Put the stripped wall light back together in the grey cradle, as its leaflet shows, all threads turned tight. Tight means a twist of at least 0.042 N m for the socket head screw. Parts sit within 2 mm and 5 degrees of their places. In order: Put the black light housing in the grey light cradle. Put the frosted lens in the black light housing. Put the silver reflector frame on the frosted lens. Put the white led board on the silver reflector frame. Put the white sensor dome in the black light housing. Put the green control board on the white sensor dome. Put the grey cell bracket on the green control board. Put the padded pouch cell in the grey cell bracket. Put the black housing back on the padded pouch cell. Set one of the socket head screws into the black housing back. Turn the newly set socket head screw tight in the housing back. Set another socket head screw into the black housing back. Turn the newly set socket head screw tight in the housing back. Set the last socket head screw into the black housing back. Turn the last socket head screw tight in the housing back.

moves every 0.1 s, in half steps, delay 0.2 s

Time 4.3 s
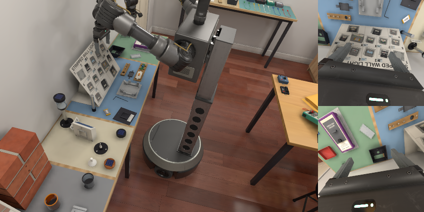C546 R470711639500600500465500406110e524624661 L436692540500600500465500406110e459613483

hold
R508500497500494500500
R521502491500486500460
R542502483500470500460
R563504474500456500460
R584504466500440500469
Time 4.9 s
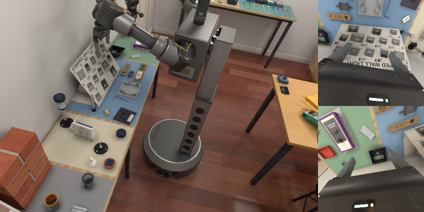C546 R472711638500600500471500404089e525624662 L436692540500600500465500406110e459613484

R600508457500428500500e541486528
R604508457500424498500e539486526
R599508460500430498500e532490521
R580506467500442498500e520494513
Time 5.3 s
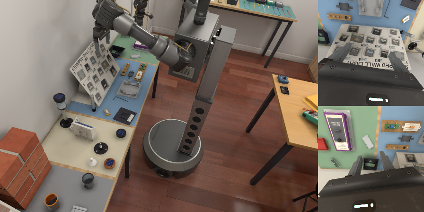C546 R488712631499600500512501401050e532622667 L436692540500600500465500406110e459613484

R561506476500456498500e516492510
R536502484500474498500e509494507
R517502493498488498500
hold
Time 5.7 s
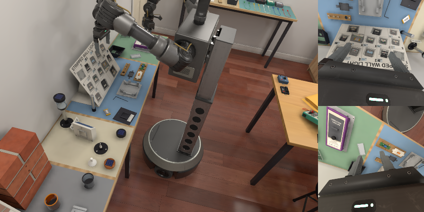C546 R503713625500600500547501412050e536620670 L436692540500600500465500406110e459613484

hold
hold
hold
B500500505
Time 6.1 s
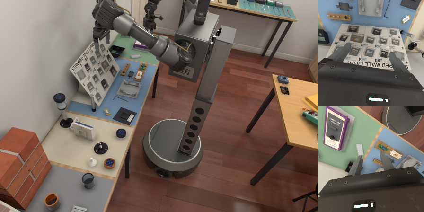C546 R504714625500600500550499413050e537620671 L436692540500600500465500406110e459613484

B500500512
B500500521
R499498496 L499500496 B500500529
B500500538
B500500545
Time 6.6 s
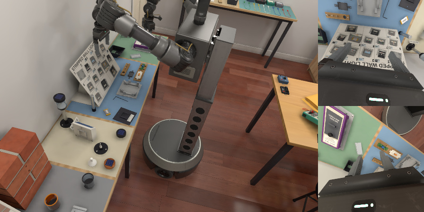C546 R502714623500600499552499415050e533620669 L436692536500600500468500405110e460613480

R498500498 B500500552
L500500498 B500500559
B500500565
L500500496 B500500570
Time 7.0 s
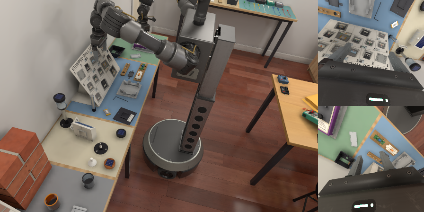C546 R491713611500600500563499422050e516620662 L437692517500600500480500402110e468613465

B500500575
B500500579
B500500581
R501498498 B500500585
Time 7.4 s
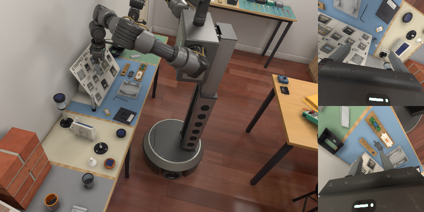C546 R476714592501600500577499436050e491620646 L442692488500600500500500400110e483613443

B500500586
L503500499 B500500587
B500500587
B500500585
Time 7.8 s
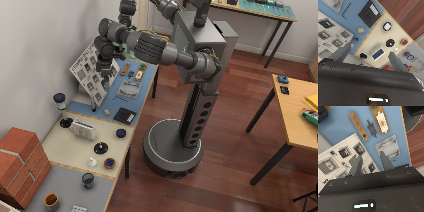C546 R465713564501600500590499456050e466620621 L457692456500600500524500403110e508613422

R502500501 L502498501 B500500584
B500500581
B500500578
B500500575
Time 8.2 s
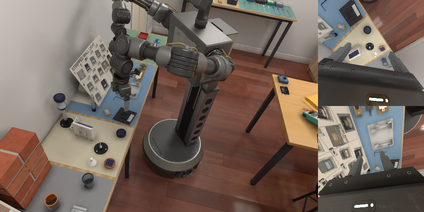C546 R461713534501600500598499480050e448620589 L480692427500600500548500412110e537613407

R501500501 B500500569
B500500564
L498500501 B500500556
R500500503 B500500550
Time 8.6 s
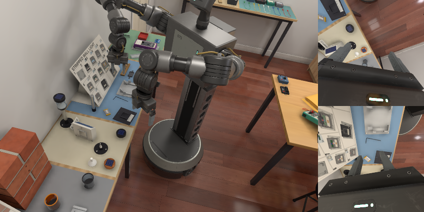C546 R463714508501600500600499502050e439620559 L505692408500600500566500425110e566613400

B500500543
L499498503 B500500536
R499500503 L499498503 B500500527
B500500519
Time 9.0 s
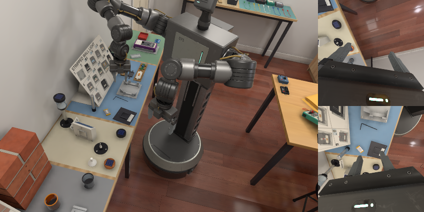C546 R468714491501600500599499517050e436620537 L525692398500600500576500435110e585613399

L496500502 B500500511
L496500502 B497500504
B486500500
R499498503 B470500499
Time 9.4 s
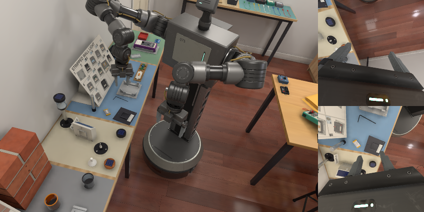C546 R471714484500600500597499523050e436620528 L533692395500600500580500440110e593613400

B456500499
B448500500
B445500500
B449500500
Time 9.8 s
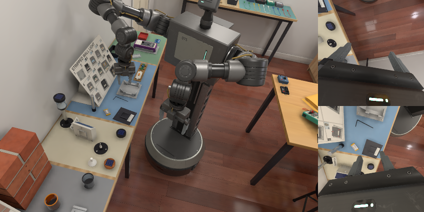C546 R476714491501600501597499523050e442620537 L538693402501600501580500440110e599613409

B458500500
B473500500
B489500498
B499500492
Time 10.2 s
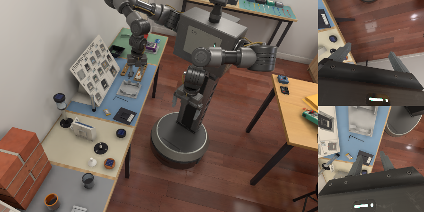C546 R490713510500600500597500523050e455620554 L552691421500600500580500440110e612613425

B501500480
L496500500 B501500467
R499500507 B500500455
L498496508 B500500445
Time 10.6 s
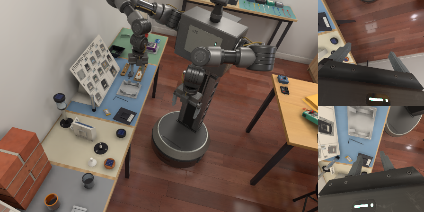C546 R490714514500600500598499521050e457620560 L550692423500600500579500438110e611613427

B500500435
R500500500500502500500 L498500501 B500500428
L497500500 B500500424
R501500502 L498500501 B500500421
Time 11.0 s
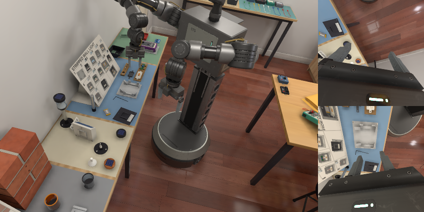C546 R485713532500600500600500505050e458620582 L529692433500600500568500427110e590613428

B500500420
B500500420
B500500423
B500500430
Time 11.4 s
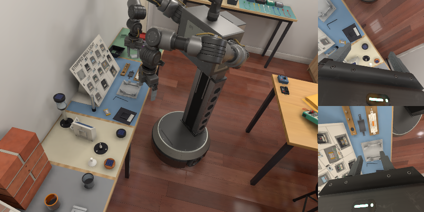C546 R481714559501600500598499482050e467620614 L503692453500600500550500414110e561613434

B500500436
R501498498 B500500445
B500500457
L502498496 B500500468
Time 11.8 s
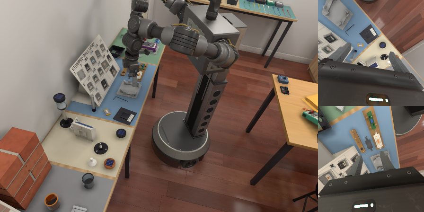C546 R484714585501600500592499462050e481620641 L483692476500600500531500405110e535613446

R500500496 B500500481
L502500495
R501500494502498501500
hold
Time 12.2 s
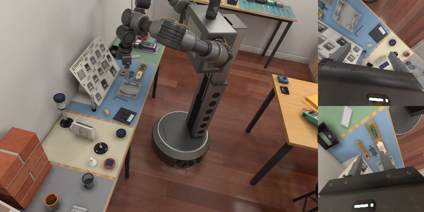C546 R487714596500600500588499453050e490620653 L475692488500600500521500402110e524613453

L501500498
hold
hold
hold
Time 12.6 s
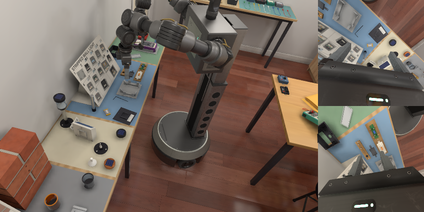C546 R487714596500600501589500454050e490620652 L475692488500600500521500402110e524613452

R500498500
hold
hold
hold
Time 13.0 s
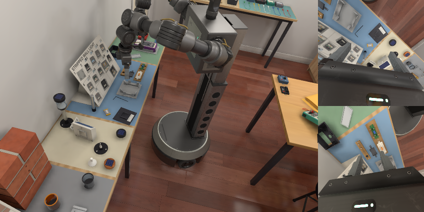C546 R487714596500600500589500454050e490620652 L475692488500600500521500402110e525613452

R493506512500506500500 L509512493500508500500e507498490
R481516524500514500468 L522528484500518500500e512496481
R466528544500528500500 L541552472500532500500e520506459
R452538560500540500500 L553570462500544500500e523522442
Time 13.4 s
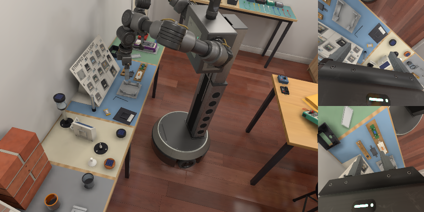C546 R486714597500600500587500452050e490620652 L476694487500600500518500402110e525613452

R440548579500552500500 L568590453500558500500e526538429
R431556588500560500500 L576598446500564500500
R426560595501564503500 L581604444500568500500
R426562596501566503500 L581604444500568500500
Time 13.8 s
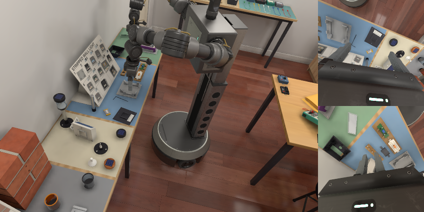C546 R476722609501600500571499429018e491627661 L487708479500600500486500401110e529616442

R426560596501566503500e514542539 L574596449501564498500
R426560596500566500500 L568586453501558498500
R425558594499564502500 L555570463500546500500e528560451
R427558593501562503500e504560521 L544556469500536500500
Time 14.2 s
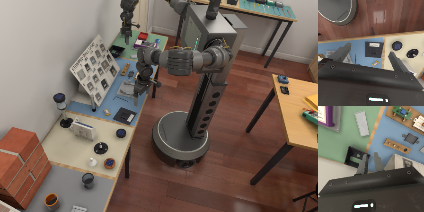C546 R462734628501600500533500406018e494637671 L502727469500600500445500417110e535627428

R432554586501558503500 L528538480500524500500
R443548576502550501500 L519524486500516500500
R452540560499540502500 L509512495
R463532545501532503500 L503504497
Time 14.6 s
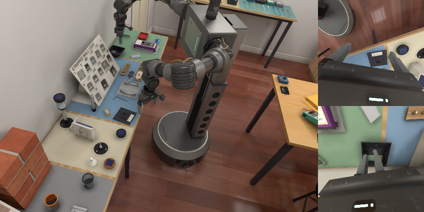C546 R449745645501600500493500400018e495647675 L510738463500600500427500431110e540637421

R474524530501522503500
R482516516502514501500
R492508508500506500500
hold
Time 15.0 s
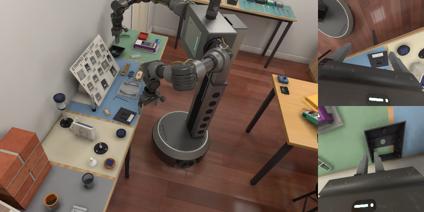C546 R442751654500600500474500403018e493653673 L511739463500600500426500433110e540638420

hold
hold
hold
R500512500
R501524503
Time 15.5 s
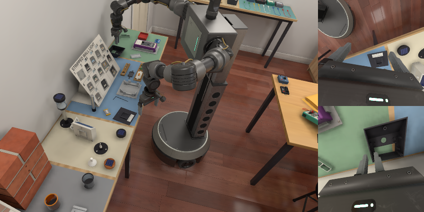C546 R442752655500600500472500404018e493654673 L511739463500600500426500433110e540638420

R503534503
R503534503
R504532502
R502528501
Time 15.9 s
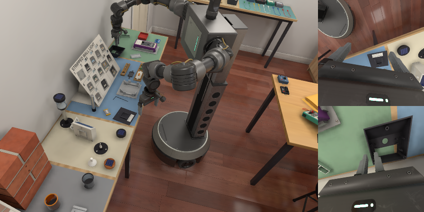C546 R442756655500600500472500404018e493656672 L511739463500600500426500433110e540638420

R500522500
R498518499
hold
hold
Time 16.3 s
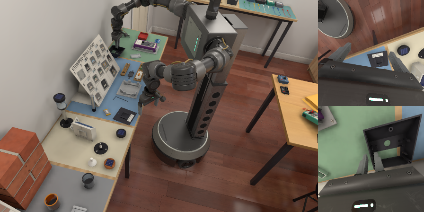C546 R442762655500600500472500404018e492660672 L511739463500600500426500433110e540638420

hold
R502498501499500502482
hold
R500500500
hold
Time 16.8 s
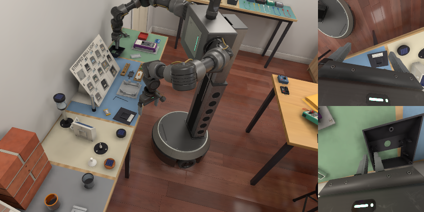C546 R442762655500600500472500404018e492661671 L511739463500600500426500433110e540638420

hold
hold
hold
hold
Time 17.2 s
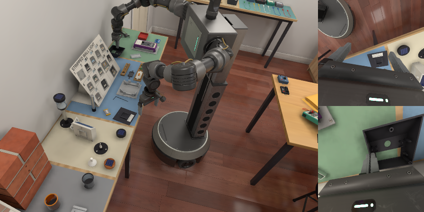C546 R442762655499600500472500404002e492661672 L511739463500600500426500433110e540638420

R500486500500498500500e496484500
R500468500500492500500
R502442496500478500500
R507424490500462500500
R513422469500448500500
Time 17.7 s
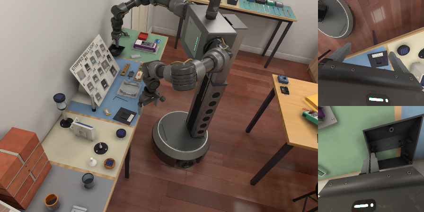C546 R442759655499600500476500403002e492658672 L510739463500600500426500433110e540638420

R524436445501442498500
R537462416501434498500
R543482396501428498500e484472471
R547494385498426499500e479476463
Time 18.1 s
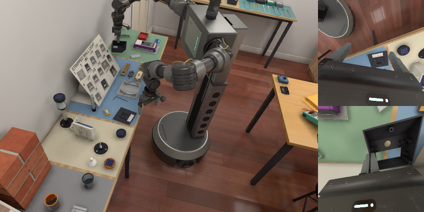C546 R445745648500600500510500401002e494649674 L511739463500600500426500433110e540638420

R547496381498424499500
R549498382498424499500
R546496383500424500500
R545498380500424500500
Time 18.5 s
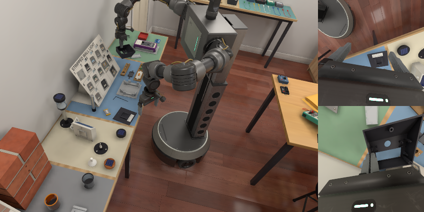C546 R454744626500600500557500418002e490644667 L511739463500600500426500433110e540638420

R541498380500424500500e466486413
R539498380499424497500e467488405
R537496379499424497500e471486400
R533496377498424499500e476490394
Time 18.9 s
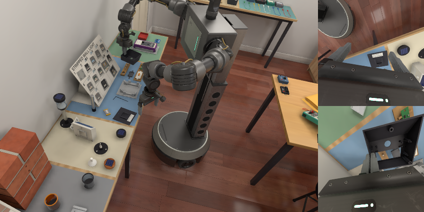C546 R462744603499600500590501457002e484643653 L511739463500600500426500433110e540638420

R530498376500424500500
R526496378500424500500
R525498378500426500500
R521498376498426499500e501492381
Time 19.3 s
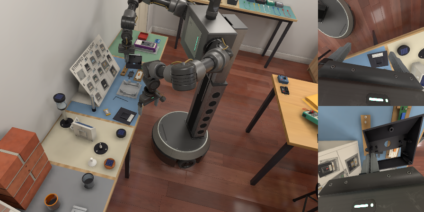C546 R469743579500600500600500508002e479640632 L511739463500600500426500433110e540638420

R516498376498426499500
R515496376500424500500
R515496376499424502500
R514496377499426502500
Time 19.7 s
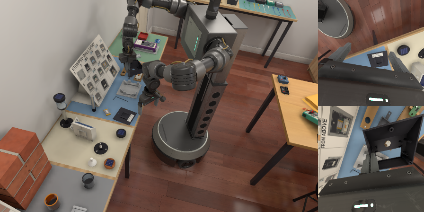C546 R472743555500600500583500555002e478639609 L511739463500600500426500433110e540638420

R513498384500428500500
R512504396500434500500
R509512413497444501500e533522418
R506524440497460501500e521538446
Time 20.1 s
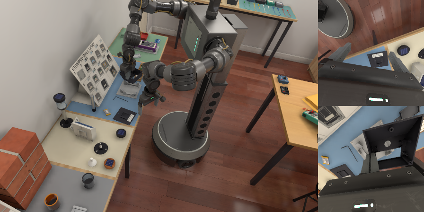C546 R475743531500600501546499589002e484640585 L511739463500600500426500433110e540638420

R504536467500474500500e508552471
R501536487500486500500e500546489
R499528497e500534496
R499516502e497516501
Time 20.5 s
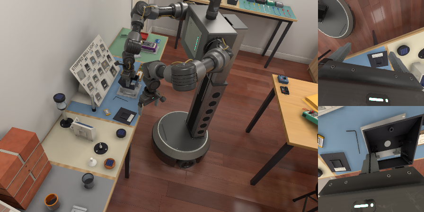C546 R476748520500600500522500597002e489646573 L511739463500600500426500433110e540638420

Re500510500
L502500501
hold
R500498500
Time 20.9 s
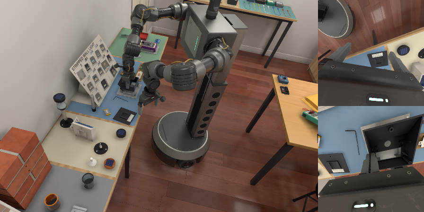C546 R476751520500600500521500598002e489651573 L511739463500600500426500433110e540638420

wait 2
R506500502
R507502505
R507510505
R503518503
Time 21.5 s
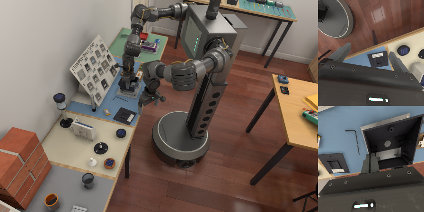C546 R476751520500600500521500598002e488651573 L511739463500600500426500433110e540638420

R502526501
R500526500
R500524500
R499520502
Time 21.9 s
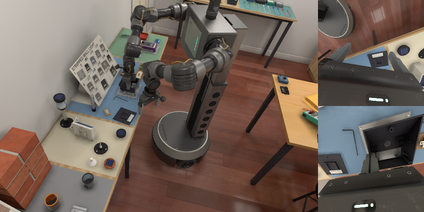C546 R477754521500600500521500598002e488653573 L511739463500600500426500433110e540638420

R500516500e500522500
R500510500e498522504
R500506500
R500502500500502500500
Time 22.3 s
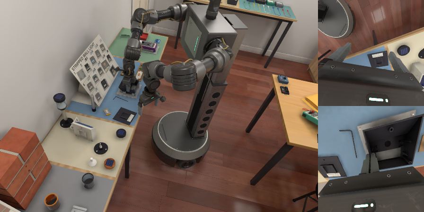C546 R477758521500600500521500598002e489657573 L511739463500600500426500433110e540638420

hold
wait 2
R500502500500500500511
hold
hold
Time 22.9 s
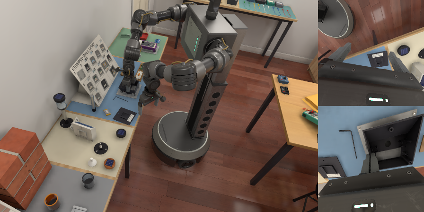C546 R477759521500600500521500598002e488659573 L511739463500600500426500433110e540638420

hold
R500492500
R502478501
R501460507
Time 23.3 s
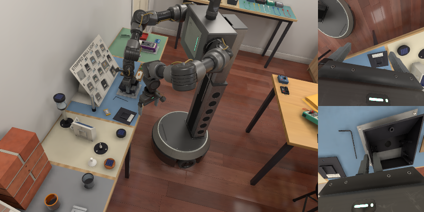C546 R477759521500600500521500598013e488659573 L511739463500600500426500433110e540638420

R501450513500498500500
R501450538500494500500
R501462568500490500500
R503478599500486500500
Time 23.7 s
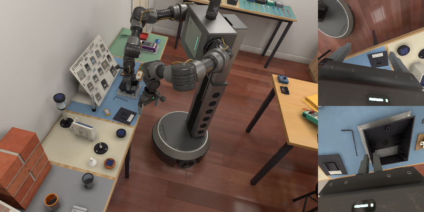C546 R477753522500600500521500598013e487654575 L511739463500600500426500433110e540638420

R503492623500484500500
R504500637500482500505e469478617
R504504641501482498500e476480620
R505504639501482498500
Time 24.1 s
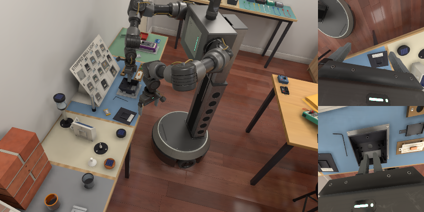C546 R478748539500600500513500599013e481648592 L511739463500600500426500433110e540638420

R506504638500482500500
R505502639500482500500
R507504640501482498500
R506504638501482498500
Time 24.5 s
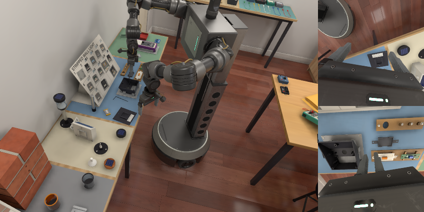C546 R478748566500600500500500600018e477645617 L511739463500600500426500433110e540638420

R505504639502482501500e528514641
R504504637502482501500e538518639
R505504639500482500500e553526645
R505502639500482500500e563518636
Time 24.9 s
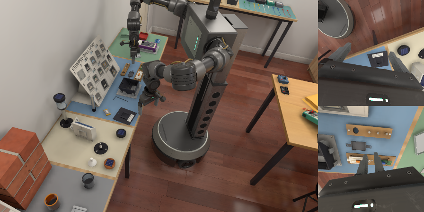C546 R479749593500600500488500599018e480645643 L511739463500600500426500433110e540638420

R506504638500482500500e574522632
R505508629500484500500e576524616
R505514615500484500500e574524597
R503522593502488501500e558520568
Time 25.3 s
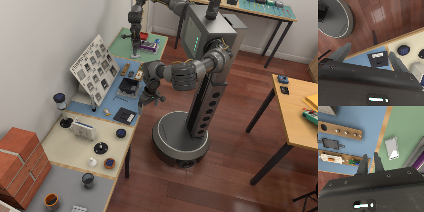C546 R480750620500600499476500597018e492649671 L511739463500600500426500433110e541638420

R503532569502490501500
R501532544502492501500
R501530522
R500520509500498500500
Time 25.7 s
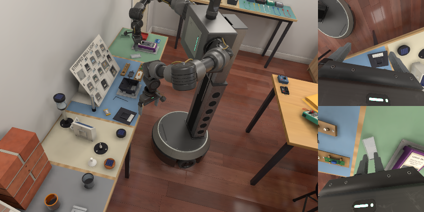C546 R481754639500600500468500595018e504653686 L511739463500600500426500433110e540638420

hold
R500502500
hold
hold
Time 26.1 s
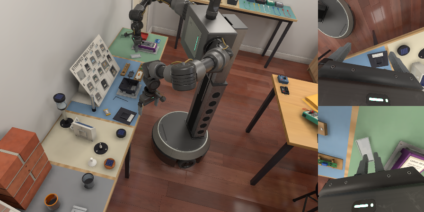C546 R481758642500600500465500594018e505656688 L511739463500600500426500433110e540638420

hold
R497512501
R494526499500498500500
R493536501e496532494
R494534499500498500500
R497528501
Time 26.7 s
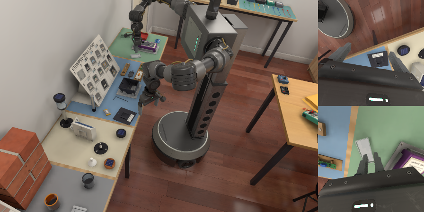C546 R481760642500600500465500594018e505657687 L511739463500600500426500433110e540638420

R498520499
R500512500
R501504498500500500500
hold
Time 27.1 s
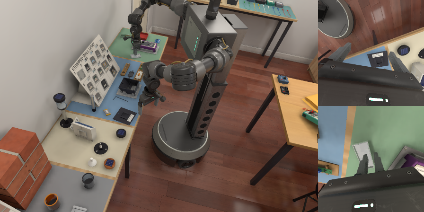C546 R480766642500600500464500593018e504662686 L511739463500600500426500433110e540638420

R500500500500500500482
hold
hold
hold
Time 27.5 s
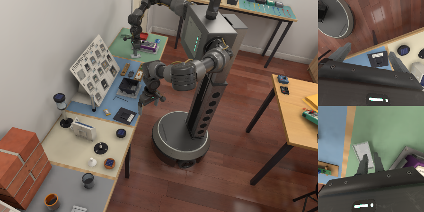C546 R480767642500600500464500593014e504662686 L511739463500600500426500433110e540638420

hold
hold
R500484500
R500464500500496500500
R501438494500490500500
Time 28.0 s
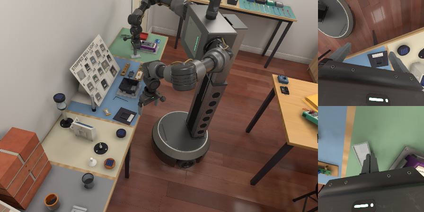C546 R480767642500600500464500593001e504662686 L511739463500600500426500433110e540638420

R502422486500484500500
R501424461500480500500
R500440435501476498500
R499466402501472498500
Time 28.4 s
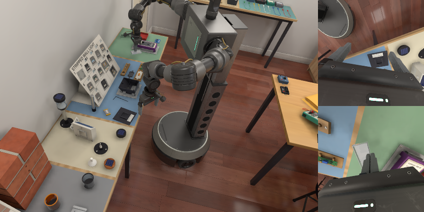C546 R480755640499600500457500590001e505657687 L511739463500600500426500433110e540638420

R499484376501470498500e421484400
R500496363500468500500e418490382
R500496358500468500500e424494373
R500496358500466500500e433498367
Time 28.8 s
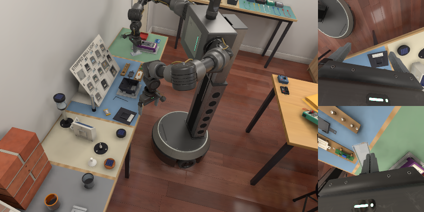C546 R480748621500600500441500581001e495653676 L511739463500600500426500433110e540638420

R502498359500466500500e444500362
R502498359498466499500e457502364
R502498359498468499500e467502364
R499496360500468500500e476498363
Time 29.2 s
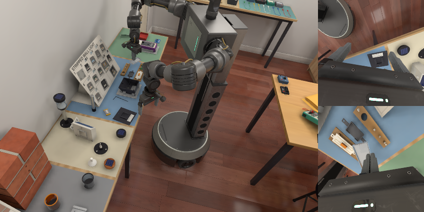C546 R480748593500600501424500565001e482652650 L511739463500600500426500433110e540638420

R501496361499466502500
R501496361499466502500
R500496363498468499500
R501498372498470499500
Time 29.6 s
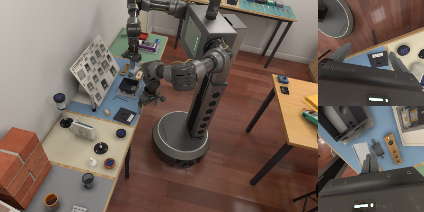C546 R480747566500600500412500547001e477652623 L511739463500600500426500433110e540638420

R501502383498472499500
R502510405499476502500
R500520430499482502500
R500526461499490502500
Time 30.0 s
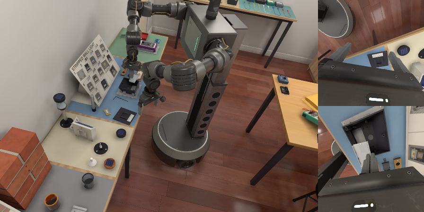C546 R480747541501600500404501528001e479653599 L511739463500600500426500433110e540638420

R500524485
R499514497499498502500
hold
hold
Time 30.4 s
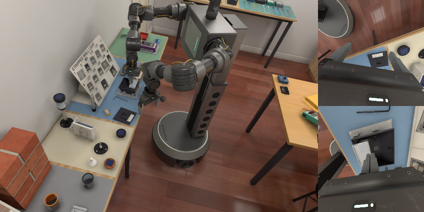C546 R480752534500600500402500522001e482656589 L511739463500600500426500433110e540638420

R502500501
hold
hold
hold
R500512500
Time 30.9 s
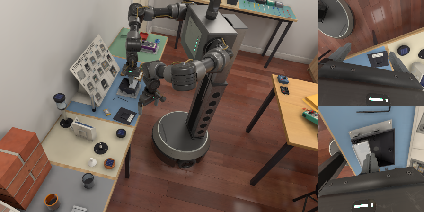C546 R480752534500600500402500521001e482656588 L511739463500600500426500433110e540638420

R500524500
R500534500
R499534502
R499534502
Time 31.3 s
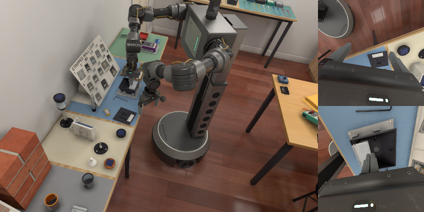C546 R480755534500600500402500521001e482658588 L511739463500600500426500433110e540638420

R500532500
R500526500
R502520501
hold
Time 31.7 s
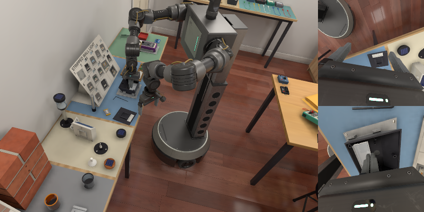C546 R480762534500600500402500521001e482663587 L511739463500600500426500433110e540638420

hold
hold
hold
hold
R500504500500500500512
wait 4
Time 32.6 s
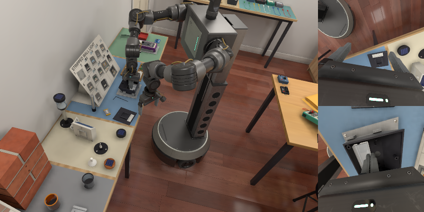C546 R480763534500600500402500521001e482664587 L511739463500600500426500433110e540638420

hold
R500490500
R502476501
R499456502500502500500
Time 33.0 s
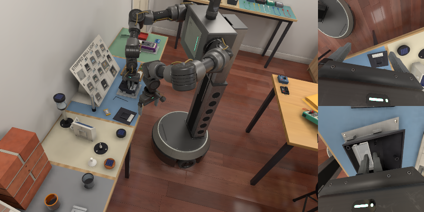C546 R480764534500600500402500521013e482665587 L511739463500600500426500433110e540638420

R499436502500506500500e494452508
R495432517501518498500e490450524
R489442545500532500500e484460552
R480462581501548498500e476480586
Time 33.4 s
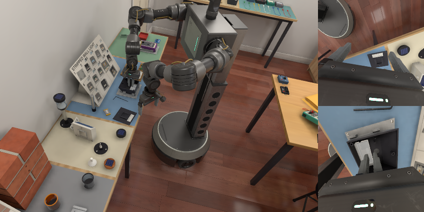C546 R480756534500600500403500523013e482659588 L511739463500600500426500433110e540638420

R471480612500562500500e475492613
R464494633500574500500e477500634
R465502642500578500500e487508640
R464502644501580498500e495506642
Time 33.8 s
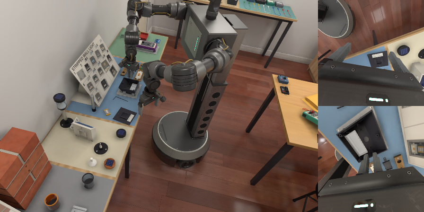C546 R477748547500600500413500550013e478654603 L511739463500600500426500433110e540638420

R465502642501578498500e506506638
R463502641500578500507e516502633
R465504642500578500500
R466502644500580500500
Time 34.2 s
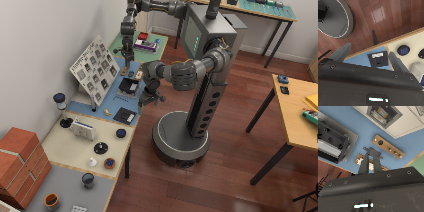C546 R470748575500600500451500587013e477655630 L511739463500600500426500433110e540638420

R469502641501578498500
R470502644503580499500
R475504644502578501500
R479504645502578501500
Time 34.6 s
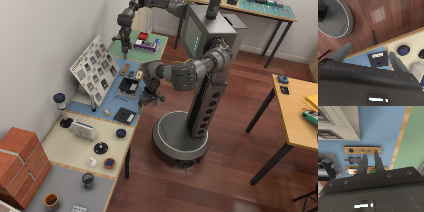C546 R463748603500600499502501600020e483656655 L511739463500600500426500433110e540638420

R480502646500580500500e557500590
R483502645500580500500e557500579
R487502647500580500500e558498573
R492502645500578500500
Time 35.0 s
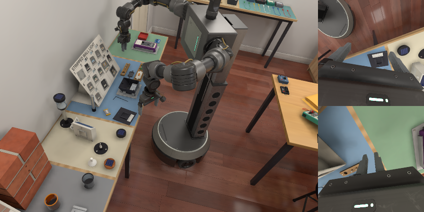C546 R458749631500600500553500585020e494657674 L511739463500600500426500433110e540638420

R492502645502576501500
R494502645502574501500
R496502646502568501500
R496502646500552500500
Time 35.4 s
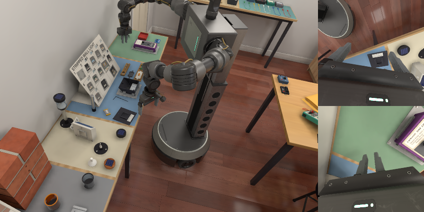C546 R456750659500600499589500545020e505658687 L511739463500600500426500433110e540638420

R496502644500528500500
R494504639
R495510627
R496518605
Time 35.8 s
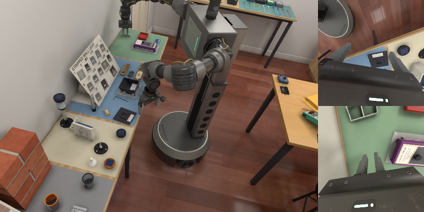C546 R455750688500600499599500511020e511659693 L511739463500600500426500433110e540638420

R496528581
R496532550
R497532527
R500522511
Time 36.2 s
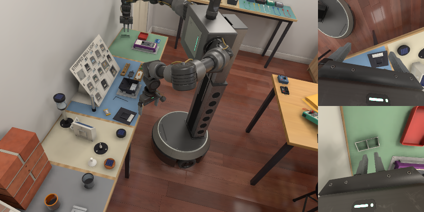C546 R455753709500600499599500510020e509662690 L511739463500600500426500433110e540638420

R499510502
hold
hold
hold
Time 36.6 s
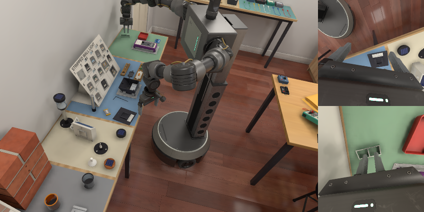C546 R455758713500600499599500511020e506666687 L511739463500600500426500433110e540638420

hold
R494514498
R490526498502498501500
R488536497e481522479
R492536499500498500500
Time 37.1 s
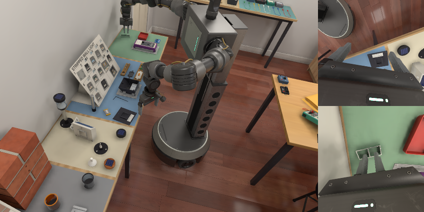C546 R454759713500600499599500511020e506666687 L511739463500600500426500433110e540638420

R496532500500498500500
R498524499
R500512500
hold
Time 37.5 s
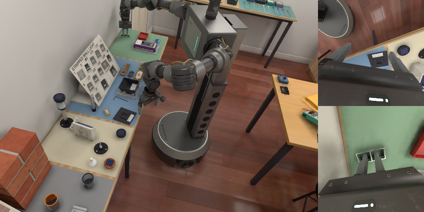C546 R452766713500600500599500512020e502671682 L511739463500600500426500433110e540638420

hold
R500500500500500500480
hold
hold
hold
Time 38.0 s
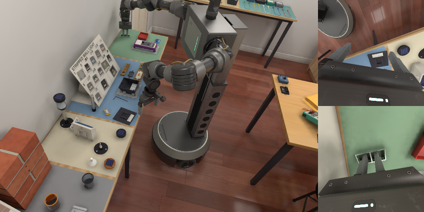C546 R452767712500600500599500513020e502672682 L511739463500600500426500433110e540638420

hold
hold
R500484500
R500466500
R500440496
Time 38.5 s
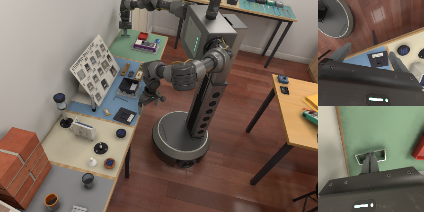C546 R452767712500600500599500513002e502673682 L511739463500600500426500433110e540638420

R502424486
R501424461
R503438434
R502464400
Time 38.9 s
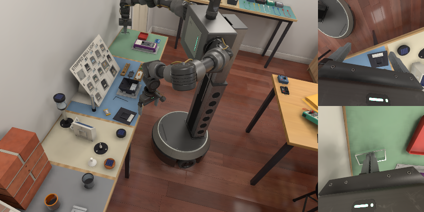C546 R452757712500600500599500513002e504665686 L511739463500600500426500433110e540638420

R500484378498498499500
R500496365498490499500e496490498
R501498361498480499500e483492488
R505498358498474499500e478496480
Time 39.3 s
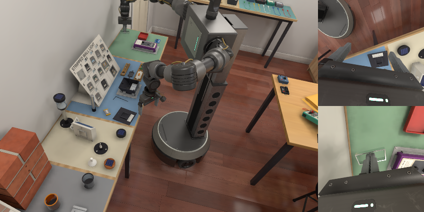C546 R452749695500600501599500513002e510659691 L511739463500600500426500433110e540638420

R509498358498470499500e470500474
R515500360500470500500e464494467
R518500362500470500500e459486458 Le499500502
R522498364498470499500e457484453
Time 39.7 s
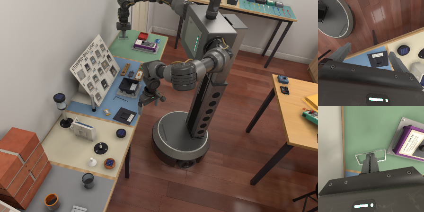C546 R453748667500600500596500528002e506658688 L511739463500600500426500433110e540638420

R526498365499470497500e451492446
R528498364498468499500e452498440
R531500363500468500500e449502432
R534500366500470500500e450502424
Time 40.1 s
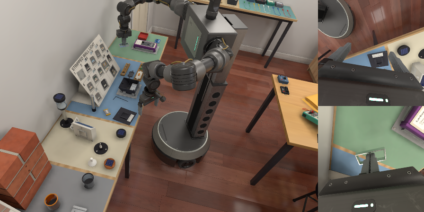C546 R457748641500600500588500547002e498655679 L511739463500600500426500433110e540638420

R536500365499470497500e449492412
R535494365498470499500e450478398
R536498365500470500500e452484394
R536498365500470500500e458498390
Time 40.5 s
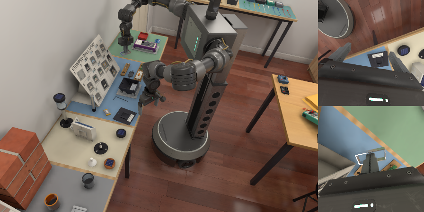C546 R463748615500600500576500565002e488655664 L511739463500600500426500433110e540638420

R536498365498470499500e466502381
R536498367500470500500
R536498365500468500500
R536498365498468499500
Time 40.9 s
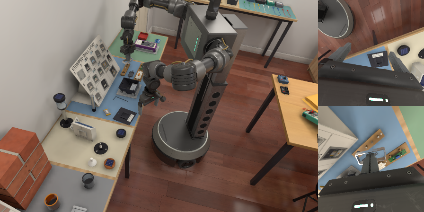C546 R470748588500600500562500579002e479653642 L511739463500600500426500433110e540638420

R536498367498470499500
R536498367500470500500e507486363
R535498369500470500500e515474358
R531502383499474502500e523484375
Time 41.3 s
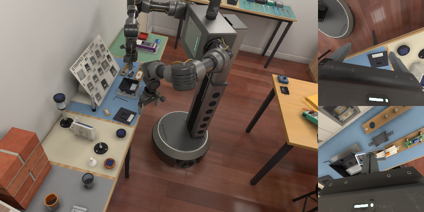C546 R477747562500600500544500590002e476654618 L511739463500600500426500433110e540638420

R527506398497478501500e523498401
R519526430498482499500e519522432
R510532456498488499500
R506546481500494500500
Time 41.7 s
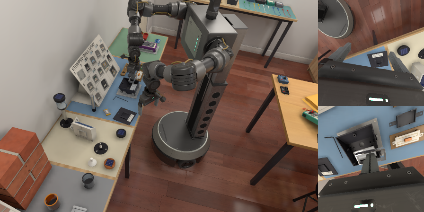C546 R484748539500600500527499596002e480652593 L511739463500600500426500433110e540638420

R501540492
R502536501
R501528503
R499514502
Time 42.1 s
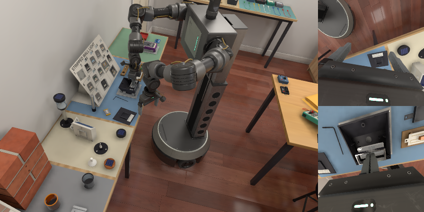C546 R485755533501600500522500598002e482657586 L511739463500600500426500433110e540638420

R500506500
hold
hold
hold
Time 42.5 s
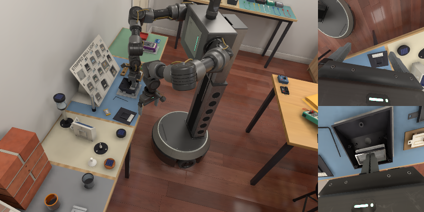C546 R485759533500600500521500598002e482660586 L511739463500600500426500433110e540638420

R500500500500498500500
hold
hold
hold
R497498501498500510500
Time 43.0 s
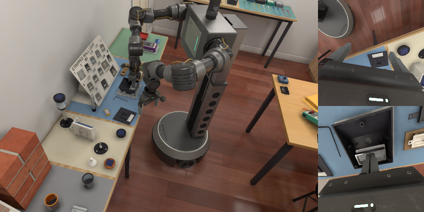C546 R485759533500600500521500598002e482660586 L511739463500600500426500433110e540638420

R497498501495500515500
R498502499496500514500
R500506500499500506500
R504506502
R505502504
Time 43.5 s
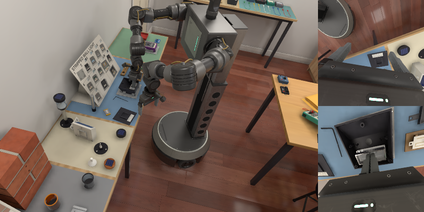C546 R485759533493600498521503598002e482660587 L511739463500600500426500433110e540638420

R503502503501500494500
R502504501500500489500
R498506499501500487500
R498508499502500490500
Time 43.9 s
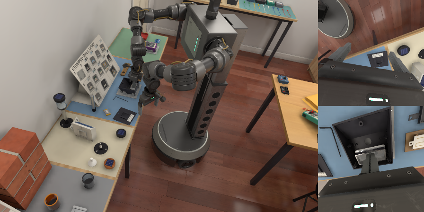C546 R485760533493600499520503598002e482660586 L511739463500600500426500433110e540638420

R498510499
R500512500
R500508500
hold
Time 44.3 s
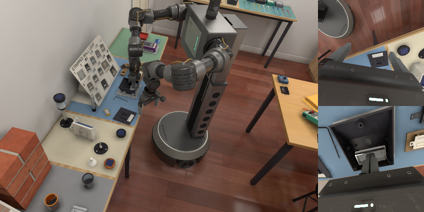C546 R485762533500600500521500598002e482662586 L511739463500600500426500433110e540638420

hold
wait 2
R500502500500500500511
hold
hold
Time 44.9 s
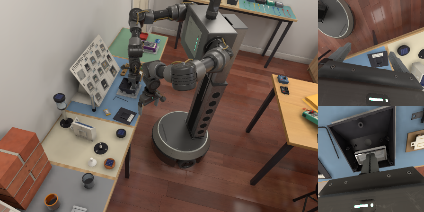C546 R485762533500600500521500598002e483663586 L511739463500600500426500433110e540638420

hold
hold
hold
R499492502 L490500502
R499480502 L476500505
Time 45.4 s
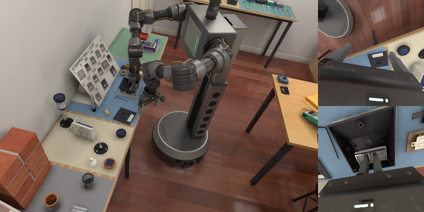C546 R485763533500600500521500598013e483663586 L511739463500600500426500433110e540638420

R498464499 L450500509
R500450500 L425500513
R502444510 L406500516
R504450526e491454526 L399500517
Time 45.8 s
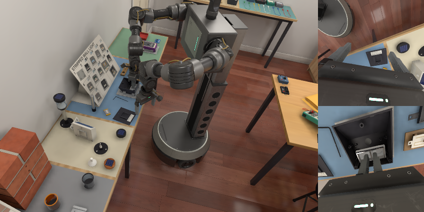C546 R485758533500600500521500598013e482661587 L504739464500600500426500433110e538638422

R509464550500500500525e487464545 L408498517
R516478579 L422498514
R521492603 L441498511
R524502617501502498500 L460498507
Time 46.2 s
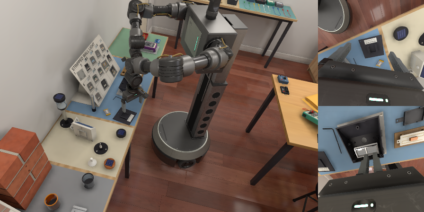C546 R486749539500600500521500598013e481652592 L486739467501600500426501433110e528639431

R524510615 L479500504
R522514605 L493500501
R518518584
R513522565
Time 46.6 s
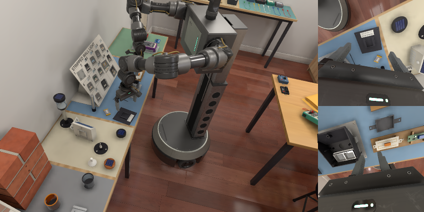C546 R490750561500600500521500598038e477652611 L479739468500600500426500433110e523640437

R510524543e499514537
R505524524e498514519
R502518512e499508506
hold
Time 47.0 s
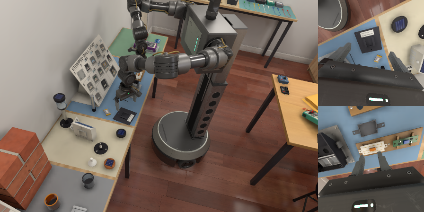C546 R493754573500600500521500598038e476655623 L479738468500600500426500433110e523640437

hold
L500500500
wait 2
R499512502
R497526501
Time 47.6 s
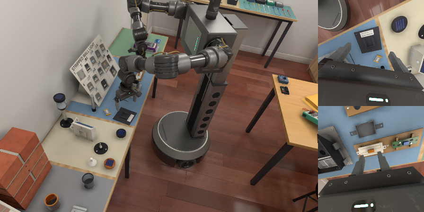C546 R493756574500600500521500598038e476656624 L479739468500600500426500433110e523640437

R497536501 L500500500
R497534501499498502500
R499528502
R499520502
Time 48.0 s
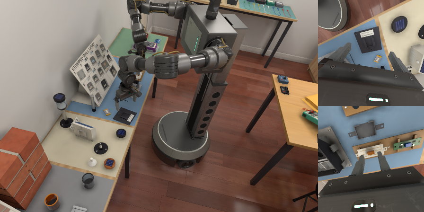C546 R492760574500600500521500598038e477659623 L479739468500600500426500433110e523640437

R500512500
hold
hold
R500498500500500500479
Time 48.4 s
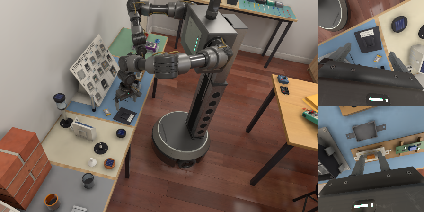C546 R492764574500600500521500598038e477663623 L479739468500600500426500433110e523640437

hold
hold
hold
hold
hold
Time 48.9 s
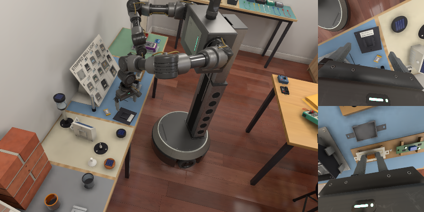C546 R492764574500600500521500598022e477663623 L479739468500600500426500433110e523640437

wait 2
R500486500
R501468498
R500444491
R497430477
R491436450
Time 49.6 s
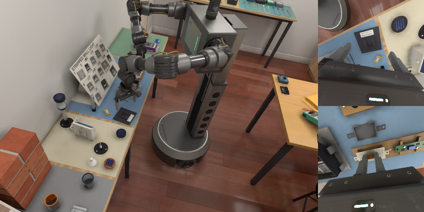C546 R492762574500600500521500598021e477661624 L478739468500600500426500433110e523640437

R485452424e502458431
R481474394
R479486378
R479496373
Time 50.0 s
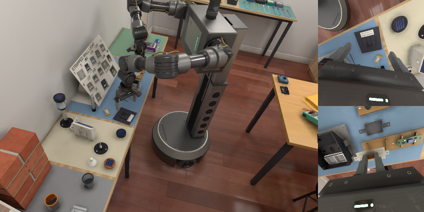C546 R491750566500600500521500598021e476652617 L479739468500600500426500433110e523640437

R479498386
R485508409
R489518434
R494526465
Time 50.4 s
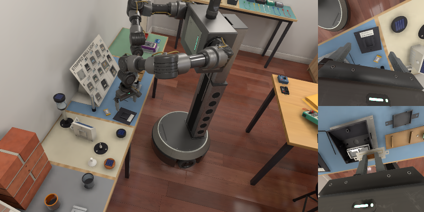C546 R486748542500600501521499598021e479652596 L479739468500600500426500433110e523640437

R496526485
hold
hold
hold
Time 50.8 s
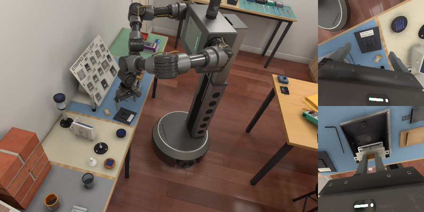C546 R485752533500600500521500598021e482656587 L479739468500600500426500433110e523640437

R500500500
hold
hold
hold
R502510501
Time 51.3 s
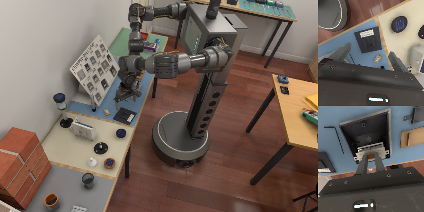C546 R485753533500600500521500598021e482656587 L479739468500600500426500433110e523640437

R502520501
R500526500
R500524500
R500520500
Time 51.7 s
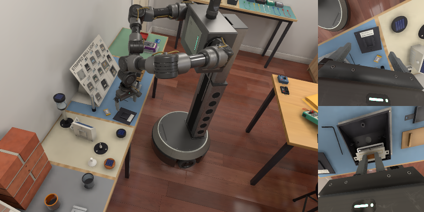C546 R485756533500600500521500598021e482658587 L479739468500600500426500433110e523640437

R500514500
R500506500
hold
hold
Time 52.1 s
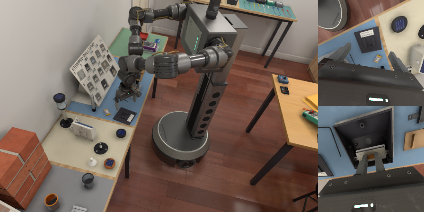C546 R485759533500600500521500598021e482660586 L479739468500600500426500433110e523640437

hold
hold
R502504501500500500510
R502504501500500500508
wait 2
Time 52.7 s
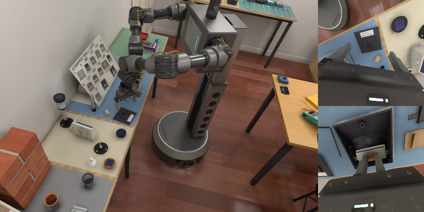C546 R485759533500600500521500598028e482660586 L479739468500600500426500433110e523640437

R500490500 L507498503
R500478500 L519496506
R500462504e495468507 L538494512500500500460
R502448512e493456517 L558492516500500500460e519488480
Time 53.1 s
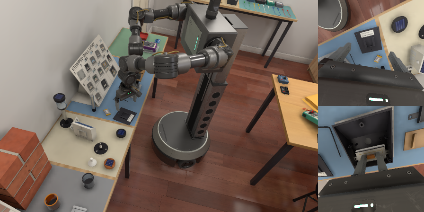C546 R485759533500600500521500598029e482661586 L479739469500600500426500433110e523640437

R507444534e489454536 L579488523500500500460e527480473
R511446561e481456564 L596484530500500500460
R517456592e479462589 L603484534500500500460
R520462615e480468607 L596484530501500498471
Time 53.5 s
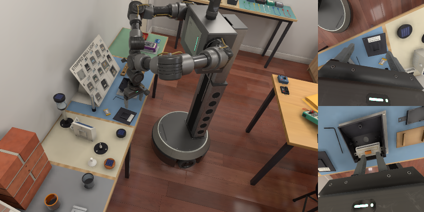C546 R486749537499600500521500598029e481653590 L492737472500600500426500433086e527638433

R524470630e484470622 L581488524
R525470633 L559490519
R526474636 L540496513
R525472633501500498500
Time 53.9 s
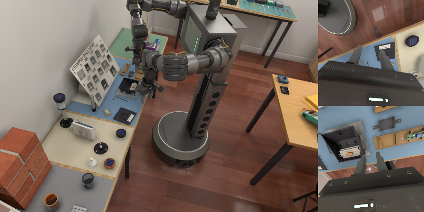C546 R490742559499600500521501598029e477646609 L509734477500600500426500433050e531635429

R523474628 L506500502
R523476619
R519480597e524482600
R515486576e523484578
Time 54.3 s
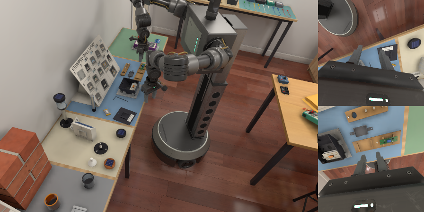C546 R494736584499600499521501598029e479642635 L512734479500600500426500433050e532635429

R510492548
hold
R500498504
hold
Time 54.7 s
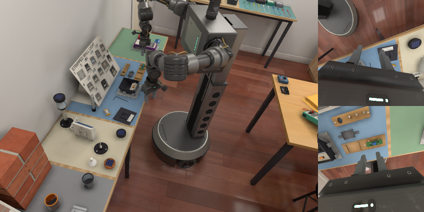C546 R497734598500600500521501598029e483640651 L513734479500600500426500433050e532635429

hold
hold
B500500505
B500500513
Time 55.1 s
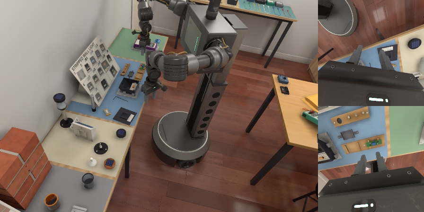C546 R497734598500600500521500598029e484639651 L512734479500600500426500433050e532635429

B500500524
L502500496 B500500533
R500498496 B500500543
B500500551
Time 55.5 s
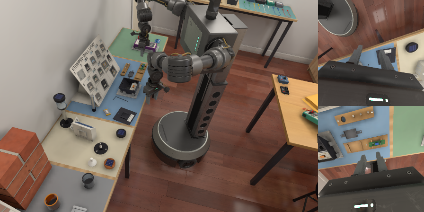C546 R495734593500600500516500599029e481639647 L516734475500600500429500429050e536635427

B500500559
R501500498 L503500499 B500500565
B500500571
B500500576
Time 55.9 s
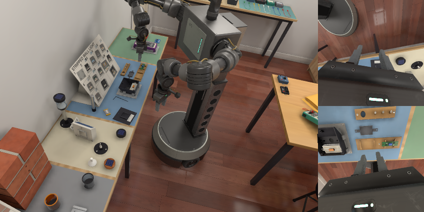C546 R491734576500600500501500600029e469639629 L530734462500600500441500419050e556635418

L501500498 B500500581
B500500583
B500500584
B500500585
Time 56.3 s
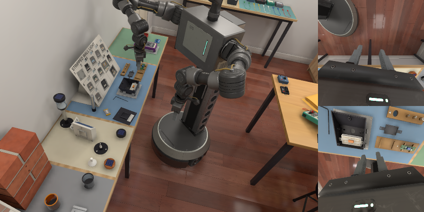C546 R490734551500600500479500598029e457639598 L554734449500600500460500408050e587635412

B500500583
R500500500 B500500582
B500500580
B500500575
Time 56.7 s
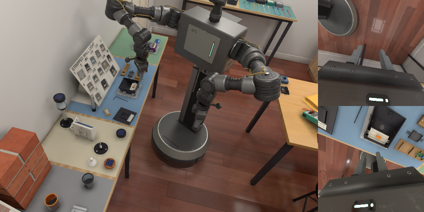C546 R496734524500600500455500590029e452639562 L582734440500600501484501401050e624635412

B500500570
B500500564
B500500556
R499500502 B500500549
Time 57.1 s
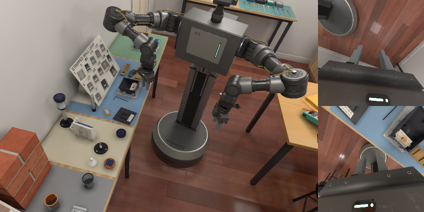C546 R506734502500600500437500578029e456639528 L608734439500600501505501400050e656635421

B500500540
R498500502 L498498500 B500500531
B500500521
L496500501 B500500512
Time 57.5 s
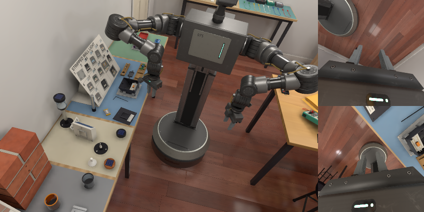C546 R515734490500600500427500569029e462639508 L625734441500600500519501402050e675635430

R498500502 L496500500 B502500504
B507500500
R498500500 B516500499
B525500499
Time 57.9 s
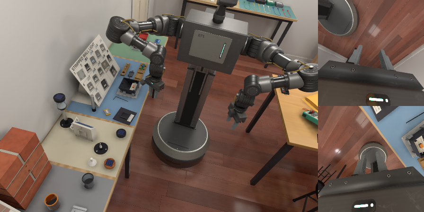C546 R517734487500600500425500567029e464639502 L628734441500600500522500402050e680635433

B533500499
B541500500
B547500500
B554500500
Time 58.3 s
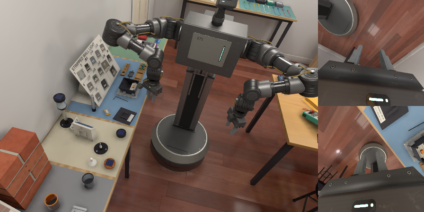C546 R513734476500600500425500567029e461639493 L624734430500600500521500402050e677635424

B559500499
B565500500
B568500500
B571500500
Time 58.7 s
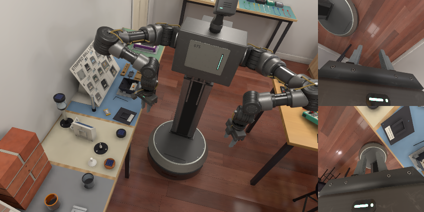C546 R506733455500600500425500567029e454639472 L617733409500600500521500402050e671635403

B573500500
B574500500
B574500500
B573500499
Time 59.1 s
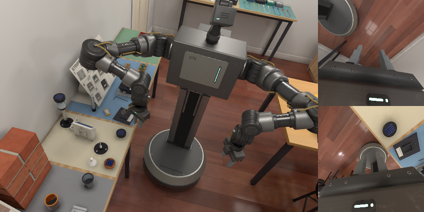C546 R497734426500600500425500567029e445639444 L608734380500600500521500402050e662635375

B569500499
B566500500
B563500500
B557500500
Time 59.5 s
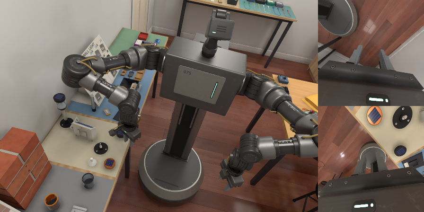C546 R488734397500600500426500567029e436639416 L598734351500600501521501402050e652635346

B551500500
B544500500
B536500500
L503498506498500500500 B529500500
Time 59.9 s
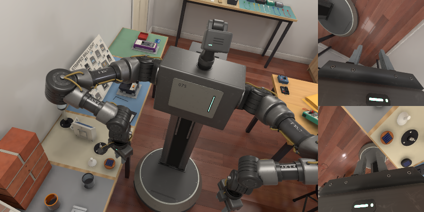C546 R480734375500600500426500567029e428639392 L591734329500600501521501402050e645635323

B521500500
B512500500
B505500499
B500500495
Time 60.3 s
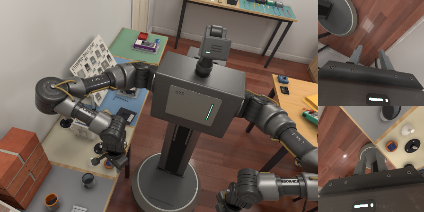C546 R477734364500600500426500567029e425639380 L588734318500600500521500402050e641635311

L500496504 B499500487
B500500479
L496500499 B500500471
R496502499 B500500465
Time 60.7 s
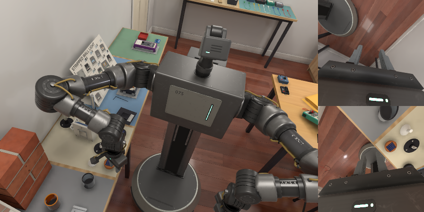C546 R476733367500600500427500568029e423639381 L586734318500600500519500402050e639635309

B500500457
B500500451
L499498502 B500500445
R501500502 B500500438
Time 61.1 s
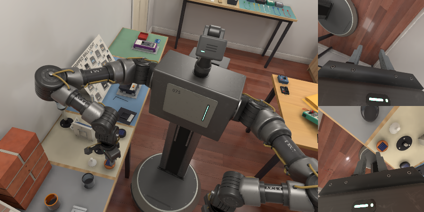C546 R468734376500600500435500576029e418639395 L572734316500600500508500400050e625635302

B500500433
R499500503 B500500429
B500500425
B500500421
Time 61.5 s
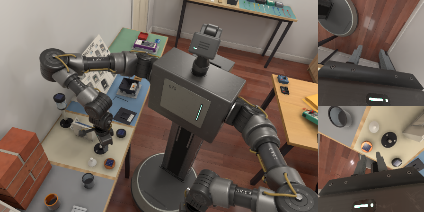C546 R459734394500600500450500587029e414639421 L550734316500600500490500401050e601635293

R501500502500502500500 B500500418
R500500500 B500500415
L498500501 B500500413
B500500412
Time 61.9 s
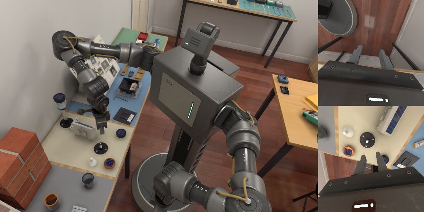C546 R452734420500600500472500596029e414639455 L523734322500600500467500405050e568635288

B500500412
B500500413
B500500413
B500500416
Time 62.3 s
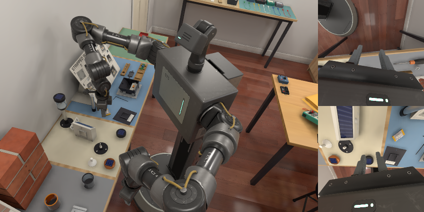C546 R451734448500600500497500600029e424640492 L495734336500600500445500417050e530635292

B500500418
B500500421
B500500424
B500500428
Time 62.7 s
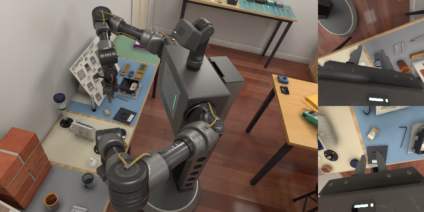C546 R458734475500600500521500598029e442640525 L473734356500600500426500433050e496635304

B500500434
B500500439
L500500498 B500500445
B500500452
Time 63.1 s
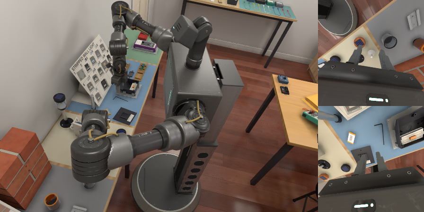C546 R468734495500600500541500591029e463640548 L458734376500600500414500449050e470635321

B500500458
L502500498 B500500465
R500500498500498500500 B500500473
L500500496 B500500481
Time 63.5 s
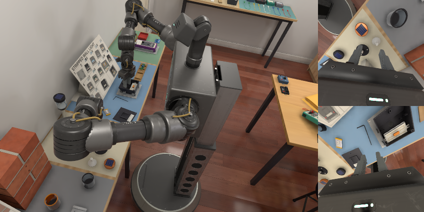C546 R477734508500600500553500585029e480640561 L451734390500600500408500461050e454635336

B500500488
R498498498 L500500496
hold
hold
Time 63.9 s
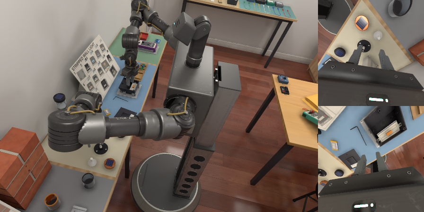C546 R480734512500600500556500583029e488640566 L449734396500600500406500466050e448635342

hold
R500500500
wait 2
R508502516 L496502484500506500500
R515502534 L493504464500514500500
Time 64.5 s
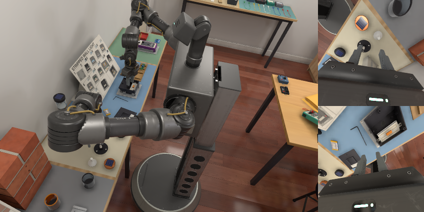C546 R480734512500600500556500583029e488639566 L449734395500600500406500466050e448635342

R529504563 L487508436500528500500
R538506585 L482512414500540500490
R550510609 L476516390500552500500
R556512621e638522591 L472516375500560500500
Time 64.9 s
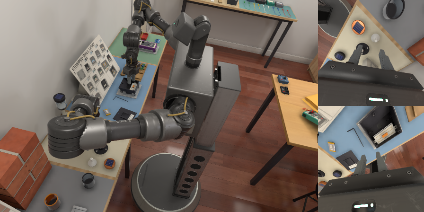C546 R483734518500600500556500583029e494640572 L448735389500600500403500475050e450636336

R560512629e656524585 L470518365500564502500e574532393
R558510627 L470518363500566502500
R554510617 L470520363498566502500
R546508605 L468518365498566500500
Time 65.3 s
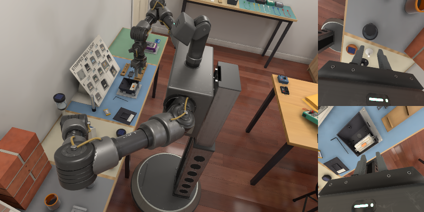C546 R493736540500600500556500583029e520645590 L442738366500600501401500513040e462641316

R538508587 L468520365498564500500
R529506571 L466520363500566500500
R519504546 L466520363500566502500
R511502530 L466518363498566502500e535526473
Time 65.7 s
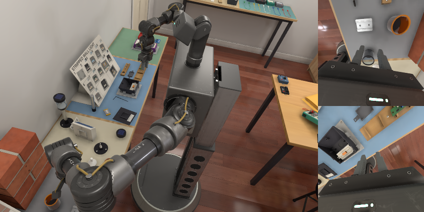C546 R502738561500600499556501583029e547651597 L437742340501600500415500553040e475646302

R506500514 L468518365498566502500e524526480
L468520363498566500500e510522490
L466520365498566502500e496520502
L466518369498564502500e482522512
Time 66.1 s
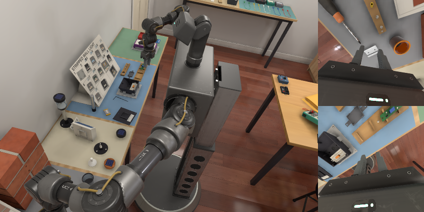C546 R505738568500600500556500583029e555653598 L431745313500600501446500584040e483650296

R500500500 L470520381500560502500e472526521
L472522397500552500500e455530533
Re498496500 L477530420498542502500e455536535
L481532442498534502500e457538533
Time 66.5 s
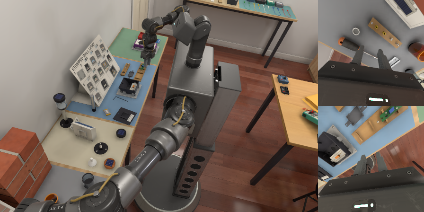C546 R505738568500600500556500583029e555654598 L425749288500600501486499599040e480655297

L489530468498524502500e470532523
L494528486498514500500
hold
L498504500
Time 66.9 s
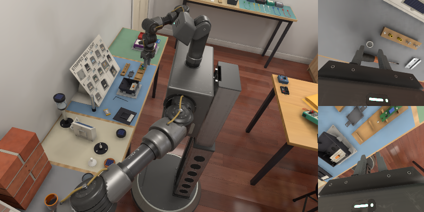C546 R505739568500600500556500583029e554654598 L422755275500600500509499600040e472662304

hold
hold
hold
L500516500
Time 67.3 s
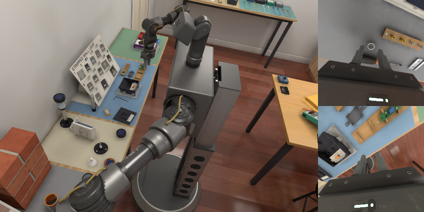C546 R505739568500600500556500583029e554654598 L421757275500600500512500599040e471663305

L502528502
R498500500 L502538502
L500536500
L500532500
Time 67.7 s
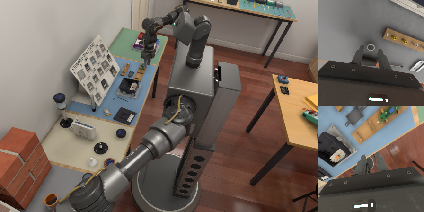C546 R505739568500600500556500583029e555654598 L422760275500600500511500599040e471665305

L500522500
L500512500
hold
hold
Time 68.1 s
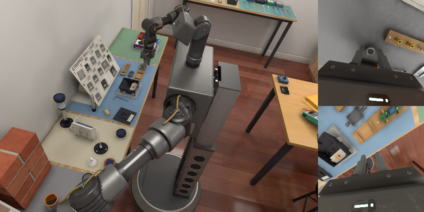C546 R505739568500600500556500583029e554654598 L422766275500600500511500599040e469669307

L500500500500500500480
hold
hold
hold
hold
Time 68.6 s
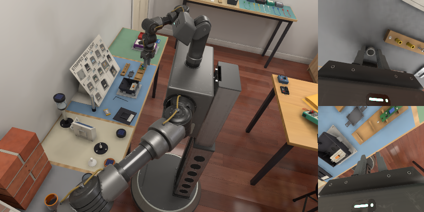C546 R505739568500600500556500583029e554654598 L421766275500600500512500599025e469670308

hold
L500484500
L500468500
L502440504
L506422510
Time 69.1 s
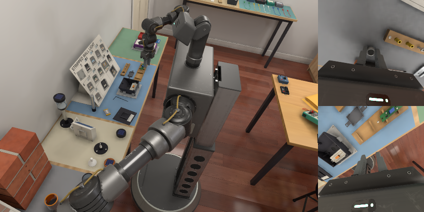C546 R505739568500600500556500583029e554654598 L421765275500600500511500599023e469669307

L509410528
L517416548
L525434574
L530454595
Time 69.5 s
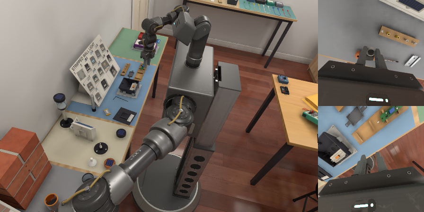C546 R505739568500600500556500583029e554654598 L422750278500600500511500599023e475659301

L534474607
L534486611
L536490613
L536492615
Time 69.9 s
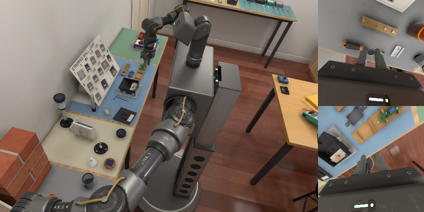C546 R505739568500600500556500583029e554654598 L428741296500600499512501599023e485653294

L538492617e498494500
L536494615e486490508
L536492615
L536494615
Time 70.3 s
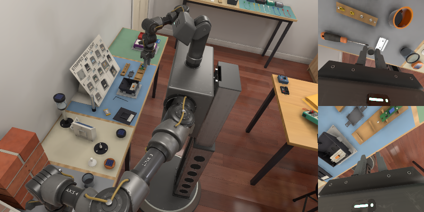C546 R505739568500600500556500583029e554654598 L435740318499600499512501599023e487653293

L536492615e455480531
L536494615e447476537
L536492615e441478545
L538494615e437482551
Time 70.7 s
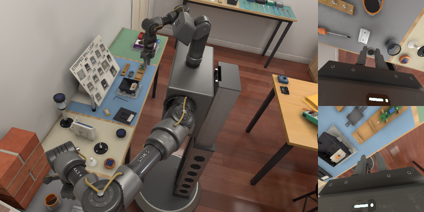C546 R505738568500600500556500583029e554654598 L442738339499600499512501599023e481651297

L536492615e431470565
L536492615e427466577
L536492613e424472591
L536492613e426480599
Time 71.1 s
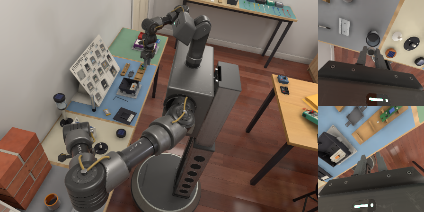C546 R505739568500600500556500583029e554653598 L449736361500600500512501599023e469646307

L536492611e430484605
L534492603e440486603
L528494585
L521496562
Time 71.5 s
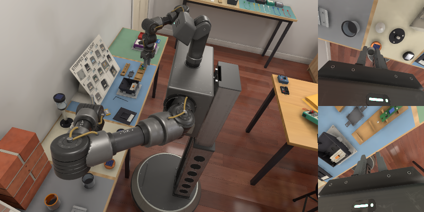C546 R505739568500600500556500583029e554654598 L456734383500600499511501599023e455641326

L511498534
hold
hold
hold
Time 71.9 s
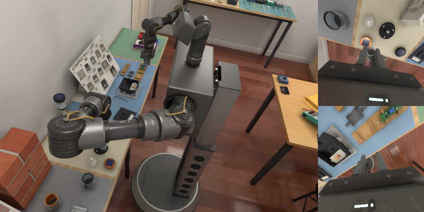C546 R505739568500600500556500583029e554653598 L459734394500600499511500599023e448640340

hold
B500500497
B500500488
B500500474
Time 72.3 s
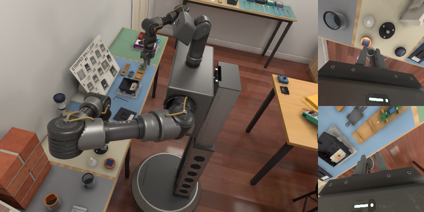C546 R505739568500600500556500583029e554653598 L459734394500600500512500599023e448640340

R504500502 B500500460
L502498504 B500500449
B500500438
R502500502 B500500430
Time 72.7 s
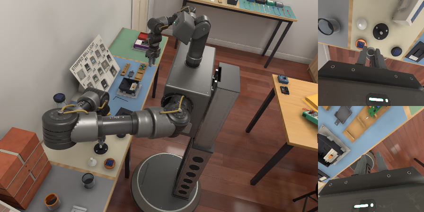C546 R517739572500600500563500578029e565653598 L456734402500600500520500598023e442640348

L500500502 B500500425
B500500422
B500500422
B500500424
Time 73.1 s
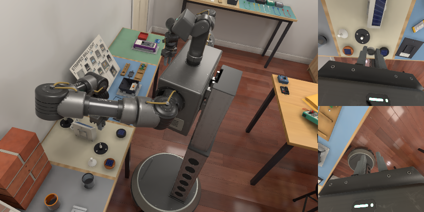C546 R546739579500600500578500563029e597654595 L451734426500600500539500592023e427640373

B500500429
L499500498 B500500436
B500500446
B500500457
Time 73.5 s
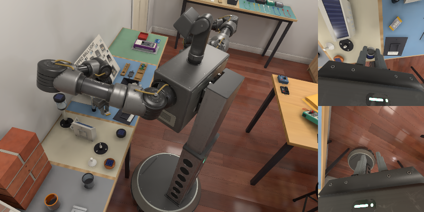C546 R577739580500600500589500545029e631654583 L452734450500600500558500581023e416640405

L498500497 B500500469
R497500499 B500500484
R494500499 L498500497
hold
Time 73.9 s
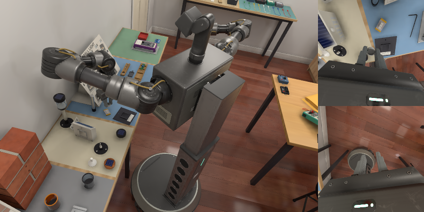C546 R594739577500600500594500534029e650654573 L454734462500600500567500574023e413640425

R497498499
hold
hold
hold
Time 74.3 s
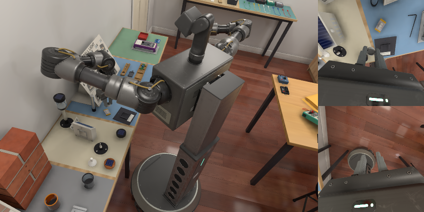C546 R593739577500600500594500534029e650654573 L454734462500600500567500574023e413640425

hold
hold
L504502512
L509504530500498500500
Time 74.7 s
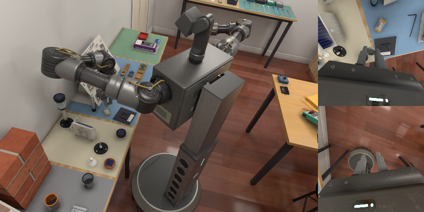C546 R593739577500600500594500534029e650654573 L454734462500600500567500574023e413640425

L516508555500492500500
L523514576500486500500
L531518600500480500500
L535520617500476500500
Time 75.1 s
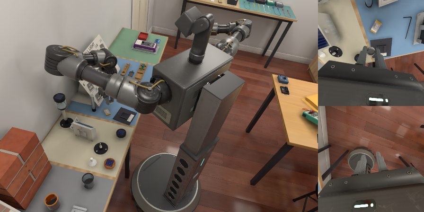C546 R593738577500600500594500534029e650654573 L456735469500600500565500576023e415640431

L539520626503474501500e556516609
L540522628503474501500
L540522628503474501500
L538522629500474500500
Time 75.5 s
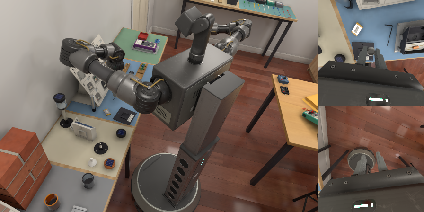C546 R593739577500600500594500534029e650654573 L463739492500600499552500585023e423644451

L537520628501474502500
L538522625501474502500
L535522614503476501500
L528526597503478501500
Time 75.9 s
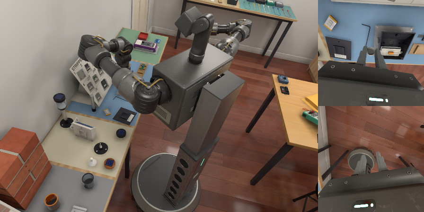C546 R593739577500600500594500534029e650654573 L470743517500600499536501593023e437649470

L519532570503484501500
L510540542501488502500
L502544520
L500544507
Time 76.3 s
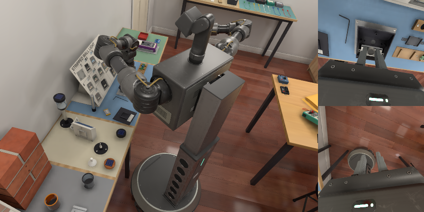C546 R593739577500600500594500534029e650654573 L476749534500600499524501597023e452655482

L500536500
L499526498
L499514498
hold
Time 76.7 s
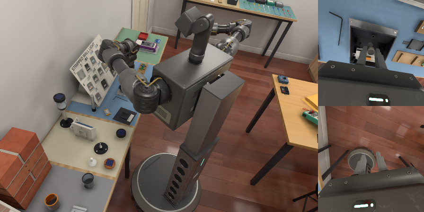C546 R593739577500600500594500534029e650654573 L476757536500600500522500598023e456661485

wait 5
L498500497500498500500
L495504496
L495512496502498499500e496502501
L499522498
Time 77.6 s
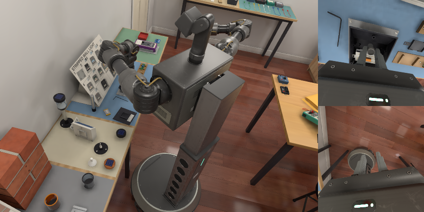C546 R593739577500600500594500534029e650654573 L476758535500600500522500598023e455662485

L500526500
L502526499
L500520500
L500516500
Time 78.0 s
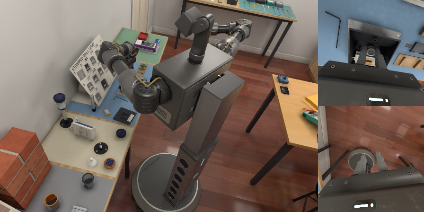C546 R593739577500600500594500534029e650654573 L475761535500600500521500598023e455664484

hold
hold
hold
hold
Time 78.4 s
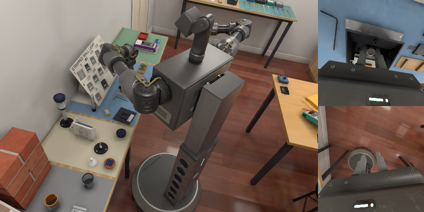C546 R593739577500600500594500534029e650654573 L475764535500600500521500598023e456666485

hold
L500502500500500500510
L500502500500500500507
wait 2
R491500501 L500494500
R475502505500504500500 L500478500
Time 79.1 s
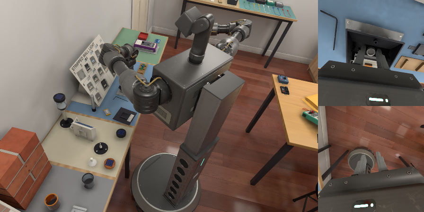C546 R593739577500600500594500534029e650654573 L475764535500600500521500598030e456666485

R452506511500508500500 L497456499
R425510518500512500500 L497436499500502500500
R401512525500516500497 L492434488499508503500
R381514529500520500500 L486442469501516504500
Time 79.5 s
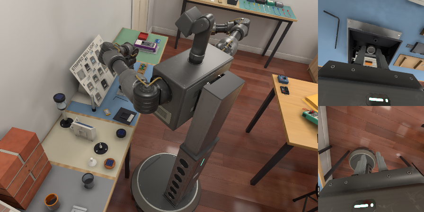C546 R589739578500600500595500532029e646652576 L476760535500600500521500598030e455663484

R369516532500522500500e364486546 L470462438502526506497
R365516530501524502500e359486535 L454480408503536508500
R363514531501524502500e363498524 L442494384503544508500
R365514530501524502500e367504514 L436502372504548509500
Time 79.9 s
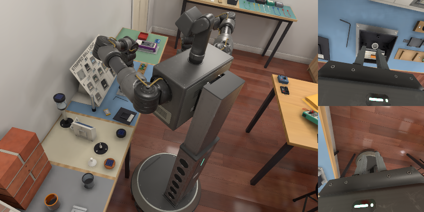C546 R568742584500600499598500520026e623650585 L473749530497600501530500595030e448654480

R365516533500522500500 L435506367505550511500
R365516533503522501500 L435506367507550510500
R366516532503522501500 L440512374506548508500e427494390
R366516532501524502500 L444516383507544507500
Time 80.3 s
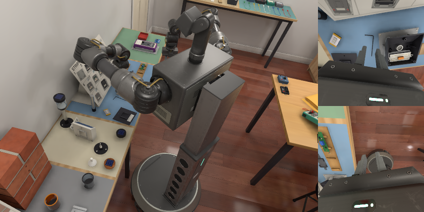C546 R541745590500600499600500504026e595650589 L461749506492599507558499581027e431650463

R373516532501522502500 L456524404507538507500
R388518529501520502500 L467532428506530505500
R408522525503516501500 L479538456502522503500
R430526522501514502500 L490534478501514502500
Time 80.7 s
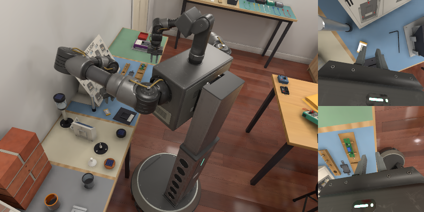C546 R515749596500600499599500489026e570654585 L450752484489598515580499561027e417650441

R453526516500510500500 L495522493
R475524510
R491518504
R499508503503500501500
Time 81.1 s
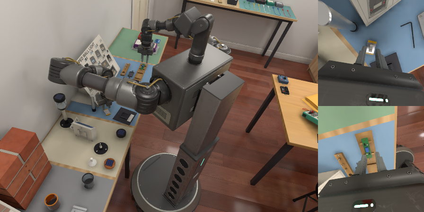C546 R500753600500600499598500479026e552660577 L447758478490598518586500551027e414656433

L502500499500502500500
hold
L500500500
hold
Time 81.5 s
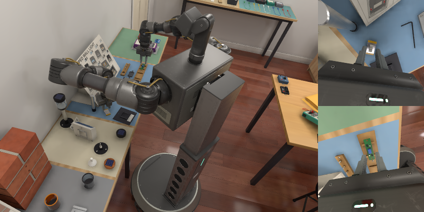C546 R499756600500600500598500479026e549662576 L447759478490598518586500551027e414657433

hold
R497512502
R496526505
R495536503
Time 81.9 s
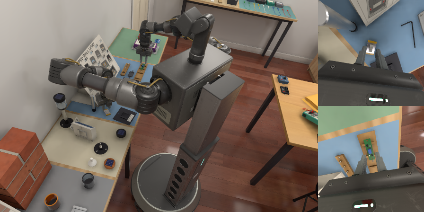C546 R499756600500600500598500479026e550662576 L447759478490598518586500550027e414657433

R496536505
R498530501500498500500
R500522500
R500510500
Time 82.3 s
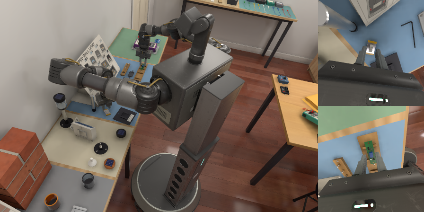C546 R498762601500600500598500479026e547666574 L447759478490598518586500550027e414657433

hold
hold
R500500500500500500481
hold
hold
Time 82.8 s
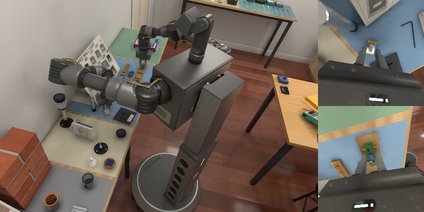C546 R498764601500600500598500480026e546669573 L447759478490598518586500550027e414657433

hold
hold
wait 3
R500484500
R502466499
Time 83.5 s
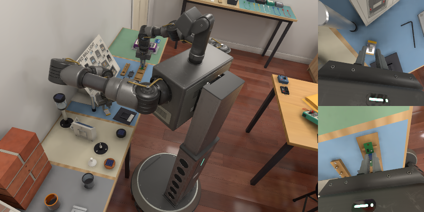C546 R498764601500600500598500480009e546669573 L447759478490598518586500550027e414657433

R498442494
R495430482e515442514
R487432460
R480448436500502500500
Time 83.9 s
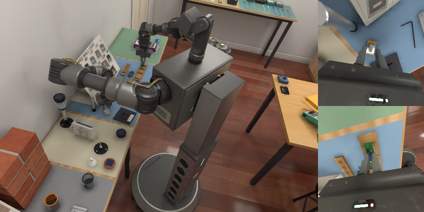C546 R498757600500600500598500479009e548665574 L447759478490598518586500550027e414657433

R468470405
R460486382
R456494370e465496478
R456496365e452486470
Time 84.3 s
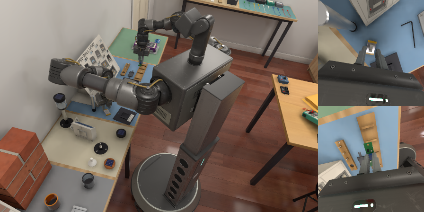C546 R493748586500600500598500479009e549656576 L447759478490598518586500550027e414657433

R456496363e445486463
R456498365
R457498371e440498452
R460498382e440488449
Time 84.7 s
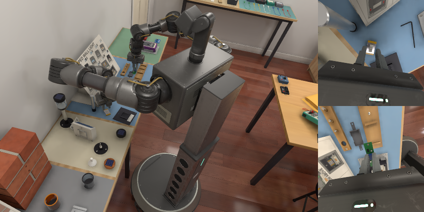C546 R484747560500600501598500479009e541654570 L447759478490598518586500551027e414656433

R469506402e449494450
R477518424e459508458
R486532456
R492540481
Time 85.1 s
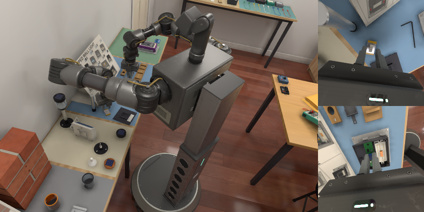C546 R477748539500600500598500479009e529653560 L447759478490598518586500550027e414656433

R498538497
R502530499
R502516499
hold
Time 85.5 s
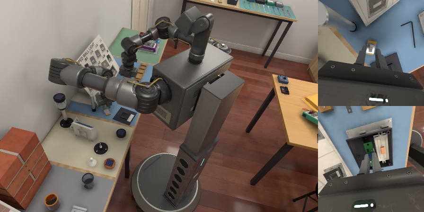C546 R476755535500600500598500479009e526658556 L447759478490598518586500550027e414656433

hold
hold
hold
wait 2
R501500504
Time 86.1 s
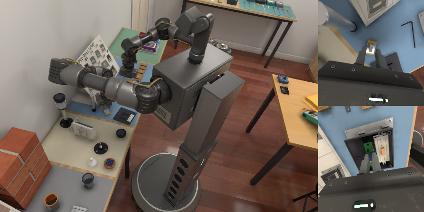C546 R476756535500600500598500479009e526660556 L447759478490598518586500550027e414656433

R499502506
R501510504500502500500
R501516502
R500520500
R500516500
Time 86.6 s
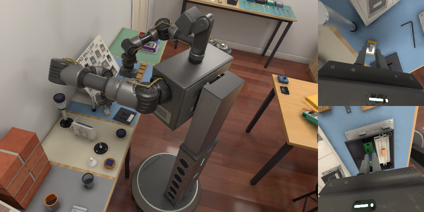C546 R476758535500600500598500478009e526660556 L447759478490598518586500550027e414656433

R502514499
R500510500
R500506500
hold
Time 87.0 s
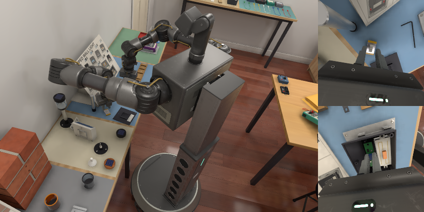C546 R476761535500600500598500478009e526663556 L447759478490598518586500550027e414656433

hold
hold
hold
R500502500500500500505
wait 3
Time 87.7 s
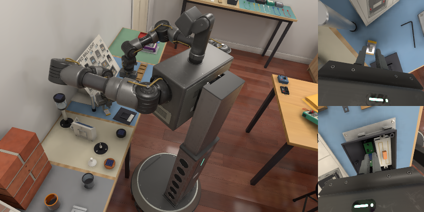C546 R476761535500600500598500478009e525663556 L447759478490598518586500550027e414657433

R500492500
R502480499
R501464502500496500500
R502450503500490500500
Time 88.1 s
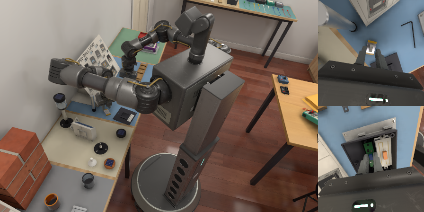C546 R476761535500600500598500478014e525663556 L447759478490598518586500550027e414656433

R501446516500474500500
R501456533500456500500
R503472557500438500540
R503486578500426500540
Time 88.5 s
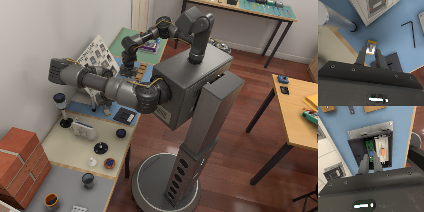C546 R476752536500600500599500485014e527657557 L447759478490598518586500550027e414656433

R503496593500416500540e517470515
R504502597500412500540e510474508
R504506594500410500533e506486505
R503510593500410500500e508506512
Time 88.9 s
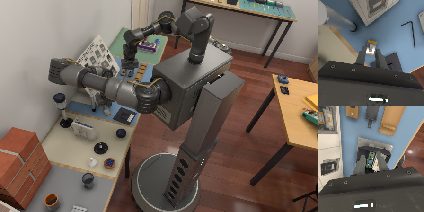C546 R476749550500600500595500532040e530650560 L447759478490598518586500550027e414657433

R505522584500416500500e508534512
R503528575500426500500e505546507
R501532555500436500500e498540501
R502534538501448502500e497534499
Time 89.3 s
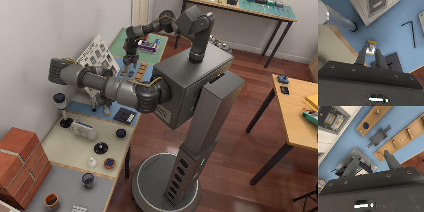C546 R477751568500600500561500579073e531651562 L447759478490598518586500551027e414657433

R501532519501462502500e496532498
R500524510501474502500e496526498
R502520503500486500500e496522498
R501508502500494500500
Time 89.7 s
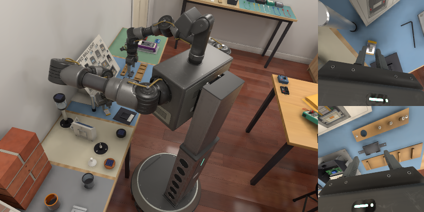C546 R477757577500600499529501596073e531658562 L447758478490598518586500550027e414656433

hold
hold
hold
hold
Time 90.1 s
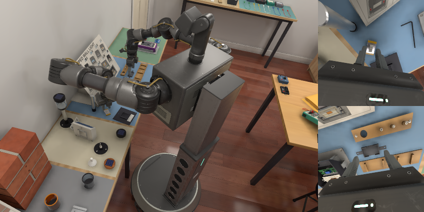C546 R477760577500600499522501598073e531661561 L447759478490598518586500550027e414657433

hold
R498512501
R497524499500498500500
R497534499
R497534502e494538487
R498530501e498534489
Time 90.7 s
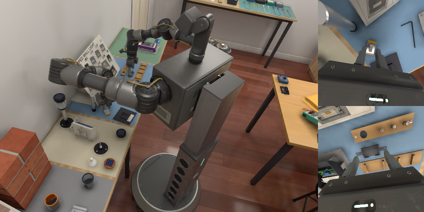C546 R477762577500600499522501598073e530663561 L447759478490598518586500550027e414657433

R500520500e498524494
R500510500
hold
hold
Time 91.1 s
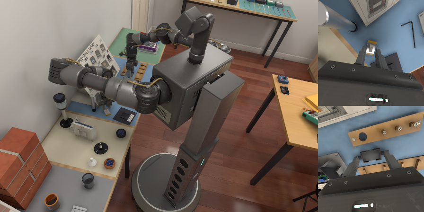C546 R477767577500600499521501598073e529669559 L447759478490598518586500550027e414657433

R502500499502500499479
hold
hold
hold
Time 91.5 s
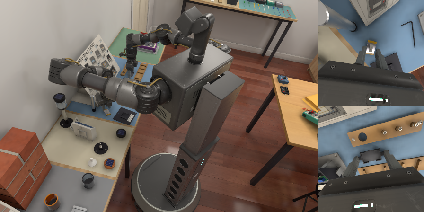C546 R477768577500600500521500598072e529669558 L447759478490598518586500550027e414657433

hold
hold
R500488500
R500472500
R499448498
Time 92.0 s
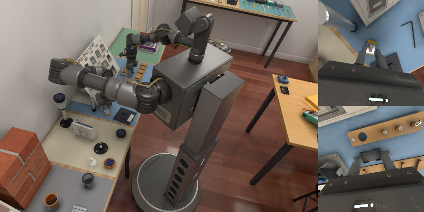C546 R477768577501600500521500598055e529669558 L447759478490598518586500550027e414657433

R500432493
R501426477
R499434457
R497454429
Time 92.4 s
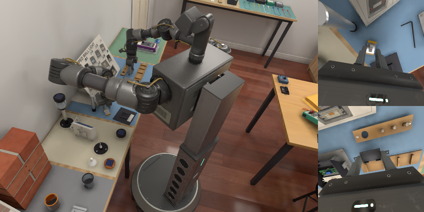C546 R477758576500600500521500598055e530663561 L447759478490598518586500550027e414657433

R495472409
R495486387
R494492382
R495496387
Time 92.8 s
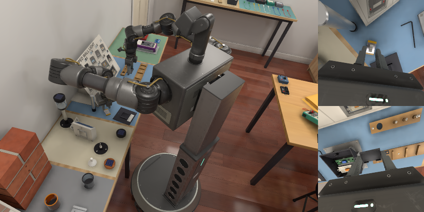C546 R476749562500600500521499598055e532655563 L447759478490598518586500550027e414657433

R497500400
R497512422
R499522445
R500526471
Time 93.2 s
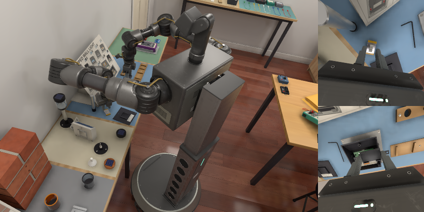C546 R475749541500600500521499598055e528654559 L447759478490598518586500550027e414657433

R499520488
R499512498
hold
hold
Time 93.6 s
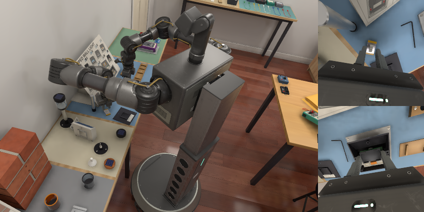C546 R475753535501600500521500598055e525658556 L447759478490598518586500550027e414657433

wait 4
R502508499
R502518499
R502522499
R500520500
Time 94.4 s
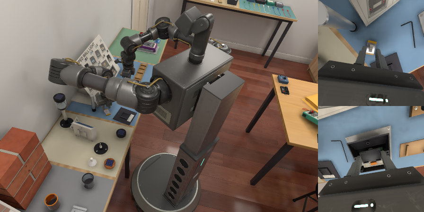C546 R475754535501600500521500598055e525658556 L447759478490598518586500550027e414657433

R499514503
R501512502
hold
hold
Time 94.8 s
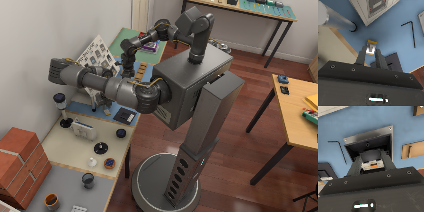C546 R475758535501600500521500598055e525661555 L447759478490598518586500550027e414657433

hold
R500502500500502500500
hold
hold
R500502500500500500510
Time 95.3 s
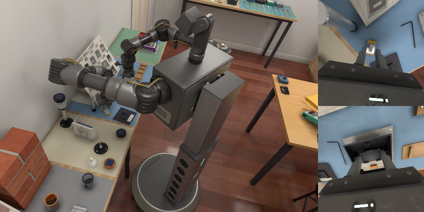C546 R475758536500600500521500598055e525662556 L447759478490598518586500550027e414657433

R500502500500500500507
hold
hold
R502498499
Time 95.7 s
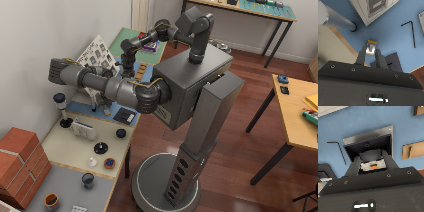C546 R475758536500600500522500598062e525662555 L447759478490598518586500550027e414657433

R502486499 L503510498
R503470501 L505522497500498500500
R511454505500506500500 L505532497
R528446510500514500500e525458529 L503532498
R561450521500522500500 L501526502
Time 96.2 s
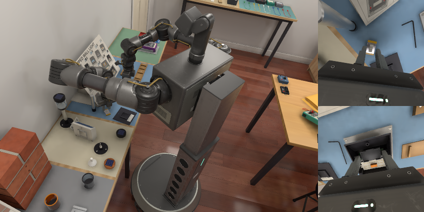C546 R475756535500600500522500598062e526660556 L447761477490598518586500551027e414658433

R590460532500528500500e573462571 L501518502501498502481
R619472542500534500500e592470577
R631480546500538500500 L501502502500500500500
R638484545499540498500
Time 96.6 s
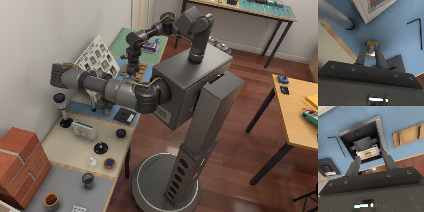C546 R485747539500600500534500594062e534653565 L447766477489598518586500552027e414663434

R636484545499540498500e620486565
R637484547499540498500e621466552
R637484547499540498500e628466545
R626484542499536498500e624478536
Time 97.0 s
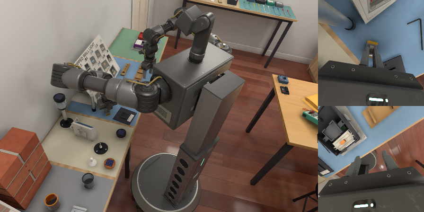C546 R511743548499600501557500582062e556649579 L448766478490598518586500552012e414663434

R614486538499532498500e621490528
R592490531499526498500e602494517
R573492525500522500500
R549494515500514500500
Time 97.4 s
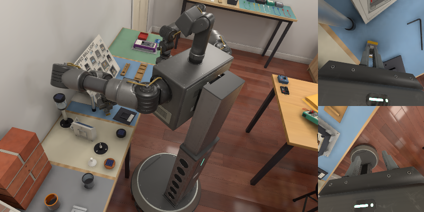C546 R535740556500600500576500566062e580645587 L448766478489598518586500552011e414663434

R531496510502508499500
R515498504501504497500
hold
hold
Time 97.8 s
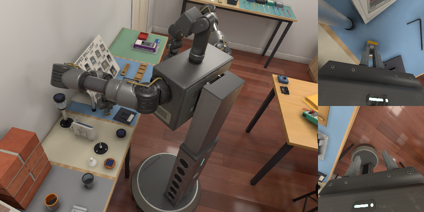C546 R546739560499600500582500557062e594644588 L448766478489598518586500552011e414663434

hold
L500486500
L500468500500502500500e501470502
R500500500 L502442503500510500500e497448499
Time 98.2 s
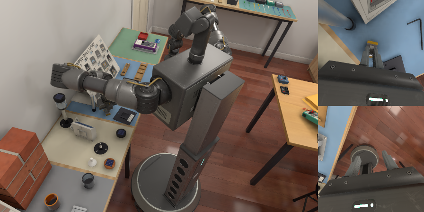C546 R547738560500600500583500556062e594644588 L448766478490598518586500552011e414663434

L507424510500520500500e499434503
L516424530500524500500
L524438552500526500500
L538462583500532500500
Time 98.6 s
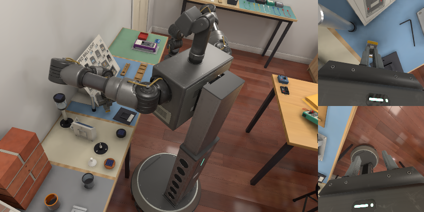C546 R547739560500600500583500556062e594644588 L448757478491598519589500546011e414655433

L548480608500536500500
L559492624500538500500e554494603
L562494628500540500500
L563494629500540500500
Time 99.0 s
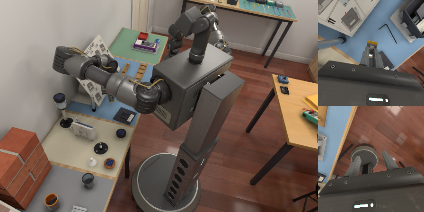C546 R547738560500600500583499556062e594644588 L455748493494598520596500527011e419648444

L559492627502540499500
L556496619502538499500
L549502602503534501500
L536514577503526501500e556510556
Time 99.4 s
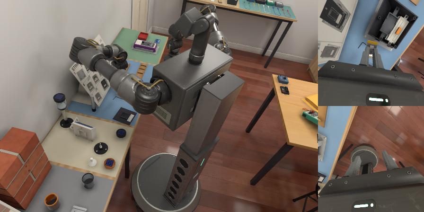C546 R547738560500600500583500556062e594644588 L467747518500598520600500500011e431648464

L524526552503518501500e538520537
L511530526502510499500e522520521
L503528508500504500500e508522509
L498516501
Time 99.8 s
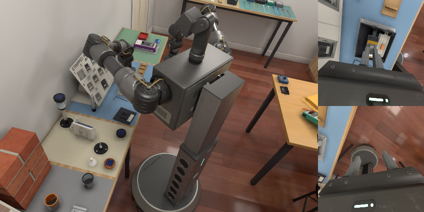C546 R547738560500600500583500556062e594644588 L474749534504598520598500481011e442650475

hold
hold
hold
hold
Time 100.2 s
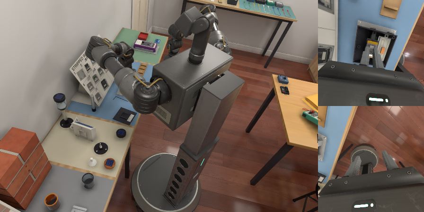C546 R547739560500600500583500556062e594644588 L475753535505598520598500479011e444653476

hold
hold
R500500500 L502508499
L502516499
L500520500
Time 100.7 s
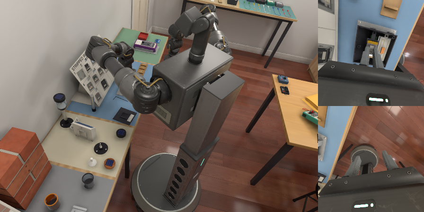C546 R547739560500600500583500556062e594644588 L475753535504598520598500479011e444653476

L498514501
L498514501
hold
hold
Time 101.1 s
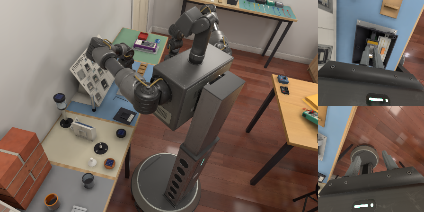C546 R547738560500600500583500556062e594644588 L475754535504598521598500479011e444655477

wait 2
L500508500500500500500
L500500500
L500496500
L500492500
hold
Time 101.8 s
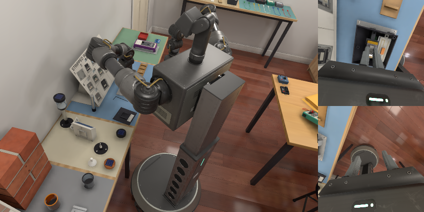C546 R547739560500600500583500556062e594644588 L475754535504598521598500479011e444655476

hold
hold
hold
L500500500
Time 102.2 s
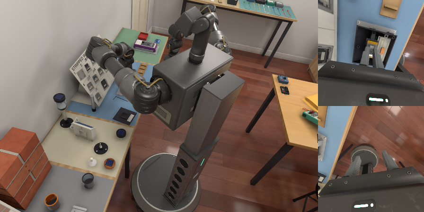C546 R547738560500600500583500556062e594644588 L475753535504598520598500479011e444654476

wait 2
L500500500
L498502501
L497508502
L497512499
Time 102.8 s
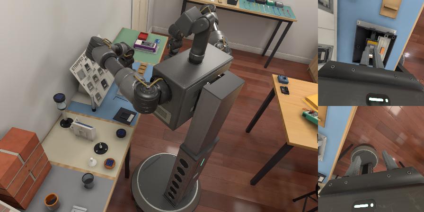C546 R547738560500600500583500556062e594644588 L475753535504598520598500479011e444654476

L499514498
L500512500
hold
hold
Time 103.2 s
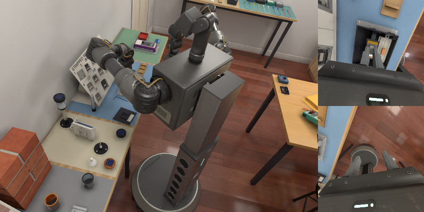C546 R547739560500600500583500556062e594644588 L475755536504598520598500479011e444655476

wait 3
L500502500500500500510
L500502500500500500507
hold
hold
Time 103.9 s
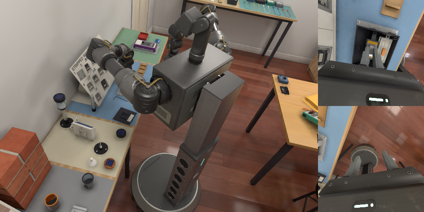C546 R547739560500600500583500556062e594644588 L475756536504598521598500479011e444656477

hold
hold
L499494498
L499480498500496500500
L499466488498488501500
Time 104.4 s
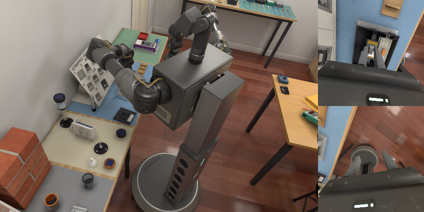C546 R547739560500600500583500556062e594644588 L475756536504598521598500479018e444656477

L500460468496474501500
L502466436493458500540
L501480402492440498540
L498494375489426498540e463494465
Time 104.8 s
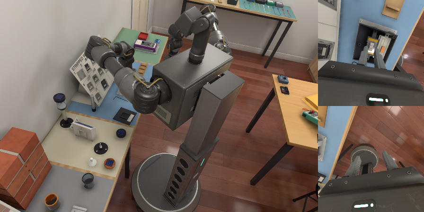C546 R547739560500600500583500556062e594644588 L475751533502598520599500487018e443652475

L500504359488418496540e462500463
L503508352487416495529e464508462
L506508350488414494500e460512457
L505512356487418492500e462516456
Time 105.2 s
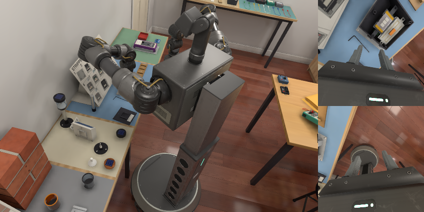C546 R547738560500600500583500556062e594644588 L474748511496599513595499533056e436650469

L503516371490424492500
L504528393492436491500
L504538417493448493500
L502536447494462495500
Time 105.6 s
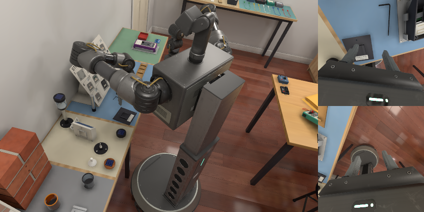C546 R547738560500600500583500556062e594644588 L475750484496600504564499577070e428653460

L502532474498474497500
L502520489499488498500
L501510497
hold
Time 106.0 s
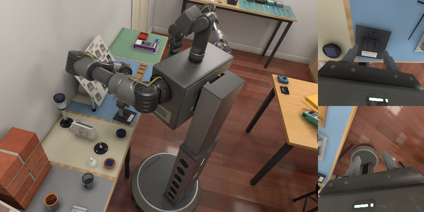C546 R547739560500600500583500556062e594644588 L476757472500600500539500592070e425661455

hold
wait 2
L503512501500498500500
L504526502
L504534502500498500500
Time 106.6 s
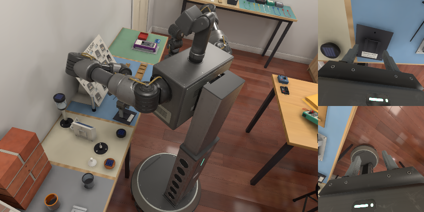C546 R547739560500600500583500556062e594644588 L476758472500600500538500593070e424662454

L504534502500498500500
L501528502
L502522499
hold
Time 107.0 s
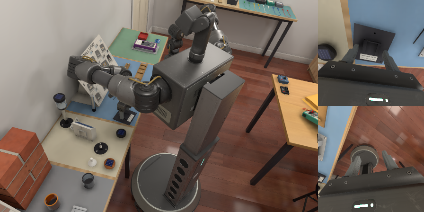C546 R547739560500600500583500556062e594644588 L476764473500600500536500593070e425667455

hold
L500500500
L500500500500500500476
hold
hold
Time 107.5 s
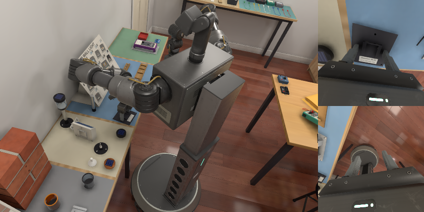C546 R547739560500600500583500556062e594644588 L477767472500600500536500593070e425670454

hold
hold
hold
L500500500500500500495
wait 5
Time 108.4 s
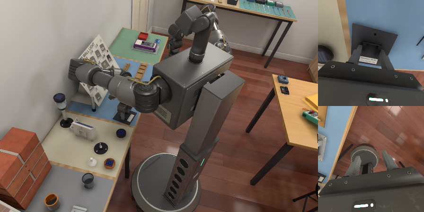C546 R547739560500600500583500556062e594644588 L477767472500600500536500593050e425670454

L500486500
L500470500
L499444503500498500500
L501426509500496500500
L502424528500496500500
L501436550500494500500
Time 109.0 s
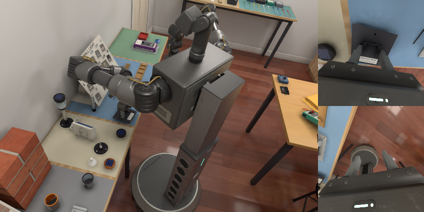C546 R547739560500600500583500556062e594644588 L476762473500600500535500593050e425666455

L499460583500494500500e524452535
L500478609500492500500
L501490628500492500500
L501494635500492500500
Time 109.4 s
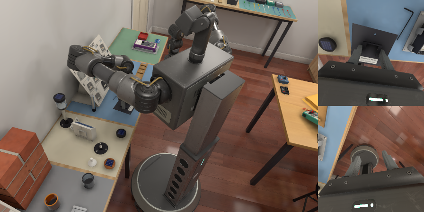C546 R547738560500600500583500556062e594644588 L477749482500600500532500595050e427654459

L500494641500492500500
L501496638503492501500
L501496628503492501500
L501500614503494501500
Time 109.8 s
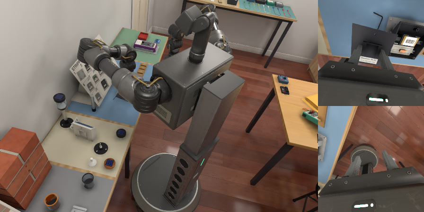C546 R547739560500600500583500556062e593644588 L477748507500600499527501596050e437652470

L500510592501494502500
L498520567
L499526537
L497524514503498501500
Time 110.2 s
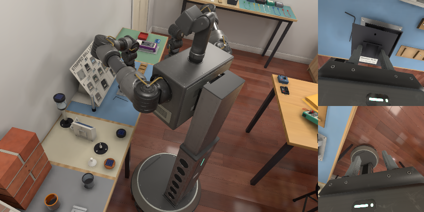C546 R547739560500600500583500556062e593644588 L477748530500600499522500597050e450654481

L498516501
hold
hold
hold
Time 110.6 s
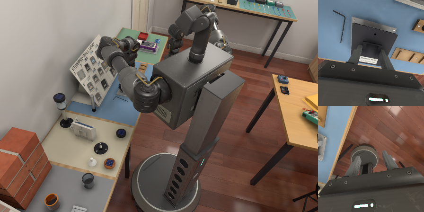C546 R547739560500600500583500556062e594644588 L477752535500600501521499598050e454657484

hold
L500500500
hold
hold
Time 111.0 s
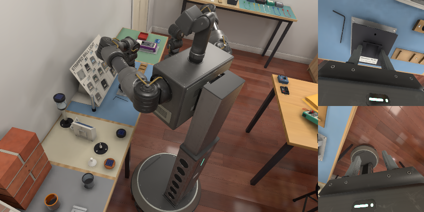C546 R547739560500600500583500556062e594644588 L477752535500600501521499598050e454657484

L496498498496500505500
L493496497494500509500
L496500498494500509500
L500504500
L504504502
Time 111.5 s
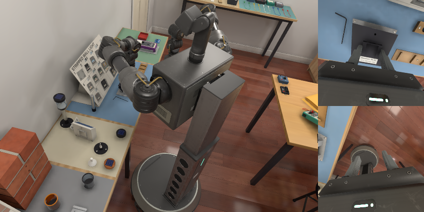C546 R547739560500600500583500556062e594644588 L476752535497600498521503598050e456657485

L506502505
L508502504502500496500
L504504502504500495500
L500504500505500494500
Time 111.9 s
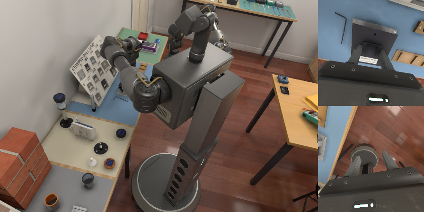C546 R547739560500600500583500556062e594644588 L477753535495600497521504598050e458657486

L500506500505500494500
L497504499
L497502499501500497500
L497502499
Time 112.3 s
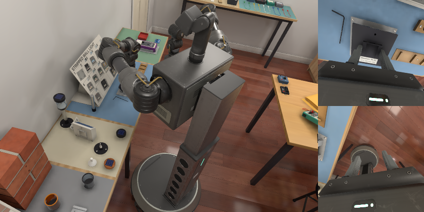C546 R547738560500600500583500556062e594644588 L477754535499600500521500598050e456658485

L499504498
hold
hold
hold
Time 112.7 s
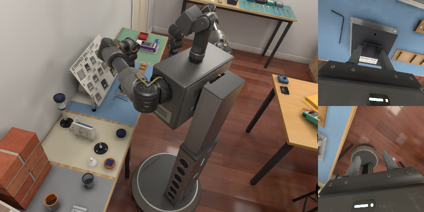C546 R547739560500600500583500556062e594644588 L477754535500600500521500598050e455659484

hold
hold
L499504498500500500512
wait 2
L500500500
L500492500
L500478500e498478501
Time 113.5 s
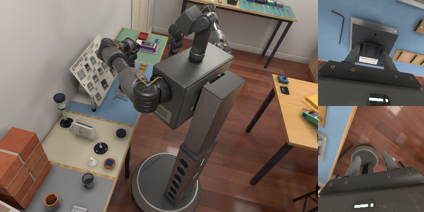C546 R547739560500600500583500556062e594644588 L477754535500600500521500598062e455659484

L496462488
L490452468
L481454438
L470460407
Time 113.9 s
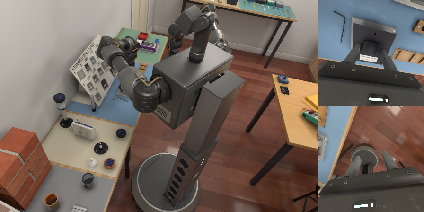C546 R547739560500600500583500556062e593644588 L477751535500600500521500598062e454655484

L463468382
L458474369e407470408
L457478364
L458478361
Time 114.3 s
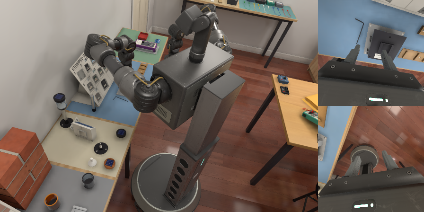C546 R547739560500600500583500556062e594644588 L471743519500600501521500598062e440649473

L459478363
L459480363e435478389
L458480369e449460392
L461480376e458458393
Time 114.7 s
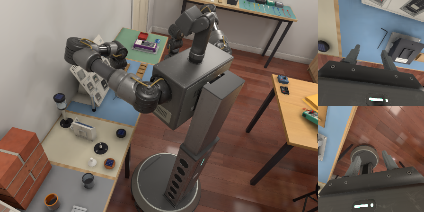C546 R547738560500600500583500556062e594644588 L463738493500600501521499598062e424645453

L469484395e468472405
L477488421
L485494450
L491496477
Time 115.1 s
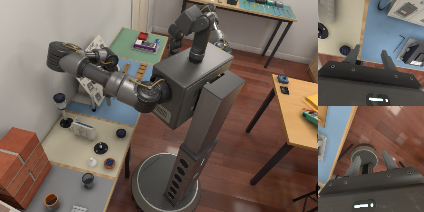C546 R547738560500600500583500556062e594644588 L456734469500600501521499598062e415638433

hold
hold
hold
B500500501
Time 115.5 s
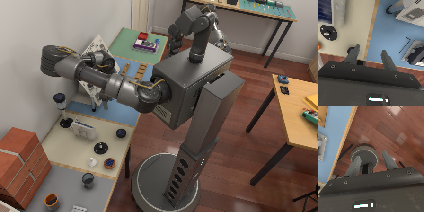C546 R547738560500600500583500556062e594644588 L454734462500600500521500598062e414638426

B500500509
B500500525
R497500499 B500500544
B500500558
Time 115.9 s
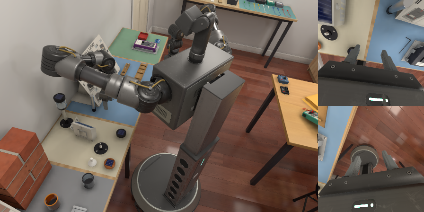C546 R546739560500600500582500557062e592644588 L454734462500600500520500598062e414638425

R495498496 L497502495 B500500566
B500500567
B500500564
L503498501 B500500554
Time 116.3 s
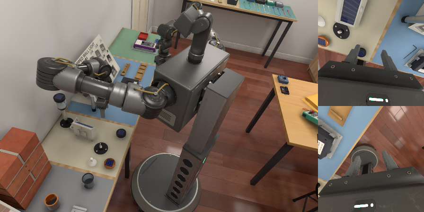C546 R527739556500600500573500569062e569644591 L451734445500600500505500600062e417638402

B500500540
B500500521
R503500503
L501498504
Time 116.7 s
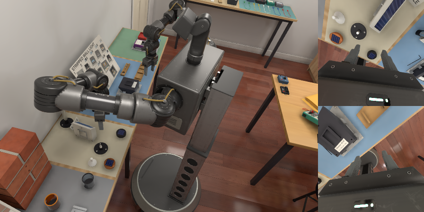C546 R508738548500600500561499579062e544644590 L451734426500600500489500599062e424638379

hold
L501500502
R499500498
hold
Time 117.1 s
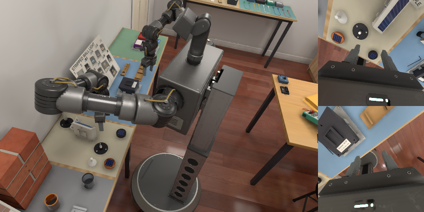C546 R508739548500600500560500580062e542644590 L451733426500600500488500599062e425638378

hold
hold
R489504513500490500500
R474508526500478500460
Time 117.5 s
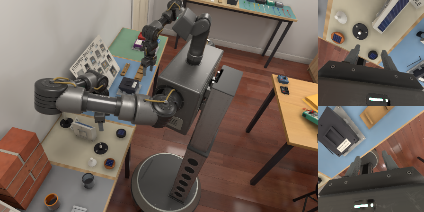C546 R508739548500600500560500580062e542644590 L451734426500600500488500599062e425638378

R451514547500462500460
R435518564500446500460
R417524583500432500460
R408526594500420500474e462506484
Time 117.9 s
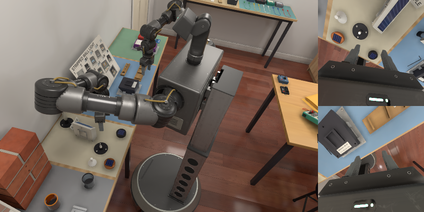C546 R503740553500600500549500587060e542645590 L451734426500600500488500599062e425638378

R401528598501416502500e453504480
R401526598501416502500e440504471
R409526590501424502500e437510468
R419528581501430502500e436522466
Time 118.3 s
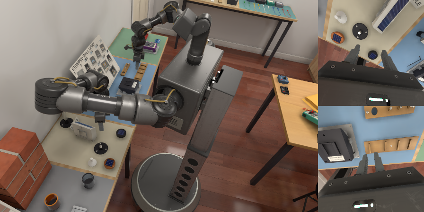C546 R486745570501600500501500600019e536647587 L451734426500600500488500599062e425638378

R435528564501442502500e446536470
R451530549502454501500
R471528529502470501500
R483522515502480501500
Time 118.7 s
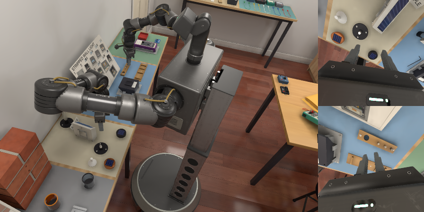C546 R470750586500600499455501590019e524651581 L451734426500600500488500599062e425638378

R495514504
R498506501
hold
hold
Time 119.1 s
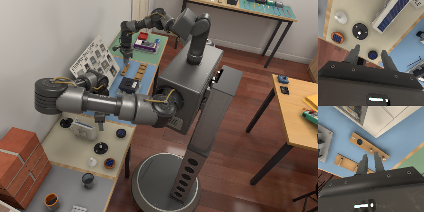C546 R466755590500600500442500581019e519655578 L451734426500600500488500599062e425638378

hold
R498512501
R496524499
R496534499
R496532499498500501500
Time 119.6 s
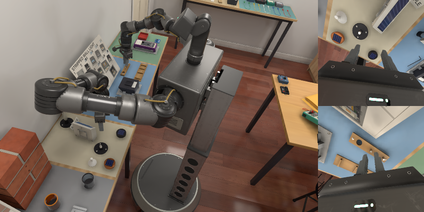C546 R466756590500600500442500581019e519655577 L451734426500600500488500599062e425638378

R498528499
R500518500
R502510499
R501504502
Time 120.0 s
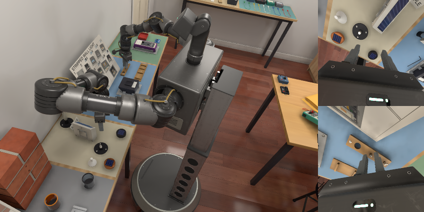C546 R465762590500600499442500581019e517660576 L451734426500600500488500599062e425638378

hold
R500500500500500500481
hold
hold
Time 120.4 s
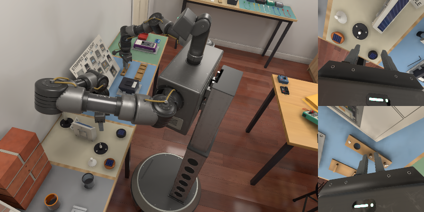C546 R465763590500600500442500581019e517661575 L451734426500600500488500599062e425638378

hold
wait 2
R500484500500498500500
R499466498500494500500
R504442491500478500500
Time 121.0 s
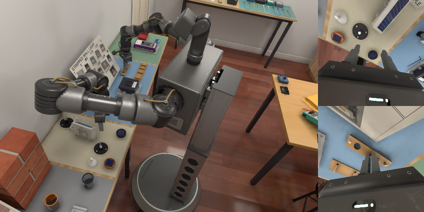C546 R465763590500600499442500581005e517661575 L451734426500600500488500599062e425638378

R510432476500460500500e523452516
R516436452500446500500e529454521
R523452425500440500500e525460516
R533472395499428498500e520462511
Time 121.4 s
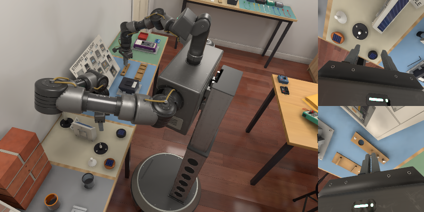C546 R466754588499600500431500573005e519654578 L451734426500600500488500599062e425638378

R538484375499420498500e509468504
R543492363499414498500
R542492361500414500500
R542494360500412500500
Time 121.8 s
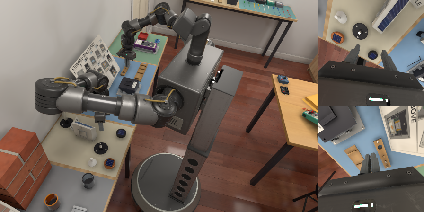C546 R471747570500600500406500534005e524647580 L451734426500600500488500599062e425638378

R540492362498414499500
R539494371498418499500
R537498381499424498500
R531508404500438500500
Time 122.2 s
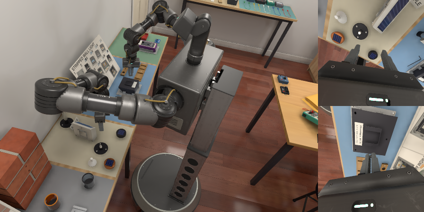C546 R479746543499600500403499477005e519643576 L451734426500600500488500599062e425638378

R523518427499452498500
R513524457498470499500
R504524484500484500500
R501516498
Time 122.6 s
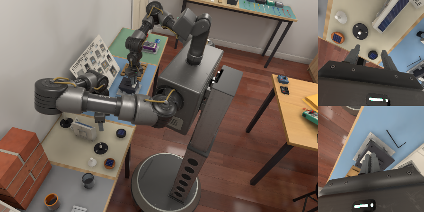C546 R485747524500600500422500437005e510643568 L451734426500600500488500599062e425638378

hold
hold
hold
hold
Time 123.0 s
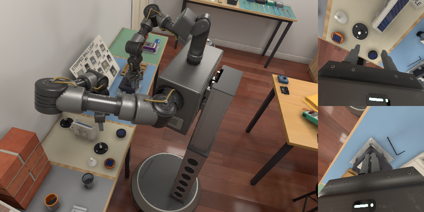C546 R486750521500600500427500432005e508646567 L451734426500600500488500599062e425638378

hold
R501500502
hold
hold
hold
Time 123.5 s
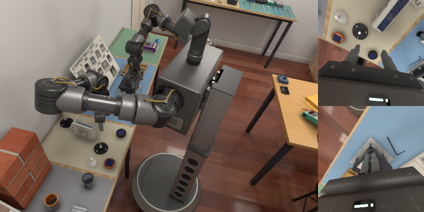C546 R486750521500600500427500432005e508646567 L451734426500600500488500599062e425638378

R499500498
R499502498
R501508498
R501514498
R500516500e495506495
R500514500
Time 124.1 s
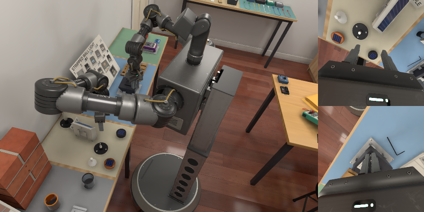C546 R486750521500600500427500432005e508647567 L451734426500600500488500599062e425638378

R500512500
R501510498
R502510499
hold
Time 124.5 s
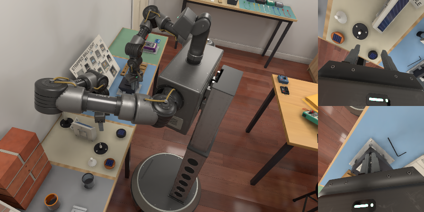C546 R486753521500600500427500432005e507648566 L451734426500600500488500599062e425638378

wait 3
R500502500
R500496500500500500500
hold
R502498499498500501500
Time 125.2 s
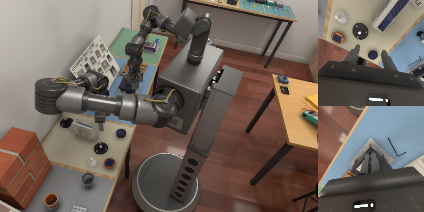C546 R486753521499600500427500432005e507648566 L451734426500600500488500599062e425638378

R501502498
R501506498
R500508500
R500508500
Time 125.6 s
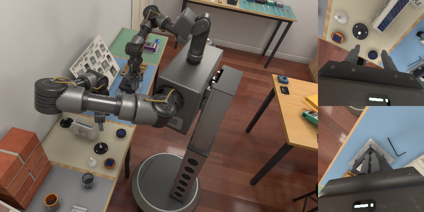C546 R486753521499600500427499432005e507648567 L451734426500600500488500599062e425638378

R500504500
hold
hold
hold
hold
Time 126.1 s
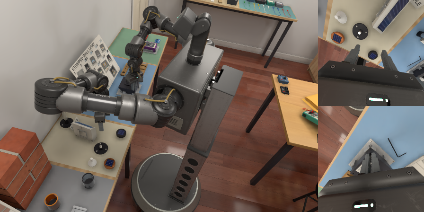C546 R486754521499600500427499432005e507649566 L451734426500600500488500599062e425638378

R500502500499544498500
R500502500499588498500
R500502500500616500500
R500502500500618500500e503512503
R500502500500620500500
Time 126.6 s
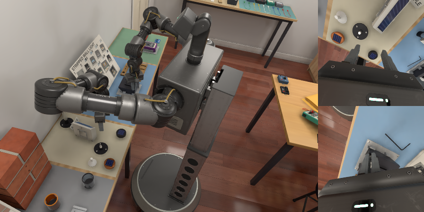C546 R486754521500600500407500462005e507650567 L451734426500600500488500599062e425638378

R500502500500620500500
R500502500500620500500
R500502500500620500500
R498502501500618500500e501512504
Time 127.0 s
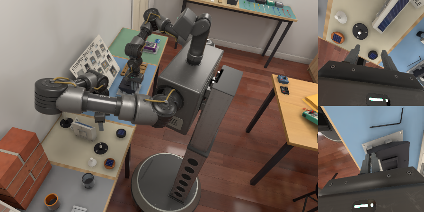C546 R486754521500600500408500540005e508652568 L451734426500600500488500599062e425638378

R498502501500618500500
R498502501500620500500
R498502501500620500500
R498502501500618500500e504508505
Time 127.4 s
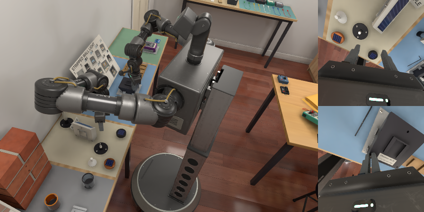C546 R486754521500600500464500593005e509655568 L451734426500600500488500599062e425638378

R499502502500618500500
R499502502500620500500
R499500502500620500500
R499500502500620500500
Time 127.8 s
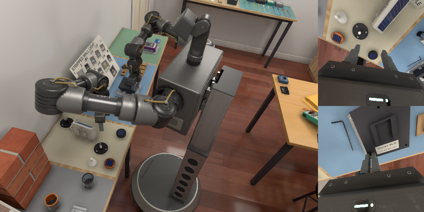C546 R486754521500600500542500591005e510657569 L451734426500600500488500599062e425638378

R501502502500620500500e505512505
R501502502500620500500e497492497
R501500502500618500500e498484499
R501500502500618500500
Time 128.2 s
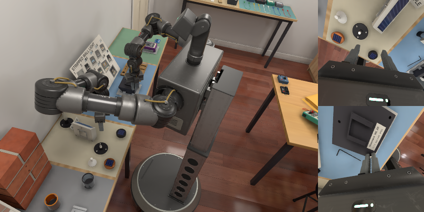C546 R486754521500600500595500533005e511660570 L451734426500600500488500599062e425638378

R501500502500618500500
R501500502500616500500
R501500502500618500500e497494497
R501500502500620500500e495484495
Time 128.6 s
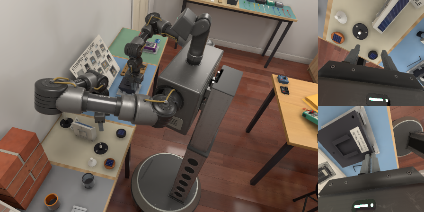C546 R486754521500600500590500456005e511660570 L451734426500600500488500599062e425638378

R500500500500618500500
R500500500499618498500e500504500
R500500500499610498510
R500500500500574500508
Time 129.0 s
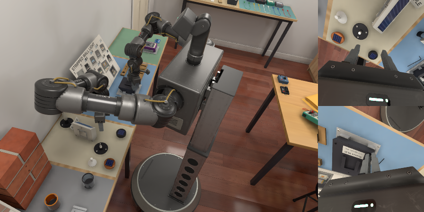C546 R486754521500600500531500405005e511659570 L451734426500600500488500599062e425638378

R500500500500534500500
hold
R502500499500492500500
R502500499500452500500
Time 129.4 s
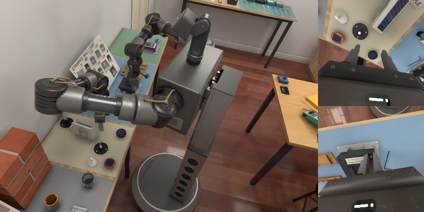C546 R486754521500600500488500401013e511660570 L451734426500600500488500599062e425638378

R500500500500408500500e498486499
R500500500500382500500
R500498500500376500500
R500498500500376500500e495486495 Le498500501
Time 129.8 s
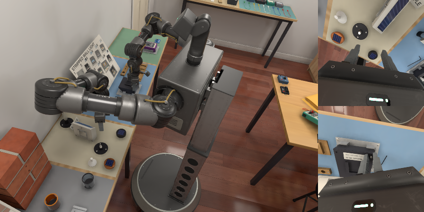C546 R486754521500600500526500404013e511659570 L451734426500600500488500599062e425638378

R500500500500376500500
R500500500501376502500
R500500500500376500500e495486497
R500498500500374500500
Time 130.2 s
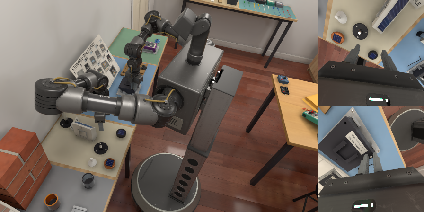C546 R486754521500600500589500455013e510656569 L451734426500600500488500599062e425638378

R500500500500376500500
R500500500500374500500e495482495
R500498500500376500500
R500498500500376500500
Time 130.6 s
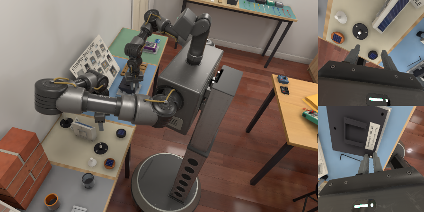C546 R486754521500600500593500536013e509654568 L451734426500600500488500599062e425638378

R502500499500376500500
R500500500498376501500e496484495
R500498500498374501500
R500498500500374500500
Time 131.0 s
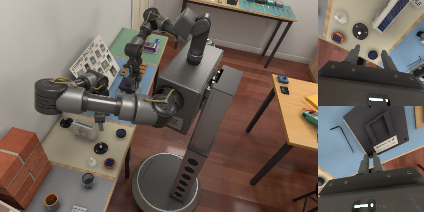C546 R486754521500600500536500593013e508651567 L451734426500600500488500599062e425638378

R500498500501376502500
R500500500501376502500e493484490
R500500500500376500500
R500500500500376500500e500500500
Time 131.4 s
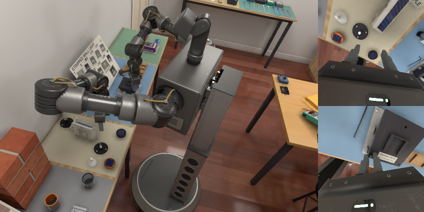C546 R486754521500600500455500589013e507649566 L451734426500600500488500599062e425638378

R500500500500376500500
R500500500500374500500
R500500500500376500500
R500498500500376500500
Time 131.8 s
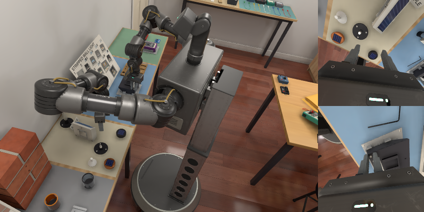C546 R486754521500600500403500526013e506647566 L451734426500600500488500599062e425638378

R500498500500384500500
R500498500500422500500
hold
R502500499
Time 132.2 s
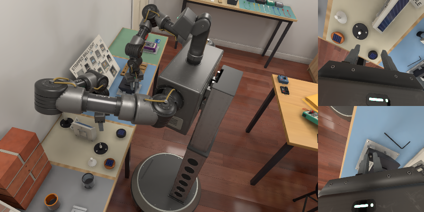C546 R486753521500600500414500450013e506645565 L451734426500600500488500599062e425638378

R502500499500500500500
hold
R500500500500500500487
hold
hold
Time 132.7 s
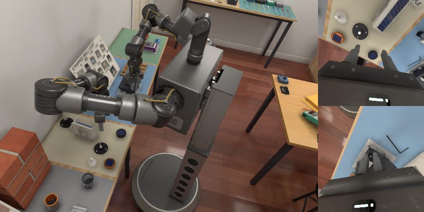C546 R486753521500600500418500443013e506645564 L451734426500600500488500599062e425638378

hold
R500500500500524500500
R500500500500570500500
R500500500500606500500
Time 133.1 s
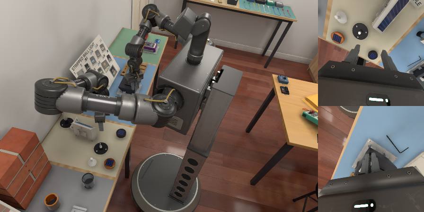C546 R486753521500600500417500444005e506645564 L451734426500600500488500599062e425638378

R500500500500622500500e504512505
R500500500500624500500
R500500500500624500500
R500500500500624500500e507516509
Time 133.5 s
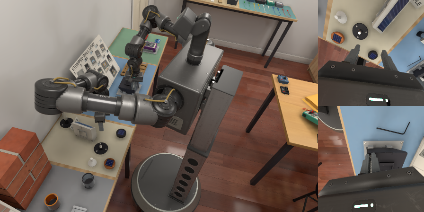C546 R486753521500600500400500509005e506647565 L451734426500600500488500599062e425638378

R500500500500624500500
R500500500500626500500e503512503
R500500500500626500500
R500500500500624500500
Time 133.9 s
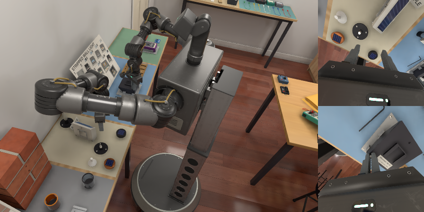C546 R486753521500600500440500580005e507650567 L451734426500600500488500599062e425638378

R500502500500624500500e506512507
R498500501500624500500
R498500501500624500500
R498500501500624500500
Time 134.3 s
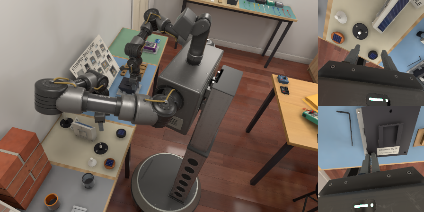C546 R486753521500600500519500598005e508653568 L451734426500600500488500599062e425638378

R501502502500624500500e504510505
R501502502500624500500
R501502502502624499500
R501500502502624499500
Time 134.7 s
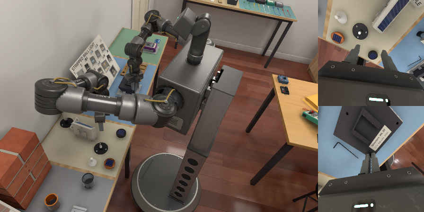C546 R486754521500600499586500551005e510655569 L451734426500600500488500599062e425638378

R501500502500626500500
R501500502500626500500e502510501
R500502500500626500500
R500502500500624500500
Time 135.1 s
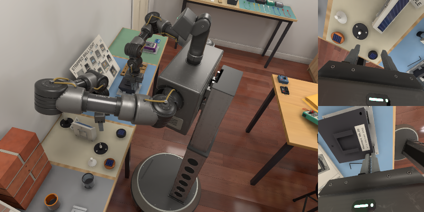C546 R486754521500600500596500471005e510658570 L451734426500600500488500599062e425638378

R500500500500624500500e498492499
R500500500500624500500e495484497
R500500500500624500500
R500500500500600500510
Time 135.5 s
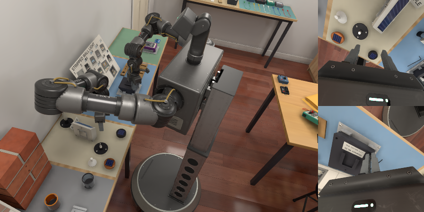C546 R486754521500600500543500410005e511660570 L451734426500600500488500599062e425638378

R500500500500556500508
hold
hold
R500500500
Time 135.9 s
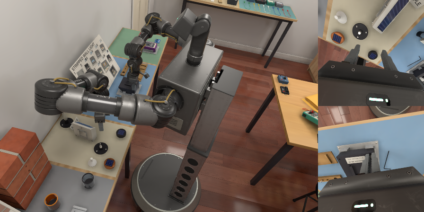C546 R486754521500600500488500401012e510659570 L451734426500600500488500599062e425638378

hold
R500500500500476500500
R500500500500432500500e498490499 Le498500501
R500500500500394500500
R500500500500376500500
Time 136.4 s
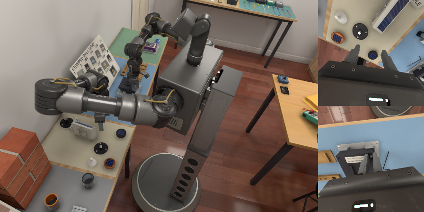C546 R486754521500600500498500400013e510659570 L451734426500600500488500599062e425638378

R502500499500376500500e496484495
R500498500500376500500
R502500499500376500500
R500500500500376500500
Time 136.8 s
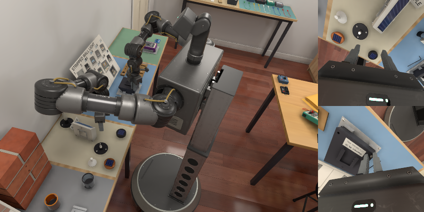C546 R486754521500600500571500430013e510657569 L451734426500600500488500599062e425639378

R502500499500376500500e494484493
R500500500500376500500
R500498500500374500500
R500500500500376500500
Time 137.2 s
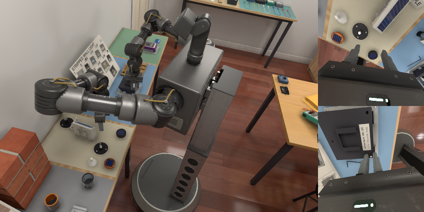C546 R486754521500600500600500505013e509655569 L451734426500600500488500599062e425638378

R500500500500376500500e494484493
R500500500500374500500
R500498500501376502500
R500500500500376500500e497486497
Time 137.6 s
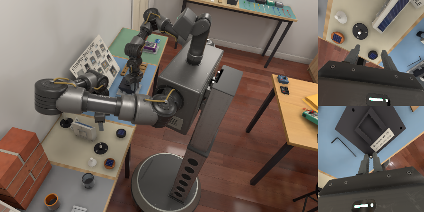C546 R486754521500600500563500578013e508652568 L451734426500600500488500599062e425639378

R500500500500376500500
R500500500500376500500e493482491
R500498500500376500500
R502500499500376500500
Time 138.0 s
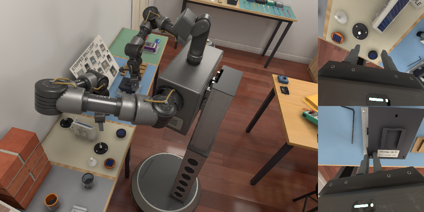C546 R486754521500600500484500599013e507649566 L451734426500600500488500599062e425639378

R502500499500376500500e504506505
R500500500500374500500
R501500502500376500500
R500500500500378500500
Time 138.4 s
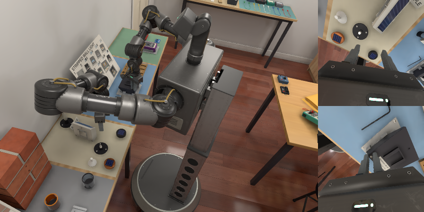C546 R486754521500600500416500554013e506647565 L451734426500600500488500599062e425639378

R500500500500378500500e504500505
R500500500500376500500
R501500502500400500500
R500498500500444500500
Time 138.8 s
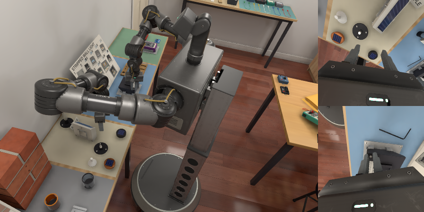C546 R486754521500600500403500475013e506647565 L451734426500600500488500599062e425639378

hold
hold
R500500500500500500500
hold
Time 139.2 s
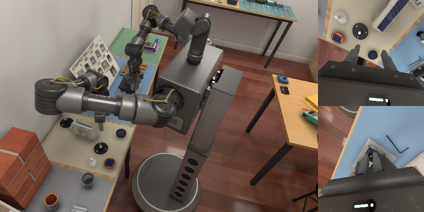C546 R486754521500600500418500443013e506647565 L451734426500600500488500599062e425638378

hold
R502500499500500500487
hold
hold
R500500500
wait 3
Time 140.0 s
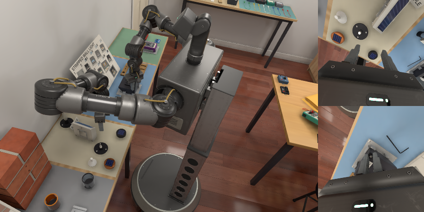C546 R486754521500600500418500443013e506647565 L451734426500600500488500599062e425639378

hold
R500500500500508500500
R500500500500548500500
R500500500500590500500
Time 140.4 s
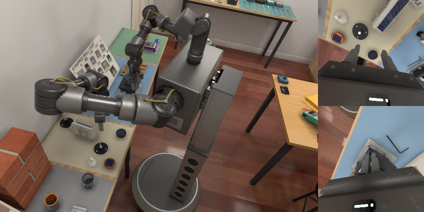C546 R486754521500600500418500443005e506647565 L451734426500600500488500599062e425639378

R500500500500616500500
R500500500500622500500
R500500500500624500500
R500500500500626500500
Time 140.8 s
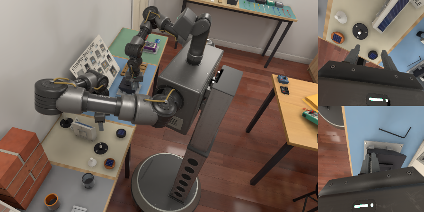C546 R486754521500600500400500499005e507649566 L451734426500600500488500599062e425639378

R500500500500626500500e506514507
R500500500500624500500
R500500500500624500500
R500500500500624500500e504510505 Le501500502
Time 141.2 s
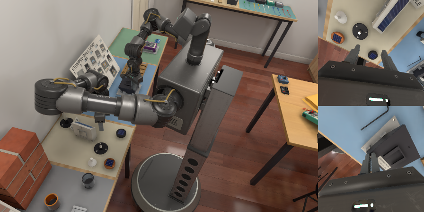C546 R486754521500600500432500574005e508652568 L451734426500600500488500599062e425639378

R500500500500624500500
R500500500500624500500
R500500500500624500500
R500500500500626500500e503510503
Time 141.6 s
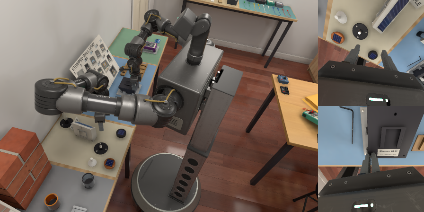C546 R486754521500600500509500600005e509655569 L451734426500600500488500599062e425639378

R500500500500624500500
R500500500500624500500
R500500500500624500500
R500500500500624500500
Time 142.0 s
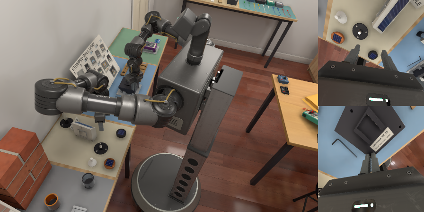C546 R486754521500600500580500560005e510657570 L451734426500600500488500599062e425639378

R500500500499624498500e500502500
R500500500499624498500e495486495
R500500500500622500500
R500500500500624500500e500500500
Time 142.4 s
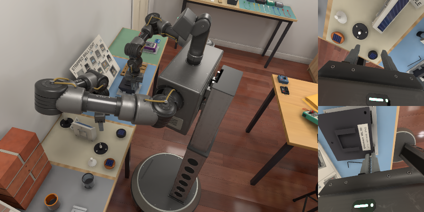C546 R486754521500600500598500480005e511660570 L451734426500600500488500599062e425639378

R501500502500624500500
R501500502500624500500
R500500500500624500500e505514505
R500500500500618500510e498490499
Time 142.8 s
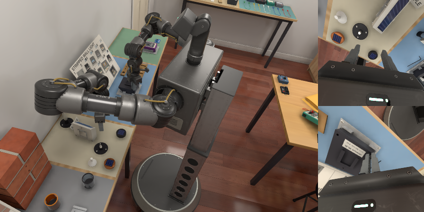C546 R486754521500600500552500415005e510659570 L451734426500600500488500599062e425639378

R500500500500580500508
hold
hold
R500500500500492500500e498490499
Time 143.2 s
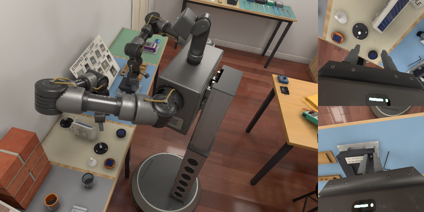C546 R486754521500600500489500401015e510659570 L451734426500600500488500599062e425639378

R500500500500456500500
R500500500500414500500
R500500500500388500500
R500500500500382500500e495484497
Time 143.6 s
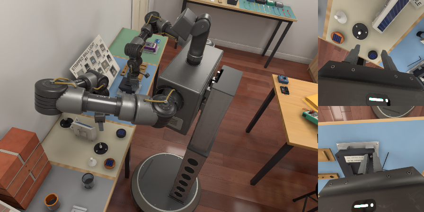C546 R486754521500600500505500400013e510658570 L451734426500600500488500599062e425639378

R500500500500382500500
R500498500500382500500
R502498499500384500500
R500498500500384500500e494484493
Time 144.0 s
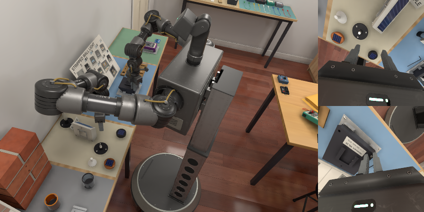C546 R486754521500600500575500434013e509655569 L451734426500600500488500599062e425639378

R500500500500382500500
R500500500500382500500
R502502499500382500500
R500500500500382500500e494482493
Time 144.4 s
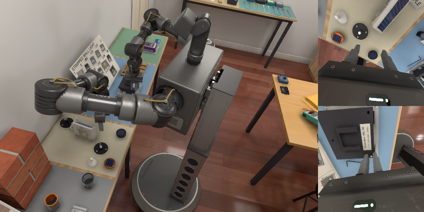C546 R486754521500600500600500506013e508653568 L451734426500600500488500599062e425638378

R500500500500384500500
R501498502501382502500
R502500499500382500500
R500500500500382500500e493484491
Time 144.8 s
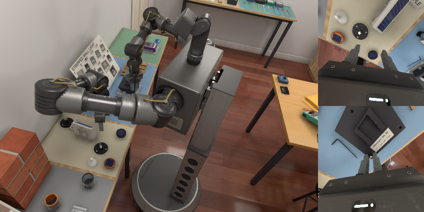C546 R486754521500600500566500575013e507650567 L451734426500600500488500599062e425639378

R500500500500382500500
R500498500498384501500
R502500499500382500500e500500500
R500500500500382500500e504508505
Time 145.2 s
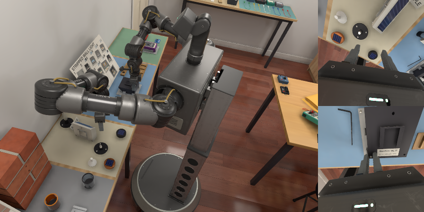C546 R486754521500600500493500600013e506648565 L451734426500600500488500599062e425639378

R500500500500382500500
R500500500500382500500
R500498500500384500500
R500500500500384500500e500502500
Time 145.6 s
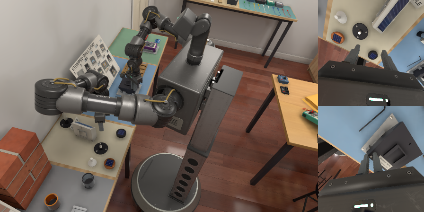C546 R486754521500600500424500565013e507648566 L451734426500600500488500599062e425639378

R500500500500382500500
R500500500500380500500
R500500500500382500500
R500500500500390500500
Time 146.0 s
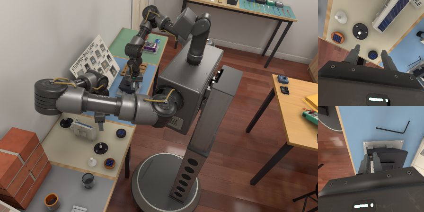C546 R486754521500600500400500492013e506648565 L451734426500600500488500599062e425638378

R502500499500426500500
hold
R500498500
hold
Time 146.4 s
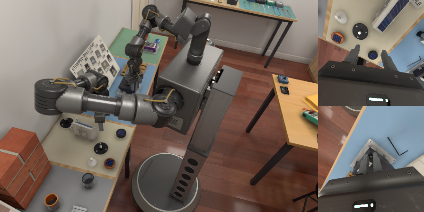C546 R486754521500600500424500435013e506646565 L451734426500600500488500599062e425639378

hold
R500500500500500500487
hold
hold
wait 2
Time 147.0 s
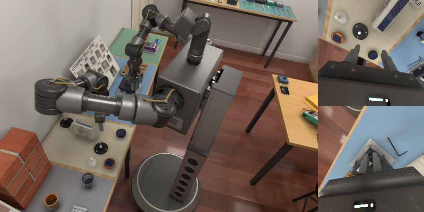C546 R486754521500600500424500435006e506646565 L451734426500600500488500599062e425639378

hold
R500500500500524500500
R500500500500566500500
R500500500500600500500
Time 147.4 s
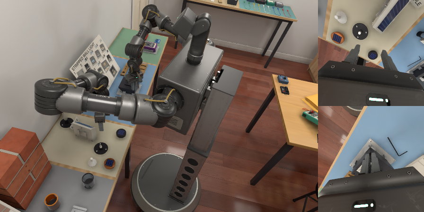C546 R486754521500600500424500435005e506646565 L451734426500600500488500599062e425639378

R500500500500616500500
R500500500500616500500e504510505
R500500500500616500500
R500500500500618500500
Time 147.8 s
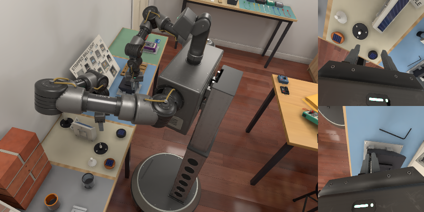C546 R486754521500600500400500495005e507648566 L451734426500600500488500599062e425639378

R500500500500618500500
R500500500500618500500e506514507
R500500500500618500500
R500500500500618500500
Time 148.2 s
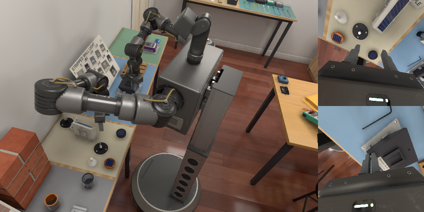C546 R486754521500600500426500568005e508651567 L451734426500600500488500599062e425639378

R500500500500618500500e503510503 Le498500501
R500502500500618500500
R498502501500618500500
R501502502500618500500
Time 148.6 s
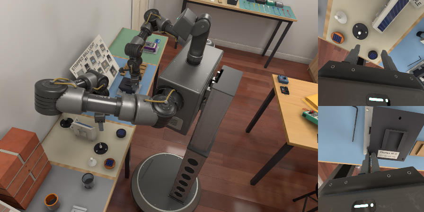C546 R486754521500600500496500600005e509654568 L451733426500600500488500599062e425639378

R501500502500618500500e503510503
R501500502500618500500
R498500501502618499500
R498500501502618499500
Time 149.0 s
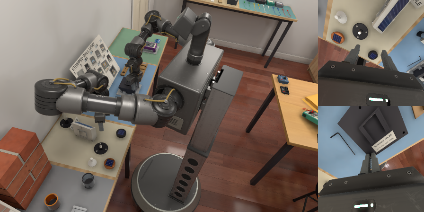C546 R486754521500600499568501573005e510656569 L451734426500600500488500599062e425639378

R500500500500618500500
R501500502500616500500e506508507
R501500502500618500500 Le501492504
R500500500500618500500e501496502
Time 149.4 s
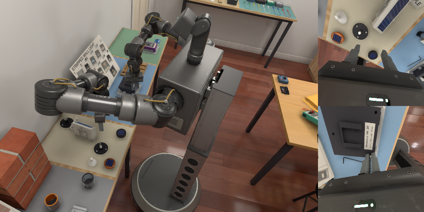C546 R486754521500600500600500502005e510659570 L451734426500600500488500599062e425639378

R500500500500618500500e498490499
R500500500500616500500
R500500500500618500500e500502500
R500500500500618500500
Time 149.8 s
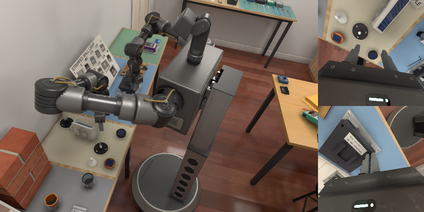C546 R486754521500600500572500431005e510659570 L451734426500600500488500599062e425638378

R500500500500618500500
R500500500498594501510
R500500500498554501508
Re500496500
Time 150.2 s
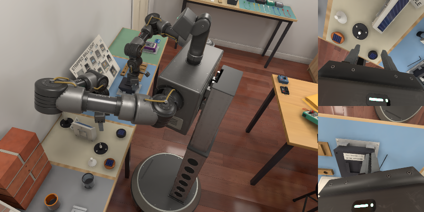C546 R486754521500600500502500400005e511660570 L451734426500600500488500599062e425638378

hold
R500500500
hold
R502500501500474500500
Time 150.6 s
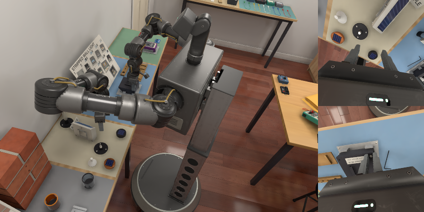C546 R486754521499600500488500401013e511660570 L451734426500600500488500599062e425638378

R502500499500432500500
R500500500500396500500
R500500500500382500500e495484495
R500500500500380500500
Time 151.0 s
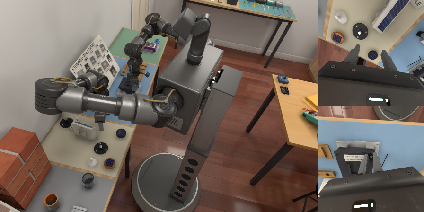C546 R486754521500600499516499401013e511660571 L451734426500600500488500599062e425638378

R500498500500378500500
R499500498500378500500
R500500500501378502500e492484494
R500500500501378502500
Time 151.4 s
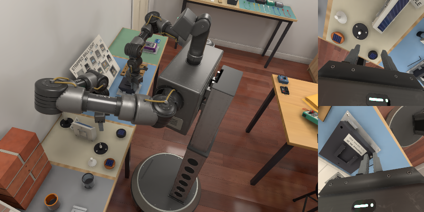C546 R486754521500600499582499443013e510658570 L451734426500600500488500599062e425638378

R500498500500380500500
R502500499500380500500
R500500500500380500500e495484495
R500500500501380502500
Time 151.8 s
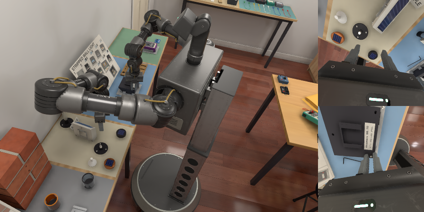C546 R486754521500600500598500521013e509655569 L451734426500600500488500599062e425638378

R500498500501380502500
R500500500500378500500
R500500500500378500500e493486491
R500500500500380500500
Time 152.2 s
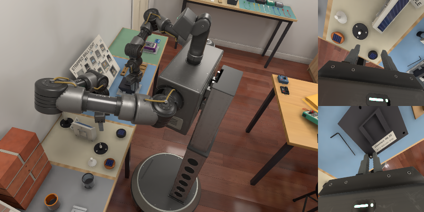C546 R486754521500600500552500585013e508653568 L451734426500600500488500599062e425638378

R501498502500380500500
R500500500500380500500e493484491
R500500500500380500500
R500500500500378500500
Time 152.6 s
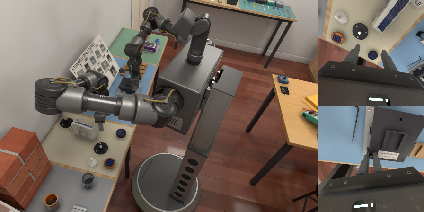C546 R486754521500600500474500597013e507650567 L451734426500600500488500599062e425638378

R500498500500378500500
R502500499498378501500e503502503
R502500499498380501500
R501500502500380500500
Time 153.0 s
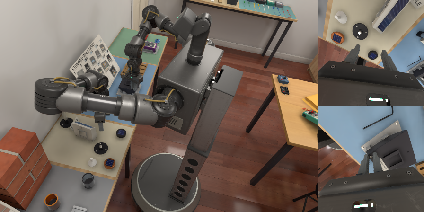C546 R486754521500600500412500547013e506647565 L451734426500600500488500599062e425638378

R500500500500380500500
R500500500500380500500
R500500500500380500500
R500498500500402500500
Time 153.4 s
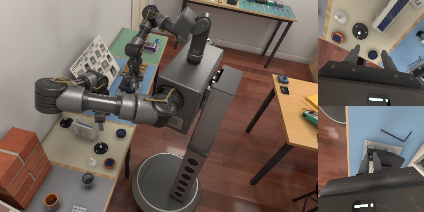C546 R486754521500600500405500469013e506647565 L451734426500600500488500599062e425638378

R500498500500446500500
R500500500500482500500
hold
hold
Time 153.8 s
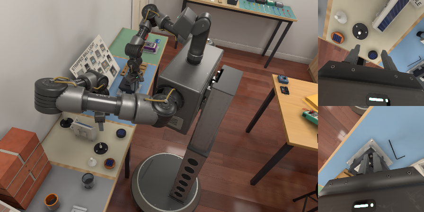C546 R486754521500600500435500424013e505645564 L451734426500600500488500599062e425638378

hold
R502500499500502500487
hold
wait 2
R500500500500524500500
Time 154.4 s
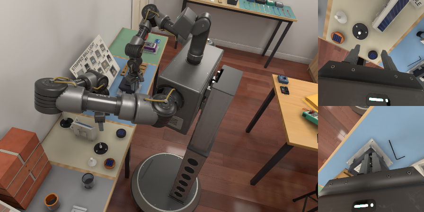C546 R486754521500600500435500424006e505645564 L451734426500600500488500599062e425638378

R500500500500566500500
R500500500500604500500
R500500500500618500500e507514509
R500500500500622500500
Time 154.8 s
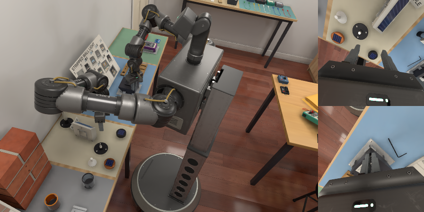C546 R486754521500600500422500437005e506646565 L451734426500600500488500599062e425638378

R500500500500620500500
R500500500500620500500e504510505
R500500500500620500500
R500500500500620500500
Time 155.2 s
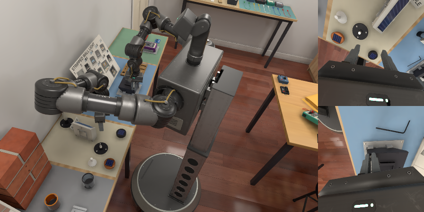C546 R486754521500600500401500513005e507649566 L451734426500600500488500599062e425638378

R500500500500620500500
R500500500500620500500e504512505 Le499500498
R500500500500620500500
R500500500500622500500
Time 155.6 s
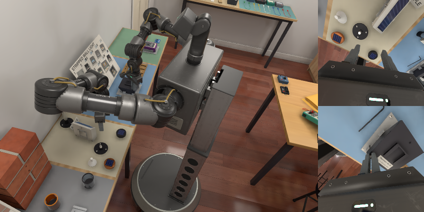C546 R486754521500600500441500581005e508652567 L451734426500600500488500599062e425638378

R500500500500622500500
R500500500500622500500e501510504
R500500500500620500500
R500500500500620500500
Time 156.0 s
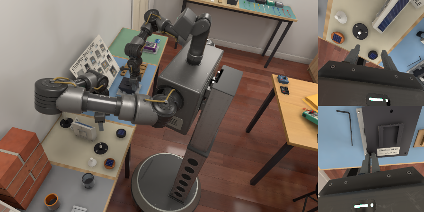C546 R486754521500600500518500598005e509655569 L451734426500600500488500599062e425638378

R500500500500620500500
R500500500500620500500e503510503
R500500500499622498500
R500500500499622498500
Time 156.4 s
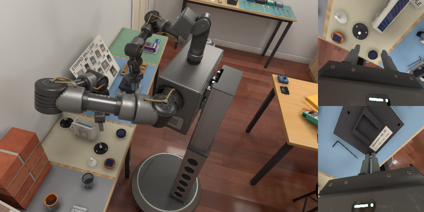C546 R486754521500600500583500555005e510657569 L451734426500600500488500599062e425638378

R500500500500622500500
R501500502500620500500e502508501
R500500500500620500500e501496502
R500500500500622500500e495488495
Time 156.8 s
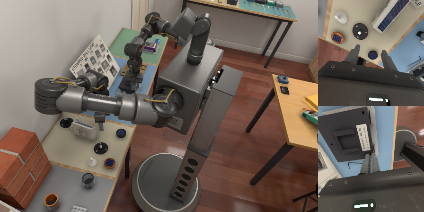C546 R486754521500600500597500477005e511660570 L451734426500600500488500599062e425638378

R500500500500622500500
R501500502500622500500e499504498
R501500502500622500500
R499500502500598500510
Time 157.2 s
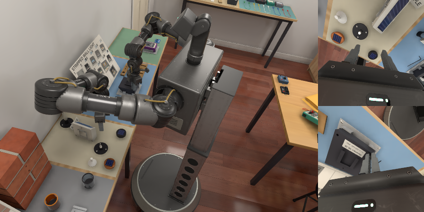C546 R486754521500600500551500414005e510659570 L451734426500600500488500599062e425638378

R498500501500554500508
R499502502500518500500
hold
R502500499
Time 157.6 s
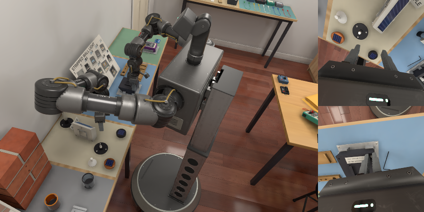C546 R486754521500600500490500401015e511661570 L451734426500600500488500599062e425638378

hold
hold
hold
R500486500500496500500
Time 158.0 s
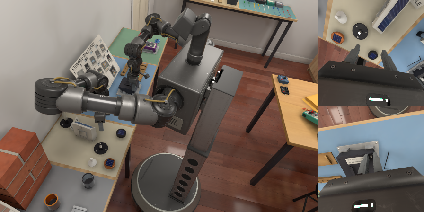C546 R486754521500600500488500401013e511661570 L451734426500600500488500599062e425638378

R499472502500490500500
R496462516500474500500
R493462533500454500506e519462517
R487472558500434500500e530462527
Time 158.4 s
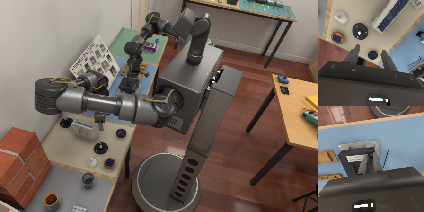C546 R486751521500600500493500400013e511659571 L451734426500600500488500599062e425638378

R482484576500420500500e538468533
R479496587500414500500
R477504589500410500500
R477506589500410500500
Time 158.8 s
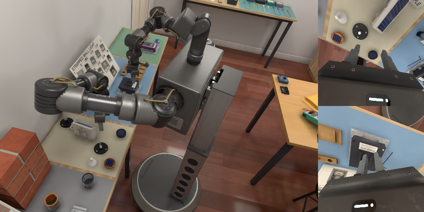C546 R483746533500600500537500407019e516652575 L451734426500600500488500599062e425638378

R477506589501408502500
R479506589501408502500e523484514
R479506589502408501500e515482508
R477506589502410501500e510484506
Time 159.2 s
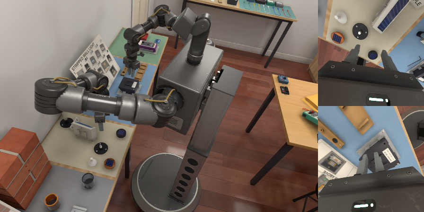C546 R479747550500600499584500445019e523651580 L451734426500600500488500599062e425638378

R477506589502408499500e505488503
R477506589500408500500e500490500
R477506589500408500500e495502497
R477506588501410502500e498518501
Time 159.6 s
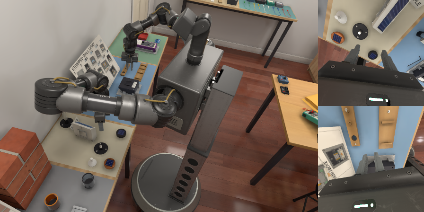C546 R475749568500600500600500503019e525648582 L451734426500600500488500599062e425638378

R479510587501412502500e493528496
R481510580501418502500e490528494
R484514569502428501500e483520490
R486516554502440501500e480518489
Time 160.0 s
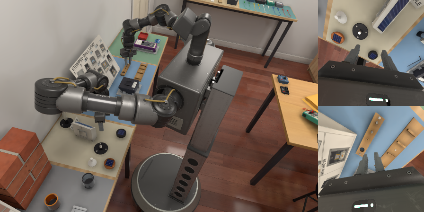C546 R470750585500600499581500559019e524650581 L451734426500600500488500599062e425638378

R490518540502452501500e483522490
R494518524500468500500e489524491
R497516513500480500500
R499514504500490500500
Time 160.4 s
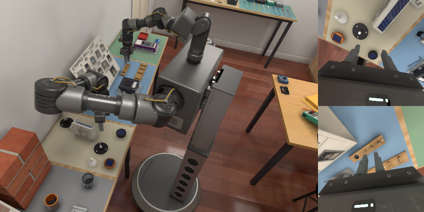C546 R468753595500600500553500585019e521654579 L451734426500600500488500599062e425638378

hold
hold
hold
hold
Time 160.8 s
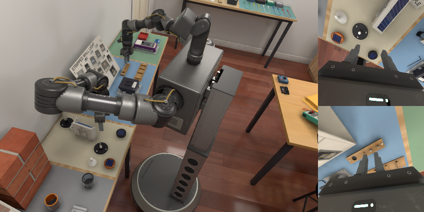C546 R467755596500600500547500588019e520657578 L451734426500600500488500599062e425638378

R498512501
R496522501
R496532501
R497532503e493534491
R498528501e496530493
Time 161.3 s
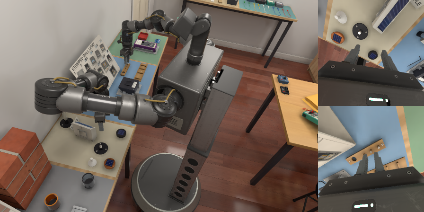C546 R467757596500600499547501588019e519658577 L451734426500600500488500599062e425638378

R500520500e499522496
R500510500
hold
hold
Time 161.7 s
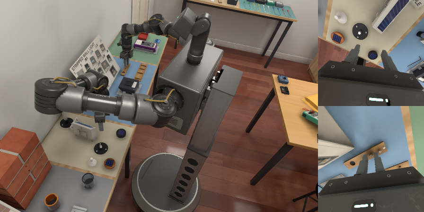C546 R467763597500600499547500588019e518664576 L451734426500600500488500599062e425638378

R500500500500500500481
hold
hold
hold
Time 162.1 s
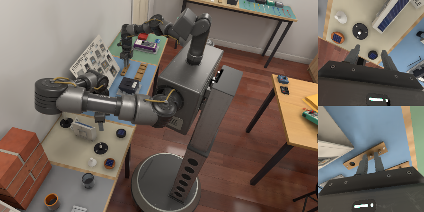C546 R467763597500600500547500588015e518664576 L451734426500600500488500599062e425638378

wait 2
R500486500500498500500
R502472499500494500500
R501454496500474500500
R506446490500452500500
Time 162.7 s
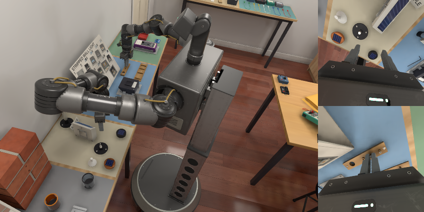C546 R467763597500600500547500588005e518664576 L451734426500600500488500599062e425638378

R513442473500430500500e527450522
R522444459500418500500
R527460441500410500500
R534476430499408498500
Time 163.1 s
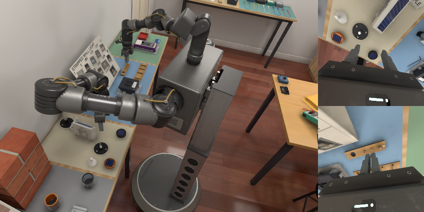C546 R468753595500600500520500598005e521655579 L451734426500600500488500599062e425638378

R537490423499406498500
R536492421500406500500e522478511
R536494421498406501500e522490512
R537494423498406499500
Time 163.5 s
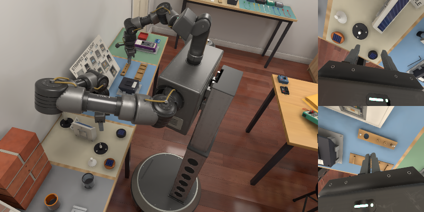C546 R474747582500600501460499592005e527647582 L451734426500600500488500599062e425638378

R537494423499406498500
R537496423500406500500
R536494421500408500500
R537494423499408498500
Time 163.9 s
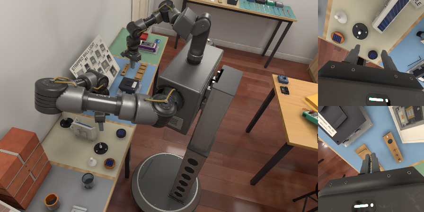C546 R481746567500600500413500549005e530644584 L451734426500600500488500599062e425638378

R534498430499416498500e490504494
R529504440499426498500e488512495
R522512452498438501500
R516518467498452501500
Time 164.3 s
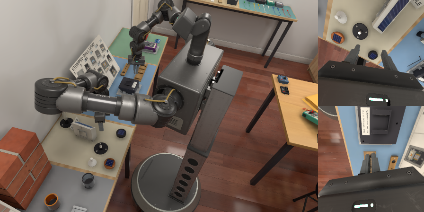C546 R487745552500600501400500490005e528642583 L451734426500600500488500599062e425638378

R509524481500468500500
R504520491500482500500
R499512498
hold
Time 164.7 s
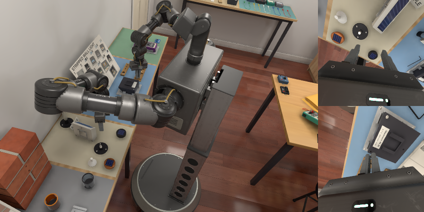C546 R491748545500600500410500457005e526645582 L451734426500600500488500599062e425638378

hold
R502500499
hold
hold
hold
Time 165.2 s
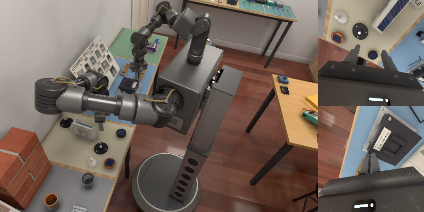C546 R491750545500600500411500454005e526646582 L451734426500600500488500599062e425638378

hold
R502502499
R502508499
R502514499
R500516500
R500514500
R498512501
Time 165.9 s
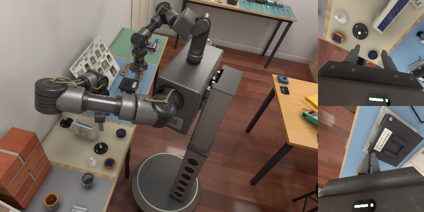C546 R491751544500600500411500454005e526647582 L451734426500600500488500599062e425638378

R500516500
R498512501
R500504500
hold
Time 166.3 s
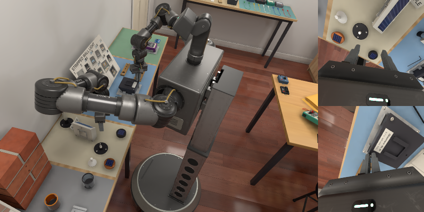C546 R491754544500600500411500454005e525649582 L451734426500600500488500599062e425638378

hold
hold
R500502500500544500500
R500502500500588500500
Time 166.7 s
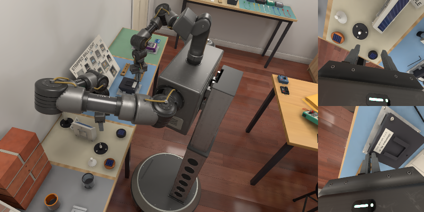C546 R491754544500600500411500454005e525649581 L451734426500600500488500599062e425638378

R500502500500618500500e505512505
R500502500500620500500
R500502500500620500500
R500502500500620500500
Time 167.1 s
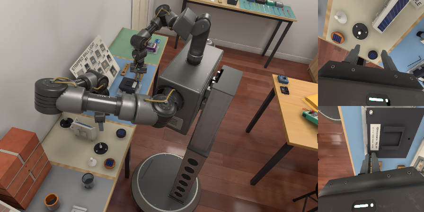C546 R491754544500600500400500508005e526651582 L451734426500600500488500599062e425638378

R500502500500622500500e502510501
R500502500500622500500
R500502500500620500500
R500502500500618500500
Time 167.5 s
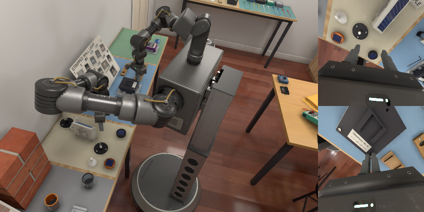C546 R491754544500600500437500577005e526653583 L451734426500600500488500599062e425638378

R500502500500620500500e505510505
R500502500500620500500
R502502499500620500500
R500502500500620500500
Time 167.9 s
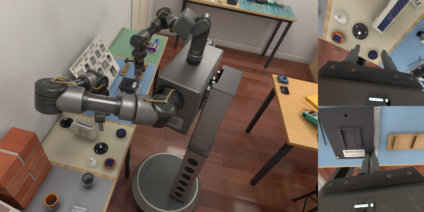C546 R491754544500600500511500599005e527655583 L451734426500600500488500599062e425638378

R500502500500618500500e505512503
R500502500500618500500
R500502500500618500500
R500502500500618500500e505510503
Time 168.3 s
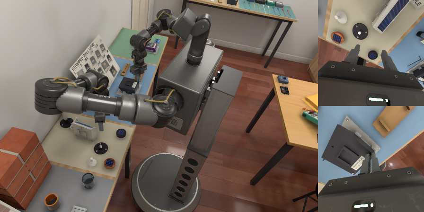C546 R491754544500600500579500561005e528658584 L451734426500600500488500599062e425638378

R500502500500618500500
R500502500500618500500
R500502500500618500500e498496499
R500500500500618500500e493486496
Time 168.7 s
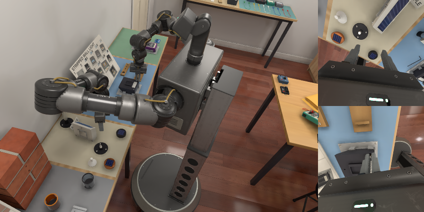C546 R491754544500600500599500486005e529660584 L451734426500600500488500599062e425638378

R500500500500618500500
R500500500500618500500
R500500500500620500500
R500500500500618500500e502508501
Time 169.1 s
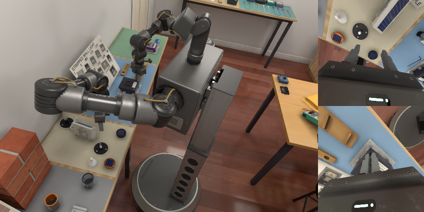C546 R491754544500600500559500419005e529659584 L451734426500600500488500599062e425638378

R500500500500620500500
R500500500500612500510
R500500500500574500508
hold
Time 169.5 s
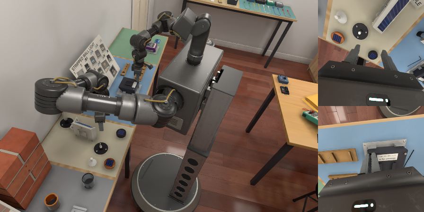C546 R491754544500600500483500401005e530661584 L451734426500600500488500599062e425638378

R500500500500506500500
R500500500500492500500
R500500500500454500500
R500500500500410500500e493488496
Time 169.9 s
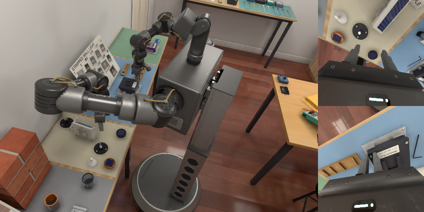C546 R491754544500600500461500408013e530662584 L451734426500600500488500599062e425638378

R500500500500382500500
R500500500500376500500
R500500500500376500500
R500498500500374500500e493484498
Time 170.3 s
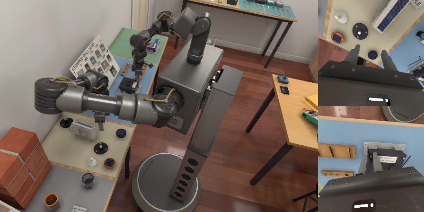C546 R491754544500600500519500402013e529661584 L451734426500600500488500599062e425638378

R500498500500376500500
R502500499500374500500
R500498500500376500500e495486497 Le498498501
R500500500500374500500
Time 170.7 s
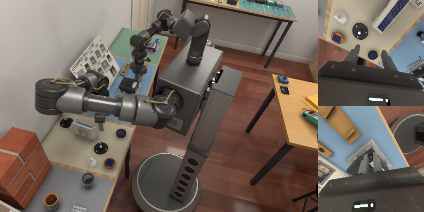C546 R491754544500600500585500448013e528659584 L451734426500600500488500599062e425638378

R500498500500376500500
R502500499500376500500e496488499
R500498500500376500500
R500500500500378500500
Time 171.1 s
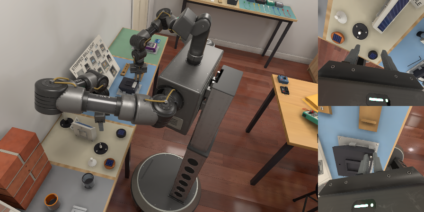C546 R491754544501600500596499530013e528656583 L451734426500600500488500599062e425638378

R500500500500378500500e495488497
R500500500500376500500
R500500500498374501500e495484495
R500500500498374501500
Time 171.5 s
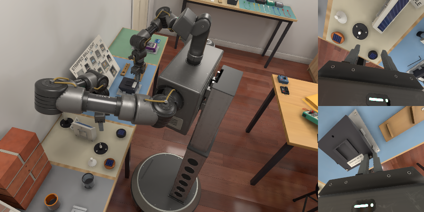C546 R491754545500600501543499590013e527654583 L451734426500600500488500599062e425638378

R500498500500376500500
R502498499500376500500
R500500500500376500500e492482494
R500500500500374500500
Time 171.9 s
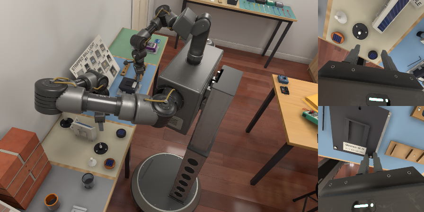C546 R491754544500600500462500592013e526651582 L451734426500600500488500599062e425638378

R500500500500374500500e500500500
R502500499500376500500
R500500500500378500500
R500498500500384500500
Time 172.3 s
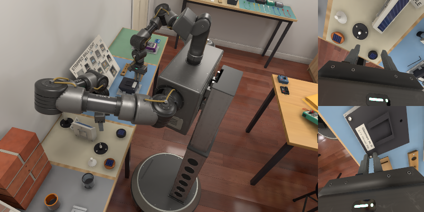C546 R491754544500600500406500533013e525649581 L451734426500600500488500599062e425638378

R500500500500422500500
hold
R500500500
R500500500500500500500
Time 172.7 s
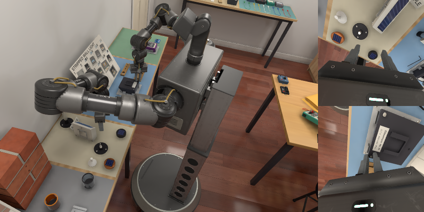C546 R491754544500600500405500469013e525649581 L451734426500600500488500599062e425638378

hold
hold
R500498500500500500487
hold
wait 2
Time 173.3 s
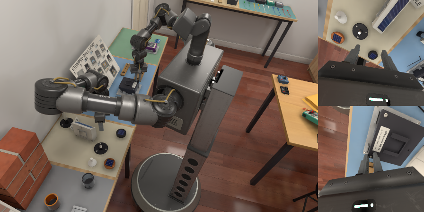C546 R491754544500600500405500468013e525649581 L451734426500600500488500599062e425638378

hold
hold
R500500500500526500500
R500500500500570500500
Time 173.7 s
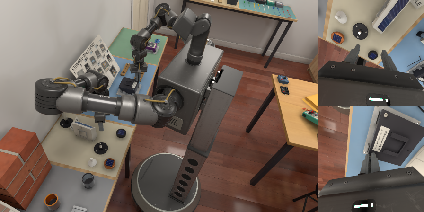C546 R491754544500600500405500468005e525649581 L451734426500600500488500599062e425638378

R500500500500606500500
R500500500500620500500
R500500500500624500500e505510505
R500500500500624500500
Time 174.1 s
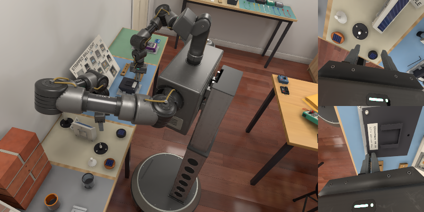C546 R491754544500600500401500517005e525650582 L451734426500600500488500599062e425638378

R502500499500624500500
R502500499500624500500
R500500500500622500500e505510503 Le499500498
R500500500500622500500
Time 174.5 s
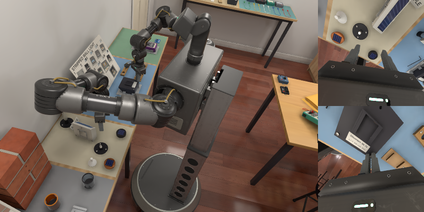C546 R491754544500600500447500585005e526653583 L451734426500600500488500599062e425638378

R500500500500624500500
R500502500500626500500e503510503
R500500500500626500500
R500500500500624500500
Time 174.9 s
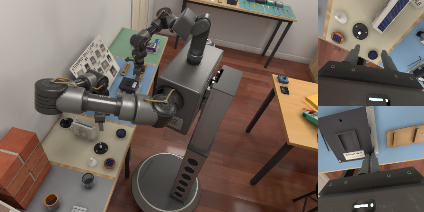C546 R491754544500600500526500597005e528655583 L451734426500600500488500599062e425638378

R500500500500624500500
R500500500500624500500
R500500500500624500500e502508501
R502502499500622500500
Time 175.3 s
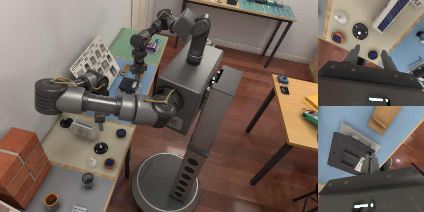C546 R491754544500600500590500544005e529658584 L451734426500600500488500599062e425638378

R502500499499624498500
R502502499499624498500e500502500
R500502500499624498500e493490496
R500502500500622500500
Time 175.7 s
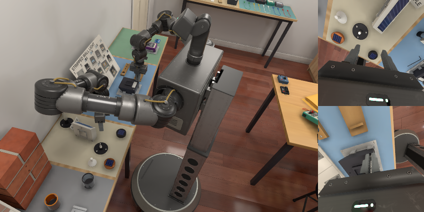C546 R491754544500600500593500463005e529660584 L451734426500600500488500599062e425638378

R500502500500624500500
R500502500500624500500e502506501
R500502500500624500500
R500502500500622500500
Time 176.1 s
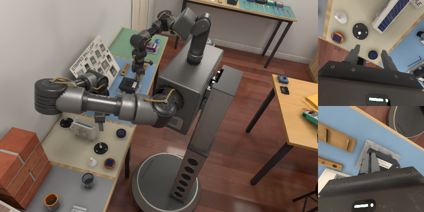C546 R491754544500600500536500407005e529660584 L451734426500600500488500599062e425638378

R500500500500600500510
R500500500500556500508
hold
hold
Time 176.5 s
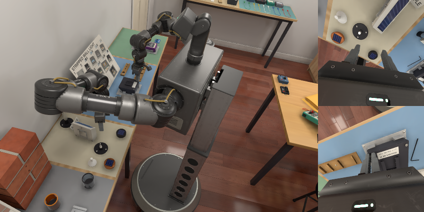C546 R491754544500600500464500407012e530661584 L451734426500600500488500599062e425638378

R499500498500474500500
R500500500500430500500
R500500500500392500500e498486501
R500500500500378500500
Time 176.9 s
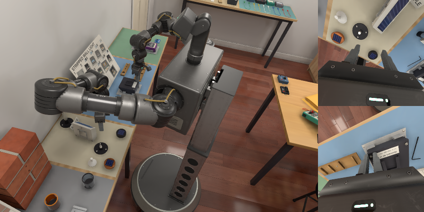C546 R491754544500600500470500404013e530662584 L451734426500600500488500599062e425638378

R502500499500376500500
R502498499500376500500e495486497
R502500499500376500500
R500498500500374500500
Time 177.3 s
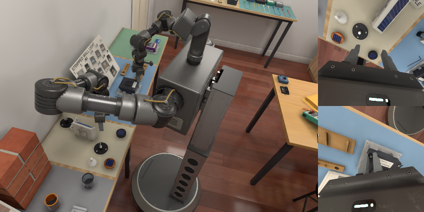C546 R491754544500600500548500412013e529660584 L451734426500600500488500599062e425638378

R500500500500376500500
R498500501500376500500e493486496
R500500500500376500500
R500500500500376500500
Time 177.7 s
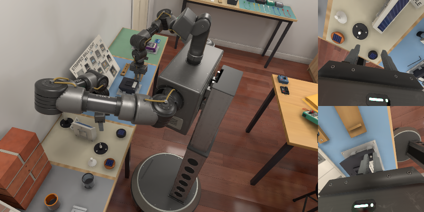C546 R491754544500600500597500477013e529658584 L451734426500600500488500599062e425638378

R502498499500376500500e495486497
R500500500500374500500
R500500500500376500500
R500500500500376500500e495486497
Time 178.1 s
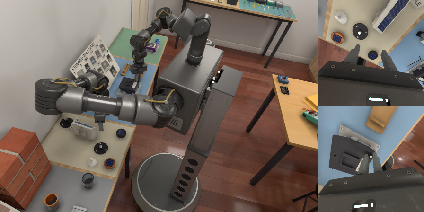C546 R491754544500600500582500557013e527655583 L451734426500600500488500599062e425638378

R500500500500376500500
R500500500500376500500
R500500500500376500500e492486494
R500498500500376500500
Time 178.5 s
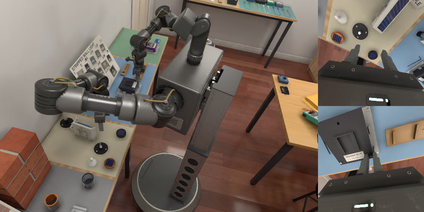C546 R491754544500600500513500599013e526652582 L451734426500600500488500599062e425638378

R500498500500376500500
R500500500498376501500
R500500500498376501500e505504503
R500500500500374500500
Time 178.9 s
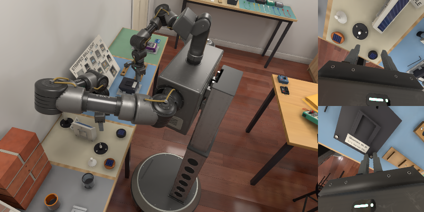C546 R491754544500600501435500576013e525650581 L451734426500600500488500599062e425638378

R502500499500376500500
R500498500500374500500
R500500500500402500500
R500500500500446500500
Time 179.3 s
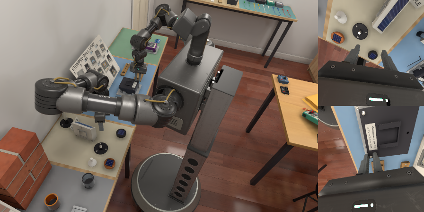C546 R491754544500600500400500502013e525650581 L451734426500600500488500599062e425638378

R500500500
hold
hold
R500500500500500500487
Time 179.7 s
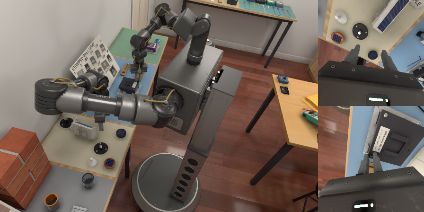C546 R491754544500600500405500468013e525649581 L451734426500600500488500599062e425638378

hold
hold
hold
hold
hold
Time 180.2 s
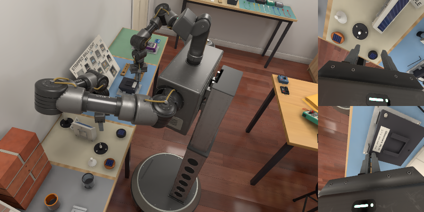C546 R491754544500600500405500468005e525649581 L451734426500600500488500599062e425638378

R500500500500526500500
R500500500500570500500
R500500500500608500500e503506503
R500500500500622500500
R500500500500622500500
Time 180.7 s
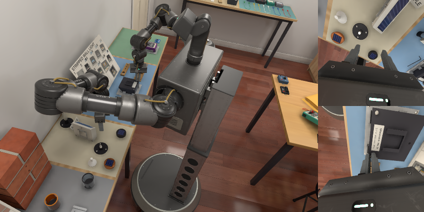C546 R491754544500600500400500496005e525650581 L451734426500600500488500599062e425638378

R500500500500624500500
R502500499500624500500
R502500499500624500500e505510503 Le502500499
R502500499500624500500
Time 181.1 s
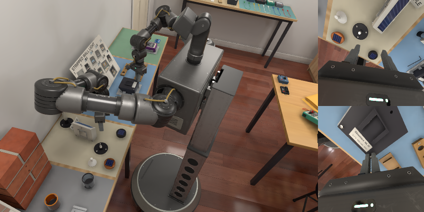C546 R491754544500600500430500572005e526652582 L451734426500600500488500599062e425638378

R500500500500624500500
R500500500500624500500
R500500500500624500500e501510502
R500500500500624500500
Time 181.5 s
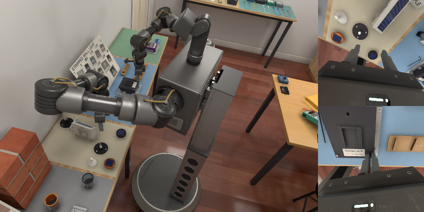C546 R491754544500600500506500600005e527654583 L451734426500600500488500599062e425638378

R500500500499624498500
R500500500499624498500
R500500500500626500500e502508501
R500500500500624500500
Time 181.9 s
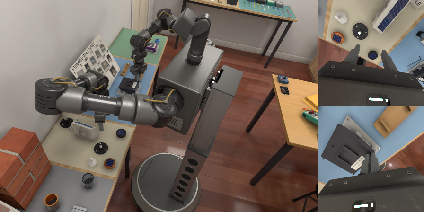C546 R491754544500600500578500563005e528657584 L451734426500600500488500599062e425638378

R502500499500624500500
R502500499500624500500
R502500499500624500500
R500500500499624498500e498500499
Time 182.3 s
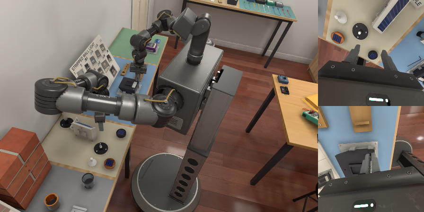C546 R491754544500600500599500484005e529659584 L451734426500600500488500599062e425638378

R500500500499624498500e493482498
R499500498500624500500
R500500500500624500500
R500500500500624500500
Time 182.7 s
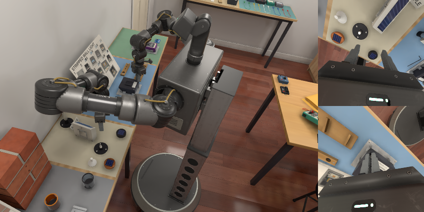C546 R491754544500600500554500416005e529659584 L451734426500600500488500599062e425638378

R500500500500626500500e502510499
R500500500500600500510
R500500500500556500508
hold
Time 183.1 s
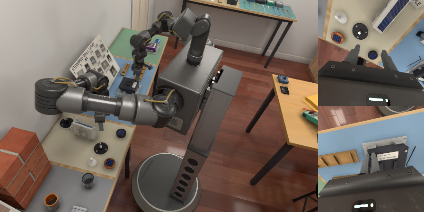C546 R491754544500600500475500403005e530661584 L451733426500600500488500599062e425638378

hold
R500500500500476500500
R500500500500434500500
R500498500500398500500e496484499
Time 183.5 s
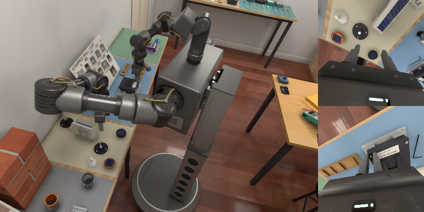C546 R491754544500600500461500408013e530662584 L451734426500600500488500599062e425638378

R500498500500384500500
R499498498500384500500
R501500498500384500500
R500500500500382500500e495488497
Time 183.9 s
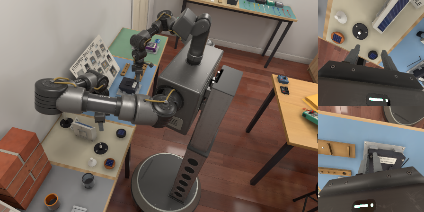C546 R491754544500600500526500403013e529660584 L451734426500600500488500599062e425638378

R501500502500382500500
R500500500500382500500
R500500500500382500500e493488496
R500500500500382500500
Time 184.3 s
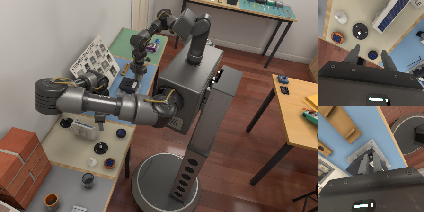C546 R491754544500600500587500450013e528658584 L451734426500600500488500599062e425638378

R500498500500382500500
R502500499500384500500e495488497
R500500500500382500500
R500500500500382500500
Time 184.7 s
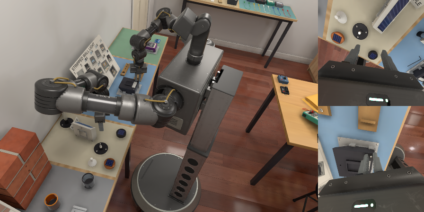C546 R491754544501600500597499526013e527656583 L451734426500600500488500599062e425638378

R500500500500382500500e495486497
R500500500500382500500
R502500499500382500500
R500498500498382501500
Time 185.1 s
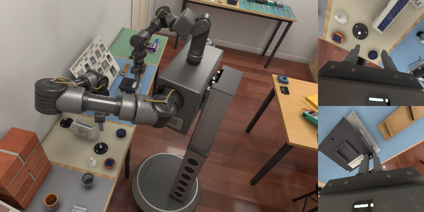C546 R491754544500600500549499587013e526653582 L451734426500600500488500599062e425638378

R500498500498382501500e497486497
R500500500500384500500
R500500500500384500500
R500500500500382500500e500502500
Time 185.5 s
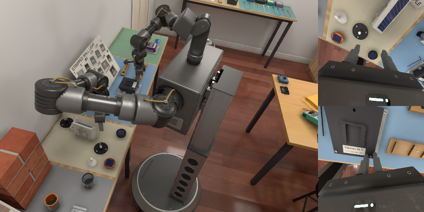C546 R491754544500600500472500596013e526651582 L451734426500600500488500599062e425638378

R500500500500382500500
R502500499500382500500
R500498500500382500500
R500498500500382500500
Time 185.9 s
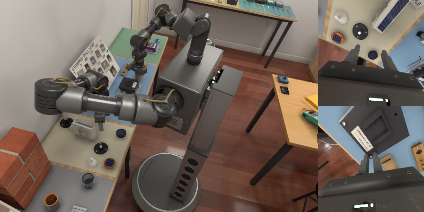C546 R491754544500600500412500548013e525650582 L451734426500600500488500599062e425638378

R500500500500382500500
R500500500500408500500
R500500500500448500500
hold
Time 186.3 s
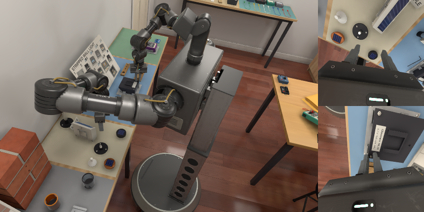C546 R491754544500600500404500472013e524649581 L451734426500600500488500599062e425638378

hold
hold
R500500500500500500487
hold
hold
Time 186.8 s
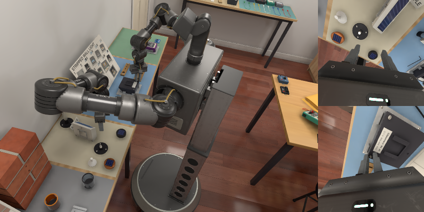C546 R491754544500600500409500459013e524648581 L451734426500600500488500599062e425638378

hold
R500500500500524500500
R500500500500566500500e500504500
R500500500500600500500
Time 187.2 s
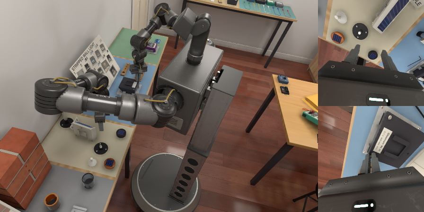C546 R491754544500600500408500460005e524648581 L451734426500600500488500599062e425638378

R500500500500614500500
R500500500500616500500
R500500500500618500500e505508505
R500500500500618500500
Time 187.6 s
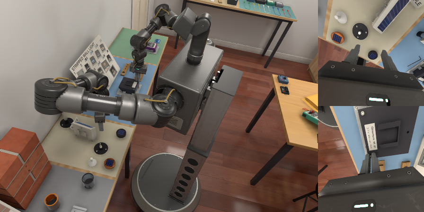C546 R491754544500600500403500524005e525650581 L451734426500600500488500599062e425638378

R502500499500616500500
R502500499500618500500
R500500500500618500500
R500500500500618500500e503508503 Le501500502
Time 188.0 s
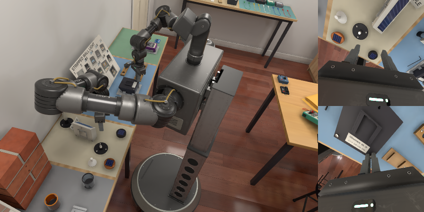C546 R491754544500600500448500586005e526652582 L451734426500600500488500599062e425638378

R500500500500616500500
R502500499500618500500
R500500500500618500500
R500500500500616500500e500510500
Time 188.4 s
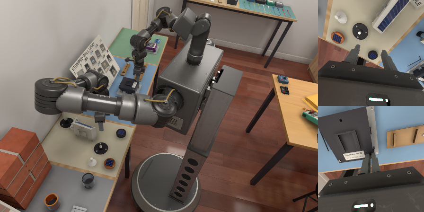C546 R491754544500600500525500597005e527654583 L451734426500600500488500599062e425638378

R500500500500616500500
R500500500500618500500
R500500500500616500500
R502500499500616500500e502508501
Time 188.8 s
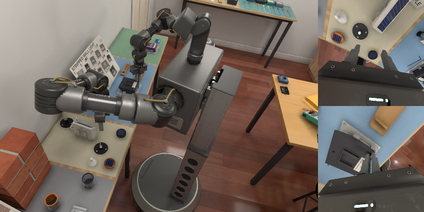C546 R491754544500600500586500550005e528657584 L451734426500600500488500599062e425638378

R502500499499618498500
R502500499499618498500
R500500500500618500500
R500500500500618500500
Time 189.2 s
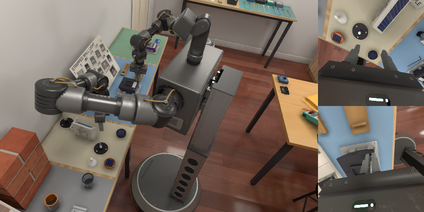C546 R491754544500600500597500474005e529659584 L451734426500600500488500599062e425638378

R500500500500616500500e495492497
R499500498500616500500e493480498
R499500498500616500500
R499500498500618500500
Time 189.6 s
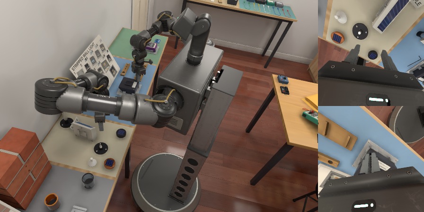C546 R491754544500600500550500413005e529661584 L451734426500600500488500599062e425638378

R500500500500618500500
R501500502500594500510
R502500499500552500508
R500500500
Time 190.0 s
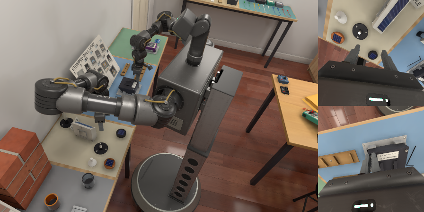C546 R491754544500600500474500403005e529661584 L451734426500600500488500599062e425638378

hold
R500500500500476500500e498492499
R500500500500432500500
R500500500500396500500
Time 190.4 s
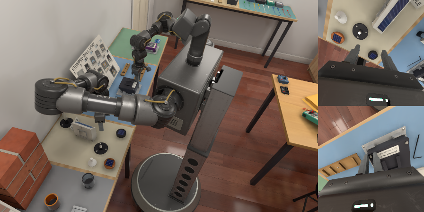C546 R491754544500600500462500408013e530662584 L451734426500600500488500599062e425638378

R500500500500382500500e493486496
R502498499500380500500
R502498499500380500500
R502500499500378500500
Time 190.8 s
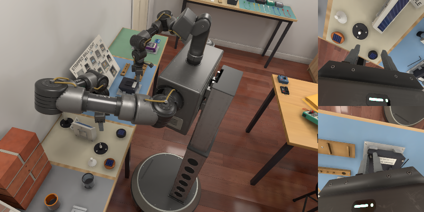C546 R491754544500600500527500404013e529660584 L451734426500600500488500599062e425638378

R500500500500378500500e493488496
R500500500500378500500
R500500500500378500500
R500498500500378500500e493486498
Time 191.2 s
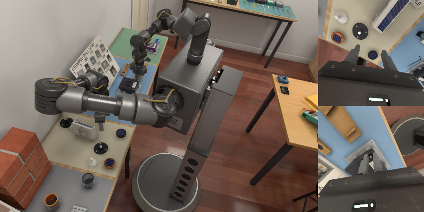C546 R491754544500600500588500453013e528657584 L451734426500600500488500599062e425638378

R500500500500380500500
R500500500500380500500
R500500500500380500500e495488497
R500498500500380500500
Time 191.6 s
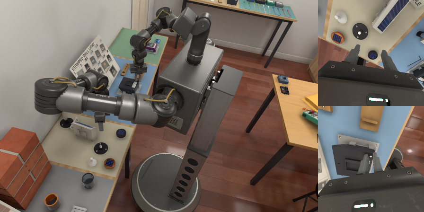C546 R491754544500600500594500533013e527655583 L451734426500600500488500599062e425638378

R500498500500380500500
R500500500500380500500e495484497
R500500500500380500500
R500500500500378500500
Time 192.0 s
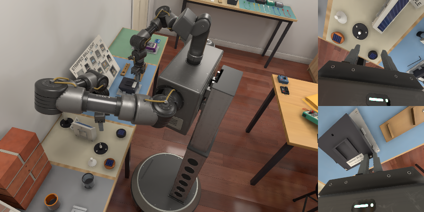C546 R491754544501600500541500591013e526653582 L451734426500600500488500599062e425638378

R500500500500380500500e498486499
R500500500498380501500
R500500500500380500500e505506505
R500500500500380500500
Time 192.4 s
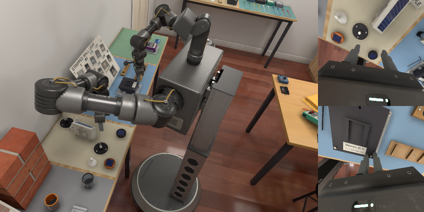C546 R491754544500600500462500592013e525650581 L451734426500600500488500599062e425638378

R500500500500380500500
R500498500500378500500
R500500500500380500500
R500500500500378500500e500502500
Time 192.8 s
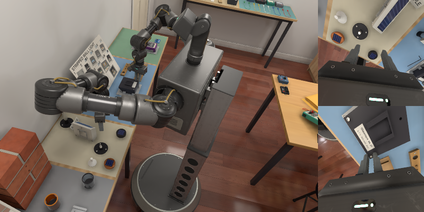C546 R491754544500600500407500536013e525650582 L451734426500600500488500599062e425638378

R500500500500380500500
R500500500500402500500
R500500500500446500500
hold
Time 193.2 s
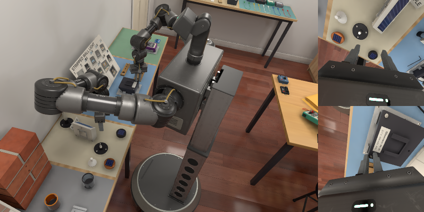C546 R491754544500600500409500458013e525650582 L451734426500600500488500599062e425638378

hold
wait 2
R500500500500500500487
hold
hold
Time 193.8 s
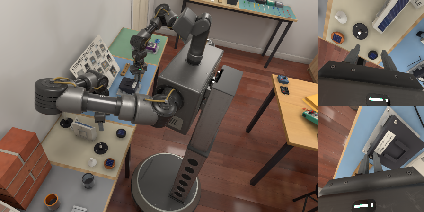C546 R491754544500600500416500446013e525649581 L451734426500600500488500599062e425638378

hold
hold
hold
R502500499500524500500
R500500500500568500500
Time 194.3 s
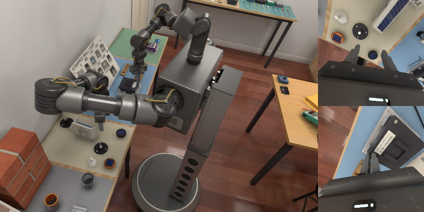C546 R491754544500600500416500445005e525649581 L451734426500600500488500599062e425638378

R500500500500602500500
R500500500500618500500
R502500499500620500500e505512503
R502500499500622500500
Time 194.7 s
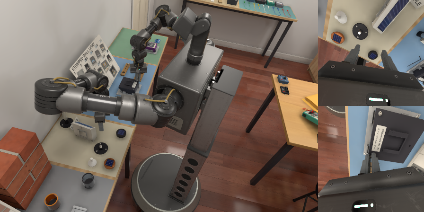C546 R491754544500600500401500490005e525651582 L451734426500600500488500599062e425638378

R500500500500622500500
R500500500500620500500e505512505
R500500500500620500500
R500500500500622500500
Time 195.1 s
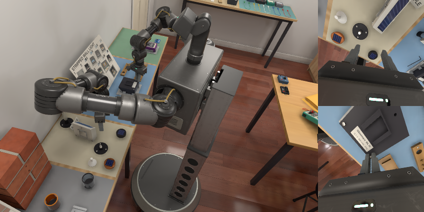C546 R491754544500600500424500565005e527654583 L451734426500600500488500599062e425638378

R500500500500622500500e503508503
R500500500500622500500
R500500500500620500500
R500500500500620500500
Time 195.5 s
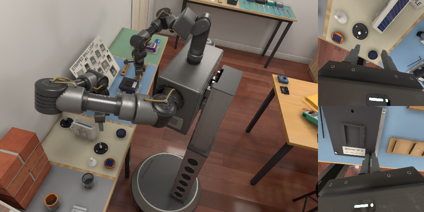C546 R491754544500600500496500600005e528656583 L451734426500600500488500599062e425638378

R502500499500622500500
R500500500500622500500e505508503
R500500500500620500500
R500500500500620500500
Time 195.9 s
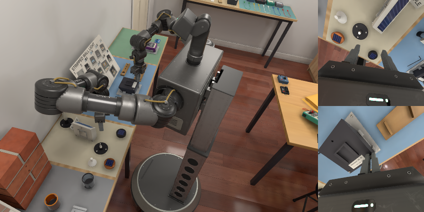C546 R491754544500600500569500572005e529659584 L451734426500600500488500599062e425638378

R502500499500622500500
R500500500500622500500e498498499
R500500500499620498500e493482498
R500500500499622498500
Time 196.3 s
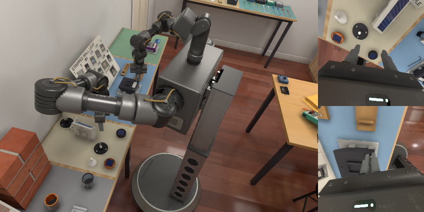C546 R491754544500600500600500499005e530661584 L451734426500600500488500599062e425638378

R500500500500622500500
R500500500500622500500
R500500500500622500500e499506498
R500500500500622500500e495490497
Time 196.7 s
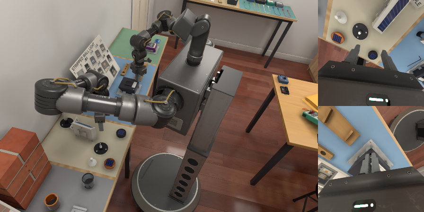C546 R491754544500600500568500427005e529660584 L451734426500600500488500599062e425638378

R500500500500620500500e493486496
R500500500500622500500
R500500500500598500510
R500500500500554500507
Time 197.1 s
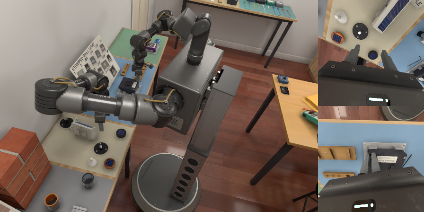C546 R491754544500600500494500400005e529659584 L451734426500600500488500599062e425638378

R501500502500518500500
R500500500
hold
hold
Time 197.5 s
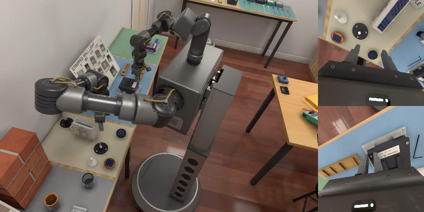C546 R491754545500600500461500408012e529660584 L451734426500600500488500599062e425638378

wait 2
R500486500500496500500
R501472502500488500500
R496464509500470500500
R491466521500452500500
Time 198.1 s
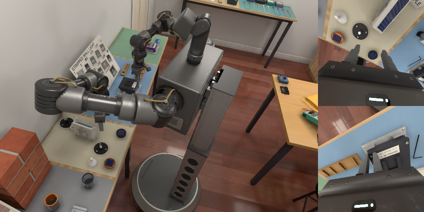C546 R491754544500600500461500408012e529660584 L451734426500600500488500599062e425638378

R486474539500432500500e512470505
R482484553500420500506e515470508
R477492560500410500500
R476498563500408500500
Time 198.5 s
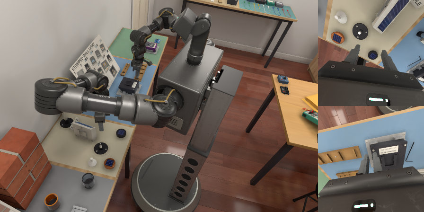C546 R490747548500600500490500401012e531655585 L451734426500600500488500599062e425638378

R476502563500408500500
R476504563500408500500
R476506563501408502500e497488497
R477506565501406502500
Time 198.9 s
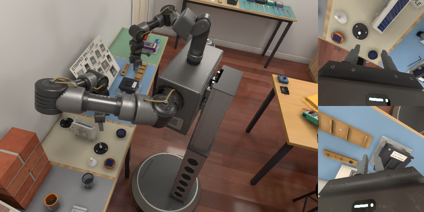C546 R485747560500600499549499413018e533652586 L451734426500600500488500599062e425638378

R476506563501406502500
R476504563501406502500
R476504563502406501500
R476506563502408499500
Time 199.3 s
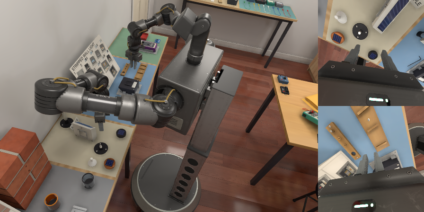C546 R481748572500600499590499457018e533650586 L451734426500600500488500599062e425638378

R476506563502408499500
R476506563500408500500e481510491
R476508563501408502500e480516489
R477510560501410502500e480526489
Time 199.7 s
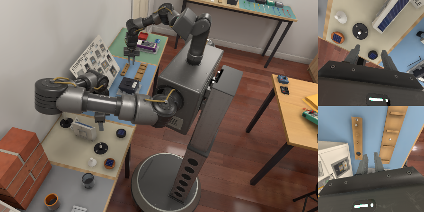C546 R476749585501600500598499518018e529649584 L451734426500600500488500599062e425638378

R478512556501416502500e475526486
R482514549500424500500e472530483
R486516537500438500500e472524481
R489518528502450499500e477528484
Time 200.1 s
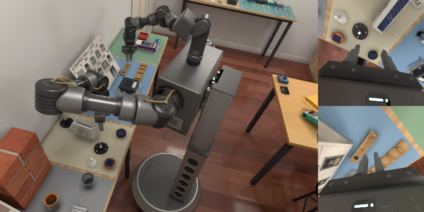C546 R472751597500600500571500570018e525653581 L451734426500600500488500599062e425638378

R492516517502466501500
R496514509501478502500
R499508504500488500500
hold
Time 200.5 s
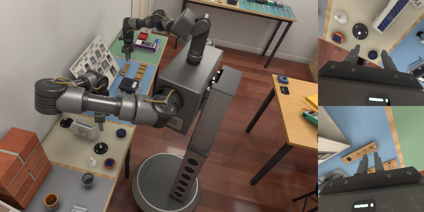C546 R469754603500600500542500591018e520658578 L451734426500600500488500599062e425638378

hold
hold
hold
R500512500
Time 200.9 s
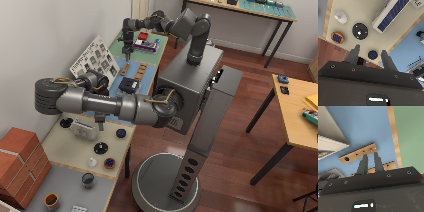C546 R469755603500600500537500593018e519659578 L451734426500600500488500599062e425638378

R498524501
R496534501
R494534502
R496528501
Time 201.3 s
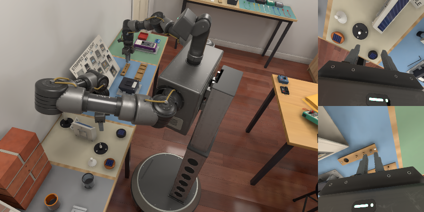C546 R469758603500600500538500593018e519660577 L451734426500600500488500599062e425638378

R500520500
hold
hold
R500500500
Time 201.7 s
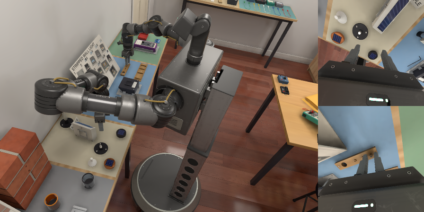C546 R468763603500600500537500593018e517665575 L451734426500600500488500599062e425638378

R500500500500500500481
hold
hold
hold
hold
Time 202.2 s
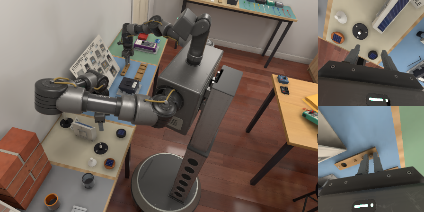C546 R468763603500600500537500593007e517665575 L451734426500600500488500599062e425638378

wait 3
R500486500
R499470498500492500500
R500446494501472502500e519460517
R501434483500448500500e519448517
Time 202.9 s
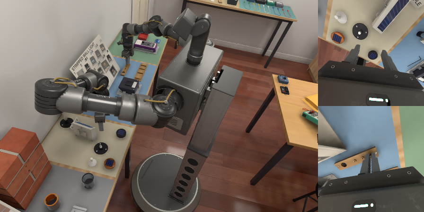C546 R468763603500600500537500593005e517665575 L451734426500600500488500599062e425638378

R499436461500428500500
R500450434499416498500
R496466412500408500500e515460508
R496482397500402500500
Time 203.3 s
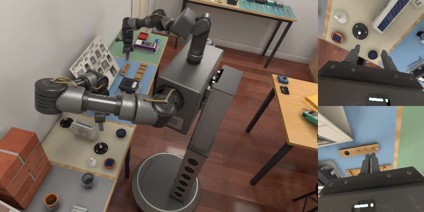C546 R468752600500600500508500600005e520655578 L451734426500600500488500599062e425638378

R496492391498400501500
R496492389498398499500
R498494390499398498500
R496494389500398500500
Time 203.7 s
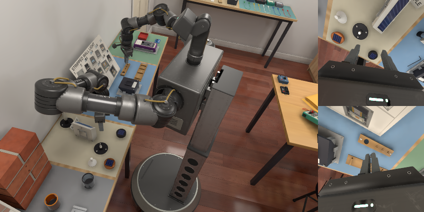C546 R467747581499600501446499584005e522648579 L451734426500600500488500599062e425638378

R498494388500398500500
R496494391499400498500
R499496399499406498500
R497500407498414499500
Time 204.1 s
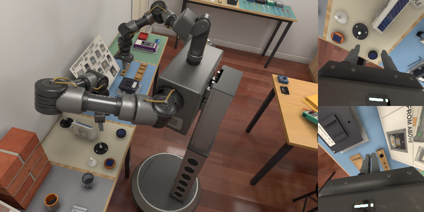C546 R466746560499600501405499531005e517643575 L451734426500600500488500599062e425638378

R498508426498428501500
R499518444500444500500
R500524469500464500500
R500524485500480500500
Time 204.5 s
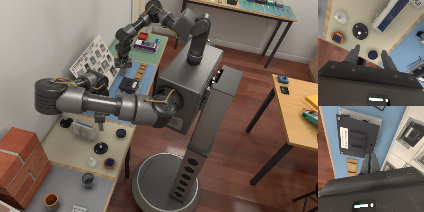C546 R466746542500600500404500472005e509640567 L451734426500600500488500599062e425638378

R499514498498492501500
hold
hold
hold
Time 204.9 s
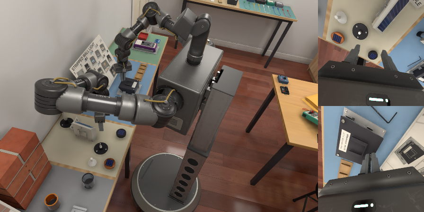C546 R466750537500600500410500456005e506642565 L451734426500600500488500599062e425638378

hold
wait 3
R500502500
R500508500
R500514500
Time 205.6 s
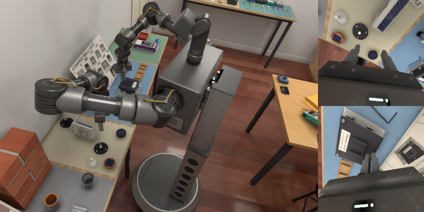C546 R466750538500600500410500455005e507642565 L451734426500600500488500599062e425638378

R500516500
R500514500
R500512500
R500510500
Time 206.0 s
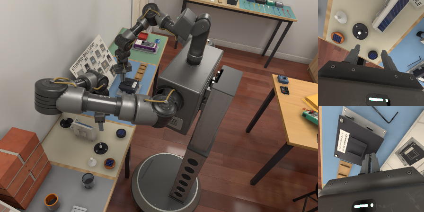C546 R466752538500600500410500456005e506644565 L451734426500600500488500599062e425638378

hold
hold
hold
hold
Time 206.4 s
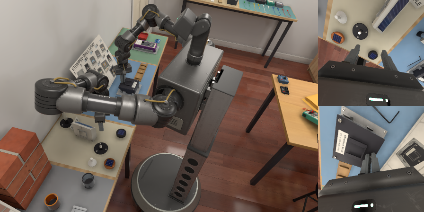C546 R466754538500600500410500455005e506645564 L451734426500600500488500599062e425638378

hold
R500504500500544500500e501508502
R500504500500588500500
R500504500500616500500
R500504500500620500500
R500504500500620500500
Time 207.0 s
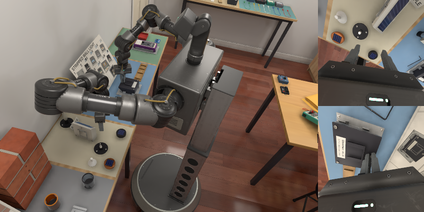C546 R466754538500600500402500480005e506646565 L451734426500600500488500599062e425638378

R500504500500620500500
R500504500500620500500e506522507
R500504500500620500500
R500502500500620500500
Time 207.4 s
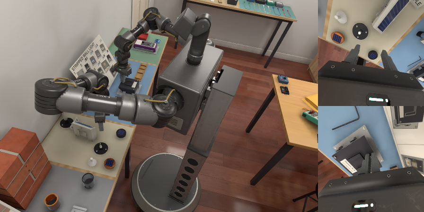C546 R466754538500600500417500556005e508652567 L451734426500600500488500599062e425638378

R500502500500620500500
R500502500500620500500
R500502500500620500500
R500502500500620500500
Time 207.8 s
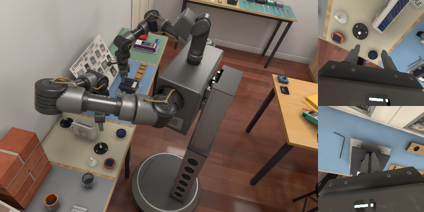C546 R466754538500600500482500598005e509656569 L451734426500600500488500599062e425638378

R500502500500620500500e505518503
R500502500500620500500e502506501
R500502500500620500500e500500500
R500502500500618500500e500500500
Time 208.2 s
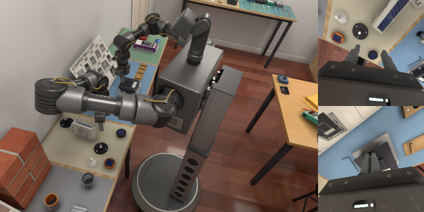C546 R466754538500600500558500581005e510660570 L451734426500600500488500599062e425638378

R500502500500620500500e498496499
R500502500500620500500
R500502500500620500500e502502501
R500502500500618500500e500500500
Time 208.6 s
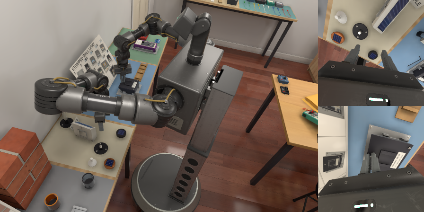C546 R466754538500600500599500515005e510660570 L451734426500600500488500599062e425638378

R500502500500618500500
R500502500500618500500e500502500
R501502502500618500500e500498500
R500502500500618500500
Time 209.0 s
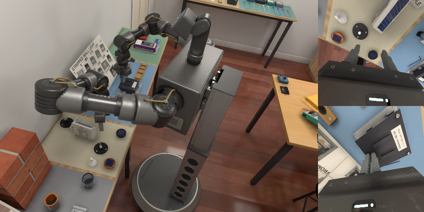C546 R466754538500600500579500439005e510661570 L451734426500600500488500599062e425638378

R500502500500620500500e500498500
R500502500500618500500
R500502500500610500510
R501502502500574500508
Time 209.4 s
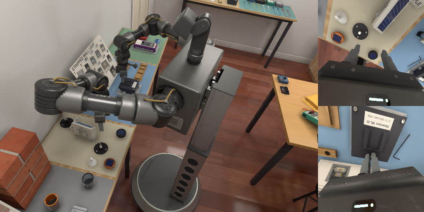C546 R466754538500600500512500401005e511661570 L451734426500600500488500599062e425638378

R501502502500534500500
R500500500
R499498498500492500500
R499498498500452500500e495486497
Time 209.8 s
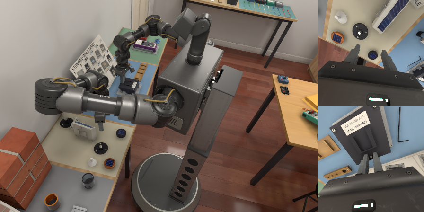C546 R466754538500600500460500408013e511663570 L451734426500600500488500599062e425638378

R500500500500410500500
R500500500500382500500
R500498500500376500500e492472494
R502498499500376500500
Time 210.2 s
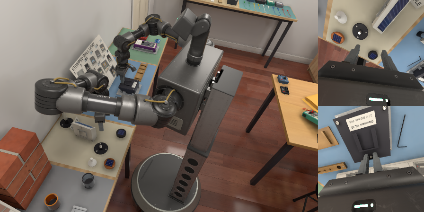C546 R466754538500600500487500401013e510661570 L451734426500600500488500599062e425638378

R500498500500376500500
R502500499500374500500
R500500500500376500500e491472490
R501500502500376500500
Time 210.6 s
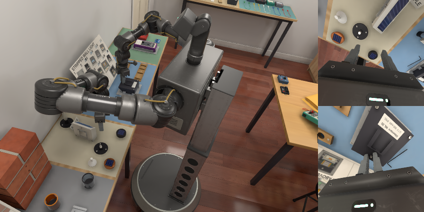C546 R466754538500600500565500424013e509656569 L451734426500600500488500599062e425638378

R500498500500376500500
R502500499500376500500
R500498500500376500500e490472486
R500500500500376500500
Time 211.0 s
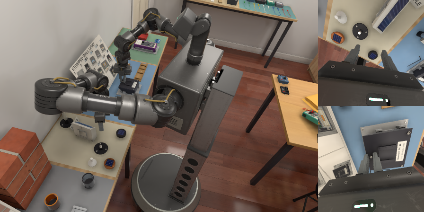C546 R466754538500600500600500497013e508651567 L451734426500600500488500599062e425638378

R500498500500376500500e496486495
R500500500500376500500
R500500500500378500500e504504505
R500500500500376500500
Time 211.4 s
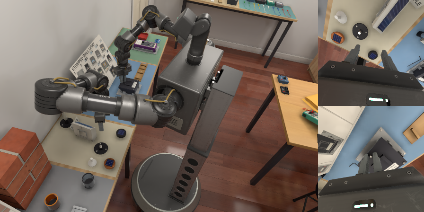C546 R466754538500600500569500573013e506647565 L451734426500600500488500599062e425638378

R500500500500376500500e504506505
R500498500500376500500
R500500500500376500500e504504505
R500500500500376500500
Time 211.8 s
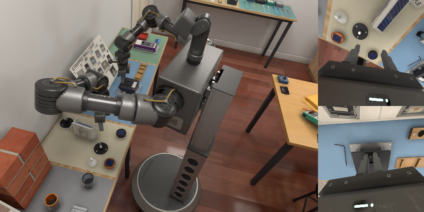C546 R466754538500600500493500600013e506647565 L451734426500600500488500599062e425638378

R500500500500376500500e503504503
R500498500500376500500
R500500500500376500500e503502503
R500498500500376500500
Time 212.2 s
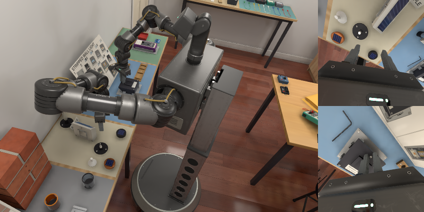C546 R466754538500600500421500561013e506647565 L451734426500600500488500599062e425638378

R502500499499384498500
R500498500500422500500
R500500500500466500500
hold
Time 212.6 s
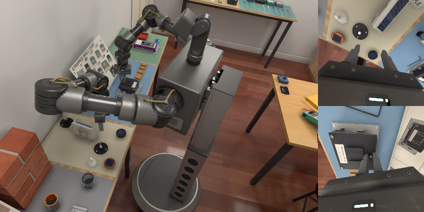C546 R466754538500600500401500484013e506646564 L451734426500600500488500599062e425638378

hold
hold
R500500500500500500487
hold
hold
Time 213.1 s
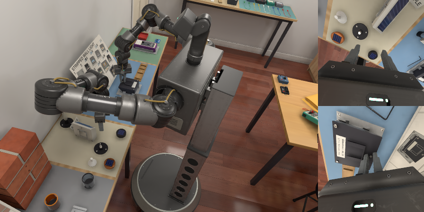C546 R466754538500600500405500469013e506645564 L451734426500600500488500599062e425638378

hold
hold
hold
R502500499500526500500
R502500499500570500500
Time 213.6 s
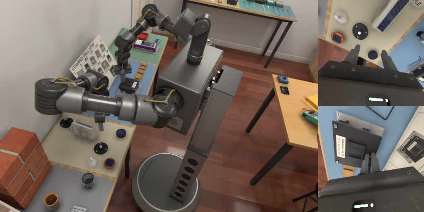C546 R466754538500600500405500469005e506645564 L451734426500600500488500599062e425638378

R500500500500606500500
R500500500500620500500
R500500500500624500500
R500500500500624500500
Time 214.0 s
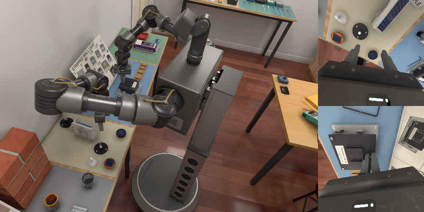C546 R466754538500600500400500508005e506647565 L451734426500600500488500599062e425638378

R500500500500624500500
R500500500500624500500
R500500500500624500500
R500500500500624500500
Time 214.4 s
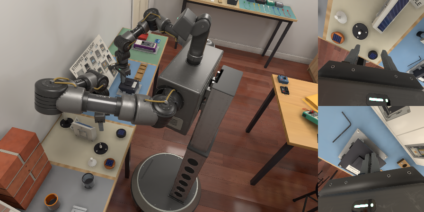C546 R466754538500600500439500579005e508653568 L451734426500600500488500599062e425638378

R500500500500624500500e504522505
R500500500500624500500
R500500500502624499500
R500500500502624499500e502504499
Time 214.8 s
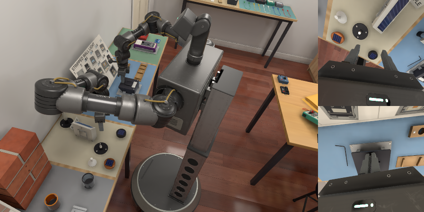C546 R466754538500600500517500598005e510658570 L451734426500600500488500599062e425638378

R500500500502626499500
R501500502500624500500e498502501
R501502502500622500500e498500501
R501500502500624500500
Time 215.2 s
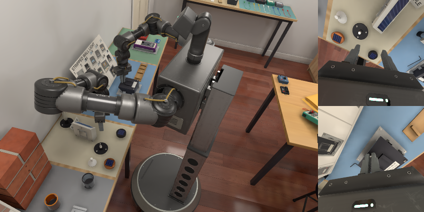C546 R466754537500600500585500553005e510660570 L451734426500600500488500599062e425638378

R501500502502624499500e499492498
R501500502502624499500
R501500502500624500500e500498500
R502500499500624500500e502498501
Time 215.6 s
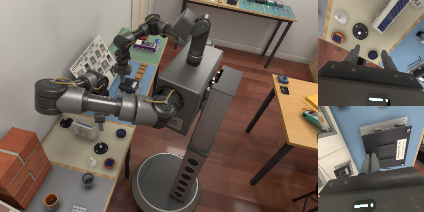C546 R466754537500600500596500473005e511661570 L451734426500600500488500599062e425638378

R501500502500624500500
R501500502500624500500e498494499
R501500502500624500500
R500500500500624500500e500504500
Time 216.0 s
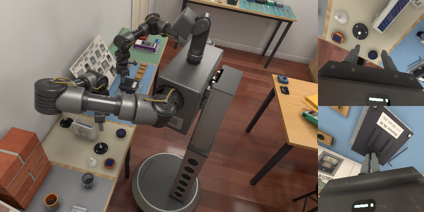C546 R466754537500600500544500410005e511661570 L451734426500600500488500599062e425638378

R502500499500598500510
R500500500500554500508
hold
hold
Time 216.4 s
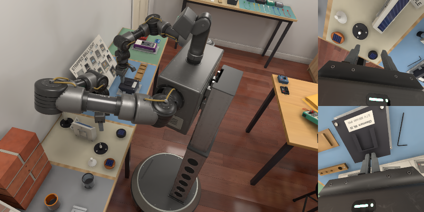C546 R466754538500600500467500406005e511662570 L451734426500600500488500599062e425638378

R502500499500474500500
R502500499500430500500
R500498500500394500500e493478496
R500498500500378500500
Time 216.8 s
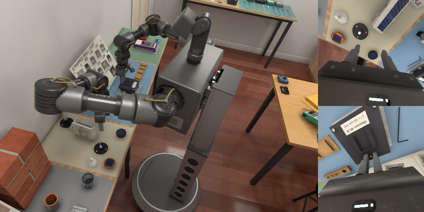C546 R466754538500600500464500407013e511662570 L451734426500600500488500599062e425638378

R500498500500374500500
R500500500500374500500e492476494
R500500500500376500500
R500500500500376500500
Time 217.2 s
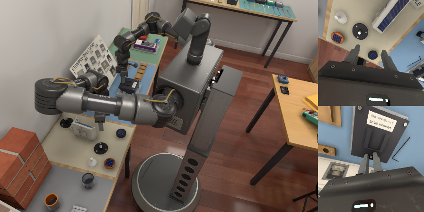C546 R466754538500600500539500408013e510658570 L451734426500600500488500599062e425638378

R500498500500376500500e491470490
R500500500500376500500
R500498500500374500500
R500500500500374500500
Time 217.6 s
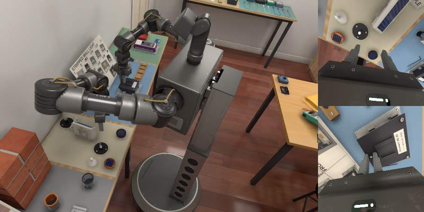C546 R466754538500600500594500466013e508653568 L451734426500600500488500599062e425638378

R500500500500376500500e490470486
R500500500500378500500e493484491
R500498500500376500500
R502500499500376500500e503502503
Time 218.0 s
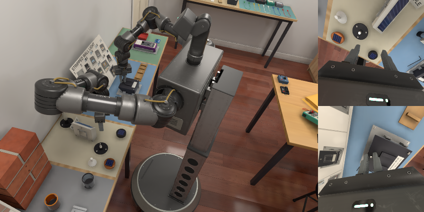C546 R466754538500600500588500548013e506648566 L451734426500600500488500599062e425638378

R500500500500376500500
R500500500500376500500e504506505
R500498500500376500500
R502500499500376500500e504506505
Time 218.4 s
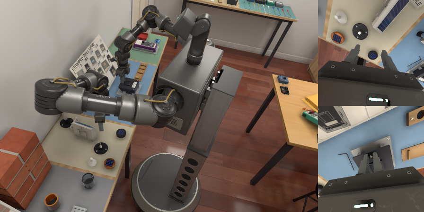C546 R466754538500600500524500597013e506647565 L451734426500600500488500599062e425638378

R500500500500376500500
R500500500500376500500e503504503
R501498502500376500500
R500500500500376500500e504506505
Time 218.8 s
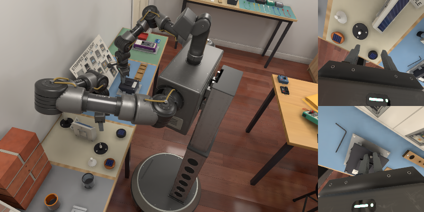C546 R466754537500600500444500583013e506647565 L451734426500600500488500599062e425638378

R500498500500376500500
R500502500499376498500
R500500500499400498500
R500500500500446500500
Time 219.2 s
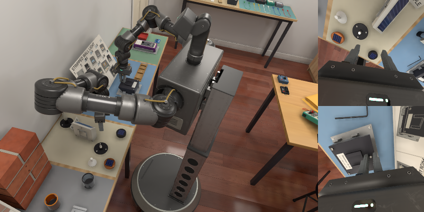C546 R466754538500600500401500514013e506647565 L451734426500600500488500599062e425638378

hold
hold
hold
R500500500500500500487
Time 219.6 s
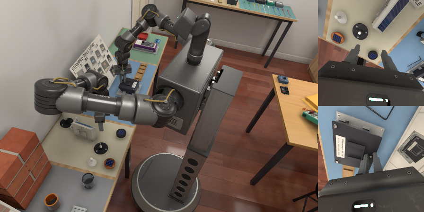C546 R466754538500600500405500469013e505645564 L451734426500600500488500599062e425638378

hold
hold
hold
hold
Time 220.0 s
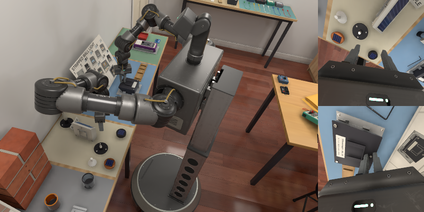C546 R466754538500600500405500469009e505645564 L451734426500600500488500599062e425638378

hold
R500498500500526500500
R500498500500570500500
R500500500500606500500
R502500499500622500500
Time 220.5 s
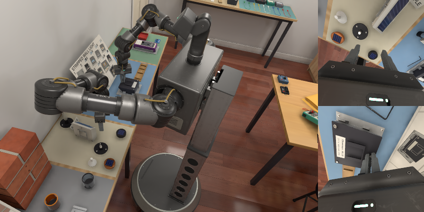C546 R466754538500600500403500474005e506645564 L451734426500600500488500599062e425638378

R500500500500624500500
R500500500500624500500
R500500500500624500500
R500500500501624502500
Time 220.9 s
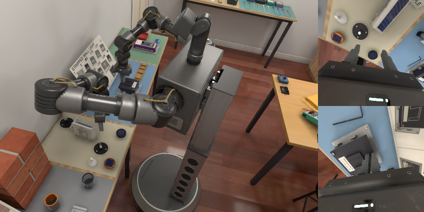C546 R466754538500600500412500547005e507650567 L451734426500600500488500599062e425638378

R500500500501624502500
R500500500500622500500
R500500500500624500500e505520505
R500500500500624500500
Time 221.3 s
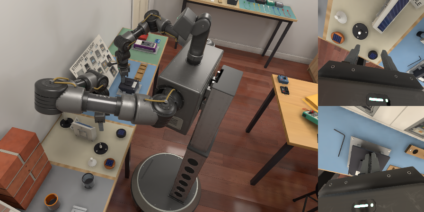C546 R466754538500600500476500597005e509656569 L451734426500600500488500599062e425638378

R500500500500624500500
R500500500500624500500e502512501
R500500500500626500500e500500500
R501500502502626499500
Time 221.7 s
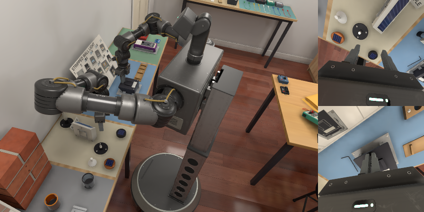C546 R466754537500600500555500583005e511660570 L451734426500600500488500599062e425638378

R501500502502624499500e495496497
R501500502500622500500
R501500502500624500500e498492499
R501500502500624500500e498498499
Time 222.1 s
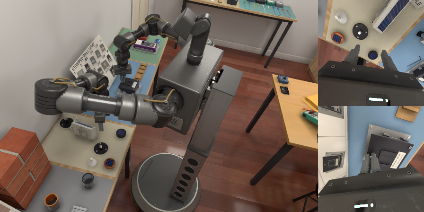C546 R466754537500600500599500514005e511661570 L451734426500600500488500599062e425638378

R501500502500624500500
R502500501500626500500e500498500
R502500501500624500500
R501500502500624500500e495492497
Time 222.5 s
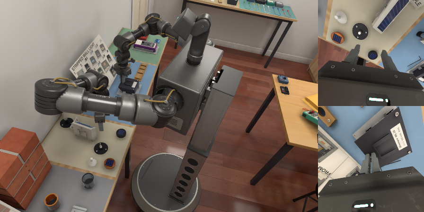C546 R466754537500600500577500436005e511661570 L451734426500600500488500599062e425638378

R502502499499622498500e495500497
R500500500500622500500
R500500500500598500510
R500498500500554500508
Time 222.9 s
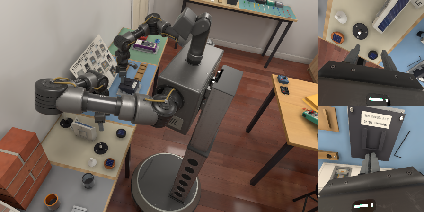C546 R466754538500600500504500400005e510660570 L451734426500600500488500599062e425638378

R500498500500518500500
hold
R501500498500476500500
R502500499500434500500e495484497
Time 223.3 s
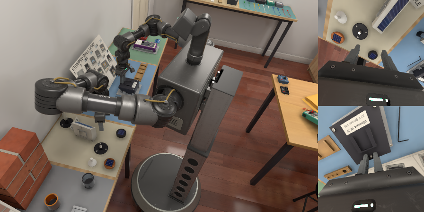C546 R466754538500600500460500408013e511662570 L451734426500600500488500599062e425638378

R500500500500400500500
R501500502500384500500
R500500500500382500500e490476494
R500500500500382500500
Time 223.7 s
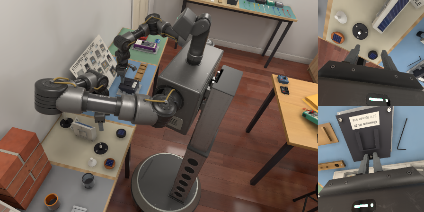C546 R466754538500600500495500400013e510660570 L451734426500600500488500599062e425638378

R500498500500382500500
R502500499500384500500
R500498500500382500500e491472490
R500500500500382500500
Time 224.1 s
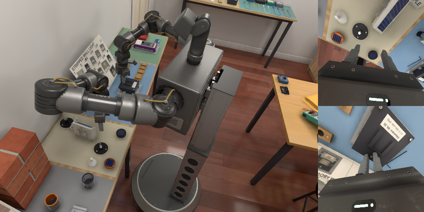C546 R466754538500600500568500426013e509656569 L451734426500600500488500599062e425638378

R500498500500382500500
R502502499500382500500
R500500500500384500500e490472486
R500498500500382500500
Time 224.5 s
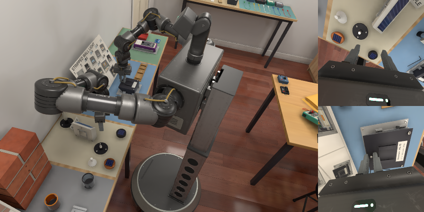C546 R466754537500600500600500497013e508651567 L451734426500600500488500599062e425638378

R500498500500382500500e496490495
R500498500500382500500
R501500502500384500500e504508505
R501500502500382500500
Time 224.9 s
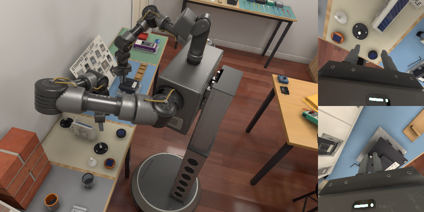C546 R466754537500600500572500569013e506647565 L451734426500600500488500599062e425638378

R500500500500384500500e500504500
R499500498500382500500
R499500498500382500500e504504505
R500500500500382500500
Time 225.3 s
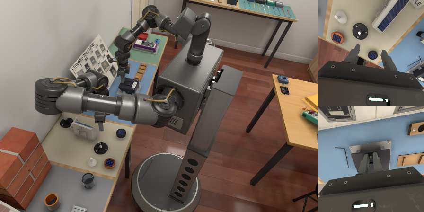C546 R466754538500600500502500600013e506647565 L451734426500600500488500599062e425638378

R501500502500382500500e503500503
R501500502500384500500e500498500
R500500500500384500500e503500503
R500498500500382500500e500502500
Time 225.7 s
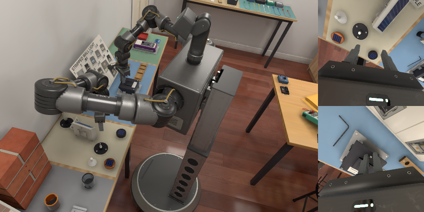C546 R466754538500600500430500572013e506647565 L451734426500600500488500599062e425638378

R502500499500382500500
R500498500500382500500
R500500500500406500500
R500500500500448500500
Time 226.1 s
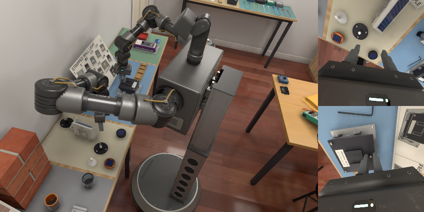C546 R466754538500600500400500501013e506647565 L451734426500600500488500599062e425638378

hold
hold
hold
R500498500500500500487
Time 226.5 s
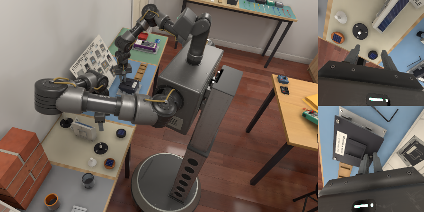C546 R466754538500600500409500459013e505645564 L451734426500600500488500599062e425638378

hold
hold
hold
hold
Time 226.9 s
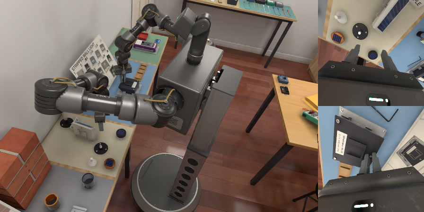C546 R466754538500600500409500459006e506645564 L451734426500600500488500599062e425638378

hold
R500500500500524500500
R500500500500566500500
R500500500500600500500
R500500500500616500500
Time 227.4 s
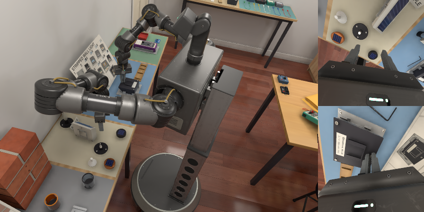C546 R466754538500600500405500469005e506645564 L451734426500600500488500599062e425638378

R500500500500618500500
R500500500500616500500
R500500500500616500500
R500500500500618500500e507520509
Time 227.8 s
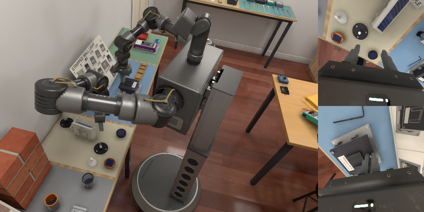C546 R466754538500600500410500543005e507650567 L451734426500600500488500599062e425638378

R500500500501618502500
R500502500501616502500
R500502500500618500500
R498502501500618500500
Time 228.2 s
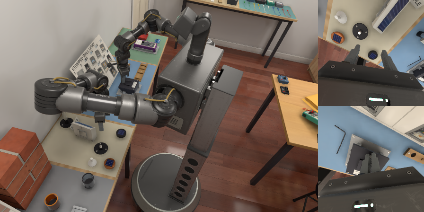C546 R466754538500600500467500594005e509654568 L451734426500600500488500599062e425638378

R498500501500618500500
R498500501500618500500e503520503
R498502501500618500500
R500502500502616499500e502498499
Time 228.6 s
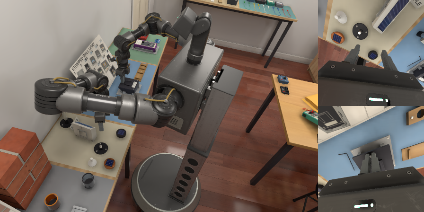C546 R466754538500600500544500590005e510659570 L451734426500600500488500599062e425638378

R500502500502618499500
R501502502502618499500e498498499
R501502502500618500500e498500501
R501500502500616500500
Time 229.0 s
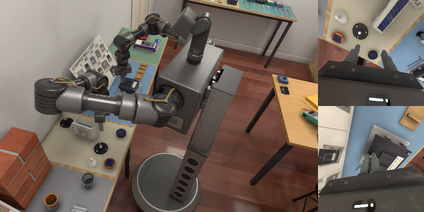C546 R466754537500600500595500532005e510661570 L451734426500600500488500599062e425638378

R501500502500618500500e498492499
R501502502500616500500
R501502502502618499500e499494498
R502502501502618499500e498500499
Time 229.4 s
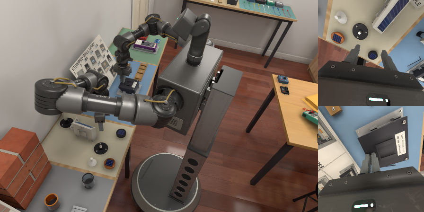C546 R466754537500600500589500455005e511661570 L451734426500600500488500599062e425638378

R502500501500616500500
R502500501500618500500e500496500
R502500501500618500500
R501500502500618500500e500500500
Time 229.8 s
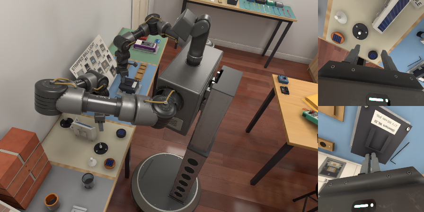C546 R466754537500600500531500405005e511661570 L451734426500600500488500599062e425639378

R502502499500594500510
R502500499500552500508
hold
hold
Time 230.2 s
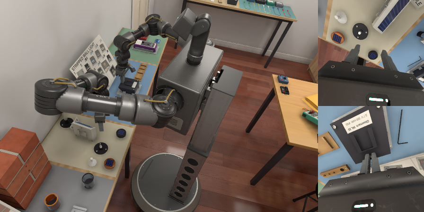C546 R466754538500600500463500407014e511662570 L451734426500600500488500599062e425639378

R500500500500476500500
R500500500500432500500
R500500500500396500500
R500498500500380500500e495474495
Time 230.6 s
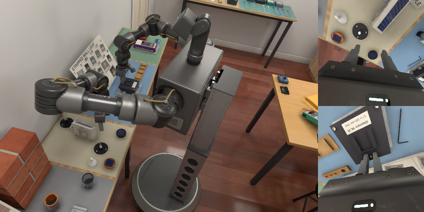C546 R466754538500600500469500405013e511662570 L451734426500600500488500599062e425638378

R500500500500378500500
R499498498500378500500
R500500500500380500500e492474492
R500500500500380500500
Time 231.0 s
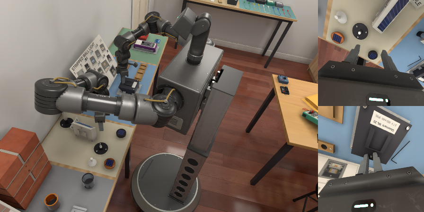C546 R466754538500600500546500411013e510658570 L451734426500600500488500599062e425638378

R500500500500380500500
R500500500500378500500
R500498500500380500500e490472488
R500500500500380500500
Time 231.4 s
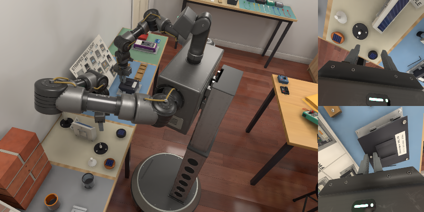C546 R466754538500600500596500472013e508653568 L451734426500600500488500599062e425638378

R502500499500380500500
R502498499500380500500e496488495
R501498502501380502500
R501500502500378500500e500496500
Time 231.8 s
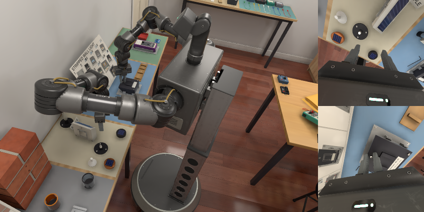C546 R466754537501600500587500550013e507649566 L451734426500600500488500599062e425638378

R500500500500380500500e500500500
R499500498500378500500e500500500
R500500500500378500500e500500500
R500500500500380500500e500502500
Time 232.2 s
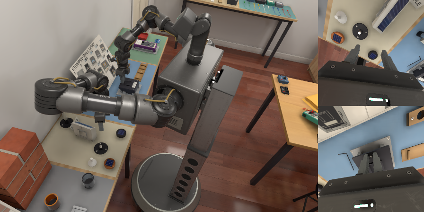C546 R466754538500600500523500597013e506648565 L451734426500600500488500599062e425638378

R500500500500380500500e500502500
R500500500500380500500e500502500
R500500500500380500500e500502500
R500500500500378500500
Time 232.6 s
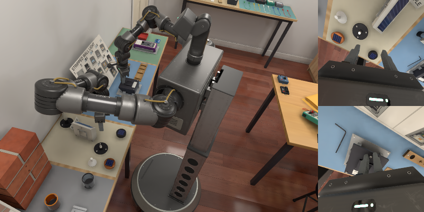C546 R466754538500600500445500584013e506648565 L451734426500600500488500599062e425638378

R500500500500380500500e500500500
R500498500500378500500
R500500500500378500500
R500500500500378500500
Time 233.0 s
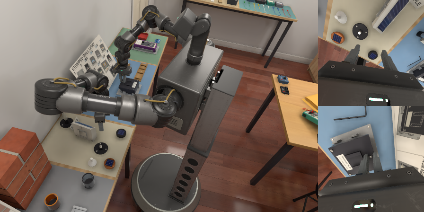C546 R466754537500600500402500518013e506647565 L451734426500600500488500599062e425638378

R502500499499404498500
R502498499499448498500
hold
hold
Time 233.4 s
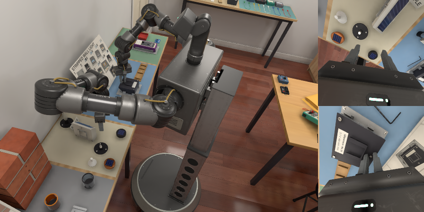C546 R466754538500600500414500449013e505644563 L451734426500600500488500599062e425638378

hold
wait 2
R500500500500500500487
hold
hold
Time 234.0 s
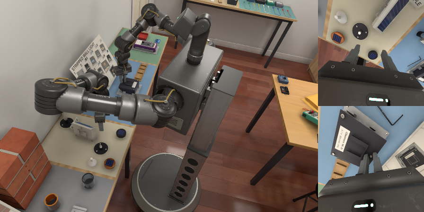C546 R466754538500600500415500447013e505644563 L451734426500600500488500599062e425638378

hold
R500500500500524500500
R500500500500566500500
R500500500501604502500
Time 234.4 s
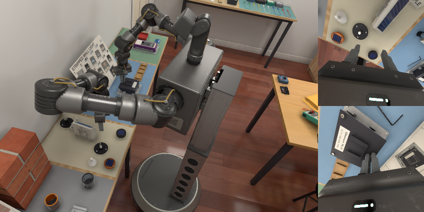C546 R466754538500600500416500446005e505644563 L451734426500600500488500599062e425638378

R500500500501620502500
R500500500500620500500
R500500500500620500500
R500500500500620500500
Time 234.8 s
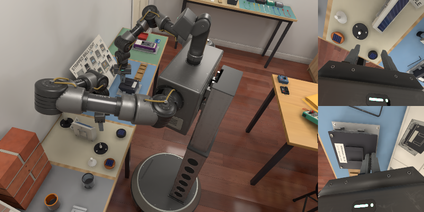C546 R466754538500600500400500501005e506647565 L451734426500600500488500599062e425638378

R500500500500622500500
R500500500501622502500e507520509 Le501500502
R500500500501620502500
R500500500501620502500
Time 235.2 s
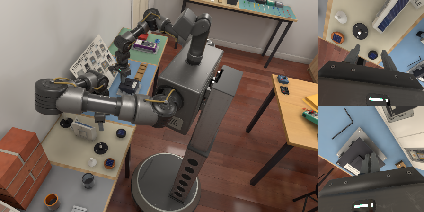C546 R466754538500600500432500573005e508653568 L451734426500600500488500599062e425638378

R498500501500620500500
R498502501500622500500
R498502501500620500500
R500502500500620500500e503520503
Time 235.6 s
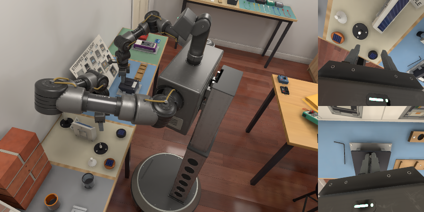C546 R466754538500600500507500600005e510657569 L451734426500600500488500599062e425638378

R500502500500620500500e500502500
R501502502500622500500
R501500502502622499500e499502498
R501502502502622499500e499496498
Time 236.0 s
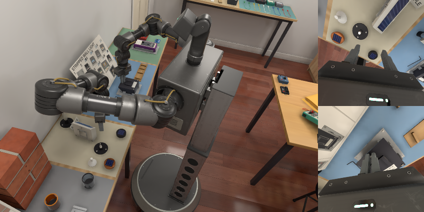C546 R466754537500600500577500564005e511661570 L451734426500600500488500599062e425638378

R501502502500620500500
R501500502500622500500e496498499
R501500502500622500500e500496500
R501500502500620500500
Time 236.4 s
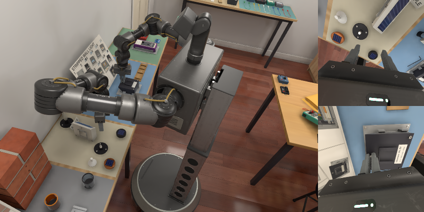C546 R466754537500600500599500489005e510661570 L451734426500600500488500599062e425638378

R500500500500620500500e498500499
R502502499500622500500e498502499
R500500500500622500500e498498499
R500500500500622500500e500496500
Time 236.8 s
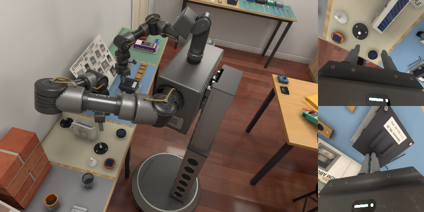C546 R466754538500600500560500420005e511661570 L451734426500600500488500599062e425638378

R500500500500622500500
R500500500500596500510
R500500500500554500507
hold
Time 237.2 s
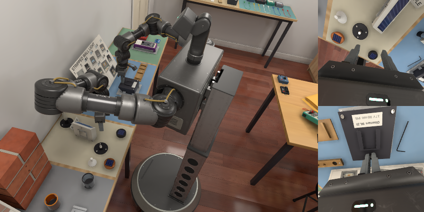C546 R466754538500600500483500402005e511661570 L451734426500600500488500599062e425638378

hold
hold
hold
hold
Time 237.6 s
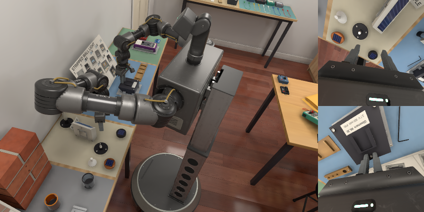C546 R466754538500600500460500408012e511662570 L451734426500600500488500599062e425638378

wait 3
R500488500
R504472501500496500500e504476505
R516456504500490500500e511448511
R536448509500480500537e522440521
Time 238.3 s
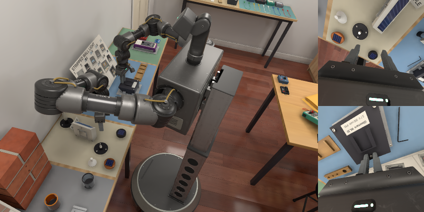C546 R466753538500600500460500408012e511662570 L451734426500600500488500599062e425638378

R567446518500472500500e549444542
R594450525500464500500e569442553
R613456533499458498500e582442556
R622460534499456498500e592450555
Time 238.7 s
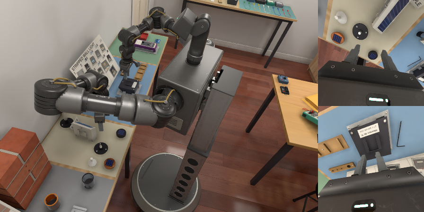C546 R475743540499600500474500403035e515652575 L451734426500600500488500599062e425638378

R626464535499454498500e606466558
R623464532499456498500e608474551
R612466529499460498500
R601472528499464498500e596476531
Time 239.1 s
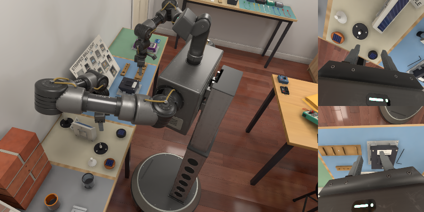C546 R498736546499600500503500400049e533643586 L451734426500600500488500599062e425638378

R581478523499472498500e578472520
R563482518499478498500e561478512
R542488509499484498500
R527492507502490499500
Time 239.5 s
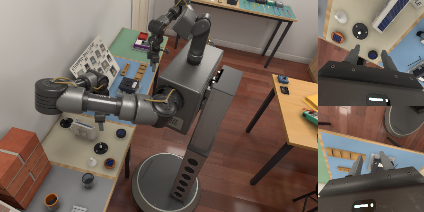C546 R516730551500600500525500403049e552638592 L451734426500600500488500599062e425638378

R514496504
hold
hold
hold
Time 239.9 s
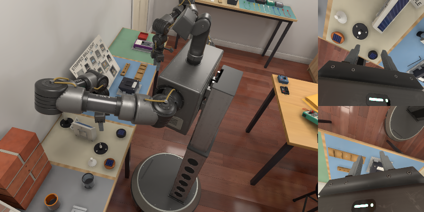C546 R521729552500600500531501405049e559637593 L451734426500600500488500599062e425638378

hold
hold
hold
hold
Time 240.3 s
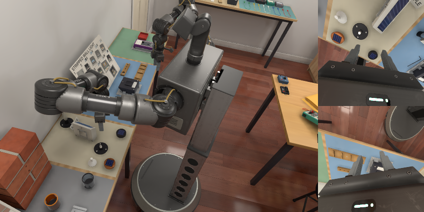C546 R521729552500600501531501405049e559637593 L451734426500600500488500599062e425638378

hold
hold
hold
hold
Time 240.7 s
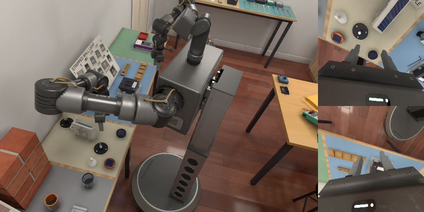C546 R521729552500600501531501405049e559637593 L451734426500600500488500599062e425638378

done
